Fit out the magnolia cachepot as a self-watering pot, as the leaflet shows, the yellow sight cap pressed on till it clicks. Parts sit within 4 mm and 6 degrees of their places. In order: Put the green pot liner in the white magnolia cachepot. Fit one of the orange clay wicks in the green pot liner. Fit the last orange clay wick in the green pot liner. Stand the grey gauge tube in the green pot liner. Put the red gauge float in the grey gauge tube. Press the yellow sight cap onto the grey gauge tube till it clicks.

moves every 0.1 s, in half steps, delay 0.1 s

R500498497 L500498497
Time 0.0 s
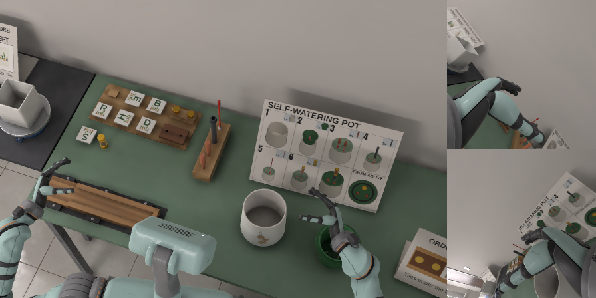C560 R551847405410486542537529588081t513490603i518589604m503590605e586868295 L389854431594483530529494405081t513510603i518411604m503411605e337913346

R498490496e504510504 L498490496e492480488
R498472493503500500500e511520512 L498472493503500500500e483442471
R500454492e515518519 L500454492e478416464
R500446492e516506525 L498448493e478406470
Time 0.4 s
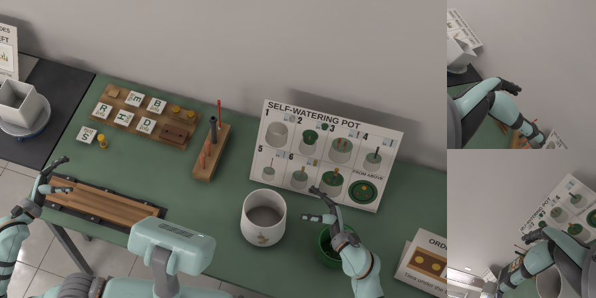C560 R551841404410486542537527589081t513490603i518589604m503590605e588872297 L389848430594483529529495404081t513510603i518411604m503411605e334902341

R500448497e513498528 L500448497e480410477
R500456503e510494528 L501454501e483418483
R500466506e507494522 L499468504e489428485
R500484506497500500500e501506520 L499486504497500500500e494450486
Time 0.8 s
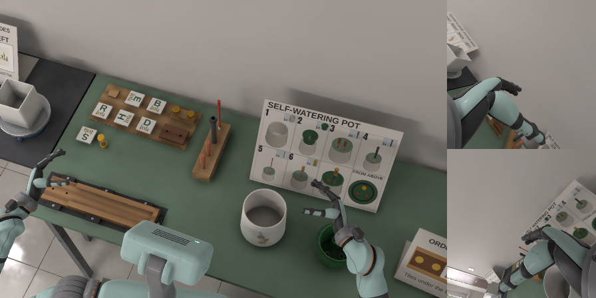C560 R551831405410486542537528589081t513490603i518589604m503590605e590871303 L389839430594483529529494404081t513510603i518411604m503411605e330884337

Re499514516 L500498503e495474493
R500500500 Le497492497
hold
hold
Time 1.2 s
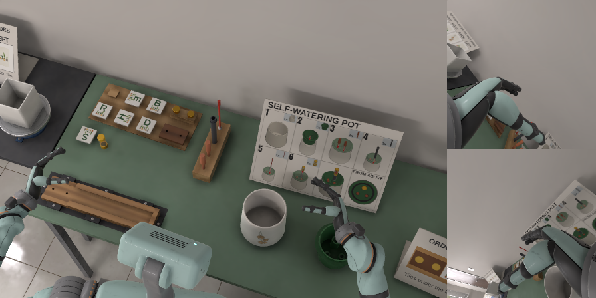C560 R551832405410486542537529588081t513490603i518589604m503590605e590873305 L389839431594483530529493405081t513510603i518411604m503411605e330881336

hold
R497494495
R497490497498498509500
R493480502496496523500
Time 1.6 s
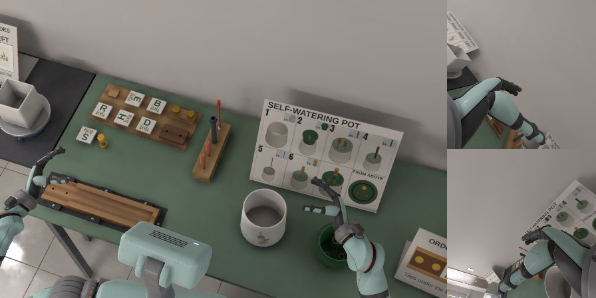C560 R551830405411482541534532588081t513490603i518589604m503590605e590873305 L389839431594483530529494405081t513510603i518411604m503411605e330881336

R489472506494492537500
R489464509490488553500e505498518
R492454512485486567500e507490519
R495448514479482580500
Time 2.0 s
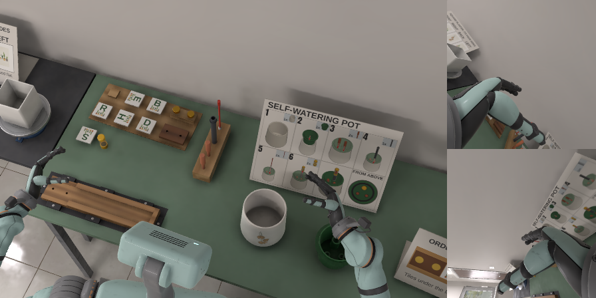C560 R549823408419454537513547587081t513490603i518589604m503590605e591872309 L390839431594483530529494405081t513510603i518411604m503411605e330880336

R500448521471476592500
R507448531463472604500
R516452539455468613500
R524462545449466620500
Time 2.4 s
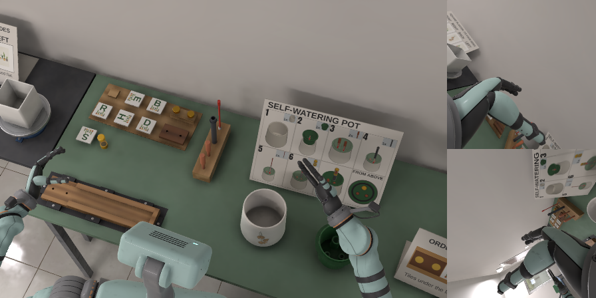C560 R553810416471416546444554563081t513490603i518589604m503590605e593870318 L389839431594483530529494405081t513510603i518411604m503411605e330880336

R527476554443464626500
R529490561438462632500
R529508566434462637500
R525526568433466638500
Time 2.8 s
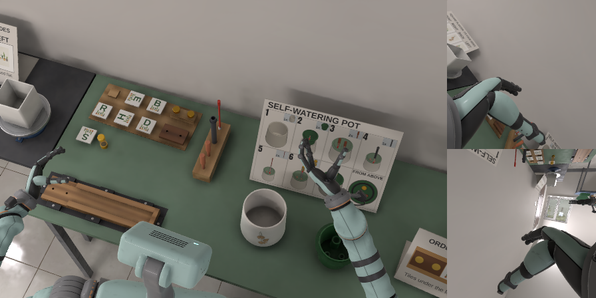C560 R560810430523442578405502530081t513490603i518589604m503590605e595865327 L389839431594483530529494405081t513510603i518411604m503411605e330880336

R519540565431470640500e503466535
R515550559431476640500e502458531
R508558548434484637500e500458527
R505562537437494634500e501464520
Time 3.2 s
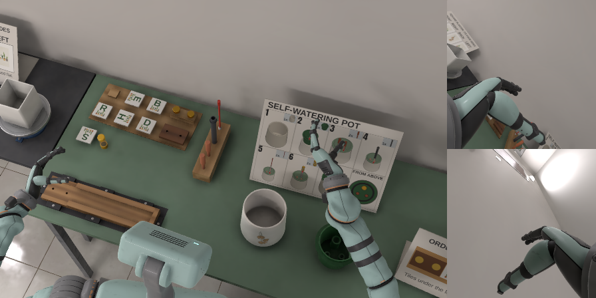C560 R564824444527521594440427534081t513490603i518589604m503590605e595858334 L389839431594483530529494405081t513510603i518411604m503411605e330880336

R503564527439504628500e500462518
R502562515443512618500e498462517
R502556504448518609500e498466511
R501550496453524598500e496466507 Le499498499
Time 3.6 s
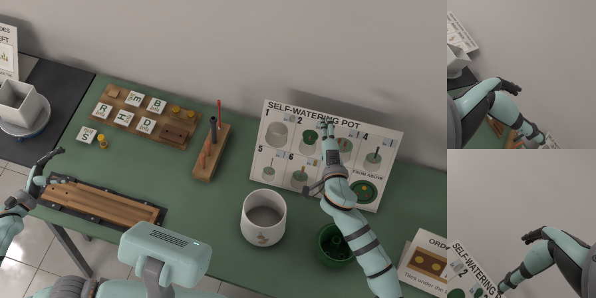C560 R563840448489568573517429569081t513490603i518589604m503590605e595851337 L389839431594483530529493405081t513510603i518411604m503411605e330880336

R502544491455528586500e496466507
R504540487460530574500e497474503
R503530484467530561500e497480503
R503526484472528550500e497484503
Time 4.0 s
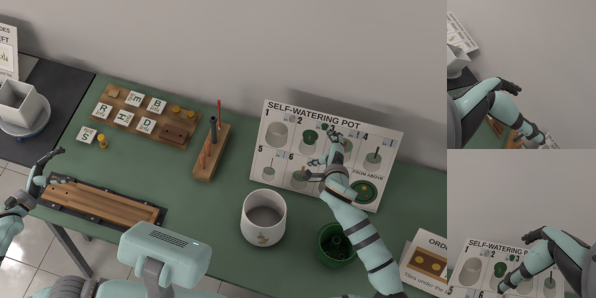C560 R563850445460573556565480573081t513490603i518589604m503590605e594845338 L389839431594483530529494405081t513510603i518411604m503411605e330880336

R502516486478522537500
R501510487484516526500
R501504490491510516500
hold
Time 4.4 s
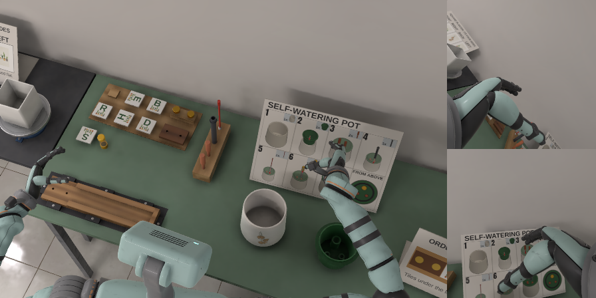C560 R563852443453570553575500566081t513490603i518589604m503590605e594842338 L389839431594483530529494405081t513510603i518411604m503411605e330880336

R501498496499502501500
hold
hold
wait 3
R501496496
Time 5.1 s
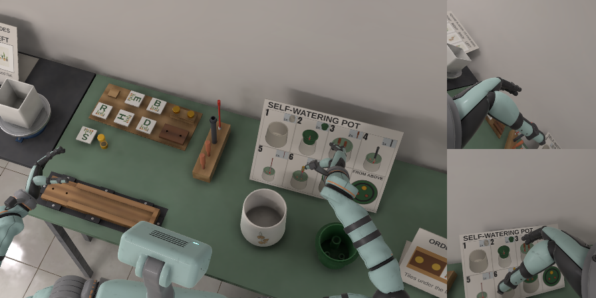C560 R563852443453571553575500566081t513490603i518589604m503590605e594842338 L389839431594483530529494405081t513510603i518411604m503411605e330880336

R500494494
hold
hold
hold
R512508481499496501500t500504501i500497501m500496500
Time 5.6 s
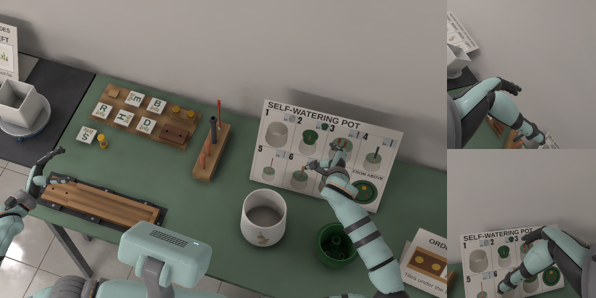C560 R563852443453571553575500566081t513490603i518589604m503590605e594841337 L389839431594483530529494405081t513510603i518411604m503411605e330880336

R519518464496490502500t500509501i500491501m500490500e459374429
R523524448494486500500t500511501i500489501m500488500e432340423
R532522434495486503500t500513500i500488500m500488500
R545524425495486506500t500511500i500489500m500488500
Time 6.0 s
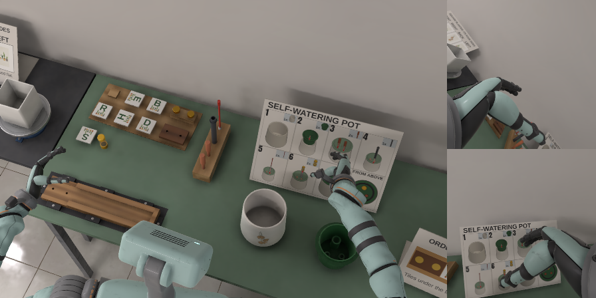C560 R568858433448572546569504572063t513502605i518577606m503577605e583816322 L389839431594483530529494405081t513510603i518411604m503411605e330880336

R552532421493484505500t500511500i500489500m500488500
R555536418492482506500t500513500i500489500m500488500
R552538415492480506500t500505500i500498500m500499500
R546538415492480506500t501518497i500490498m500495499e504542447
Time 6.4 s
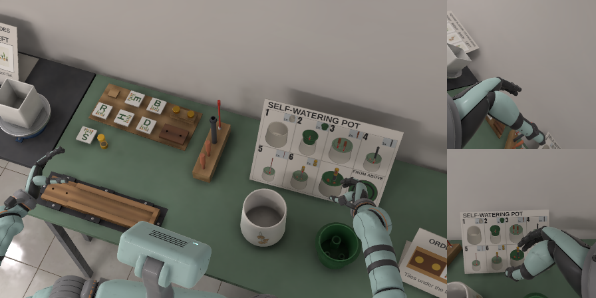C560 R578864417441571537561509579038t513514605i518565606m503564605e581819308 L390839431594483530529494404081t513510603i518411604m503411605e330880336

R543538415490480505500t500501500i500496500m500496500e506550452
R542540417490478505500t500505499i500495499m500496499e505554459
R541544418490478505500t501517495i500487497m500492498e502554464
R534546426490480505500t500498500i500501500m500499500e501550472
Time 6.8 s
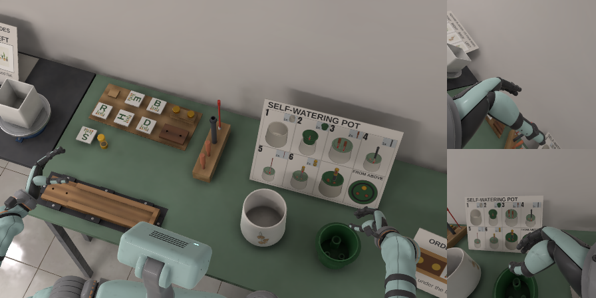C560 R589875396433570523547517587020t513525603i518556604m504560604e582830298 L389839431594483530529494404081t513510603i518411604m503411605e330880336

R525546436492482503500m500501501e500536482
R513540453493486502500
R503534470496490502500
R496522486496494502500
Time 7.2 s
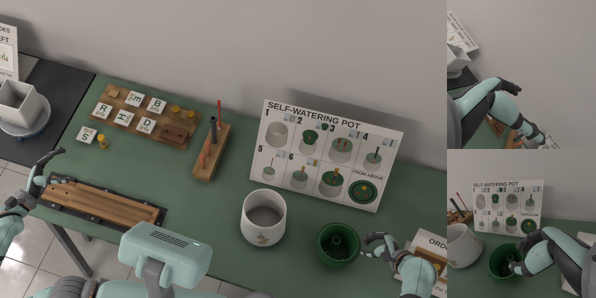C560 R593884386429569513538521590029t513519604i518561605m503560605e582836296 L390839431594483530529494404081t513510603i518411604m503411605e330880336

R497508495
hold
hold
hold
hold
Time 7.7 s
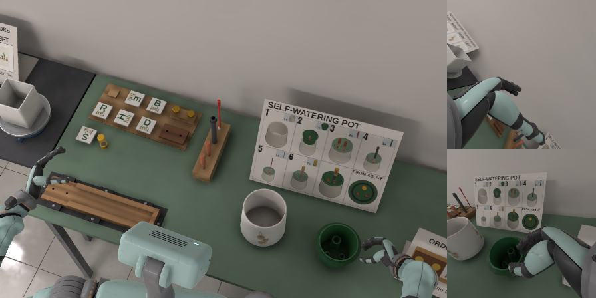C560 R592886385429569512537523590030t513518604i518561605m503560605e582836296 L390839431594483530529494405081t513510603i518411604m503411605e330880336

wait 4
R484510499
R467524500
R452536503
R445544504
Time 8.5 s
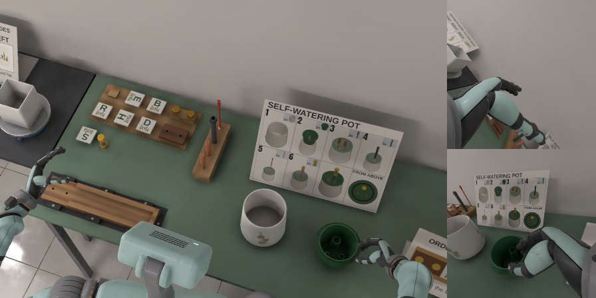C560 R588890386429569512537523590030t513518604i518561605m503560605e582836295 L390839431594483530529494405081t513510603i518411604m503411605e330880336

R448548504
R458548502
R472546502
R482544502
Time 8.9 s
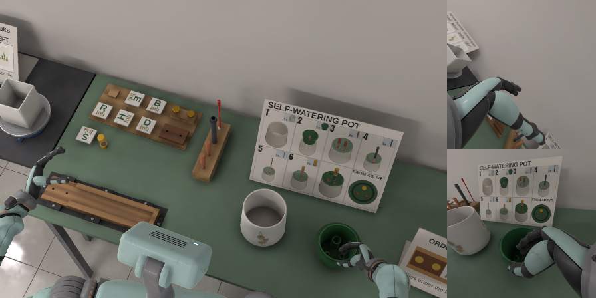C560 R577901387429569512537523590030t513518604i518561605m503560605e583837297 L389839431594483530529494405081t513510603i518411604m503411605e330880336

R487538502
R493530499
R497516497
hold
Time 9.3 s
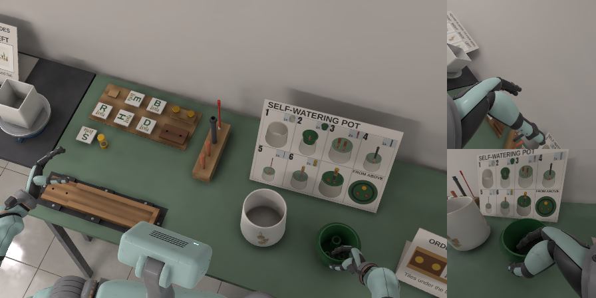C560 R575909388429569511536523590030t513518604i518561605m503560605e585838300 L390839431594483530529494405081t513510603i518411604m503411605e330880336

hold
hold
Rt500504500i500496500m500495500
hold
Ri500496500m500495500
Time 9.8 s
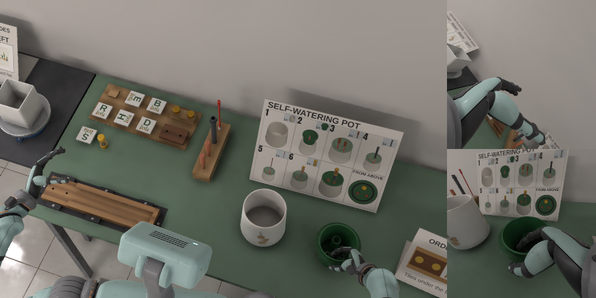C560 R575910388429569512537523590024t513521604i518558605m503557605e585838300 L389839431594483530529494405081t513510603i518411604m503411605e330880336

Rt500503500i500496500m500495500
Ri500496500m500495500
Rt500503500i500496500m500495500
Rt500503500i500496500m500495500
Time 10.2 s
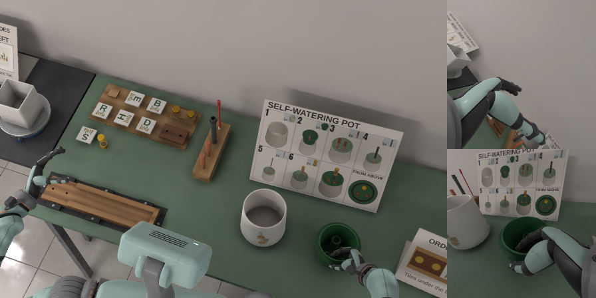C560 R575910388429569512537523590017t513523604i518554605m504552605e585838300 L389839431594483530529494405081t513510603i518411604m503411605e330880336

Rt500503500i500496500m500495500
Rt499498500i500496500m500500499
Ri500496500m500501499
Ri500496500
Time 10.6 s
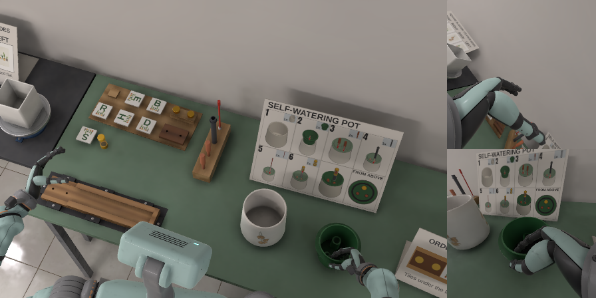C560 R575910388429569512537523590014t513523604i518549605m503550605e585838300 L389839431594483530529494405081t513510603i518411604m503411605e330880336

Ri500495500
Ri500495500
Rt500502500i500497500
Rt501513497i499494497m500497499
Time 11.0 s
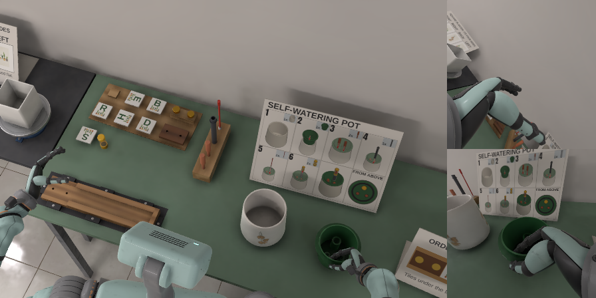C560 R575910388429569512537523590013t512522604i518545606m503551605e585838300 L389839431594483530529494405081t513510603i518411604m503411605e330880336

Rt503524492i499488493m500493497
Rt503525491i499486492m500492497
Rt502522491i499487493
R500498500t502523489i499486492
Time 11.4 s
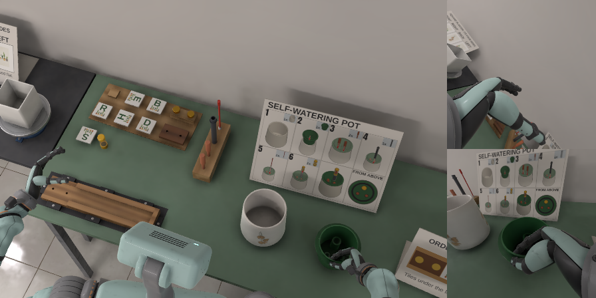C560 R575909388429569512537523590002t514529603i517542604m503546603e585838300 L389839431594483530529494405081t513510603i518411604m503411605e330880336

Rm501495498
Rt501520491i500488494m501496498
Rt501522490i500487494
Rt502523489i500486493m500495497
R499484499503498500500t501520491i500488494m500496498
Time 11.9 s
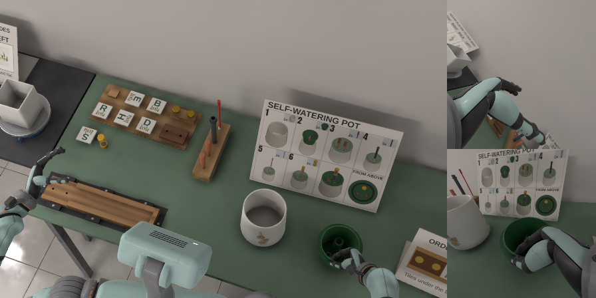C560 R575909388429569511537523590002t514529603i516542604m504546603e585838300 L389839431594483530529494405081t513510603i518411604m503411605e330880336

R497460500503494500500t502522490i500487493
R493430502500490500500t501519492i500488494m500497499
R483406504500488500500t502522490i498487493m500496498
R471398512501486501500t502523489i498486492m500495497e491490489
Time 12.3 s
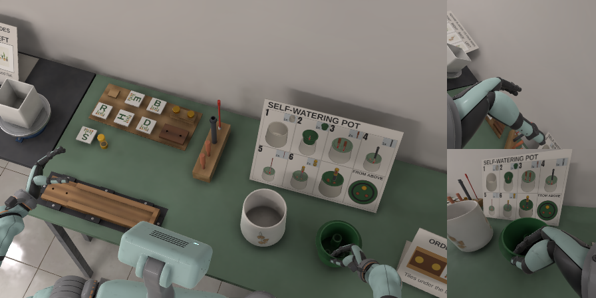C560 R574896388428569507531522593002t514529603i517542604m504546603e582835297 L390839431594483530529494405081t513510603i518411604m503411605e330880336

R458398516501484501500t502526488i498482492m500492497e497492497
R447404523501484501500e502490510
R435412528501484501500e508488521
R425422533501484501500e515490532
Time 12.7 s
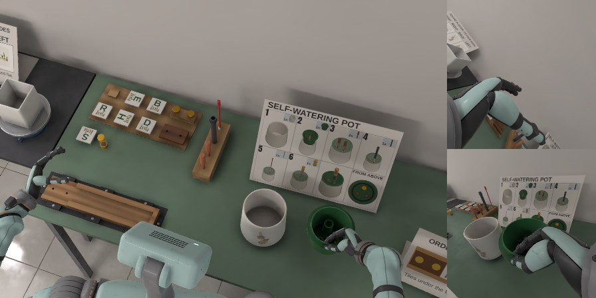C560 R562876393428569499520522596002t514528604i518541605m504545604e583833299 L389839431594483530529494405081t513510603i518411604m503411605e330880336

R417432536501484501500e519490544
R410444538501484501500e523492555
R406456539501484501500
R409472539501486501500
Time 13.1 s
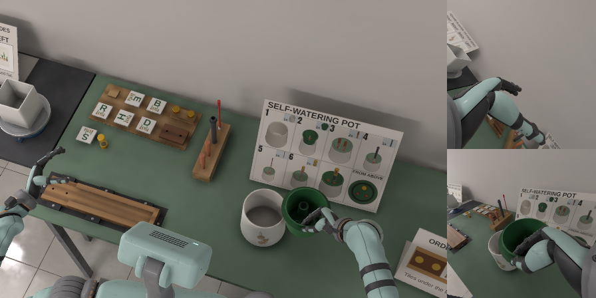C560 R546865400429569491509522597002t514528604i518540605m504544604e587830311 L389839431594483530529494405081t513510603i518411604m503411605e330880336

R418490534501488501500
R438506525501490501500
R461518516501494501500
R479518508501496501500
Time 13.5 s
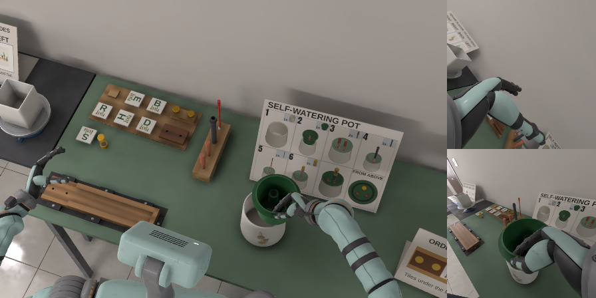C560 R529865408430569484500522597002t514528604i518540605m504544604e590829324 L389839431594483530529493405081t513510603i518411604m503411605e330880336

hold
R499500499501500501500
hold
hold
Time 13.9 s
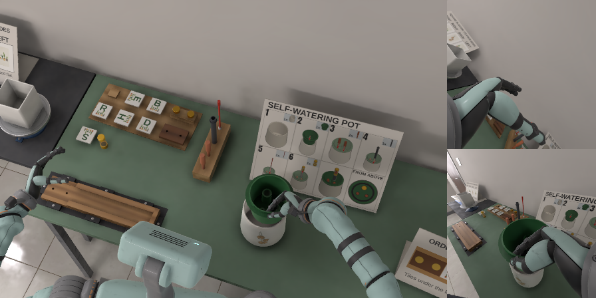C560 R528866408429569484499522598002t514528604i518540605m504544604e590829325 L389839431594483530529494405081t513510603i518411604m503411605e330880336

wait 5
R500496497
R500498497
R499514501501498499500
R496532507501494499500
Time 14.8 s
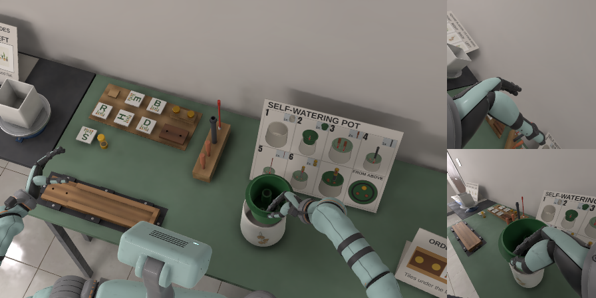C560 R528868408430569484499522598002t514528604i518540605m504544604e590829326 L389839431594483530529494405081t513510603i518411604m503411605e330880336

R495550509500494500500
R496564507500494500500
R497566503
R499562499
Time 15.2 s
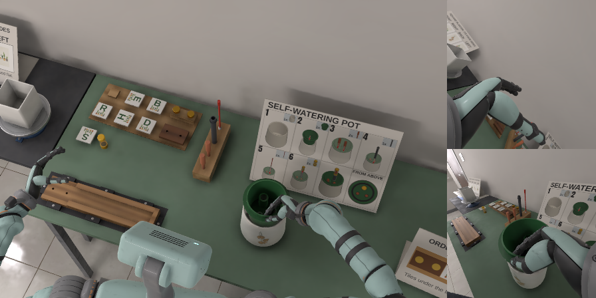C560 R527881410430569481495522597002t514528604i518540605m504544604e591831331 L389839431594483530529493405081t513510603i518411604m503411605e330880336

R498550496
R500534497
R501524499
R501520499
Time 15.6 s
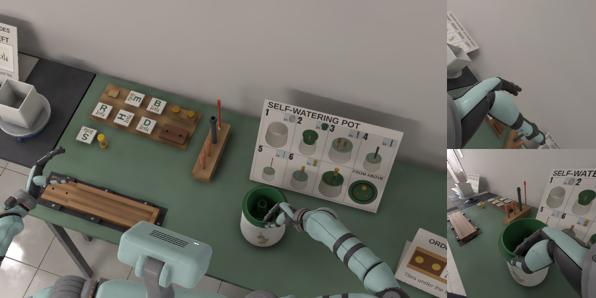C560 R527891410430569481495522597002t514528604i518540605m504544604e592833334 L389839431594483530529494405081t513510603i518411604m503411605e330880336

R500512497
hold
hold
hold
Rt502525489i498486492m500495497
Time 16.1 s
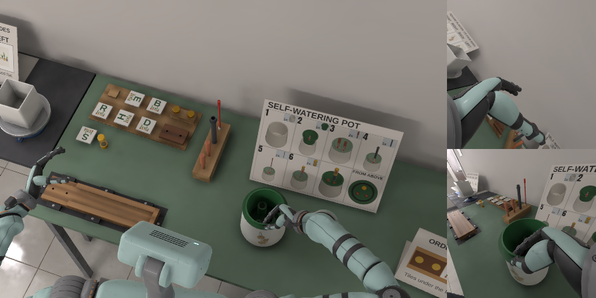C560 R527893410430569481495522597002t514528604i518540605m504544604e592833335 L389839431594483530529494405081t513510603i518411604m503411605e330880336

Rt500514495i499497497m500502499
Rt499499500i501512501m500511501
Rt499492501i501517501m500512502
Rt499489501i500516500m500511501
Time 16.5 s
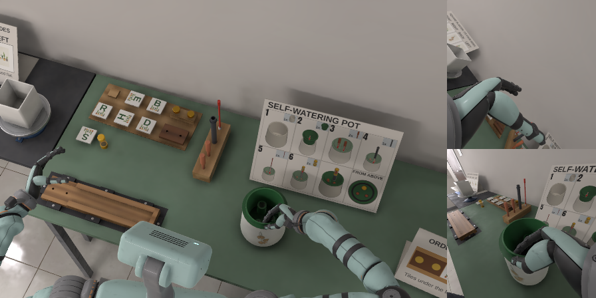C560 R527893410431569481495522597016t513525604i518553605m503555605e592833335 L389839431594483530529494405081t513510603i518411604m503411605e330880336

Rt499489500i499509500
Rt500496500i499503500m500502500
hold
Rt500501500
hold
Rt500501500
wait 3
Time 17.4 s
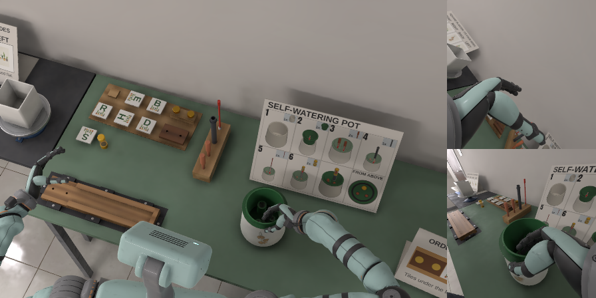C560 R527893410431569481495522597026t513520604i517559605m503558605e592833335 L389839431594483530529494405081t513510603i518411604m503411605e330880336

R501488499
R501468499
R506448500
R514432502
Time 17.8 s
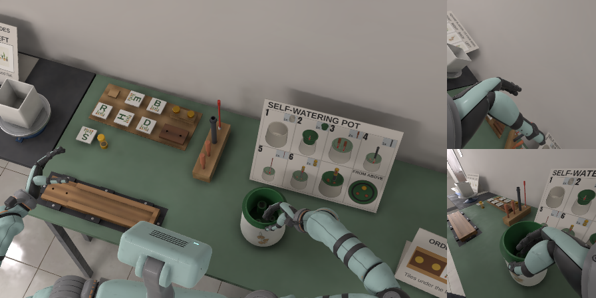C560 R527887410431570481495522598026t513520604i517559605m503558605e592832332 L389839431594483530529494405081t513510603i518411604m503411605e330880336

R527426506
R540430509
R543442509
R536456508
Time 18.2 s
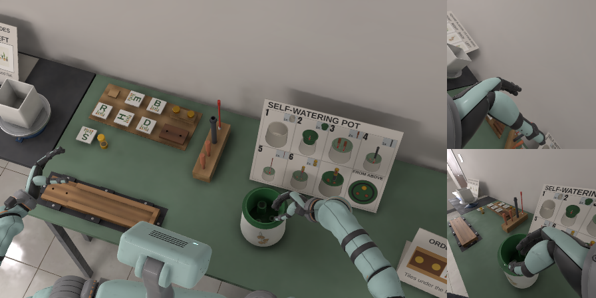C560 R536871413431569481495522598026t513520604i517559605m503558605e591830328 L389839431594483530529494405081t513510603i518411604m503411605e330880336

R523470504
hold
hold
hold
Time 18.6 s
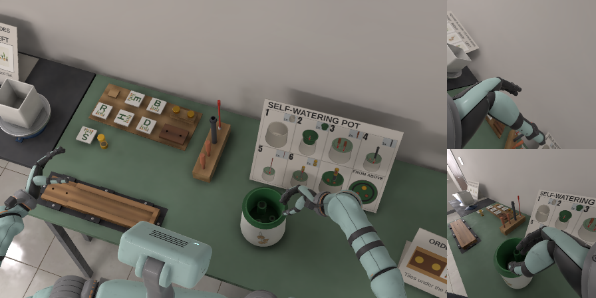C560 R538869413430569481495522597026t513520604i517559605m503558605e591830328 L389839431594483530529494405081t513510603i518411604m503411605e330880336

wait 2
Li499500500m500504500
Li498500500m500524497
Li496500500m501545480
Li496500500m501544466
Lm501526463
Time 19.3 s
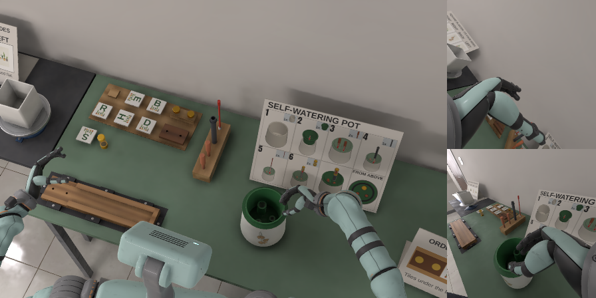C560 R538869413430569481495522597026t513520604i517559605m503558605e591830328 L389839431594483530529494405069t513510603i515411604m505447594e330880336

Lm500509477
Lm501502491
Lm500501497
R501496499 L501498499t500498501i500502501
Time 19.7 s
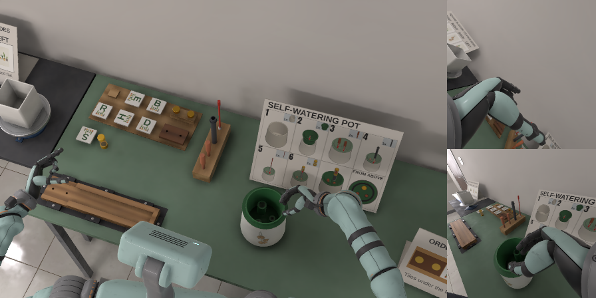C560 R538869413430569481495522597026t513520604i517559605m503558605e591830328 L389839431594483530529494405060t513511603i513412604m505463564e330880336

R506492505501506499500 L514508505499502507500t500493501i500508501
R515486513504514498500 L532520515498504514500t500488501i500512501
R523482523506522500500 L552534525498504520500t500488501i500512500e487462539
R530478529507530498500 L567544533499506526500i500511500e488458559
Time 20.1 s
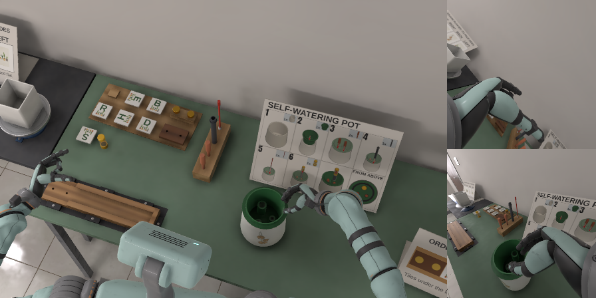C560 R540867416430570487502520598026t513520604i517559605m503558605e591830327 L394843434595490528528495404047t513503604i513423606m505464563e328875341

R532476534508534497500 L576550538497506530500t500495499i500511500
R532474534508534497500 L579554541496506531500t500497498i500511500
R533474535508536497500 L579554541496508531500t500493499i500505500
R533474535508536497500 L579554541496508531500t500491500i500505500
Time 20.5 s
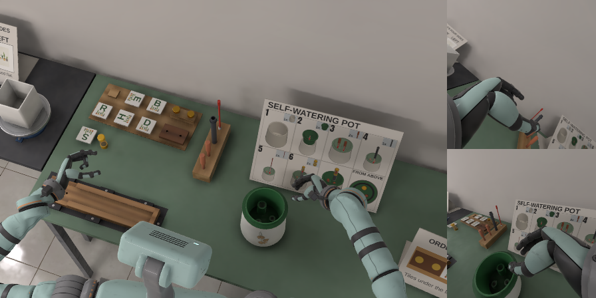C560 R548862426431572512530514594026t513520604i517559605m503558605e590829326 L414857444597514522522498402030t513493605i513437606m505464563e327868359

R532474534510536495500 L579554541495506533500t500489500
R532476534510536495500 L580552542496506534500t500493499i500510498m500500499e536502610
R530474535510536498500 L579552544498506533500t499500500i500501500e549522608
R530474535508534497500 L580554542496508531500t500498500e560532604
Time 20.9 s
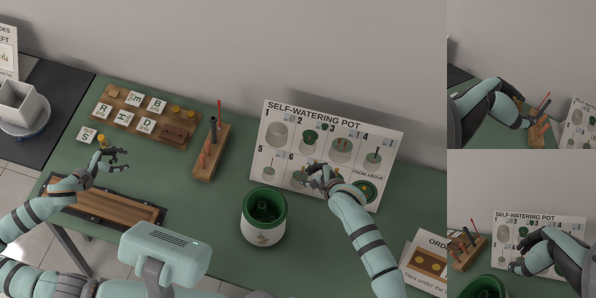C560 R556857434439572534555507583026t513520604i517559605m503558605e591829328 L431870454591537516517500402018t513484604i513443605m505464562e335870382

R530476532510532495500 L583554539495508533500t501489498i501509498m500499499
R529478531508532497500 L584552538496508534500t500499500i499499500m500499500
R521482524505526497500 L586550536498508533500t500500501i499497500
R514486515505518497500 L586552536498508533500t499503501
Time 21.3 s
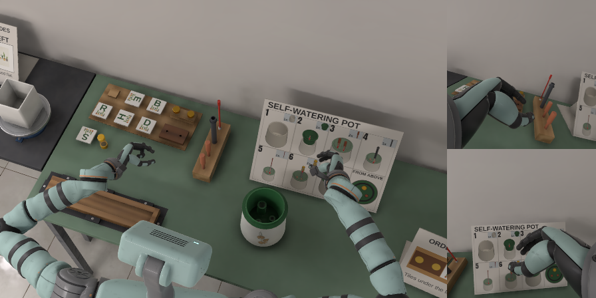C560 R562853442449571548571502571026t513520604i517559605m503558605e591829333 L446882462582556510512501401014t513480604i513444605m505463562e351876403

R506492505 L585550533496508531500
L581544527496506529500
L565534518498504523500
L547522510501504517500
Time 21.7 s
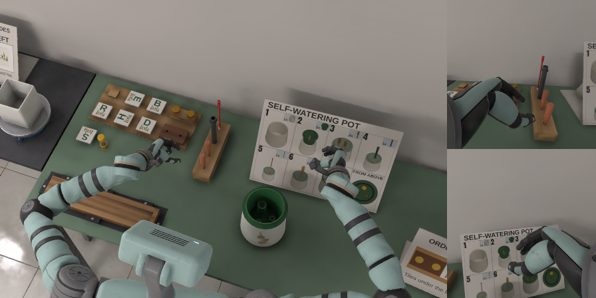C560 R563852443453571553575500567026t513520604i517559605m503558605e591830334 L465895469567574504506500400017t512481605i513440605m505463562e369878415

L526510504500502508500
L507500498500500503500
hold
hold
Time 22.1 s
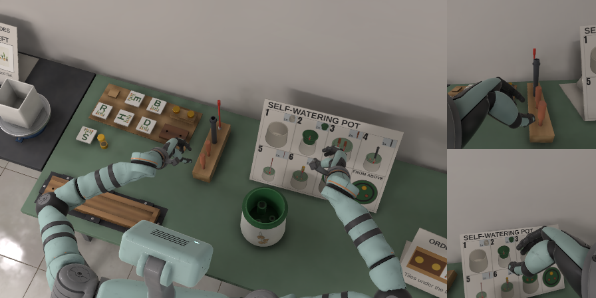C560 R563852443453571553574500567026t513520604i517559605m503558605e591830334 L468896470564577503505500400017t512481605i513440605m505463562e373878417

R499496499 L499498499
hold
L499496499
R497496497500502500500
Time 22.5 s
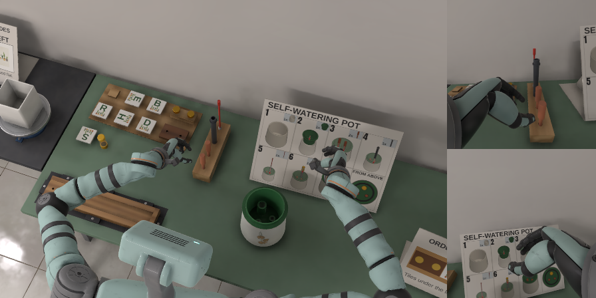C560 R563852443453571553574500567026t513520604i517559605m503558605e591830334 L468896470564577503505500400017t512481605i513440605m505463562e373878417

hold
R497496497500500500500 L497496497
hold
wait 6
L510504498
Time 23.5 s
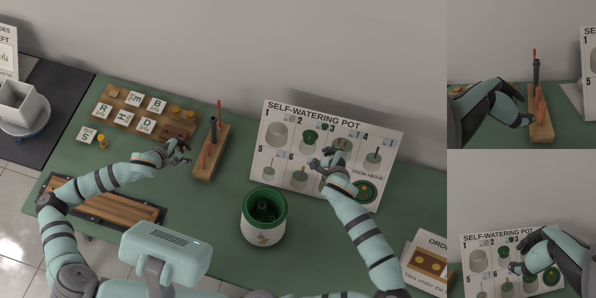C560 R563852443453571553575500566026t513520604i517559605m503558605e591830334 L468896470564577503505500400017t512481605i513440605m505463562e373878417

L521512500
L528514501
L531514501500500500500
L528510498
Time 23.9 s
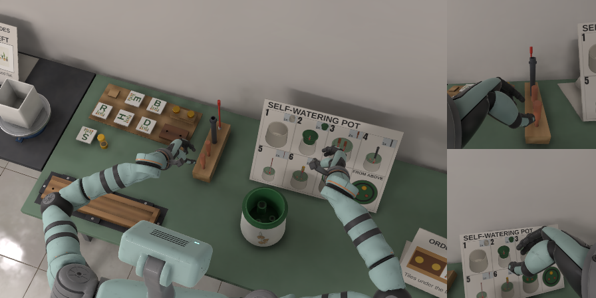C560 R563852443453571553575500566026t513520604i517559605m503558605e591830334 L473899470564577503505500400017t512481605i513440605m505463562e379881418

L523504499
L511500497
L503498497
hold
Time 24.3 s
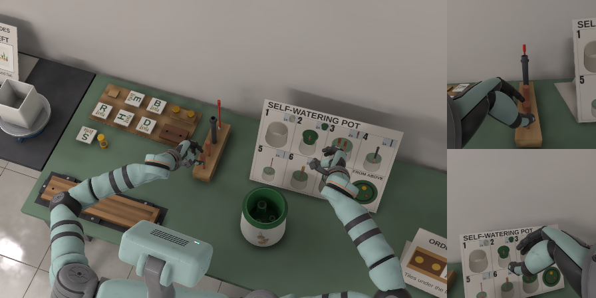C560 R563852443453571553575500566026t513520604i517559605m503558605e591829334 L478901470564577503505500400017t512481605i513440605m505463562e382882419

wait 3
L496496499
hold
L497496497
hold
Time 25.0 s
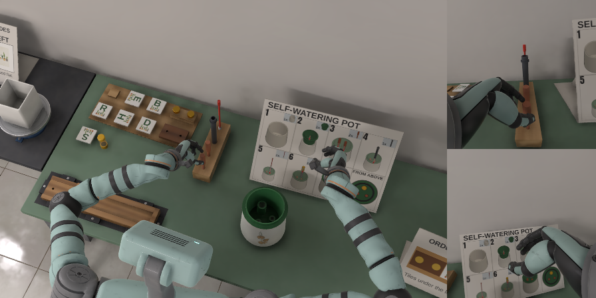C560 R563852443453571553575500566026t513520604i517559605m503558605e591830334 L478901470564577503505500400017t512481605i513440605m505463562e382882419

hold
Lt500496500i500502500
Lt500494500i500504500
Lt500494500i500504500
Lt500495500i500504500
Lt500495500i500505500
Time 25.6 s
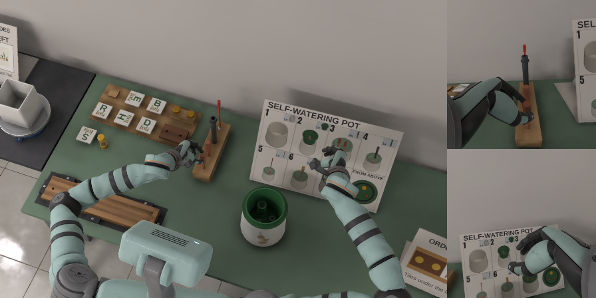C560 R563852443453571553575500566026t513520604i517559605m503558605e591830334 L478901470564577503505500400009t513475605i513444605m505463562e382882419

Lt500495500
Lt500495500i500505500
Lt500497499i500503499
Lt500492497i501508497m500500499
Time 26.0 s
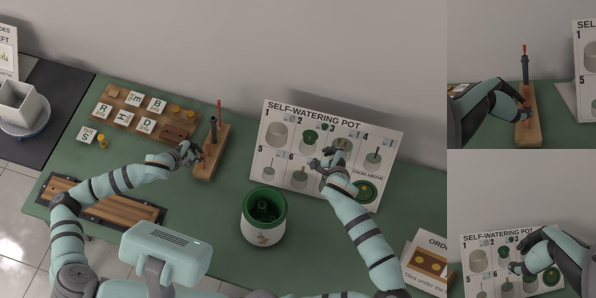C560 R563852443453571553575500566026t513520604i517559605m503558605e591829334 L478900470564577503505500400005t513472605i513446606m505463562e382882419

Lt501487495i502513495m500500497
hold
Lt502487495m500500497
Lm500500497
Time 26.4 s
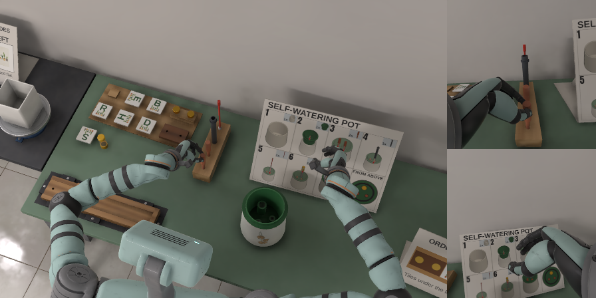C560 R563852443453571553575500566026t513520604i517559605m503558605e591830334 L478901470564577503505500400003t513471604i513448605m505463559e382882419

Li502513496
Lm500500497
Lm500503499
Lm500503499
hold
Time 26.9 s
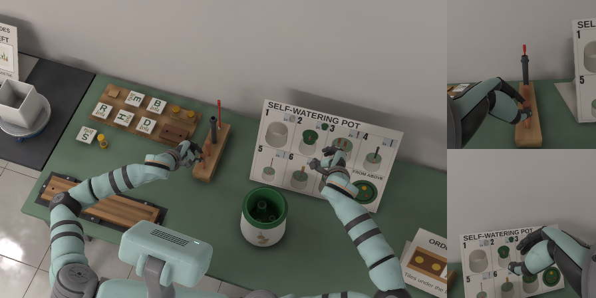C560 R563852443453571553575500566026t513520604i517559605m503558605e591830334 L478901470564577503505500400002t513471604i513448605m505465556e382882419

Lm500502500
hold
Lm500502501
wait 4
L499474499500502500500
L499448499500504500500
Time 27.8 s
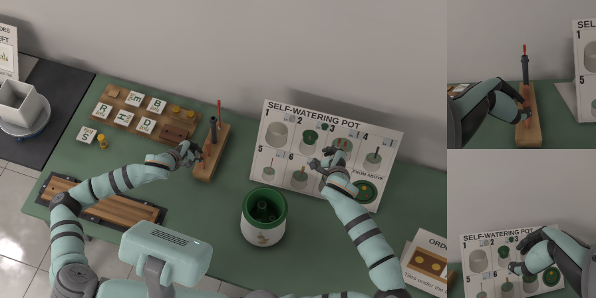C560 R563852443453571553575500566026t513520604i517559605m503558605e591830334 L478897471564577502504500400000t514464602i514455603m505468557e382881420

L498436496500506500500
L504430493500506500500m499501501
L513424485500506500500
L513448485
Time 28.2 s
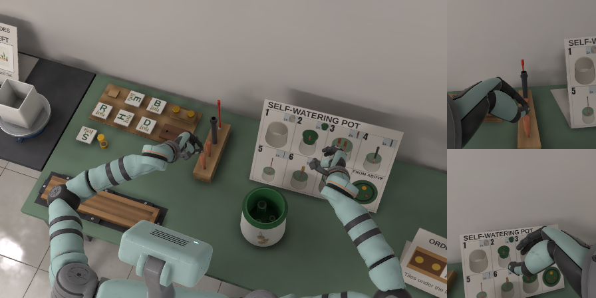C560 R563852443453571553575500566026t513520604i517559605m503558605e591829334 L480883469564577500500500400000t514464601i514455603m504469557e383872423

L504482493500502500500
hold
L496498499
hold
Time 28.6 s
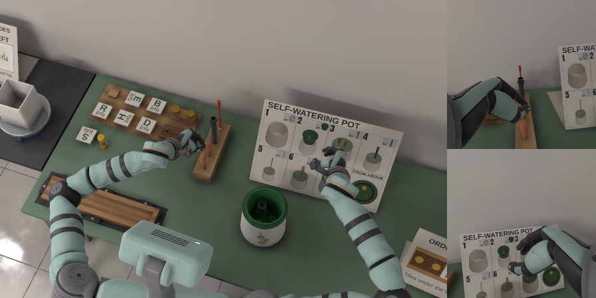C560 R563852443453571553575500566026t513520604i517559605m503558605e591830334 L480882468564577499499500400000t514464601i514455603m504469557e383871423

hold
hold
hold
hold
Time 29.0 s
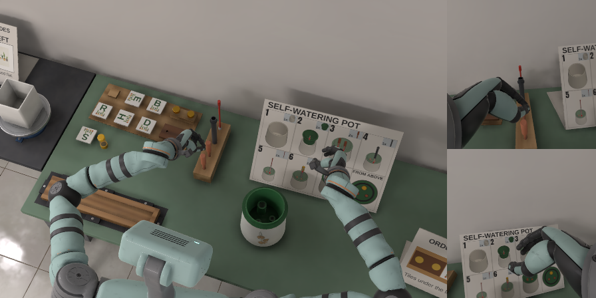C560 R563852443453571553575500566026t513520604i517559605m503558605e591829334 L480882468564577499499500400000t514464601i514455603m504469557e383871423

hold
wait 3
Lt500499499i500502499m501499501
Lt499505501i499497501m501498502
Lt499510502i499491502m500496504
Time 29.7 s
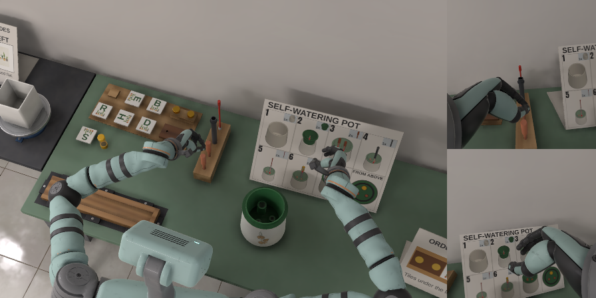C560 R563852443453571553575500566026t513520604i517559605m503558605e591829334 L480882468564577499499500400000t514464601i514455603m505469558e383871423

Lt499516503i499487502m500497503
Lt500518502i499483501
Lt500519501i499482501m500499501
Lt500518500i499481500m500499501
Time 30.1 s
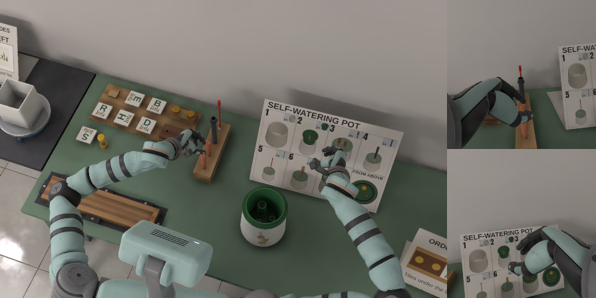C560 R563852443453571553575500566026t513520604i517559605m503558605e591829334 L480882468564577499499500400022t513484604i513435605m505465561e383871423

Lt500516500i500482500m500498501
Lt501516500i501484499
Lt501513499i501489498
Lt500508499i500494498
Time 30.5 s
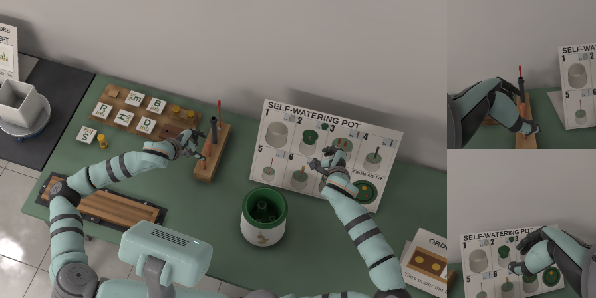C560 R563852443453571553575500566026t513520604i517559605m503558605e591829334 L480882468564577499499500400051t513503605i513415605m505463562e383871423

Lt500506499
Li500497499
L492502500500502500500t500492501i500504501
L476518506500510500500t500488501i500510500
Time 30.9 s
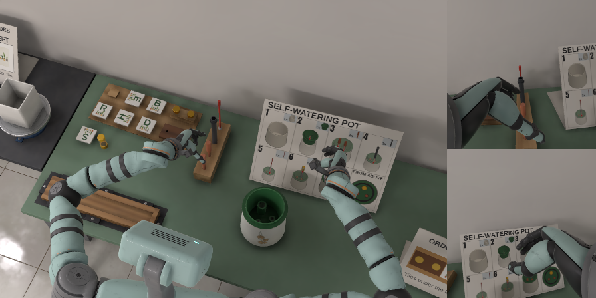C560 R563852443453571553575500566026t513520604i517559605m503558605e591829334 L479883468564577499498500400056t513508604i513415605m505463562e383871423

L461534514500516500500t499487500i500511500
L449544518501520499500t499489500i500507499
L449546518501522499500t500488500i500508500
L465540512499518499500t500487500i500511500
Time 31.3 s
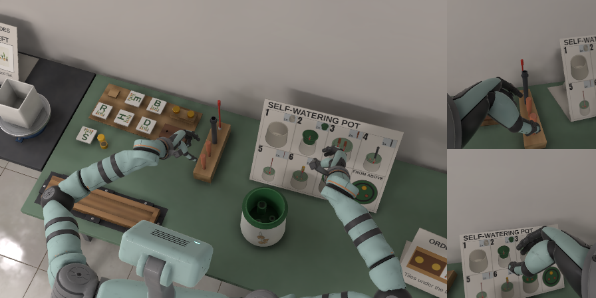C560 R563852443453571553575500566026t513520604i517559605m503558605e591830334 L471891471563577491486500401036t512494605i513427605m505463562e374876418

L482528505499510499500t500490500i500511500
L493512502500504500500t500499500i500500499
Lt500494499i500505499m500500499
Lt500499500i500504500m500501500
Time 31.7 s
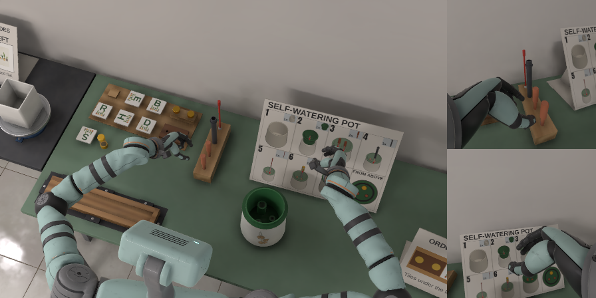C560 R563852443453571553575500566026t513520604i517559605m503558605e591829334 L468896473563577487479500402023t513484605i513435605m505463562e373878417

Lt500498500i500504500m500501500
Li500500501m500500501
Lt500497500i500503500m500499500
Lt500499500i500501500
hold
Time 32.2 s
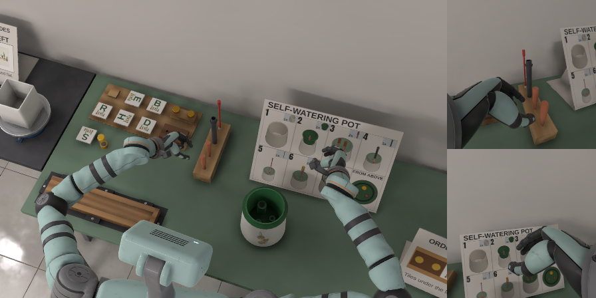C560 R563852443453571553575500566026t513520604i517559605m503558605e591830334 L468896473563577487479500402017t513481605i513440605m505463562e373878417

Lt500501500
hold
L501500496
L514506494
L526510491
L533514490
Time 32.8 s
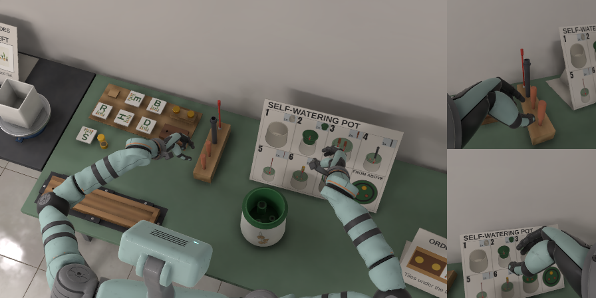C560 R563852443453571553575500566026t513520604i517559605m503558605e591830334 L471898472563577486479500402017t513482605i513440605m505463562e375879418

L533514490
L531508490
L522504490
L511500494
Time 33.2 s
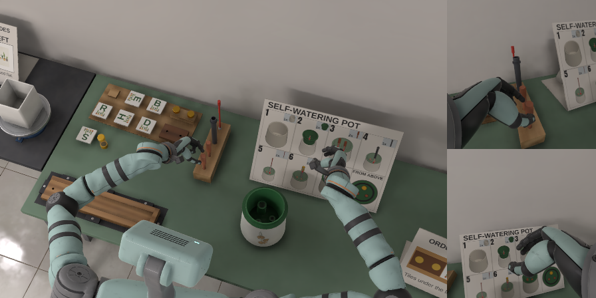C560 R563852443453571553575500566026t513520604i517559605m503558605e591829334 L478901470563577487479500402017t513482605i513440605m505463562e380881419

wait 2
Lt500499500i500501500
Lt500495500i500505500
hold
Lt500495500i500506500
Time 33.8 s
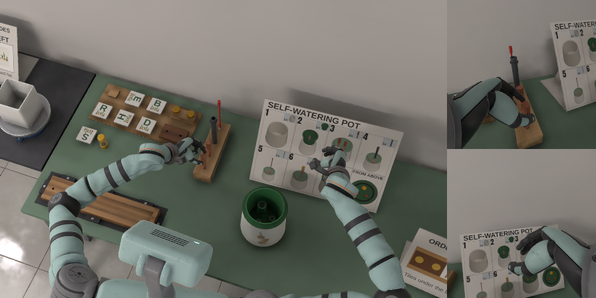C560 R563852443453571553575500566026t513520604i517559605m503558605e591829334 L479901470563577487479500402014t513479605i513442606m505463562e381882419

Lt500496500i500506500
Lt500496500i500506500
Lt500496500i501506500
Lt500497499i500504499
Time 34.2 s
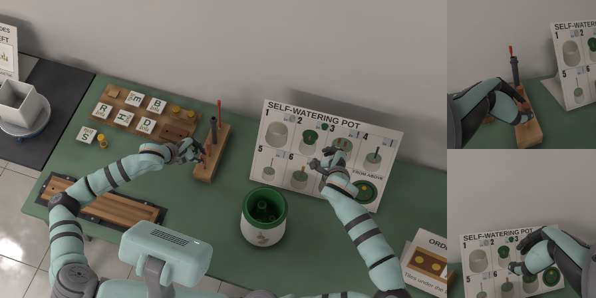C560 R563852443453571553575500566026t513520604i517559605m503558605e591829334 L479900470563577487479500402007t513475605i513448606m505463562e381882419

Lt500492498i501508497m500500499
Lt501487496i502513495m500500497
Lt501486495i502513495
Lt501485495i502514495m500500497
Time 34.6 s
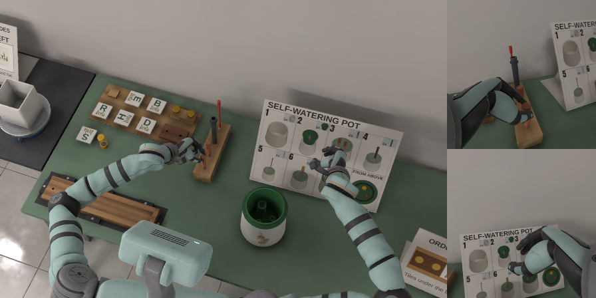C560 R563852443453571553575500566026t513520604i517559605m503558605e591830334 L479901470563577487479500402005t513474605i513450605m505463560e381882419

Lm500500497
Lt502486496
Lm500500497
Lm499503499
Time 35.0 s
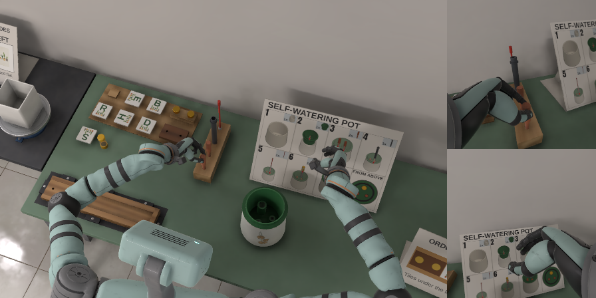C560 R563852443453571553575500566026t513520604i517559605m503558605e591829334 L479901470563577487479500402005t513474604i513450605m505463557e381882419

Lm499503499
hold
Lm500502500
hold
Lm500502501
hold
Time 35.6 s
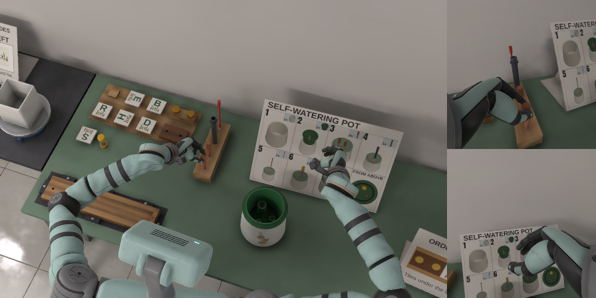C560 R563852443453571553575500566026t513520604i517559605m503558605e591829334 L479901470563577487479500402002t513474604i513450605m505468557e381882419

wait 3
L497474497
L497450497
L500436497500502500500
L503430494
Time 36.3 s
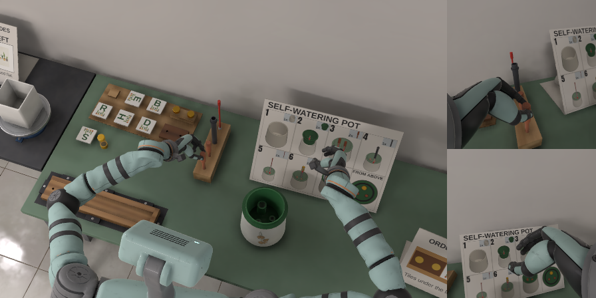C560 R563852443453571553575500566026t513520604i517559605m503558605e591829334 L479890470563577486479500402002t513474604i513450605m505468557e381877421

L513422485
L525418472
L541420457500502500500
L554426446
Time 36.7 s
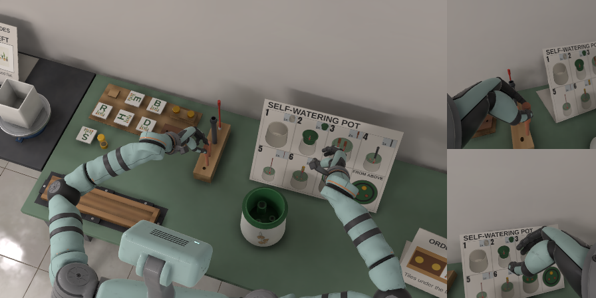C560 R563852443453571553575500566026t513520604i517559605m503558605e591829334 L485876465563576486478500402002t513474604i513450605m505468557e385867424

L562434440499502499500
L567442434
L570450431499502501500
L570454431500502500500
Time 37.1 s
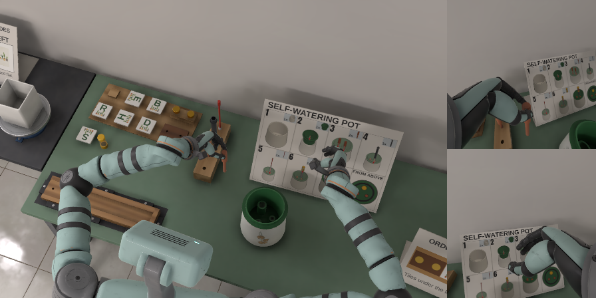C560 R563852443453571553575500566026t513520604i517559605m503558605e591830334 L502862449562577484477499403002t513474604i513450605m505468557e397857427

L571460429499502499500
L572466428
L574472426500502500500
L574478426500502500500
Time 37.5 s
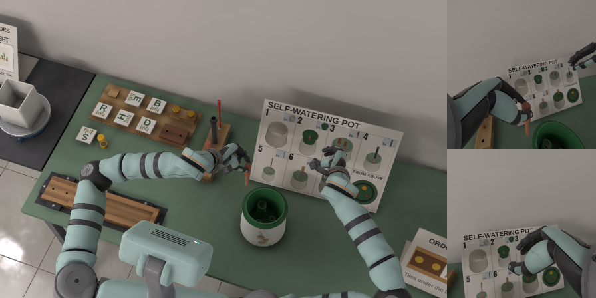C560 R563852443453571553575500566026t513520604i517559605m503558605e591830334 L519856434562577483476498403002t513474604i513450605m505468557e413849427

L566488433
L556496443499502499500
L540508458
L524516473
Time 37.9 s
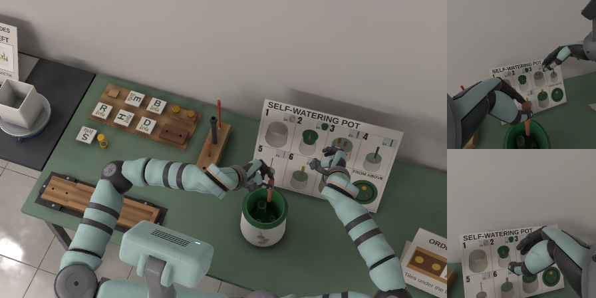C560 R563852443453571553575500566026t513520604i517559605m503558605e591830334 L530856424562577482475497403002t513474604i513450605m505468557e427845424

L509512487
hold
hold
hold
L497496497
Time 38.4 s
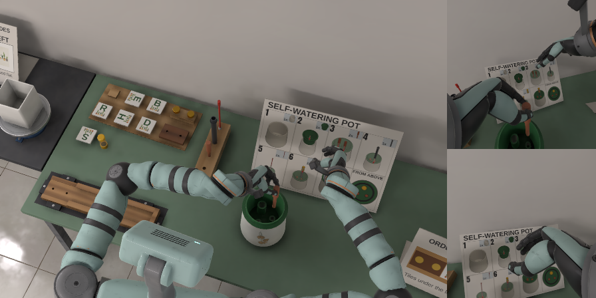C560 R563852443453571553575500566026t513520604i517559605m503558605e591830334 L531858422562576482475497403002t513474604i513450605m505468557e428846424

hold
L497496497
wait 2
L499518499
L497540500
L497548500
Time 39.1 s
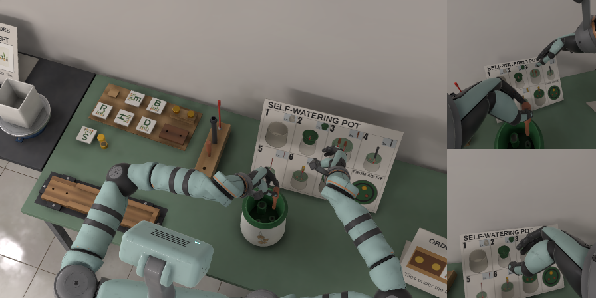C560 R563852443453571553575500566026t513520604i517559605m503558605e591830334 L531864422562576482475497403002t513474604i513450605m505468557e428850424

L497550500
L499546499
L497540497
L497538497
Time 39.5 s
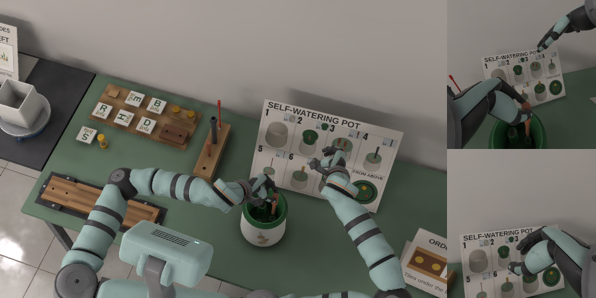C560 R563852443453571553575500566026t513520604i517559605m503558605e591830334 L531874422562576482475497403002t513474604i513450605m505468557e427857424

L497534497
L497524497
L497516497
L499512499
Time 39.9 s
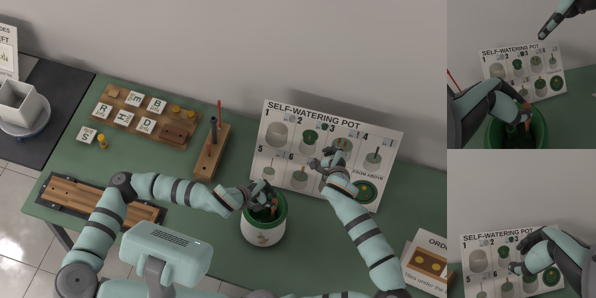C560 R563852443453571553575500566026t513520604i517559605m503558605e591830334 L531880422562576482475497403002t513474604i513450605m505468557e426861424

L499512499
L497506497
hold
hold
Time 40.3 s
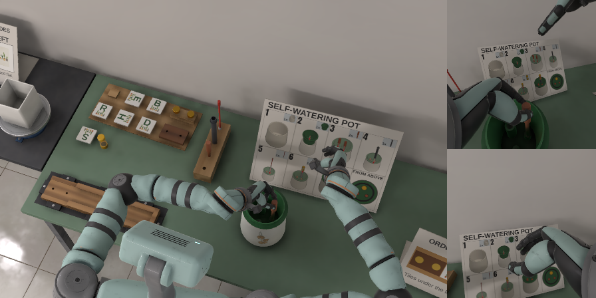C560 R563852443453571553575500566026t513520604i517559605m503558605e591830334 L531882422562576482475497403002t513474604i513450605m505468557e426863424

L497512497
L497530497503500500500
L498540496
L498544496503500500500
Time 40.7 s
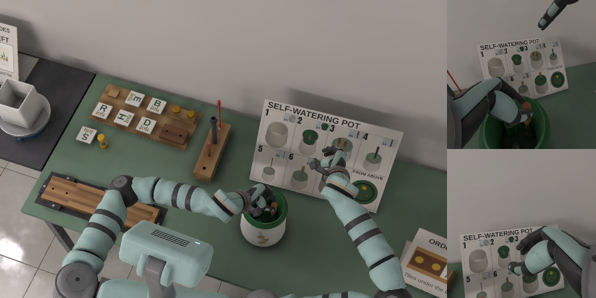C560 R563852443453571553575500566026t513520604i517559605m503558605e591830334 L531888422562576482475498403002t513474604i513450605m505468557e426867423

L497542497
L497536497
L497528497
L499520499
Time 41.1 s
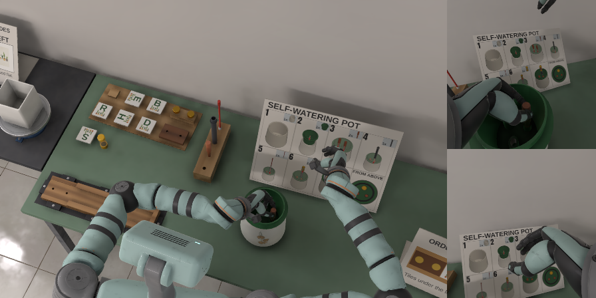C560 R563852443453571553575500566026t513520604i517559605m503558605e591830334 L531897422562577483475499403002t513474604i513450605m505468557e425873422

L499510499
hold
L497496497
hold
Lt501489497i502511496
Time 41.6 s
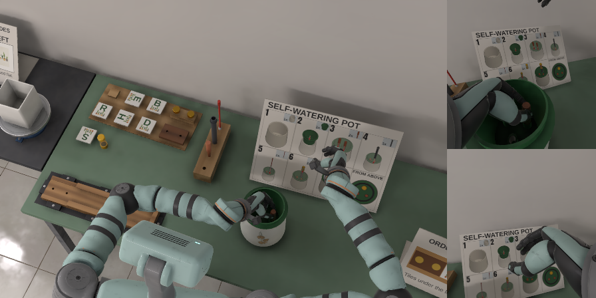C560 R563852443453571553575500566026t513520604i517559605m503558605e591830334 L531899422562577483475499403003t513474604i513450605m505468557e425874422

Lt500496499i500504499
Lt500501500i500499500
Lt500501500i500499500
Lt500502500i500498500
Lt500502500i500498500
Lt500505500i499494500m500499501
Lt500503500i500495500
Lm500497503
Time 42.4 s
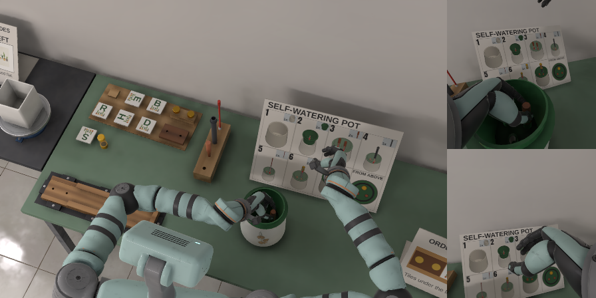C560 R563852443453571553575500566026t513520604i517559605m503558605e591830334 L531899422562577483475499403010t513479605i513444606m505467557e425874422

hold
hold
Lm501499501
Lm501499501
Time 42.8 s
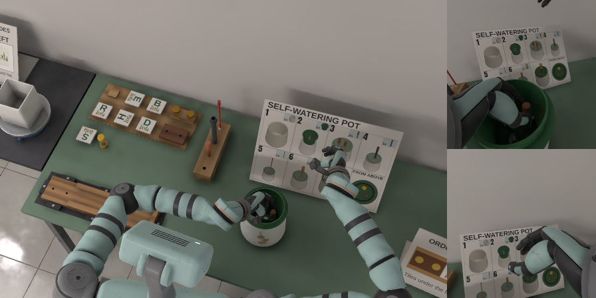C560 R563852443453571553575500566026t513520604i517559605m503558605e591830334 L531899422562577483475499403014t512479605i513442606m505464561e425874422

Lm500499501
Lm500499501
Lm500499501
Rt500497501i500504501m500497498 Lm500499501
Rt500488502i499514502m501486489 Lm500500501
Rt500478500i497523500m501481475 Lm500500501
Rt500475498i496524497m501484467
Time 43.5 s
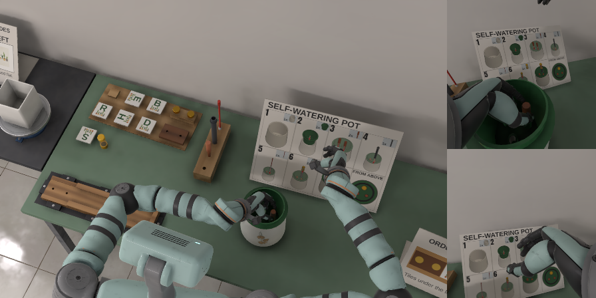C560 R563852443453571553575500566042t513504606i516577607m504541586e591830334 L531899422562577483475499403014t512479605i513442606m505464562e425874422

Rt500481497m501493471
Rt500489498i498508498m501498483
hold
hold
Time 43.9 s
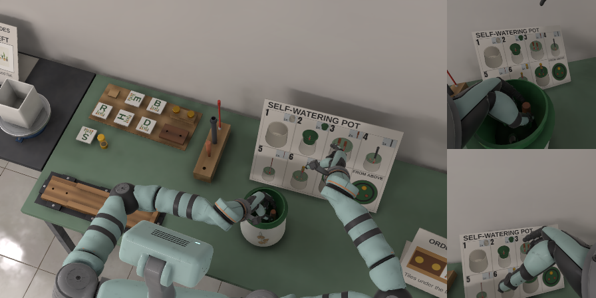C560 R563852443453571553575500566061t513490603i513590604m505537563e591830334 L531899422562577483475499403014t512479605i513442606m505464562e425874422

hold
R481508507499496499500t500503501i500497501 L489476501e496480507
R460520518498492496500t500508501i500492501 L480454504
R442532529498490496500t500511501i500489501 L472432507
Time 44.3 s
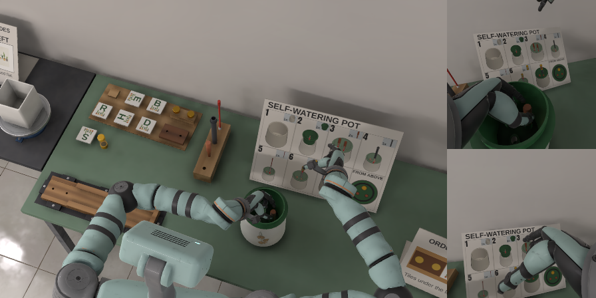C560 R559855445452572551573500569056t513493604i513585605m505537563e591830338 L530894422562577483475499403014t512479605i513442606m505464562e424870423

R428540535497488495500t500512500i500488500 L464418508
R419544540497484495500t500511500i500487500 L457422510500498500500
R416548540497484495500t500512500i500487500 L452436511500496500500
R417548541497484495500t500514500i500487500 L447456514500494500500
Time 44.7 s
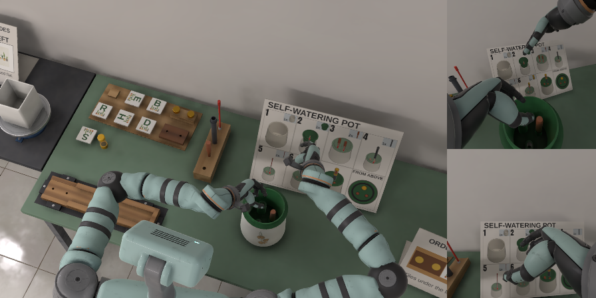C560 R543865454450575543565499576033t513507605i513569605m505537563e590835354 L521878425563576484476499403014t512479605i513442606m505464562e417861426

R417548541497484495500t500504500i500497500m500500499 L437474519500490500500
R416548540497484495500t501512498i501489498m500500498e469528585 L422480524500486500500
R416548540497484495500t500500499i500497500m500500499e465526581 L408480528501484499500e418484505
R416546540497484495500t500503500e458530580 L403478531500484497500
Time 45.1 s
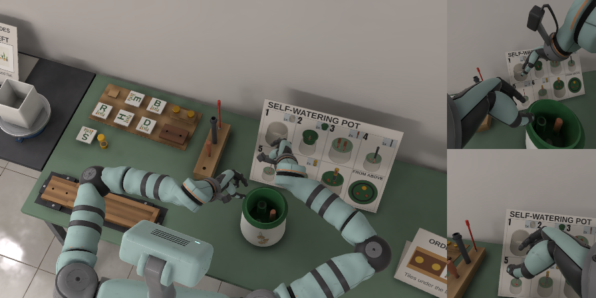C560 R522878464448579533554499584018t513517604i513559605m505537561e584841372 L502873432565576492487500401014t512479605i513442606m505464562e402858428

R417546541497484495500t500506500i500495500e453532576 L401478532499484499500
R417548541498484493500t501518496i502483495m500500498 L403480531500482500500
R419548540498486493500t500501500i500499500m500500501 L403480531500482500500
R421544537497486495500t500494501i499508501 L401480532500482500500
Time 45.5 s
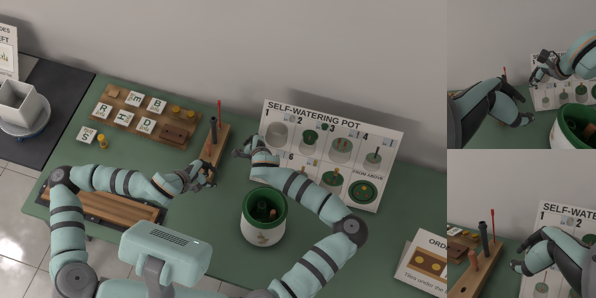C560 R505890473449582525543500590006t513525603i514552604m505537561e572848388 L481869439566575500500500400014t512479605i513442606m505464562e382855425

R427538534498486496500t499491502 L401478532501482499500
R442528526498490496500i499505501 L401478532501482499500
R461518516500494497500 L403478531500482500500
R481506507 L403480531500482500500
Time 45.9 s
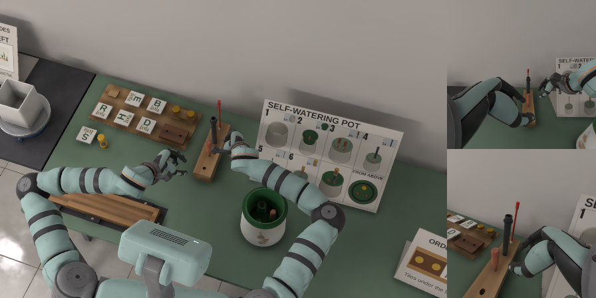C560 R493896478450584520537500593017t513519604i513560605m505537562e562853396 L459865447567574510514500401014t512479605i513442606m505464562e363851416

L404478529501482499500
R501496499500500500500 L405478531501482499500
L405478531500482500500
L404480532499482499500
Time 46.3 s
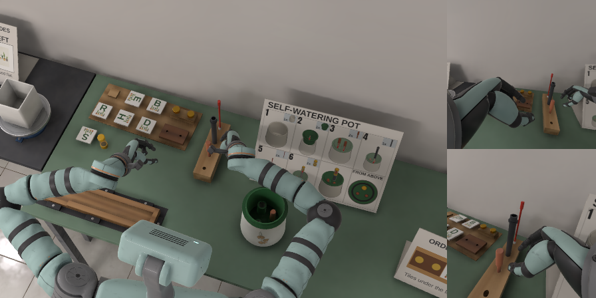C560 R493896479450584520537500593017t513519604i513560605m505537562e561853397 L440861453566573518526501403014t512479605i513442606m505464562e348847403

L404478532501482499500
L405478531501482499500
L407478529501482499500
L405478531501482499500
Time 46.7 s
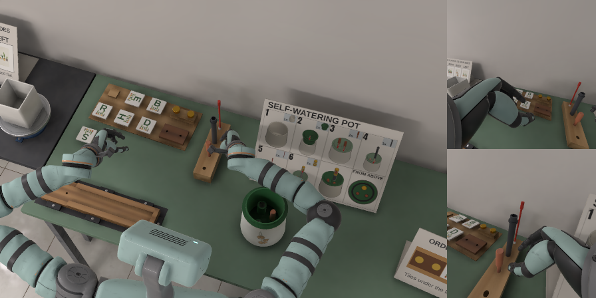C560 R493896479450584520537500593017t513519604i513560605m505537562e561853397 L419857461564572527538500408014t512479605i513442606m505464562e338841388

L405478531500482500500
L412478529500484500500
L421480526501486499500
L440486519501488499500
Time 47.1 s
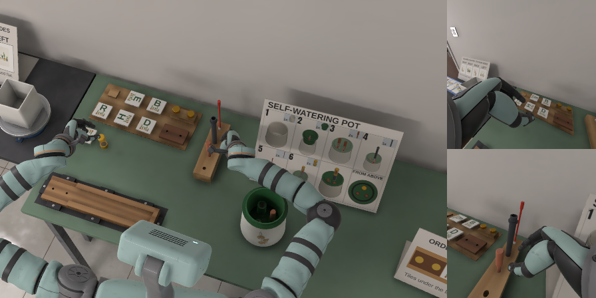C560 R493896479450584520537500593017t513519604i513560605m505537562e561853397 L398853468561571535550500413014t512479605i513442606m505464562e334834377

L460490512500492500500
L480492504
L496494499501498501500
hold
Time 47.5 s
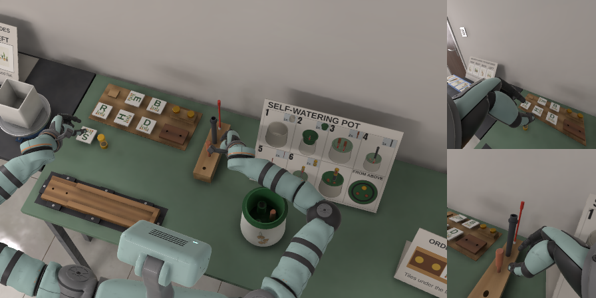C560 R493896479450584520537500593017t513519604i513560605m505537562e561853397 L394852470560571536552500414014t512479605i513442606m505464562e334833375

hold
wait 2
L503498497
L504498496
hold
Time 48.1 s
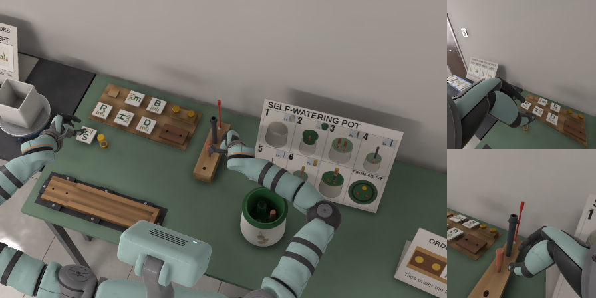C560 R493896479450584520537500593017t513519604i513560605m505537562e561853397 L394852470560571537552500415014t512479605i513442606m505464562e334833375

L504496496
L503496497
hold
hold
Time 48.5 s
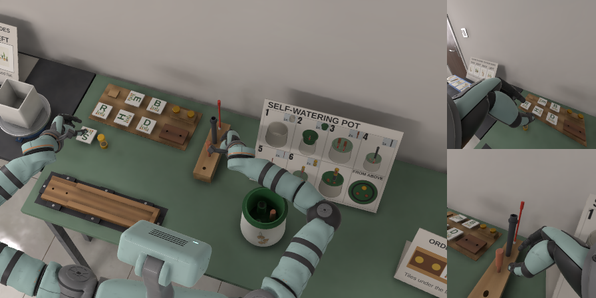C560 R493896479450584520537500593017t513519604i513560605m505537562e561853397 L394852470560571537552500415014t512479605i513442606m505464562e334833375

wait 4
R490504502
R479512505
R472514507
R471512509501500501500e471508517
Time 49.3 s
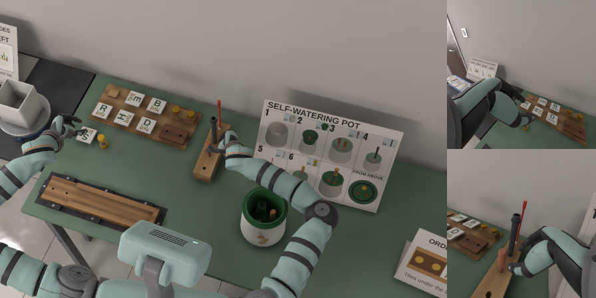C560 R490898480450584520537500593017t513519604i513560605m505537562e558855399 L394852469560571537552500415014t512479605i513442606m505464562e334833375

R472508507
R479504505
R490502502
hold
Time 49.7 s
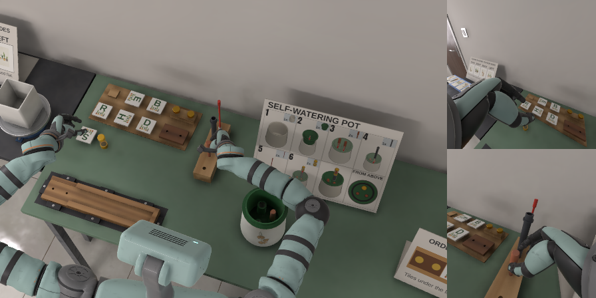C560 R484901482449584520536500593017t513519604i513560605m505537562e554856401 L394852470560571537552500415014t512479605i513442606m505464562e334833375

hold
hold
R500496497
Rt500505500i500495500
hold
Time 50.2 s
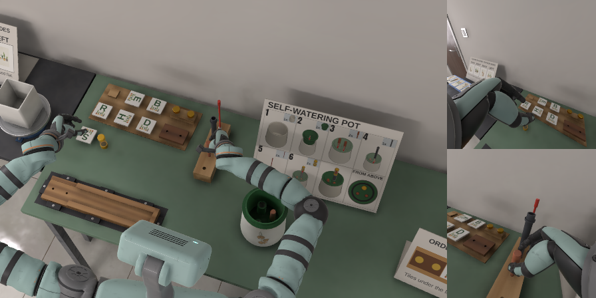C560 R484901482449584520537500593016t513520604i513559605m505537562e553856402 L394852470560571537552500415014t512479605i513442606m505464562e334833375

Rt500505500i500495500
Rt500504500i500495500
Rt500503500i500495500
Rt500503500i501495500
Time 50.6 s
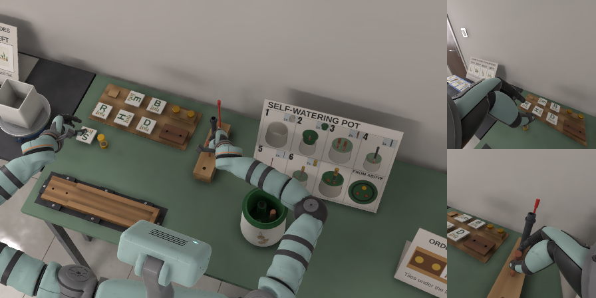C560 R484901482449584520537500593008t513525604i513554606m505537562e553856402 L394852470560571537552500415014t512479605i513442606m505464562e334833375

Rt499500500i500497500
Rt501504499i501495498m500500499
Rt501509497i501491496m500500497
Rt502513496i502489496
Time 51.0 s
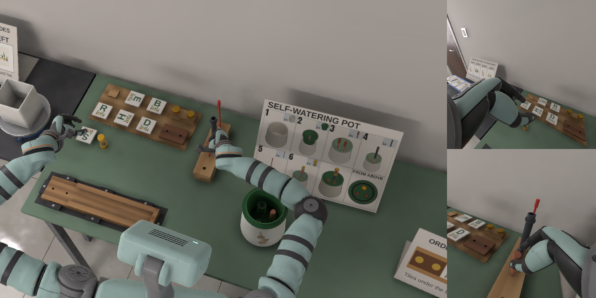C560 R484901482449584520537500593006t513525604i513551605m505537561e553856402 L394852470560571537552500415014t512479605i513442606m505464562e334833375

Rt501512496m500500497
Rm500500497
Ri502489496
Rt501511497i502488496m500500497
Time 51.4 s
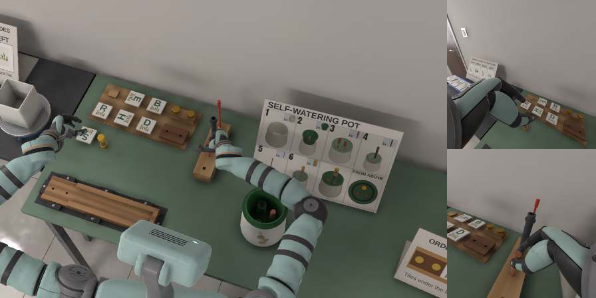C560 R484901482449584520537500593004t513527604i514551605m505537558e553856402 L394852470560571537552500415014t512479605i513442606m505464562e334833375

hold
Rm500500498
Rt501512496m500500498
R504496498
hold
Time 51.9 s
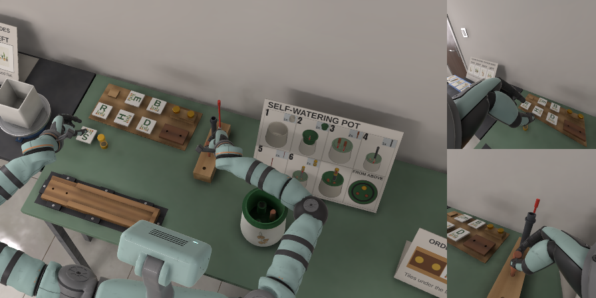C560 R484901482449584520537500593004t513527604i514551605m505537555e554856402 L394852470560571537552500415014t512479605i513442606m505464562e334833375

Rm500501498
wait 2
Rt502512497m499498500
hold
Rm499498500
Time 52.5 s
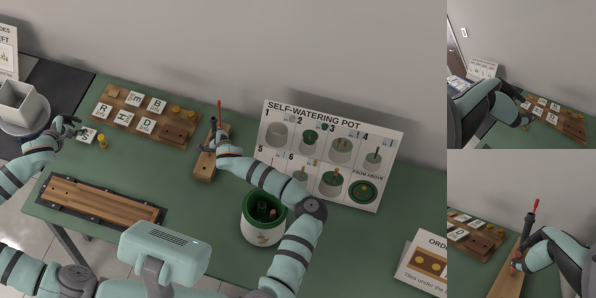C560 R484901482449584520537500593004t513527604i514551605m505536553e554856402 L394852470560571537552500415014t512479605i513442606m505464562e334833375

Rt501512496m500498500
Rm500498501
hold
hold
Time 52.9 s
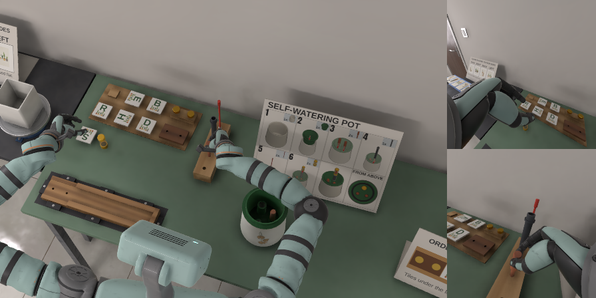C560 R484901482449584520537500593003t513527604i514551605m505534554e554856402 L394852470560571537552500415014t512479605i513442606m505464562e334833375

hold
hold
R503474497500494500500
R503450497500486500500
R501434496500482500500
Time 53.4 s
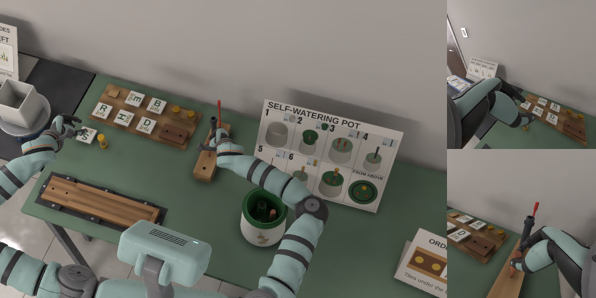C560 R484896482448584517532500595003t513527604i514551605m505534554e555853401 L394852470560571537552500415014t512479605i513442606m505464562e334833375

R507426493500480500500
R513422479500478500500
R524418465500474500500
R535420446500472500500
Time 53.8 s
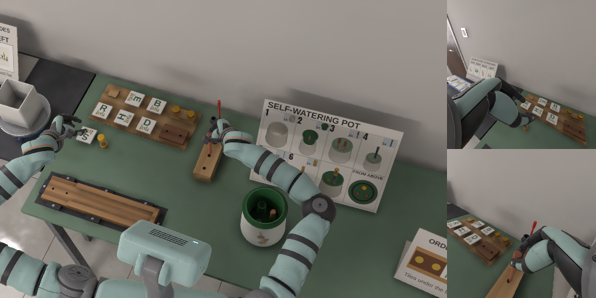C560 R488877476446584507513499599003t513527604i514551605m505534554e560845398 L394852470560571537552500415014t512479605i513442606m505464562e334833375

R543426431499470501500
R548436422499468501500
R551444416500468500500
R553452413499468499500
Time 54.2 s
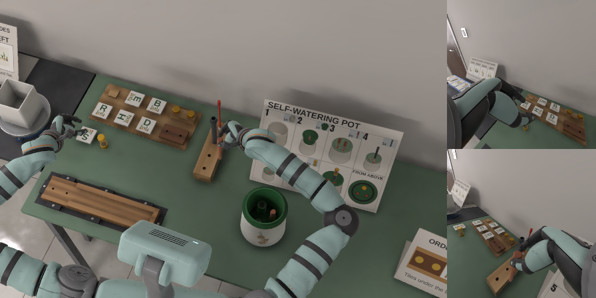C560 R496866462446584497493499600003t513527604i514551605m505534554e573840386 L394852469560571537552500415014t512479605i513442606m505464562e334833375

R553456413497468500500
R553462411497468500500
R554466409497468500500
R556474408497468500500
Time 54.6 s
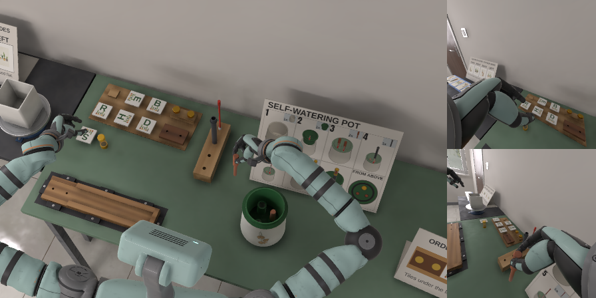C560 R508857442448584485471499596003t513527604i514551605m505534554e584838371 L394852470560571537552500415014t512479605i513442606m505464562e334833375

R556480408497468500500
R552488415497470500500
R544498427497474500500
R532512446497478500500
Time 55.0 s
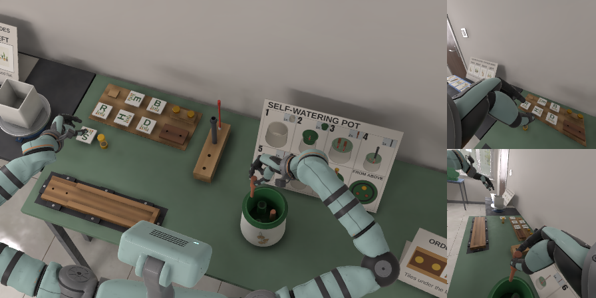C560 R519855424452584474451499587003t513527604i514551605m505534554e590838355 L394852469560571537552500415014t512479605i513442606m505464562e334833375

R521520465497484500500
R510514482
hold
R500498497499498499500
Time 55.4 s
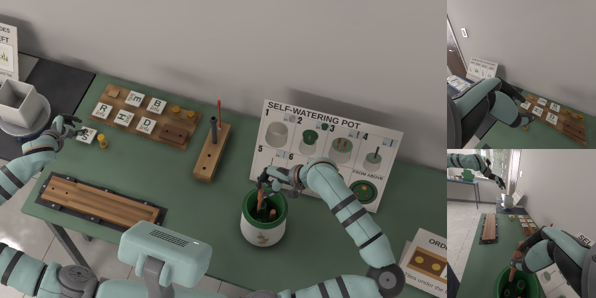C560 R522858420454584470445500584003t513527604i514551605m505534554e591838351 L394852470560571537552500415014t512479605i513442606m505464562e334833375

hold
hold
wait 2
Re499496501
R500500497
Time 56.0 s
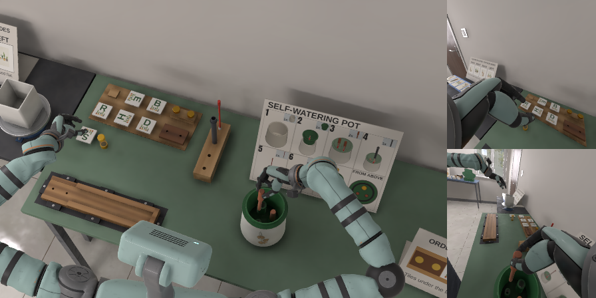C560 R522858420455584470445500583003t513527604i514551605m505534554e591838352 L394852469560571537552500415014t512479605i513442606m505464562e334833375

hold
hold
hold
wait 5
R500518497
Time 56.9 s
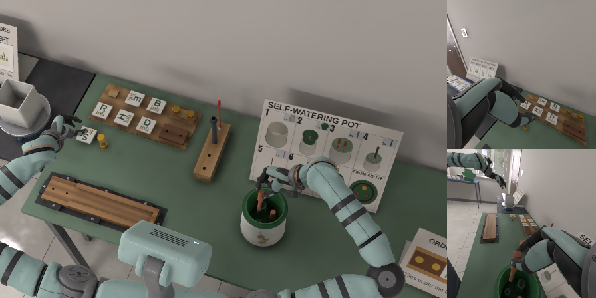C560 R522858420455584470445500583003t513527604i514551605m505534554e591837352 L394852469560571537552500415014t512479605i513442606m505464562e334833375

R500540497
R503548497
R503548497
R500546497
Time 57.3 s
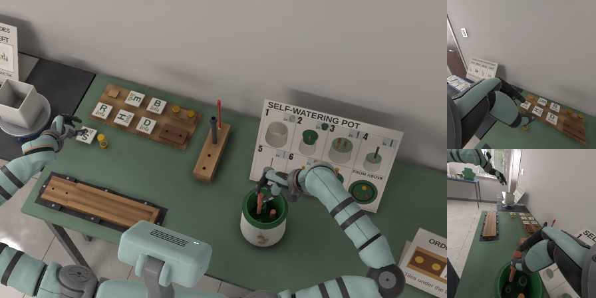C560 R522867419455584470445500583003t513527604i514551605m505534554e592840350 L394852469560571537552500415014t512479605i513442606m505464562e334833375

R498544496
R500538497
R501532499
R500524497
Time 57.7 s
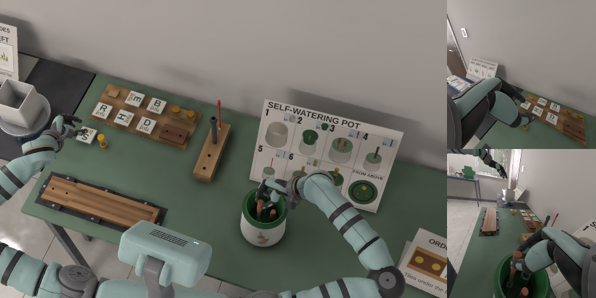C560 R522877419455584469445500583003t513527604i514551605m505534554e592843350 L394852469560571537552500415014t512479605i513442606m505464562e334833375

R500518497
R499514499
R499512499
R500506497
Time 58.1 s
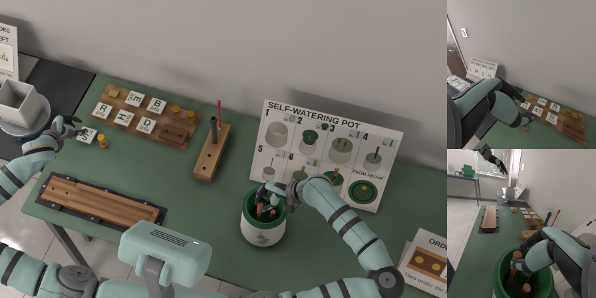C560 R522882419455584469445500583003t513527604i514551605m505534554e593845351 L394852469560571537552500415014t512479605i513442606m505464562e334833375

hold
hold
R499512499501500499500
R497530497500500497500
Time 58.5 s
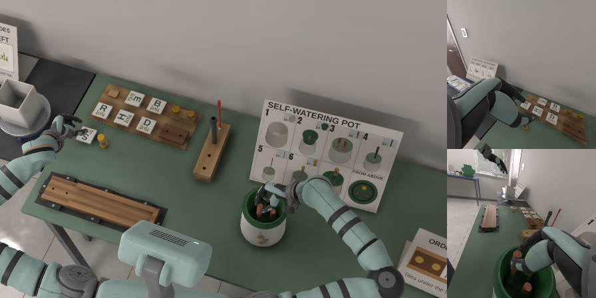C560 R522884419455584470445500583003t513527604i514551605m505534554e593845351 L394852469560571537552500415014t512479605i513442606m505464562e334833375

R497542497500500497500
R499544499
R499542499e500510506
R500536497501502499500e498512509
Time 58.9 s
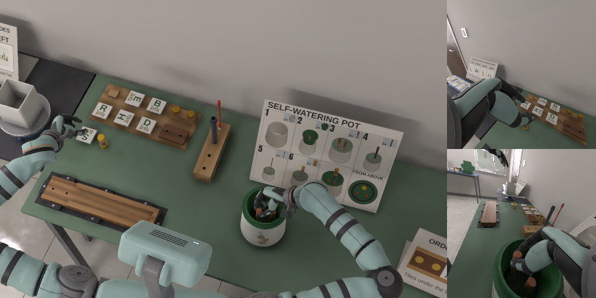C560 R522894419456584470445501583003t513527604i514551605m505534554e593848352 L394852470560571537552500415014t512479605i513442606m505464562e334833375

R500528497e499516507
R500520497e500512503
R501508499
R500500497
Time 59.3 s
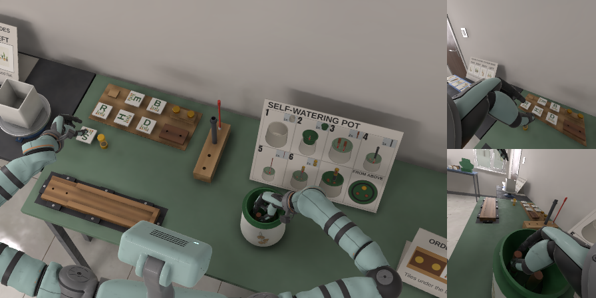C560 R522898419456585470445501584003t513527604i514551605m505534554e593850352 L394852470560571537552500415014t512479605i513442606m505464562e334833375

hold
hold
hold
hold
Rt501506498i501494498
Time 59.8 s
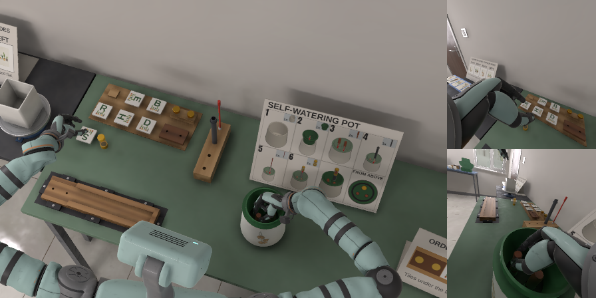C560 R521899419456585470445501584003t513527604i514551605m505534554e593850352 L394852470560571537552500415014t512479605i513442606m505464562e334833375

Rt499500500i500499500
Rt500499500i500501500
Rt500499500i500502500
Rt500498500i500502500
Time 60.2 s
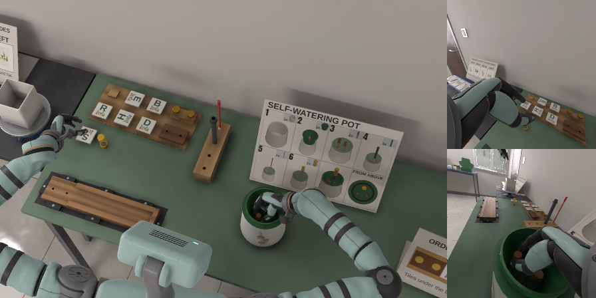C560 R521899419456585470445501584006t513525604i514553605m505534554e593850352 L394852469560571537552500415014t512479605i513442606m505464562e334833375

Rt500497500i500502500
Ri500503500
Ri499503500m500501504
Rt500499500m501501505
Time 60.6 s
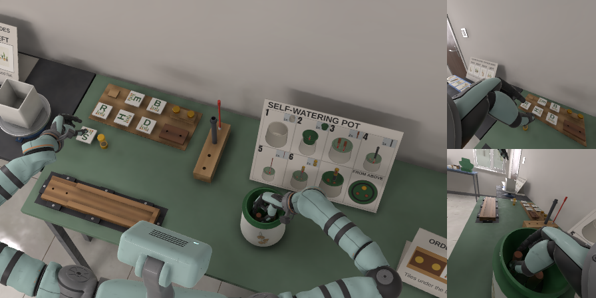C560 R521899419456585470445501584010t512522604i514556606m505534556e593850352 L394852469560571537552500415014t512479605i513442606m505464562e334833375

Rt500499500m501501505
hold
Rt500499500m500500502
Rm500500502
hold
Rm500501501
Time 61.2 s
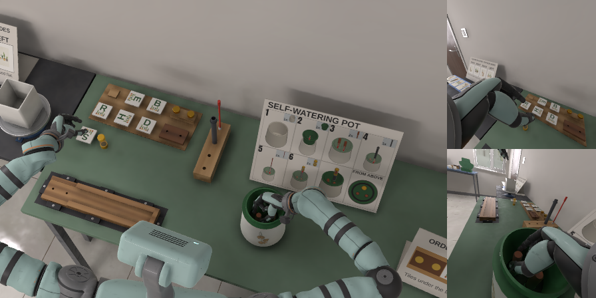C560 R521899419456585470445501584012t512521604i513557606m506535561e593850352 L394852469560571537552500415014t512479605i513442606m505464562e334833375

R504486501
R510464504m500501501
R516440509
R521420513
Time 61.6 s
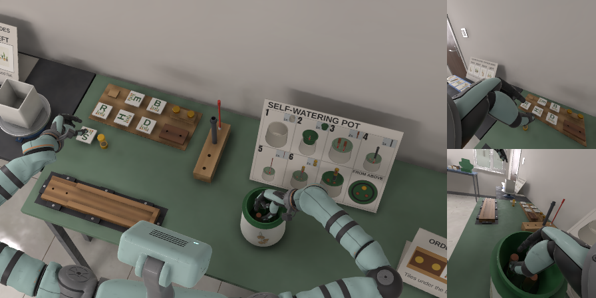C560 R524892421456585470445501584012t512521604i513557606m506536562e593848352 L394852469560571537552500415014t512479605i513442606m505464562e334833375

R522418517m500501501
R514434520499504501500
R503460527499510501500
R491482537500514503500
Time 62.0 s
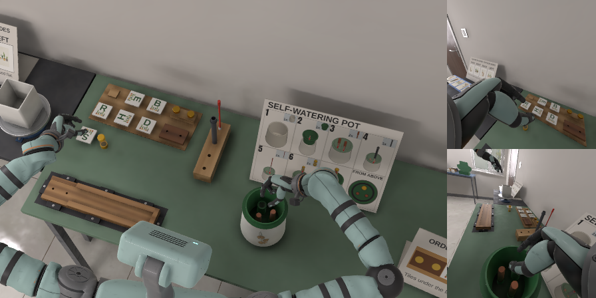C560 R526878426455584471448501586013t512521604i513557606m506537562e592844353 L394852469560571537552500415014t512479605i513442606m505464562e334833375

R482494553500522506500
R474498571502530507500
R471500581502536507500
R468500587500538508500e478502555
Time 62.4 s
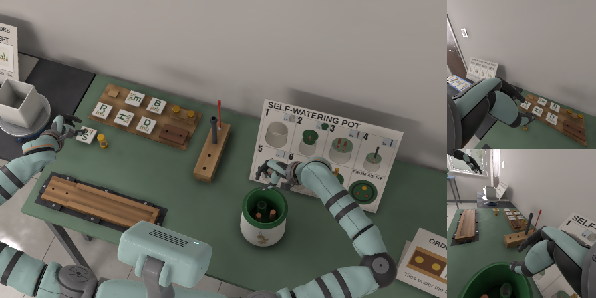C560 R520878444445582483470500595013t512521604i513557606m506537562e589847363 L394852470560571537552500415014t512479605i513442606m505464562e334833375

R468498587500538508500e473498557
R468498587502540507500e469502558
R465498587503540508500e462502563
R464498586503540508500
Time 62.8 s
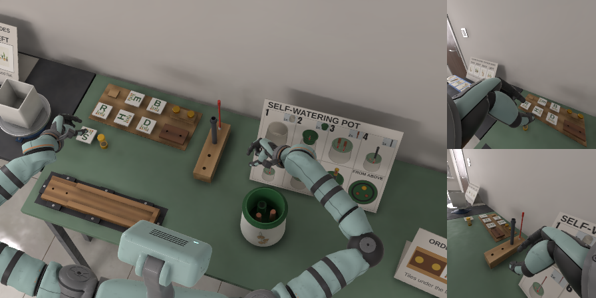C560 R513878464437578499498499600013t512521604i513557606m506537563e582847376 L394852470560571537552500415014t512479605i513442606m505464562e334833375

R464500586502540507500
R462502584502540507500
R459504582503538508500
R456506576503536508500
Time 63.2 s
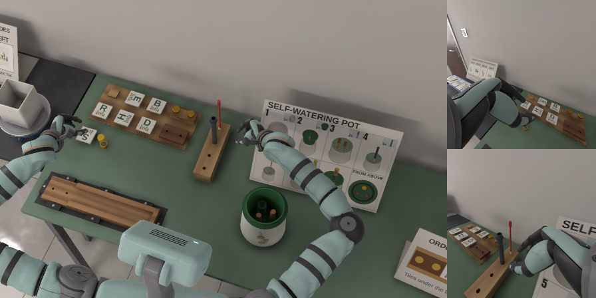C560 R505879481435574515523500597013t512521604i513557606m506537563e570846389 L394852470560571537552500415014t512479605i513442606m505464562e334833375

R459508560503532505500
R467510540503526503500
R476506521503516503500
hold
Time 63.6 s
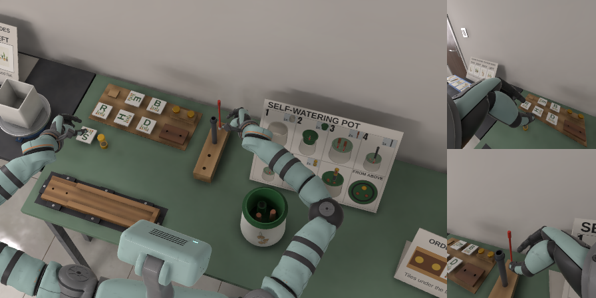C560 R497881492436572528540500592013t512521604i513557606m506537563e561848397 L394852470560571537552500415014t512479605i513442606m505464562e334833375

hold
hold
hold
hold
hold
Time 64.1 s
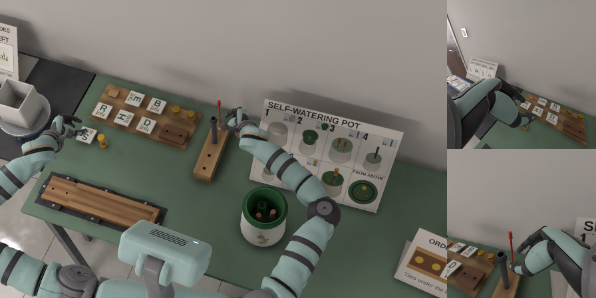C560 R497881492436572528540500591013t512521604i513557606m506537563e560848398 L394852470560571537552500415014t512479605i513442606m505464562e334833375

hold
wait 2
R490504502t500498500i499502500
R479510508500502500500t500495500i499505500
R472514510
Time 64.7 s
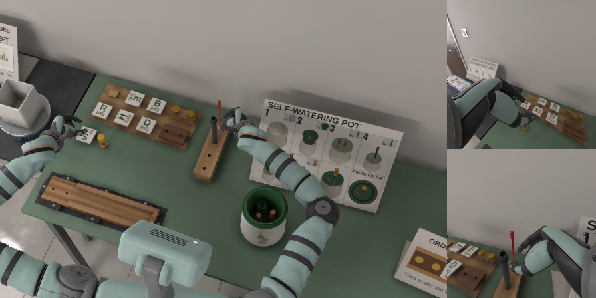C560 R494883493437572528541500591017t512518604i512560606m506537563e558849399 L394852469560571537552500415014t512479605i513442606m505464562e334833375

R471512512i500503500
R474508509
R479504505
R490500502
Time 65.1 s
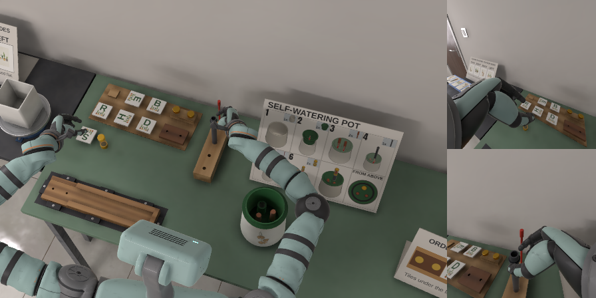C560 R489885495437572528541500591020t512517604i513562606m506537563e553851402 L394852470560571537552500415014t512479605i513442606m505464562e334833375

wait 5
R503496497
hold
hold
hold
Rt500505501i500494500
hold
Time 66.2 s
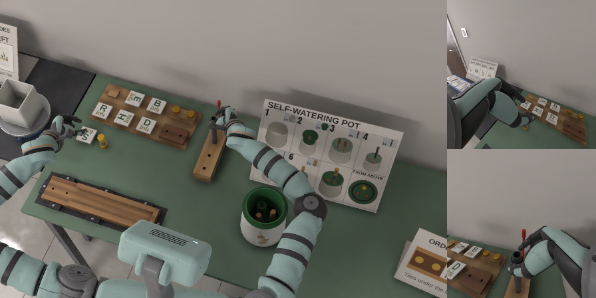C560 R489885495437572529541500591019t512517604i513561606m506537563e553852402 L394852470560571537552500415014t512479605i513442606m505464562e334833375

Rt500505500i500493500
Rt500506500i500493500
Rt500506500i500494500
Ri501493500
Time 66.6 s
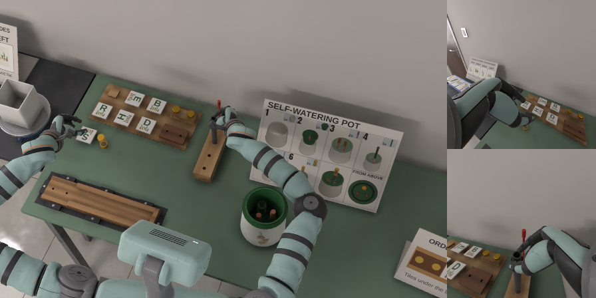C560 R489885495437572529541500591009t512523605i513553606m506537563e553852402 L394852470560571537552500415014t512479605i513442606m505464562e334833375

Rt501502499i501496499
Rt500507498i501492498m500500499
Rt501512496i502489496m500500497
hold
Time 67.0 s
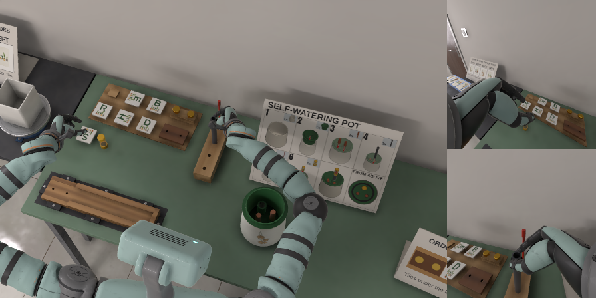C560 R489885495437572529541500591006t512525605i513550606m506537561e553852402 L394852470560571537552500415014t512479605i513442606m505464562e334833375

Rt501508498i501493497m500500497
Rm500500497
hold
Rm500500497
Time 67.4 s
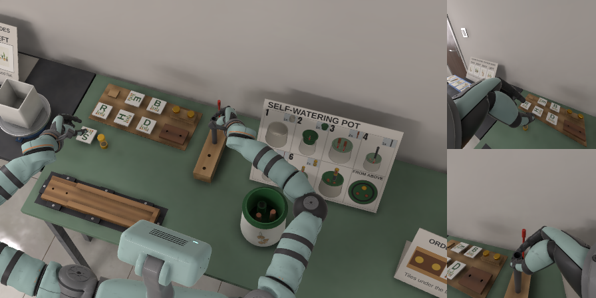C560 R489885495437572529541500591006t513525604i513551605m506537558e553852402 L394852470560571537552500415014t512479605i513442606m505464562e334833375

hold
Rm499497499
Rm499497499
hold
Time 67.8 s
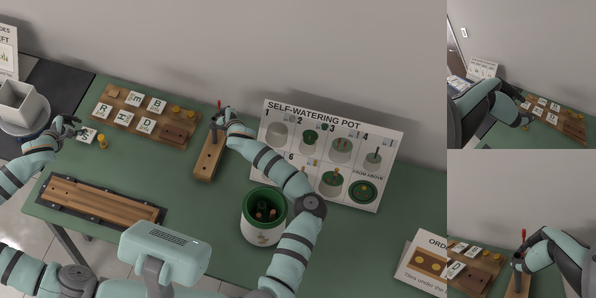C560 R489885495437572529541500591005t513525604i513551605m505535556e553852402 L394852470560571537552500415014t512479605i513442606m505464562e334833375

Rm500498500
hold
Rm500498501
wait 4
R501474496500498500500
R501450496500496500500e497470500
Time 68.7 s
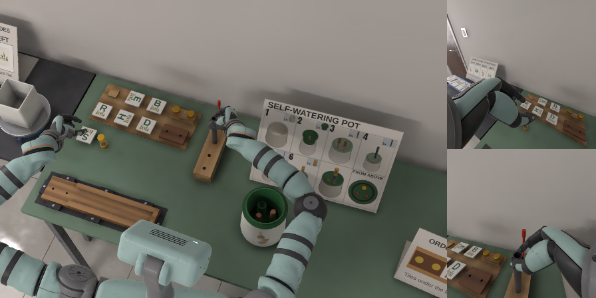C560 R489885495437572528541500591003t513525604i513551605m505532556e553851402 L394852470560571537552500415014t512479605i513442606m505464562e334833375

R503440494500494500500
R507438490500492500500
R517438475500492500500
R526440456500492500500
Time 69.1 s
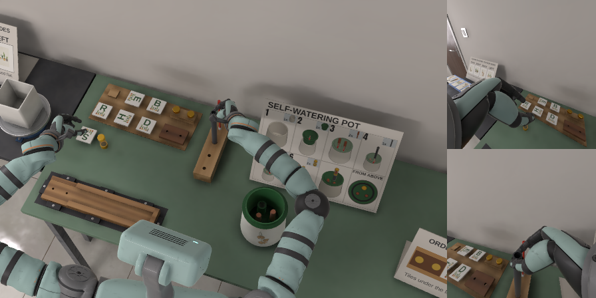C560 R489872494436572525536500593003t513525604i513551605m505532556e555843400 L394852470560571537552500415014t512479605i513442606m505464562e334833375

R535438437500490500500
R542438423499488501500
R548440414499488501500
R550444411499488499500
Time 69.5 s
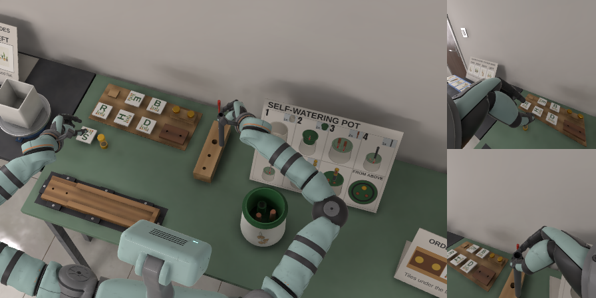C560 R499858478434572520529500596003t513525604i513551605m505532556e569837389 L394852469560571537552500415014t512479605i513442606m505464562e334833375

R550448411499488499500
R550452411497486500500
R550456408497486500500
R550458408499488499500
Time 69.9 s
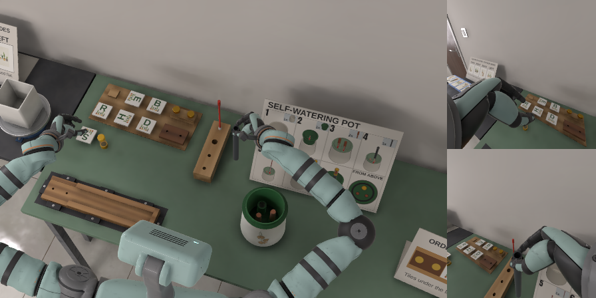C560 R509848458432572514521500598003t513525604i513551605m505532556e581832373 L394852470560571537552500415014t512479605i513442606m505464562e334833375

R551460406499488499500
R551464406497486500500
R548474414497488500500
R541486424497490500500
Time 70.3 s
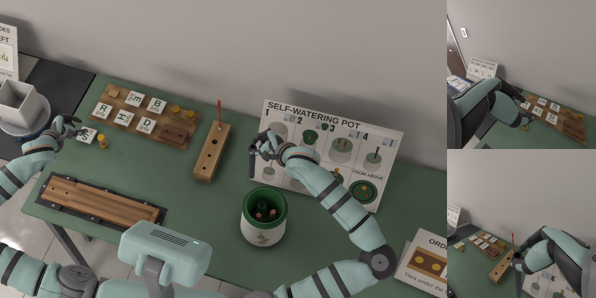C560 R519841441432573509513500599003t513525604i513551605m505532556e589830353 L394852469560571537552500415014t512479605i513442606m505464562e334833375

R531500444499490501500
R521510462
R512508481499496499500
R504500493499498499500
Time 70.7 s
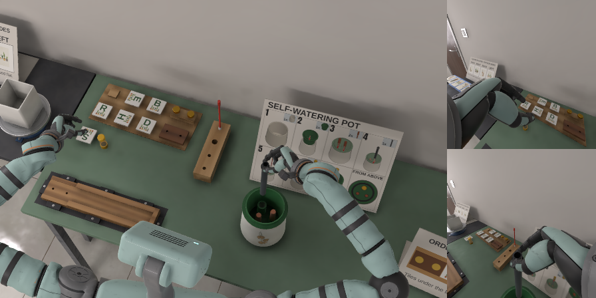C560 R525842430431572506508500600003t513525604i513551605m505532556e591830343 L394852469560571537552500415014t512479605i513442606m505464562e334833375

hold
hold
hold
R500498497
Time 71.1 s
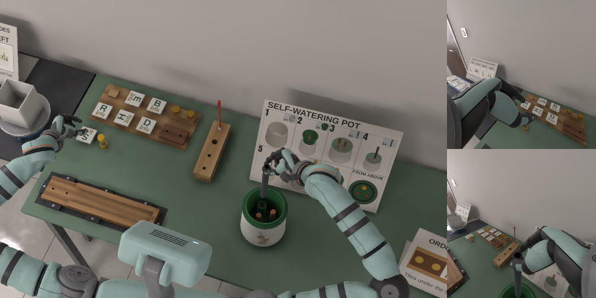C560 R525842430431573505508501600003t513525604i513551605m505532556e591830343 L394852470560571537552500415014t512479605i513442606m505464562e334833375

hold
R499500499
hold
hold
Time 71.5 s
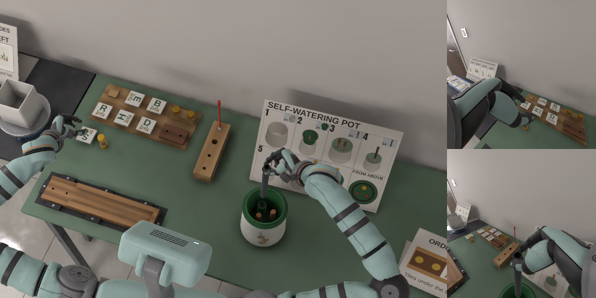C560 R525842430431573505508501600003t513525604i513551605m505532556e591830343 L394852469560571537552500415014t512479605i513442606m505464562e334833375

R500496497
hold
hold
hold
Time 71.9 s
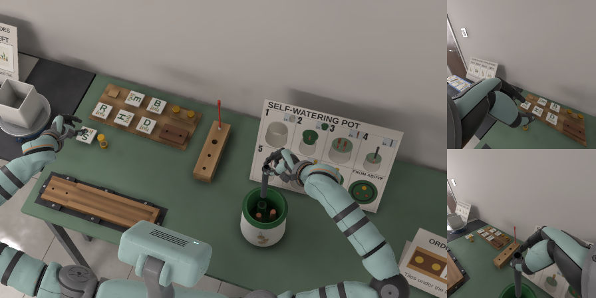C560 R525842430431573505508501600003t513525604i513551605m505532556e591830343 L394852469560571537552500415014t512479605i513442606m505464562e334833375

hold
hold
hold
R500514497
R497532497
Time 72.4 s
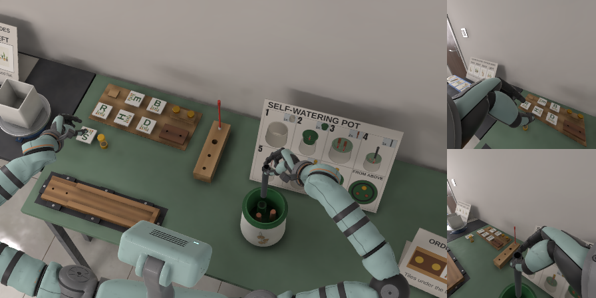C560 R525844430431573505508501600003t513525604i513551605m505532556e591830343 L394852469560571537552500415014t512479605i513442606m505464562e334833375

R497538497
R499536499
R500534497
R500532497
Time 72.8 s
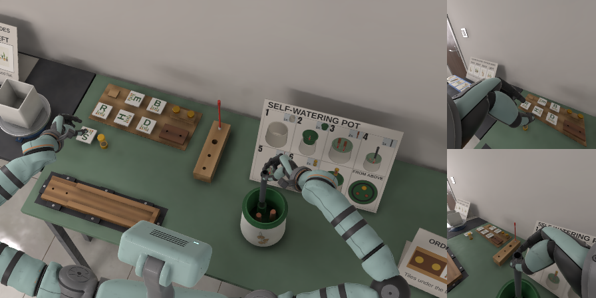C560 R524852430431572505508501600003t513525604i513551605m505532556e591832342 L394852469560571537552500415014t512479605i513442606m505464562e334833375

R500524497
R500516497
R501512499
R501510499
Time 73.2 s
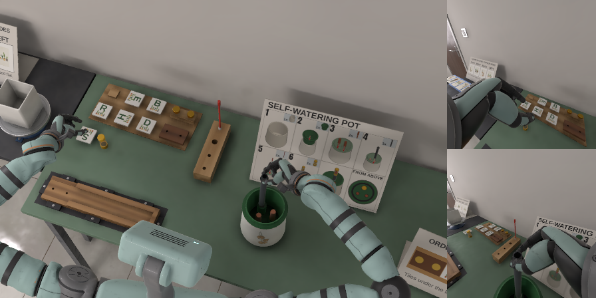C560 R525857430431573505508501600003t513525604i513551605m505532556e591832341 L394852469560571537552500415014t512479605i513442606m505464562e334833375

R500510497
R500508497
R500504497
hold
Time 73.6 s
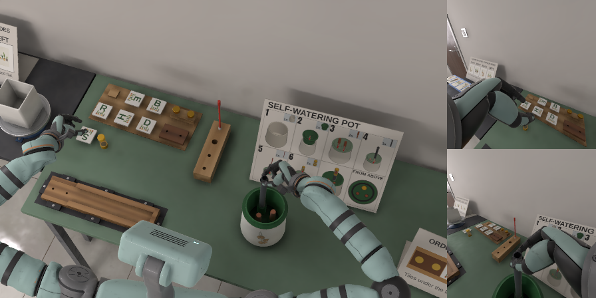C560 R525860430431573505508501600003t513525604i513551605m505532556e592833341 L394852469560571537552500415014t512479605i513442606m505464562e334833375

hold
hold
R501516496
R501534496
R503542497501500501500
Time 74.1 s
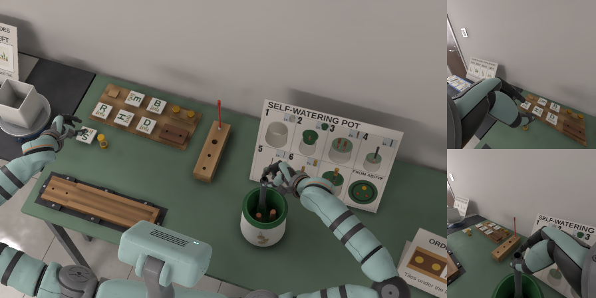C560 R525864430431573505508501600003t513525604i513551605m505532556e592833341 L394852469560571537552500415014t512479605i513442606m505464562e334833375

R503548497e500506506
R500554497e502506507
R500554497
R500552497
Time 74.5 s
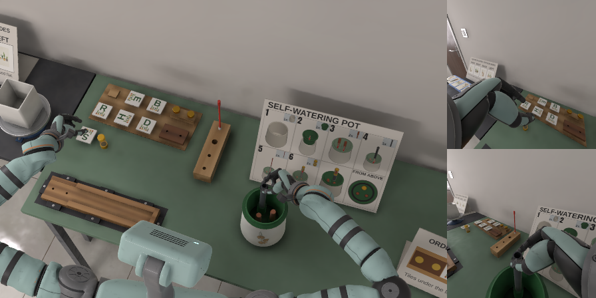C560 R525874430431572505508500600003t513525604i513551605m505532556e592835342 L394852469560571537552500415014t512479605i513442606m505464562e334833375

R500546497
R500536497
R500524497
R500510497
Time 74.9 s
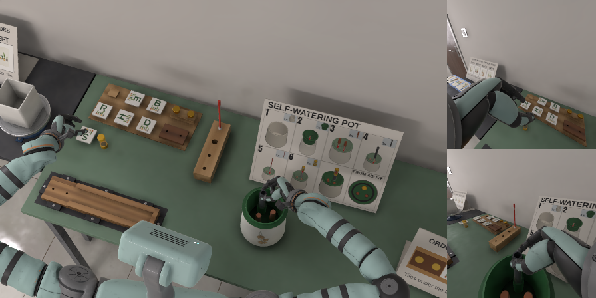C560 R525884430431572505508500600003t513525604i513551605m505532556e593838343 L394852470560571537552500415014t512479605i513442606m505464562e334833375

R500500497
hold
hold
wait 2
R500496500
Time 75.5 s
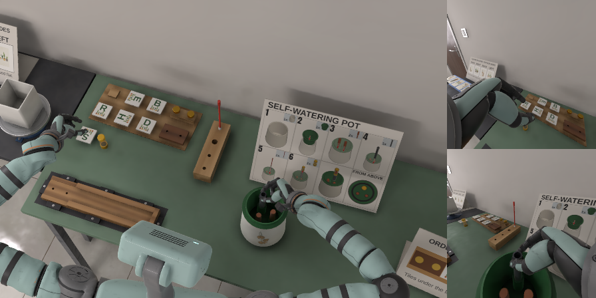C560 R525885430431572505508500600003t513525604i513551605m505532556e593838343 L394852469560571537552500415014t512479605i513442606m505464562e334833375

hold
hold
hold
Rt500504499i500496499
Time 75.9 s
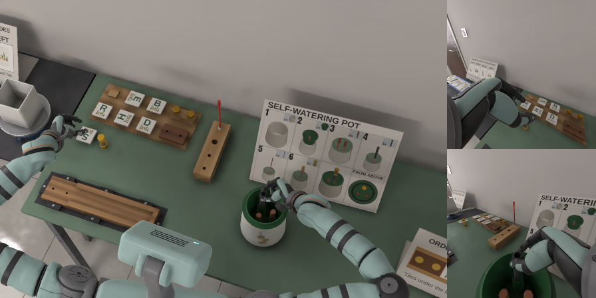C560 R525885430431572505508500600003t513525604i513551605m505532556e593838344 L394852469560571537552500415014t512479605i513442606m505464562e334833375

Rt501500500i500499500
Rt500499500i500501500
Rt500498500i500502500
Rt500498500i500502500
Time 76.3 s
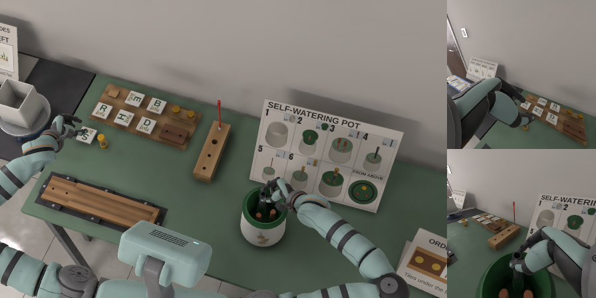C560 R525885430431572505508500600006t513523605i513552605m505532556e593838344 L394852469560571537552500415014t512479605i513442606m505464562e334833375

Rt500497500i500503500
Rt500495500i500507500m500501501
Rm500503504
Ri500505500
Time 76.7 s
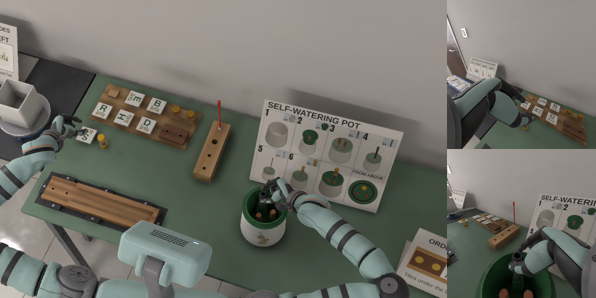C560 R525885430431572505508500600015t513519605i513559605m505534559e593838344 L394852469560571537552500415014t512479605i513442606m505464562e334833375

Rm500502503
Rm500502503
hold
Rm500501501
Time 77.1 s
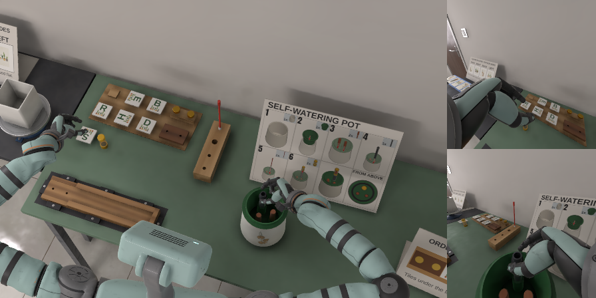C560 R525885430431572505508500600018t513518605i513561605m505536562e593838344 L394852469560571537552500415014t512479605i513442606m505464562e334833375

hold
hold
R522488496
R542478495
R545468497
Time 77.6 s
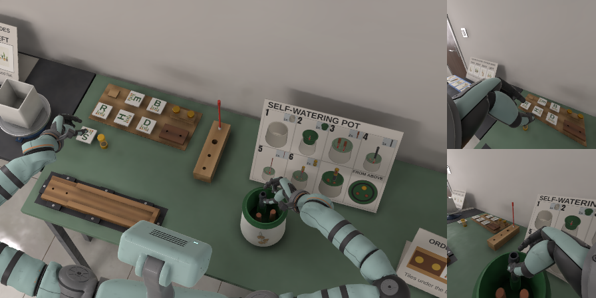C560 R529883430431572505508500600018t513518605i513561605m505536562e593836340 L394852470560571537552500415014t512479605i513442606m505464562e334833375

R536462502
R515470513500504500500
R495484530500510500500
R479492554500516500500
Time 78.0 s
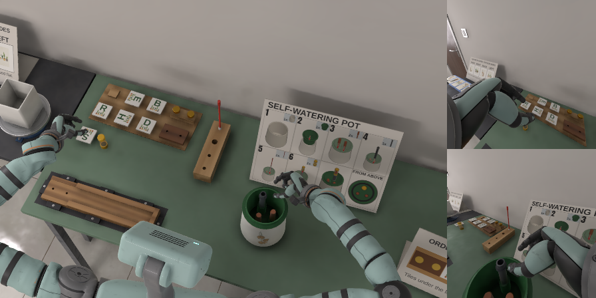C560 R533877433431572507511500599018t513518605i513561605m505536562e592836341 L394852469560571537552500415014t512479605i513442606m505464562e334833375

R467494573503520500500
R460492587503524500500
R457490593501526501500
R456490597503528500500
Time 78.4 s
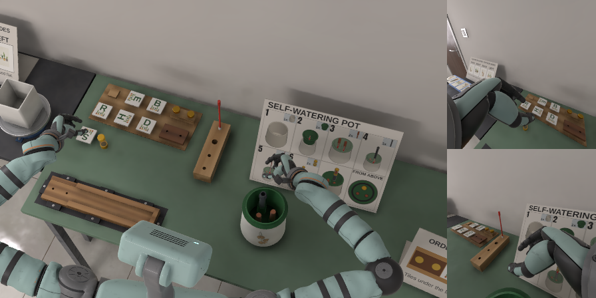C560 R525876452433572518527501596018t513518605i513561605m505536562e589841359 L394852470560571537552500415014t512479605i513442606m505464562e334833375

R453490598503528500500e454518606
R453490598503528500500e445512601
R453492598503528500500
R453492598503528500500
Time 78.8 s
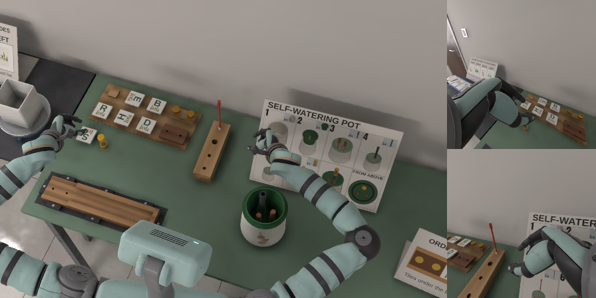C560 R515875475438572531545500589018t513518605i513561605m505536562e578844381 L394852470560571537552500415014t512479605i513442606m505464562e334833375

R452496596501526499500
R450500589501526499500
R452502581503526500500
R459504560503520500500
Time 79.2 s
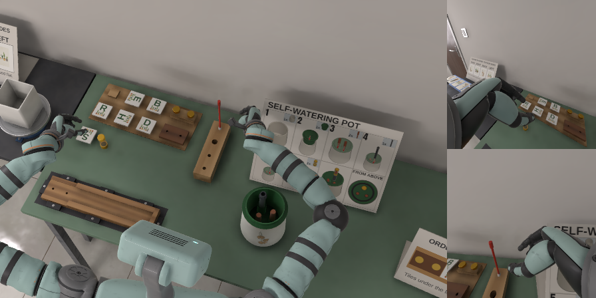C560 R505875495445572542561501579018t513518605i513561605m505536562e560846398 L394852470560571537552500415014t512479605i513442606m505464562e334833375

R470506537503514500500
R485502516
R497500503
hold
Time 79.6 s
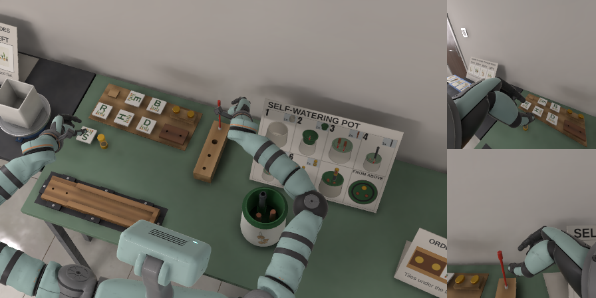C560 R501877501448572546566500575018t513518605i513561605m505536562e552848402 L394852470560571537552500415014t512479605i513442606m505464562e334833375

hold
hold
hold
hold
hold
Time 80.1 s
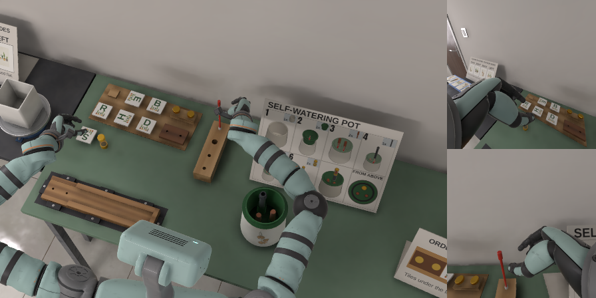C560 R501877501448572546566500575018t513518605i513561605m505536562e552848402 L394852470560571537552500415014t512479605i513442606m505464562e334833375

hold
R492504506500502500500t500503500i500497500
R481512515
R477514520t500508499i500493499m500501499
R474514520t500502500i500498500m500501500
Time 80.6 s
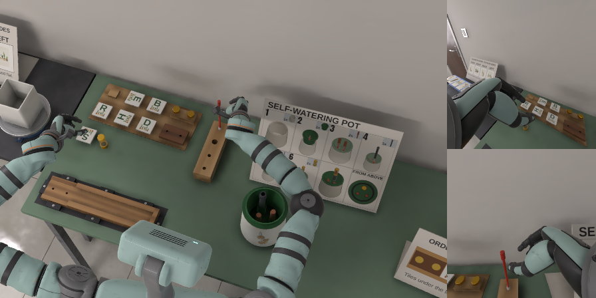C560 R497880504448572546566500575013t513522604i513557605m505536562e547850404 L394852470560571537552500415014t512479605i513442606m505464562e334833375

R477510517t500506499i500494499
R482504514t500498500i500501500m500500501
R490500505
R499498499
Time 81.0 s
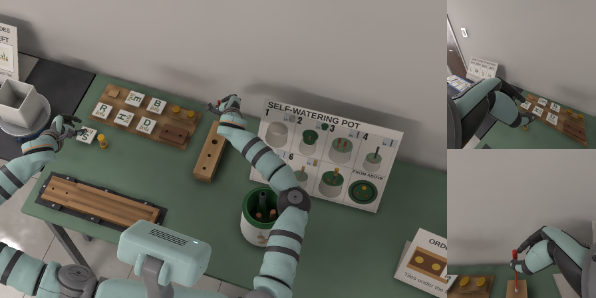C560 R493881508448572546566500575009t513524604i513555605m505537562e541851407 L394852470560571537552500415014t512479605i513442606m505464562e334833375

Re495494503
hold
hold
Rt500502500i499498500
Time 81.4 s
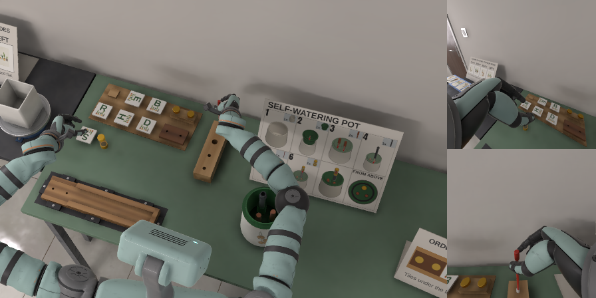C560 R493882508448572546566500575012t513522604i513557605m505537562e541850407 L394852470560571537552500415014t512479605i513442606m505464562e334833375

Rt500505500i499496500
Ri500496500
Rt500504500i500495500
Rt500504500i500495500
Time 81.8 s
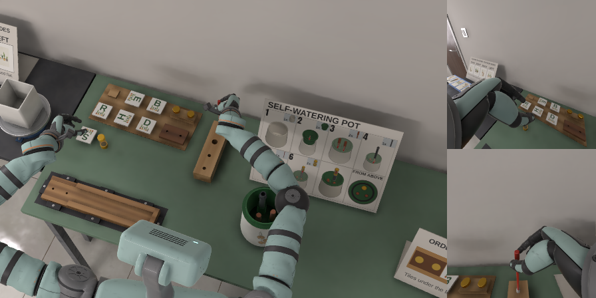C560 R493882508448572546566500575006t513526604i513553605m505537562e541850407 L394852469560571537552500415014t512479605i513442606m505464562e334833375

Ri501495500
Rt500504500i501495500
Rt500504500i501495500
Rt500502499i500497499
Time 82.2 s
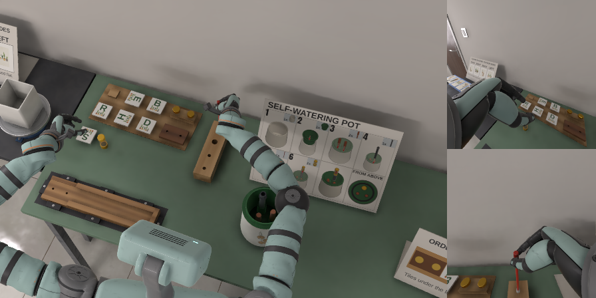C560 R493882508448572546566500575001t513529605i514549606m505537562e541850407 L394852470560571537552500415014t512479605i513442606m505464562e334833375

Rt501505498i501494497m500500498
Rm500500497
Rt501508498i501493498
Rm500500497
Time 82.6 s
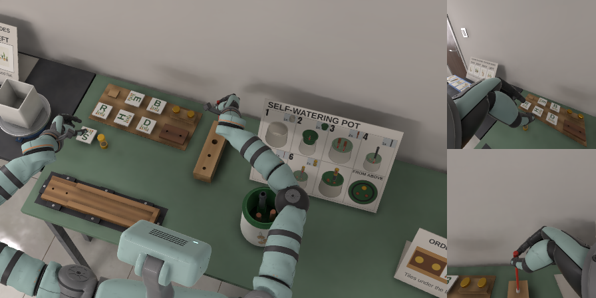C560 R493882508448572546566500575001t513529604i514547605m505537560e541850407 L394852470560571537552500415014t512479605i513442606m505464562e334833375

hold
Rt500507498m500500497
hold
hold
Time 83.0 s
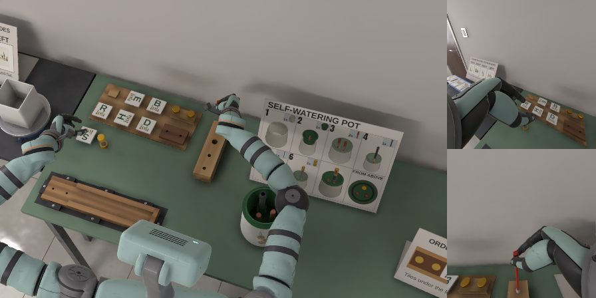C560 R493882508448572546566500575000t513529604i513547606m505537557e541850407 L394852470560571537552500415014t512479605i513442606m505464562e334833375

hold
R504496496
hold
hold
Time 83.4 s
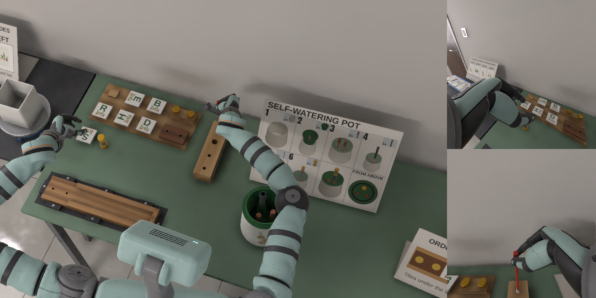C560 R493882507448572546566500575000t513529604i513547606m505537556e541850407 L394852470560571537552500415014t512479605i513442606m505464562e334833375

hold
Rm499498499
hold
hold
Rm500498499
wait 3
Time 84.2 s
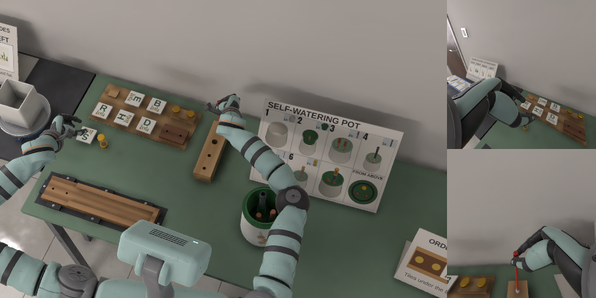C560 R493882507448572546566500575000t513529604i513547606m505534555e541850407 L394852470560571537552500415014t512479605i513442606m505464562e334833375

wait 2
R501474496500496500500
R501452496500494500500
R504444496500492500500
R505440494500490500500
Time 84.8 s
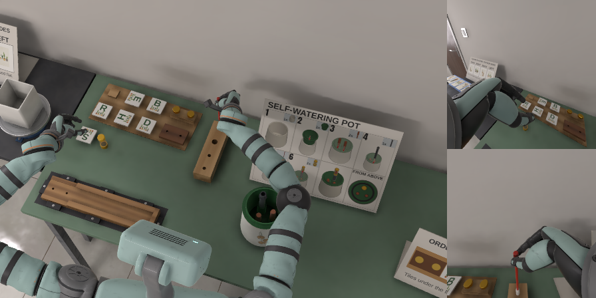C560 R493872507446572544563500578000t513529604i513547606m505534555e542847406 L394852470560571537552500415014t512479605i513442606m505464562e334833375

R510438480500490500500
R515438462500488500500
R522434445500486500500
R529430432499484501500
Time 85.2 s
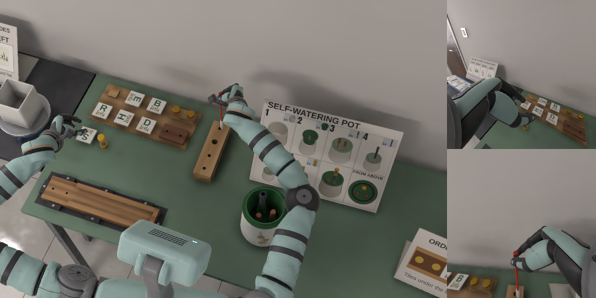C560 R496861500443572539556499583000t513529604i513547606m505534555e550841402 L394852470560571537552500415014t512479605i513442606m505464562e334833375

R534432423499482501500e566466457
R534434420500482500500
R534436420500482500500
R534438420497480500500
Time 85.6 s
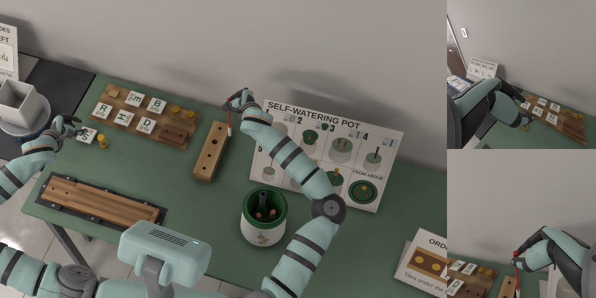C560 R503847484438572532546499589000t513529604i513547606m505534555e565834392 L394852469560571537552500415014t512479605i513442606m505464562e334833375

R535440419497480500500
R536440417499482499500
R535442416499482499500
R533444415499482501500
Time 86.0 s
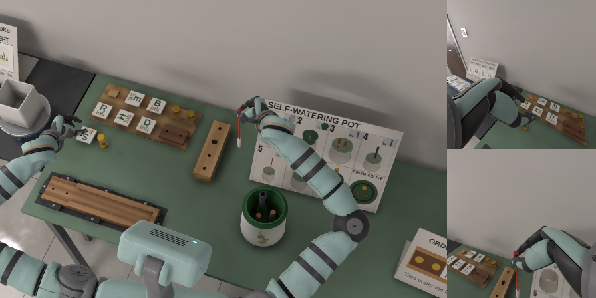C560 R510834466435572524533499594000t513529604i513547606m505534555e575829379 L394852470560571537552500415014t512479605i513442606m505464562e334833375

R536446414499482501500
R536446414497480500500
R536450414499480499500
R536454414499482499500
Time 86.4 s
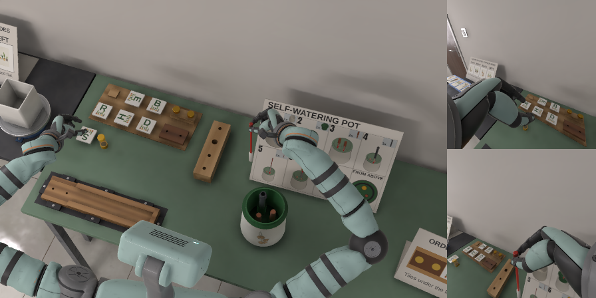C560 R518823448433572515520499598000t513529604i513547606m505534555e583827365 L394852469560571537552500415014t512479605i513442606m505464562e334833375

R534460417497484500500
R528470426497486500500
R524488443499488499500
R516500461500490500500
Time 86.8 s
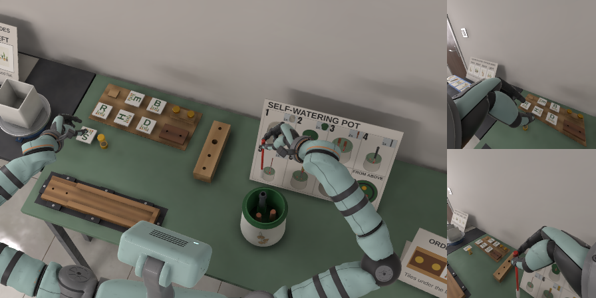C560 R524817431432573508510499600000t512529604i513547606m505534555e587826353 L394852469560571537552500415014t512479605i513442606m505464562e334833375

R507504480
R504500493
hold
hold
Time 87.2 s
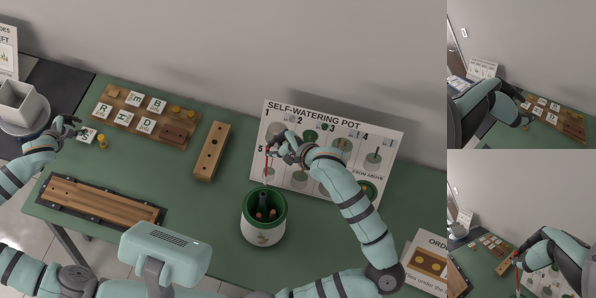C560 R525818430431572506508499600000t512529604i513547606m505534555e588827351 L394852470560571537552500415014t512479605i513442606m505464562e334833375

hold
hold
hold
R497498497
hold
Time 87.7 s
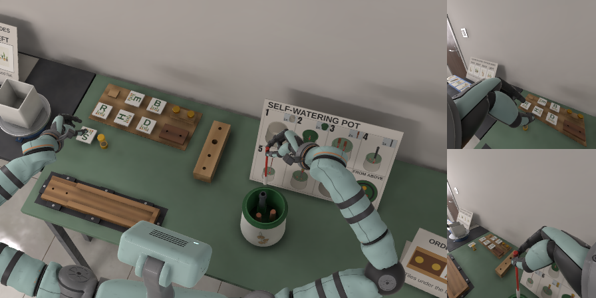C560 R525818430431572506508499600000t512529604i513547606m505534555e588826351 L394852469560571537552500415014t512479605i513442606m505464562e334833375

hold
hold
hold
hold
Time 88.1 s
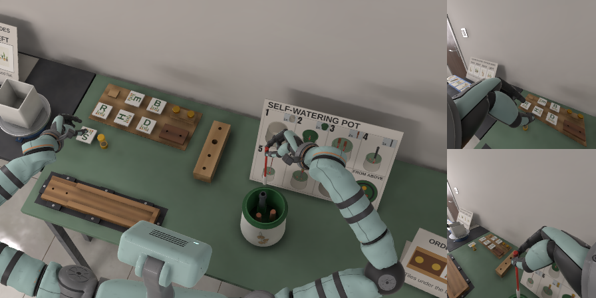C560 R525818430431573506508499600000t512529604i513547606m505534555e588826351 L394852469560571537552500415014t512479605i513442606m505464562e334833375

hold
hold
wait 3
R501514496
R500532494
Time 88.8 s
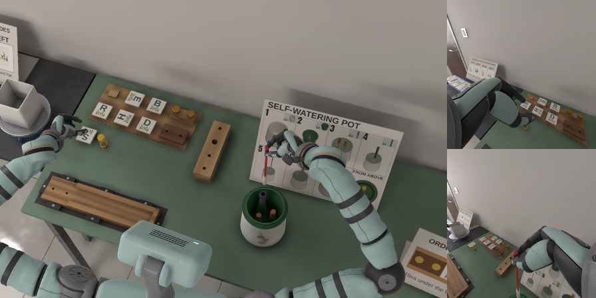C560 R525819430431572506508499600000t512529604i513547606m505534555e588827350 L394852469560571537552500415014t512479605i513442606m505464562e334833375

R500538494
R500538494
R500536497
R501530499
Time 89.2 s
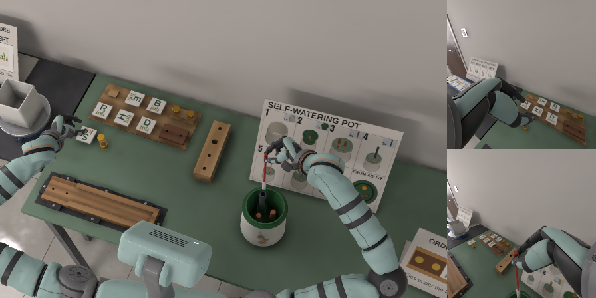C560 R525828429431572506508499600000t512529604i513547606m505534555e590829346 L394852469560571537552500415014t512479605i513442606m505464562e334833375

R500526497
R500522497
R500516497
R500512497
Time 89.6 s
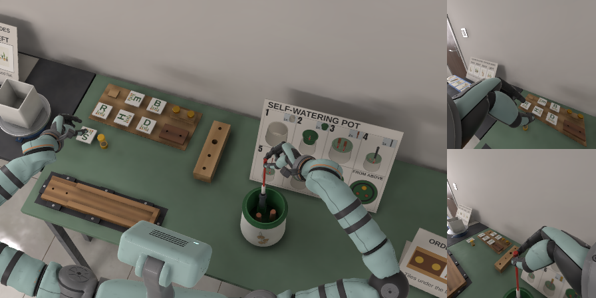C560 R525833429431572506508499600000t512529604i513547606m505534555e590830344 L394852469560571537552500415014t512479605i513442606m505464562e334833375

R500510497
R501508499
hold
hold
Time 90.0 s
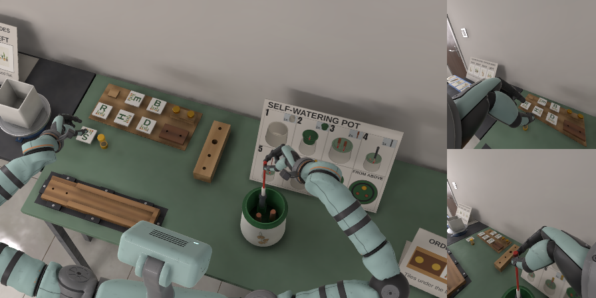C560 R525836429431572506508499600000t512529604i513547606m505534555e591830344 L394852469560571537552500415014t512479605i513442606m505464562e334833375

hold
R500518497
R500540497499500501500
R501552499
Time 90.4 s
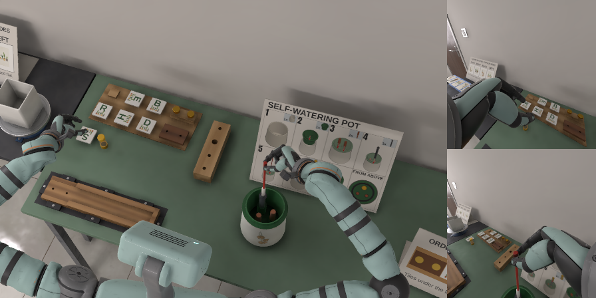C560 R525839429431572506508499600000t512529604i513547606m505534555e591831343 L394852469560571537552500415014t512479605i513442606m505464562e334833375

R504554498
R503556497
R501556499
R501560499497500500500
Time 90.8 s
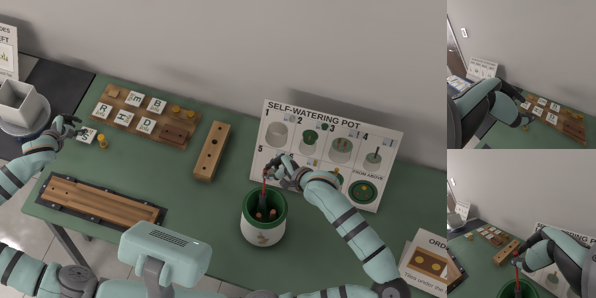C560 R525854430431572506508500600000t512529604i513547606m505534555e592833340 L394852469560571537552500415014t512479605i513442606m505464562e334833375

R501564499
R501566499500500500500
R500568497
R500562497
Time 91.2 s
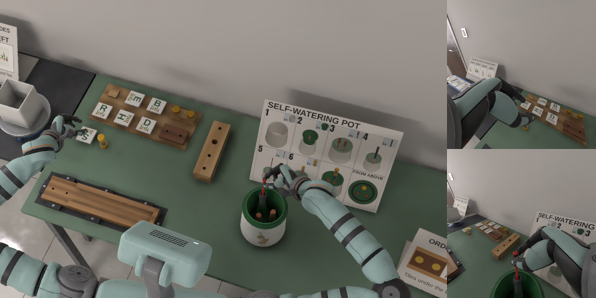C560 R525867430431572505508501600000t512529604i513547606m505534555e592836341 L394852470560571537552500415014t512479605i513442606m505464562e334833375

R500556497e502508507
R500544497
R500530497
R500514497
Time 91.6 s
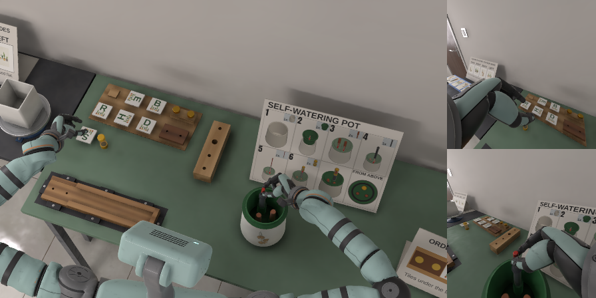C560 R525879430431572505508501600000t512529604i513547606m505534555e593837342 L394852470560571537552500415014t512479605i513442606m505464562e334833375

hold
hold
hold
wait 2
R500496500
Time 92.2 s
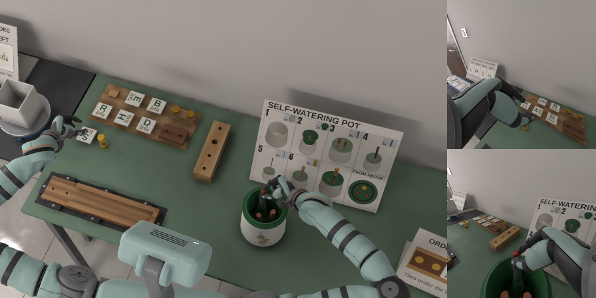C560 R525880430431572505508501600000t512529604i513547606m505534555e593837342 L394852469560571537552500415014t512479605i513442606m505464562e334833375

hold
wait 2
Rt500503499i500497499
Rt499500500i500499500
Rt500499500i500501500
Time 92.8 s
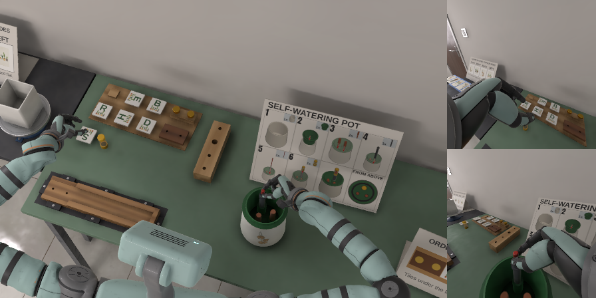C560 R525880430431572505508501600000t512529604i513548606m505534555e593838342 L394852469560571537552500415014t512479605i513442606m505464562e334833375

Rt500499500i500502500
Rt501498500i500502500
Rt501497500i500503500
Rt500494500i499507500m500500502
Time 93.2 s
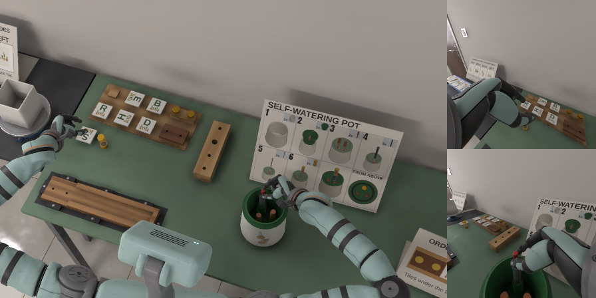C560 R525880430431572505508501600003t513526605i513550606m505534555e593838342 L394852469560571537552500415014t512479605i513442606m505464562e334833375

Rt500496500m501502504
Rm501501504
hold
Rm500502504
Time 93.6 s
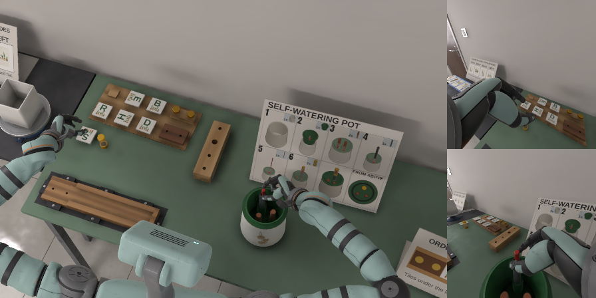C560 R525880430431572505508501600010t512523604i512557606m506534559e593838342 L394852469560571537552500415014t512479605i513442606m505464562e334833375

hold
hold
hold
hold
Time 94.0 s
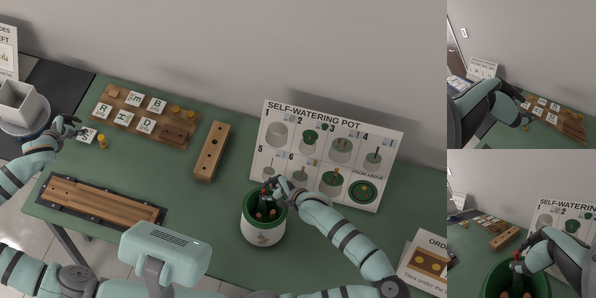C560 R525880430431572505508501600011t512522604i512557606m505537562e593838342 L394852469560571537552500415014t512479605i513442606m505464562e334833375

hold
hold
hold
hold
R522488496 L496520504500498500500t500501500i499499500
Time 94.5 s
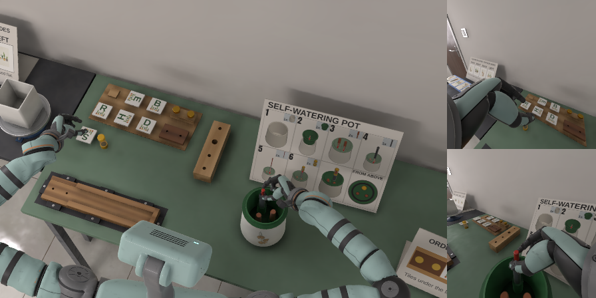C560 R525880430431572505508501600012t512522604i512557606m505537562e593838342 L394852469560571537552500415014t512479605i513442606m505464562e334833375

R542476495 L489546512t500507500i499494500
R551462494500502500500 L484568518500496500500i500494500
R551452497500506500500 L477586523500494500500t500505500
R546456506501516501500 L475596526500494500500
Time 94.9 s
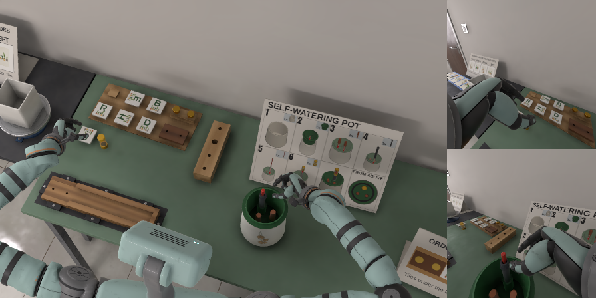C560 R537872430431572508512501599012t512522604i512557606m505537562e592834335 L390869475559571539555500416023t512486605i513436606m505464562e334837377

R539464513501526501500 L473598527500494500500
R541468518500534500500 L475600526500494500500
R544464520500538500500 L475600526500494500500
R545462519501538501500 L477598528500494500500
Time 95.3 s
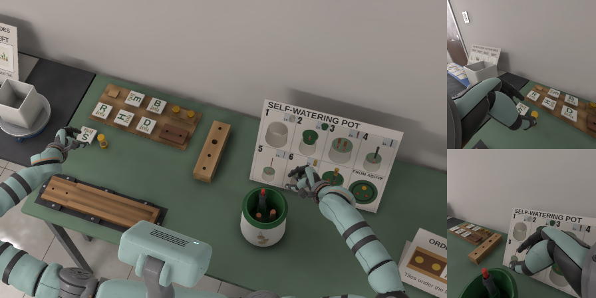C560 R546864435435571525537501593012t512522604i512557606m505537562e591831332 L385892481558571540558499419024t512486605i513436606m505464562e333848381

R545462519503538500500 L480598531500494500500
R546464520503538500500 L489592530501494501500
R545464522501538501500 L497582530503494500500e519568527
R542464519500538500500 L507560528
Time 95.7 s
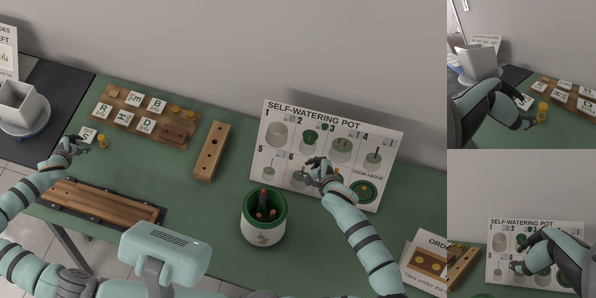C560 R556858440443571541559500581012t512522604i512557606m505537562e591830332 L383910487557571542561499420024t512486605i513436606m505464562e336863387

R539466516500534500500 L514536523500496500500
R532474512503526500500 L511516512
R520482507501518499500
R509488502500510500500
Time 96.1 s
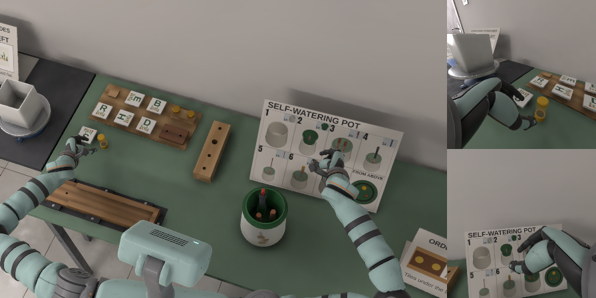C560 R563853443452571552574500567012t512522604i512557606m505537562e591831334 L385916491556571543562499421024t512486605i513436606m505464562e339868390

hold
hold
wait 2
L499496499
L497496500
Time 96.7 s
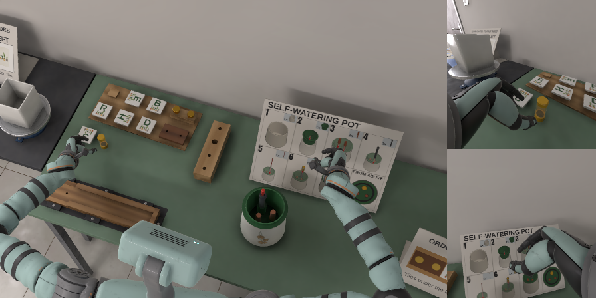C560 R563852444453571553575500566012t512522604i512557606m505537562e591831335 L385915491556571543562499421024t512486605i513436606m505464562e339868390

hold
hold
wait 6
L509504508
L518510516501500501500
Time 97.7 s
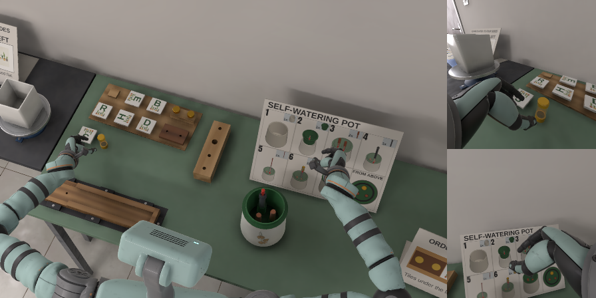C560 R563852443453571553575500566012t512522604i512557606m505537562e591831335 L385916491556571543562499421024t512486605i513436606m505464562e339869391

R501498499 L525514520
L528512523
L525508520
L519504515
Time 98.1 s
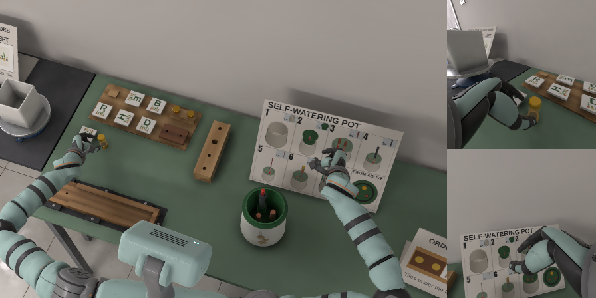C560 R563852444453571553575500566012t512522604i512557606m505537562e591831335 L391919497555571543562500421024t512486605i513436606m505464562e344874396

L510500507
hold
hold
Lt500496500i500504500
Lt500494500i500507500
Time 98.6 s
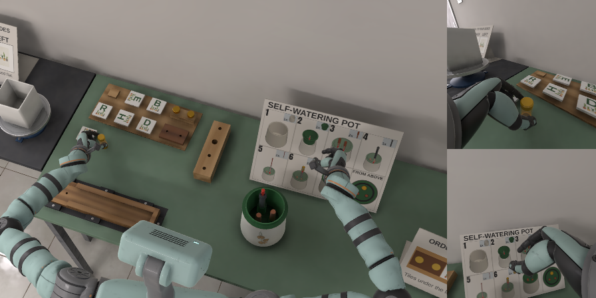C560 R563852443453571553575500566012t512522604i512557606m505537562e591831334 L392920498555571544562500421023t512485605i513436606m505464562e345875397

hold
Lt500495500i500507500
Lt500496500i500507500
Lt500495500i500507500
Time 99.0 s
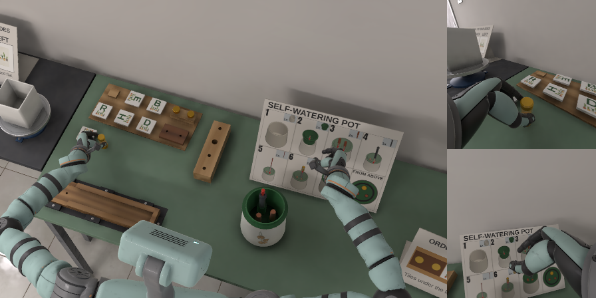C560 R563852444453571553575500566012t512522604i512557606m505537562e591831334 L392920498555571544562500421013t512480605i513444606m505464562e345875397

Lt500499500i500503499
Lt501495499i501507498m500500499
Lt501491497i502510496m500500497
Lt501489497i502510497
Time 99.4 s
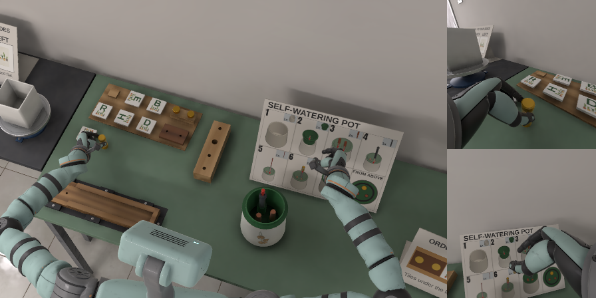C560 R563852443453571553575500566012t512522604i512557606m505537562e591831334 L392920498555571544562500421011t513479605i513447606m505463562e345875397

Lt501488497i502510497m500500497
Li501510497m500500497
hold
Lm500500497
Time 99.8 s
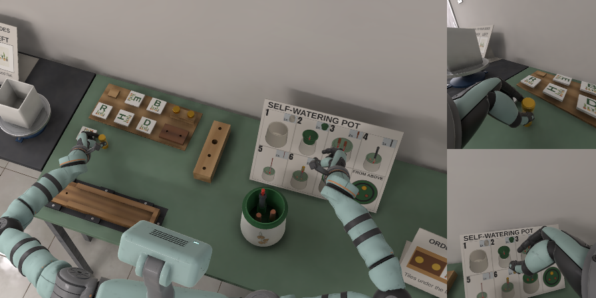C560 R563852444453571553575500566012t512522604i512557606m505537562e591831334 L392920498555571544562500421010t513478604i513447605m506463557e345875397

hold
Lm499502499
Lm499502499
Lm499502499
Lm500502500
hold
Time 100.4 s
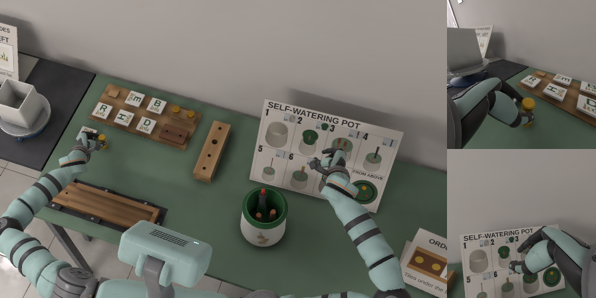C560 R563852444453571553575500566012t512522604i512557606m505537562e591831334 L392920498555571544562500421009t513478604i513447605m505467556e345875397

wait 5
L507482495500504500500
L518466489500506503500
L537454480500508503500
L556446470500512503500
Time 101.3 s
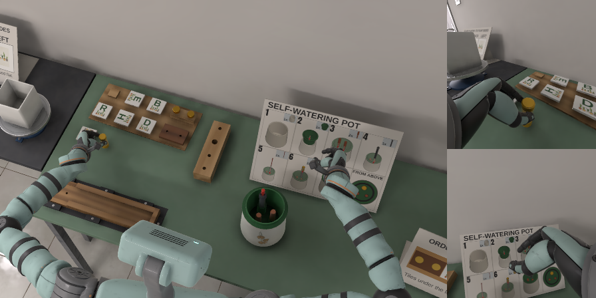C560 R563852444453571553575500566012t512522604i512557606m505537562e591831334 L395916496556572542560501420009t513478604i513447605m505467556e345873397

L573444463499514504500e504476514
L583444459497514503500e510478519
L588448455497516503500e514484520
L588448455499516504500
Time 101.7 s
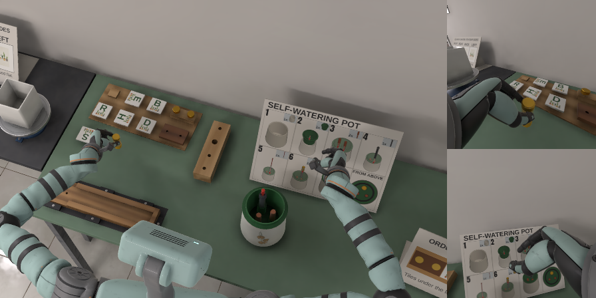C560 R563852444453571553575500566012t512522604i512557606m505537562e591831334 L414903487558574535550502413009t513478604i513447605m505467556e346868400

L588450455499516504500
L589452454497516503500
L589454454497516503500
L591454455500516503500
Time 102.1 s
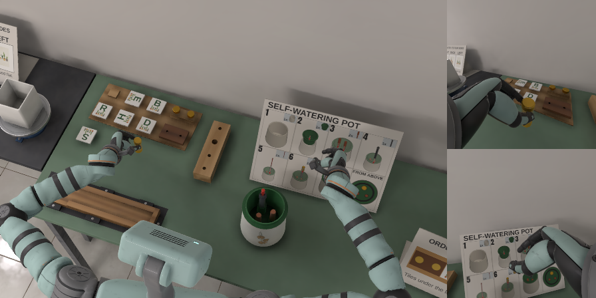C560 R563852443453571553575500566012t512522604i512557606m505537562e591831335 L431894479559576528541502409009t513478604i513447605m505467556e352867407

L591454455500516503500e545488540
L589454454497516503500
L591456452497516503500
L591458452499516504500
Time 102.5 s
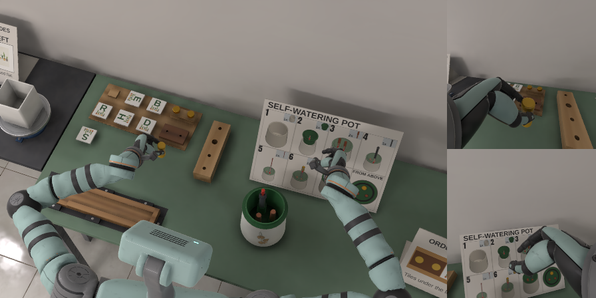C560 R563852444453571553575500566012t512522604i512557606m505537562e591831334 L451885469560577521530502405009t513478604i513447605m505467556e364864416

L589458454499516504500
L589456454499516501500
L589458454499514501500
L591460452499514504500
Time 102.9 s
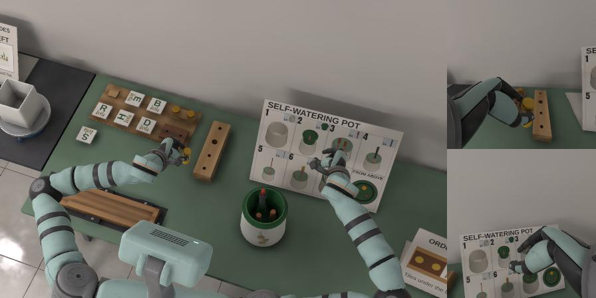C560 R563852444453571553575500566012t512522604i512557606m505537562e591831334 L472876459560579513519502402009t513478604i513447605m505467556e380859424

L591460452499516504500
L591460452500516503500
L591462452500516503500
L591464452497516503500
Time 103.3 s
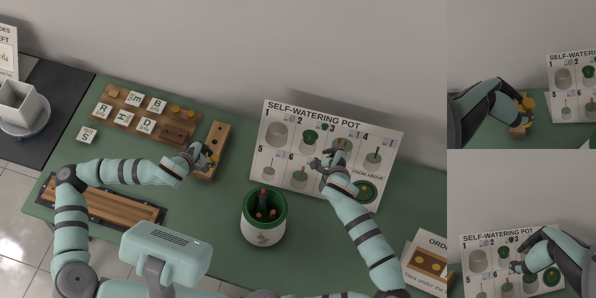C560 R564852443453571553575500566012t512522604i512557606m505537562e591831334 L493868449558581506507502400009t513478604i513447605m505467556e399852428

L591466452497514503500
L591468452500514503500
L587472454501514501500
L580478456499514501500
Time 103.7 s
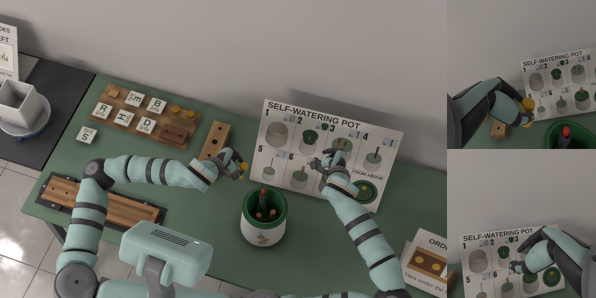C560 R564852443453571553575500566012t512522604i512557606m505537562e591831335 L516861438555584498495501400009t513478604i513447605m505467556e419845426

L562490467499510501500
L541500478500508500500
L519502488
hold
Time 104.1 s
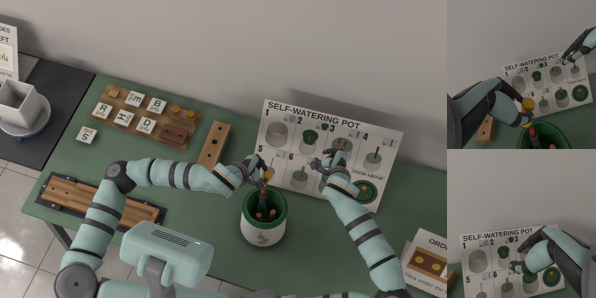C560 R564852443453571553575500566012t512522604i512557606m505537562e591831335 L526861432553584494489500401009t513478604i513447605m505467556e429844423

hold
hold
hold
hold
hold
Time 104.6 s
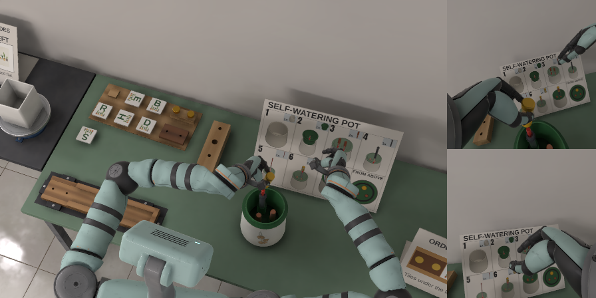C560 R563852443453571553575500566012t512522604i512557606m505537562e591831335 L526861432554584494489500401009t513478604i513447605m505467556e428845423

hold
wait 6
L494504492499500499500
L491514486
L492518488497500500500
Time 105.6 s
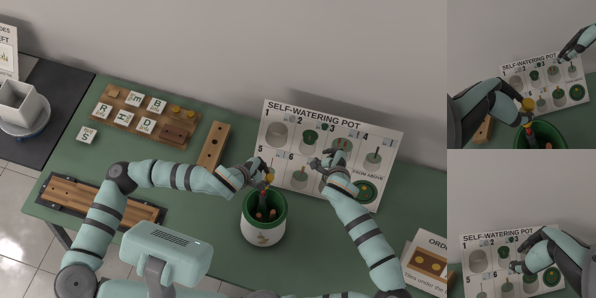C560 R563852443453571553575500566012t512522604i512557606m505537562e591831335 L526863431554584493489499401009t513478604i513447605m505467556e428846424

L495518493
L498520496
L500522497
L500518497
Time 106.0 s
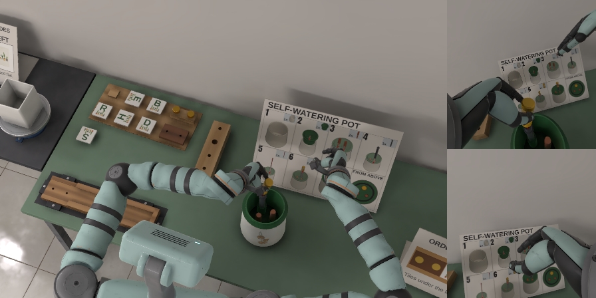C560 R563852443453571553575500566012t512522604i512557606m505537562e591831335 L526868430554584492489498401009t513478604i513447605m505467556e427849424

L500516497
L500510497
L497506497
L494502497
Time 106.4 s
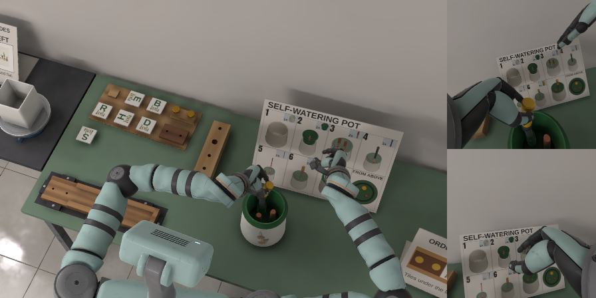C560 R563852443453571553575500566012t512522604i512557606m505537562e591831335 L526871430554584492489498401009t513478604i513447605m505467556e428851424

L493500499
L492500500
L490502499
L491502498500500494500
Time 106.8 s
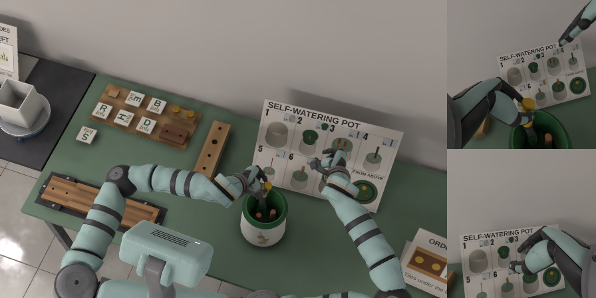C560 R563852443453571553575500566012t512522604i512557606m505537562e591831335 L525872430554584492489498401009t513478604i513447605m505467556e426851424

L491500498498500487500
L490500499498500482500
L489502501499500480500
L487502499499500480500
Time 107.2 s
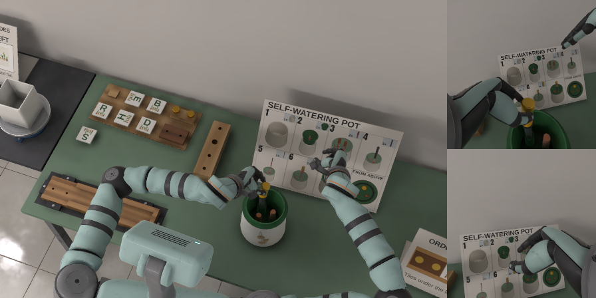C560 R563852443453571553575500566012t512522604i512557606m505537562e591831335 L523873431565576491489499401009t513478604i513447605m505467556e422857426

L489502498498500482500
L494500497498500487500
hold
hold
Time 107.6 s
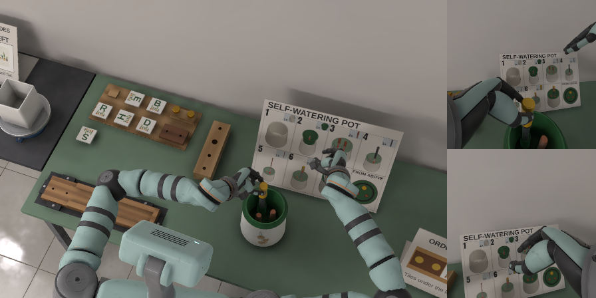C560 R563852443453571553575500566012t512522604i512557606m505537562e591831334 L523873431570570491488498401009t513478604i513447605m505467556e418861426

hold
L497498497m500497506
L497500497t502478493i504520492m500497504
L497502497t503470488i505528486m500498501
Li503528486m501500497
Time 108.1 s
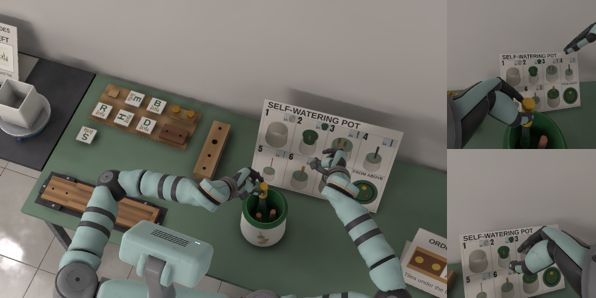C560 R563852443453571553575500566012t512522604i512557606m505537562e591831335 L523874430570570491488498401008t512477604i517448606m505464559e418862426

L499500499t505471488
L499502499m500500497
L497502497
L497504497
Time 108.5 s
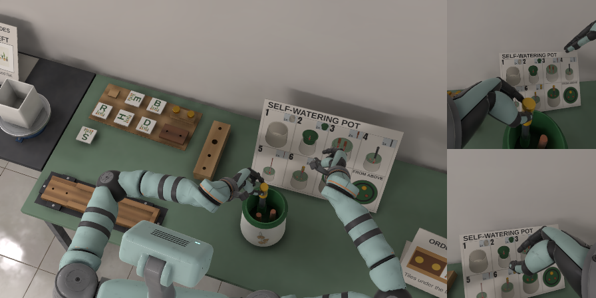C560 R563852443453571553575500566012t512522604i512557606m505537562e591831335 L523875430570570491488498401008t512476604i514448605m506464556e418863426

L499506499m500499498
L499508499
L499510499
L499512499
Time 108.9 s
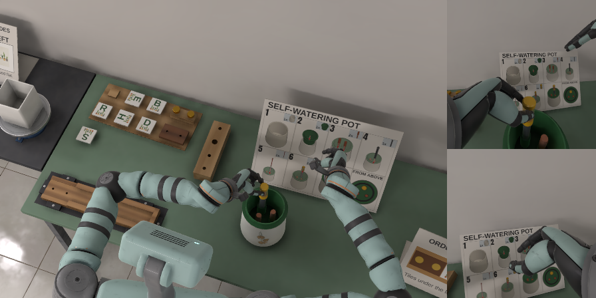C560 R563852443453571553575500566012t512522604i512557606m505537562e591831335 L522876430571570491489499401008t515476604i514448605m505463554e418864426

Lt501472488m500499499
hold
L500502497
L500498497
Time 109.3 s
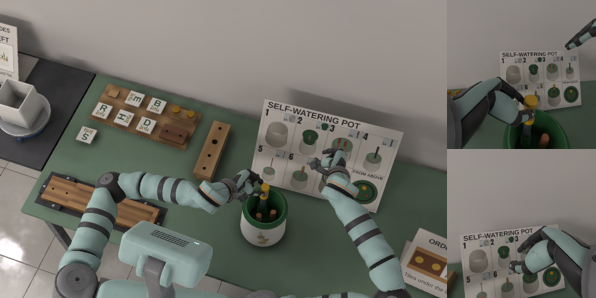C560 R563852443453571553575500566012t512522604i512557606m505537562e591831335 L522876430571570491488499401008t516476604i514449605m505462553e418864426

L499496499
L499494499
L500494497
hold
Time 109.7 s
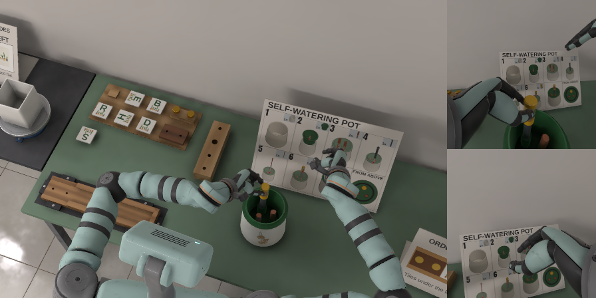C560 R563852444453571553575500566012t512522604i512557606m505537562e591831335 L523876431570570491489498401008t514476604i514449605m505462553e418863426

hold
L497496497
hold
hold
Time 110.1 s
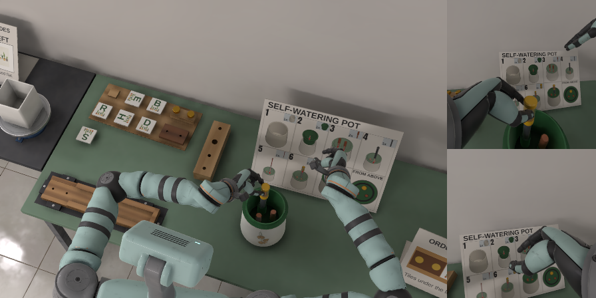C560 R563852443453571553575500566012t512522604i512557606m505537562e591831335 L523876430570570491488498401008t514476604i514449605m505462553e418863426

hold
Lt501479493i503521491
Lt500493498i501508498
Lt500501500i499500500
Lt500501500i499499500
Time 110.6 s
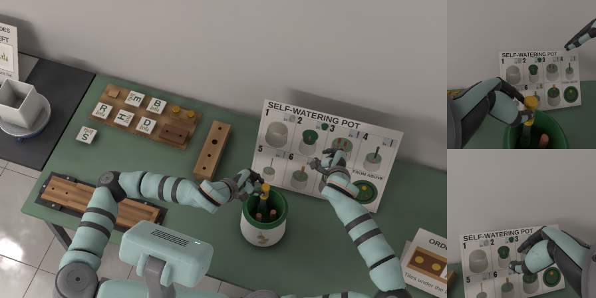C560 R563852443453571553575500566012t512522604i512557606m505537562e591831335 L523876430570570491488498401010t514477604i514447606m505462553e418863426

Lt500501500i499499500
Lt500501500i500498500
Lt500505500i500494500m500500501
Lt500509500i500490500m500500502
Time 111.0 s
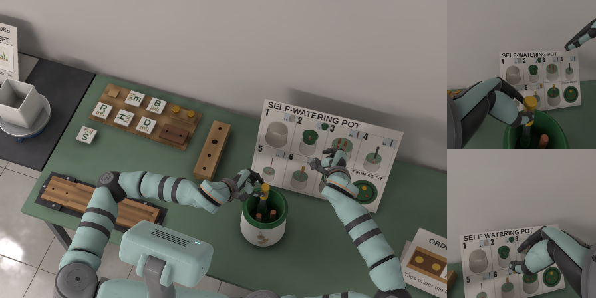C560 R563852443453571553575500566012t512522604i512557606m505537562e591831335 L523876430570570491488498401013t514479604i513445606m505462553e418863426

Lt499506500m500502506
Lm500502506
Lm500501506
Lm500499504
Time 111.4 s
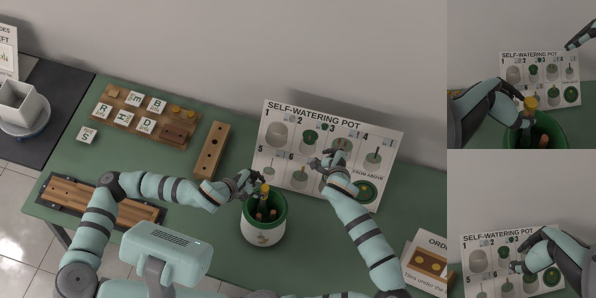C560 R563852443453571553575500566012t512522604i512557606m505537562e591831335 L523876430570570491488498401023t513486604i513436606m505464560e418863426

hold
hold
Lm500500501
hold
L494496497
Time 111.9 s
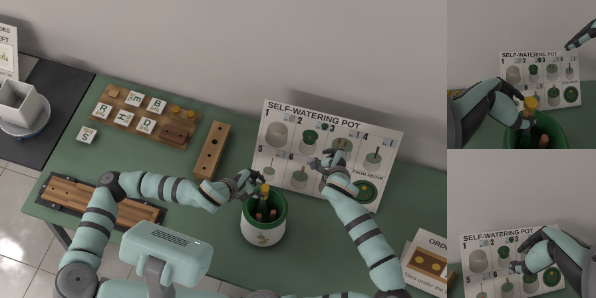C560 R563852443453571553575500566012t512522604i512557606m505537562e591831335 L523876430570570491488498401024t513486604i513436606m505464562e418863426

L479490500
L462482504
L448468504
L439454505e447470509
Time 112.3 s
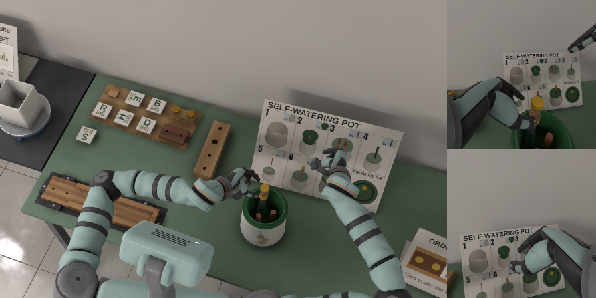C560 R563852444453571553575500566012t512522604i512557606m505537562e591831335 L514871431571570491489498401024t513486604i513436606m505464562e412862427

L437440505
L437430505
L441432503
L449440503
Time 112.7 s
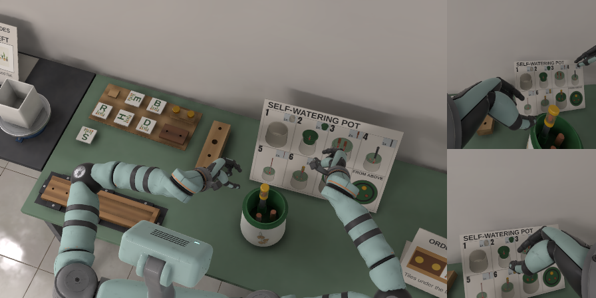C560 R563852443453571553575500566012t512522604i512557606m505537562e591831334 L501857433571570491489499401024t513486604i513436606m505464562e400853428

L462452504
L472466502
L484480499
hold
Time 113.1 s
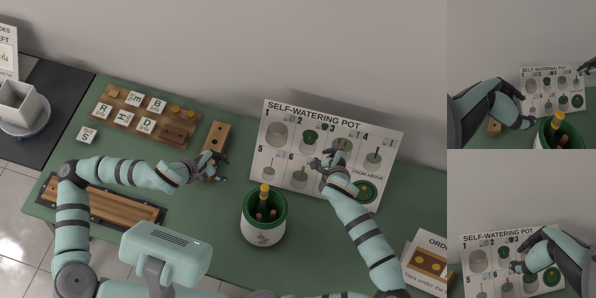C560 R563852443453571553575500566012t512522604i512557606m505537562e591831334 L497852433570570491488498401024t513486604i513436606m505464562e395848427

hold
hold
hold
hold
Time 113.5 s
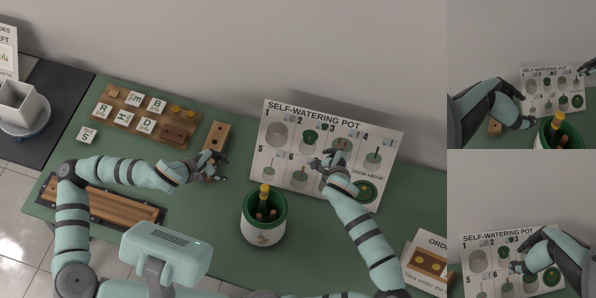C560 R563852443453571553575500566012t512522604i512557606m505537562e591831334 L497852433570570491488498401024t513486604i513436606m505464562e395848427

hold
hold
hold
hold
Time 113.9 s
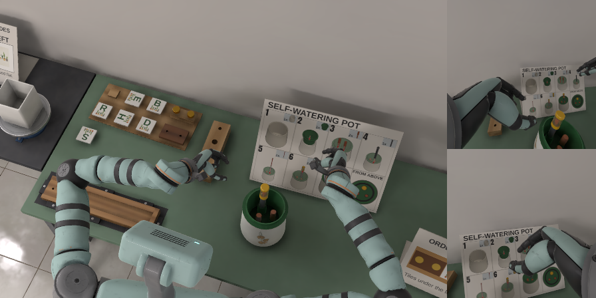C560 R563852443453571553575500566012t512522604i512557606m505537562e591831334 L497852433570570491488498401024t513486604i513436606m505464562e395848427

done
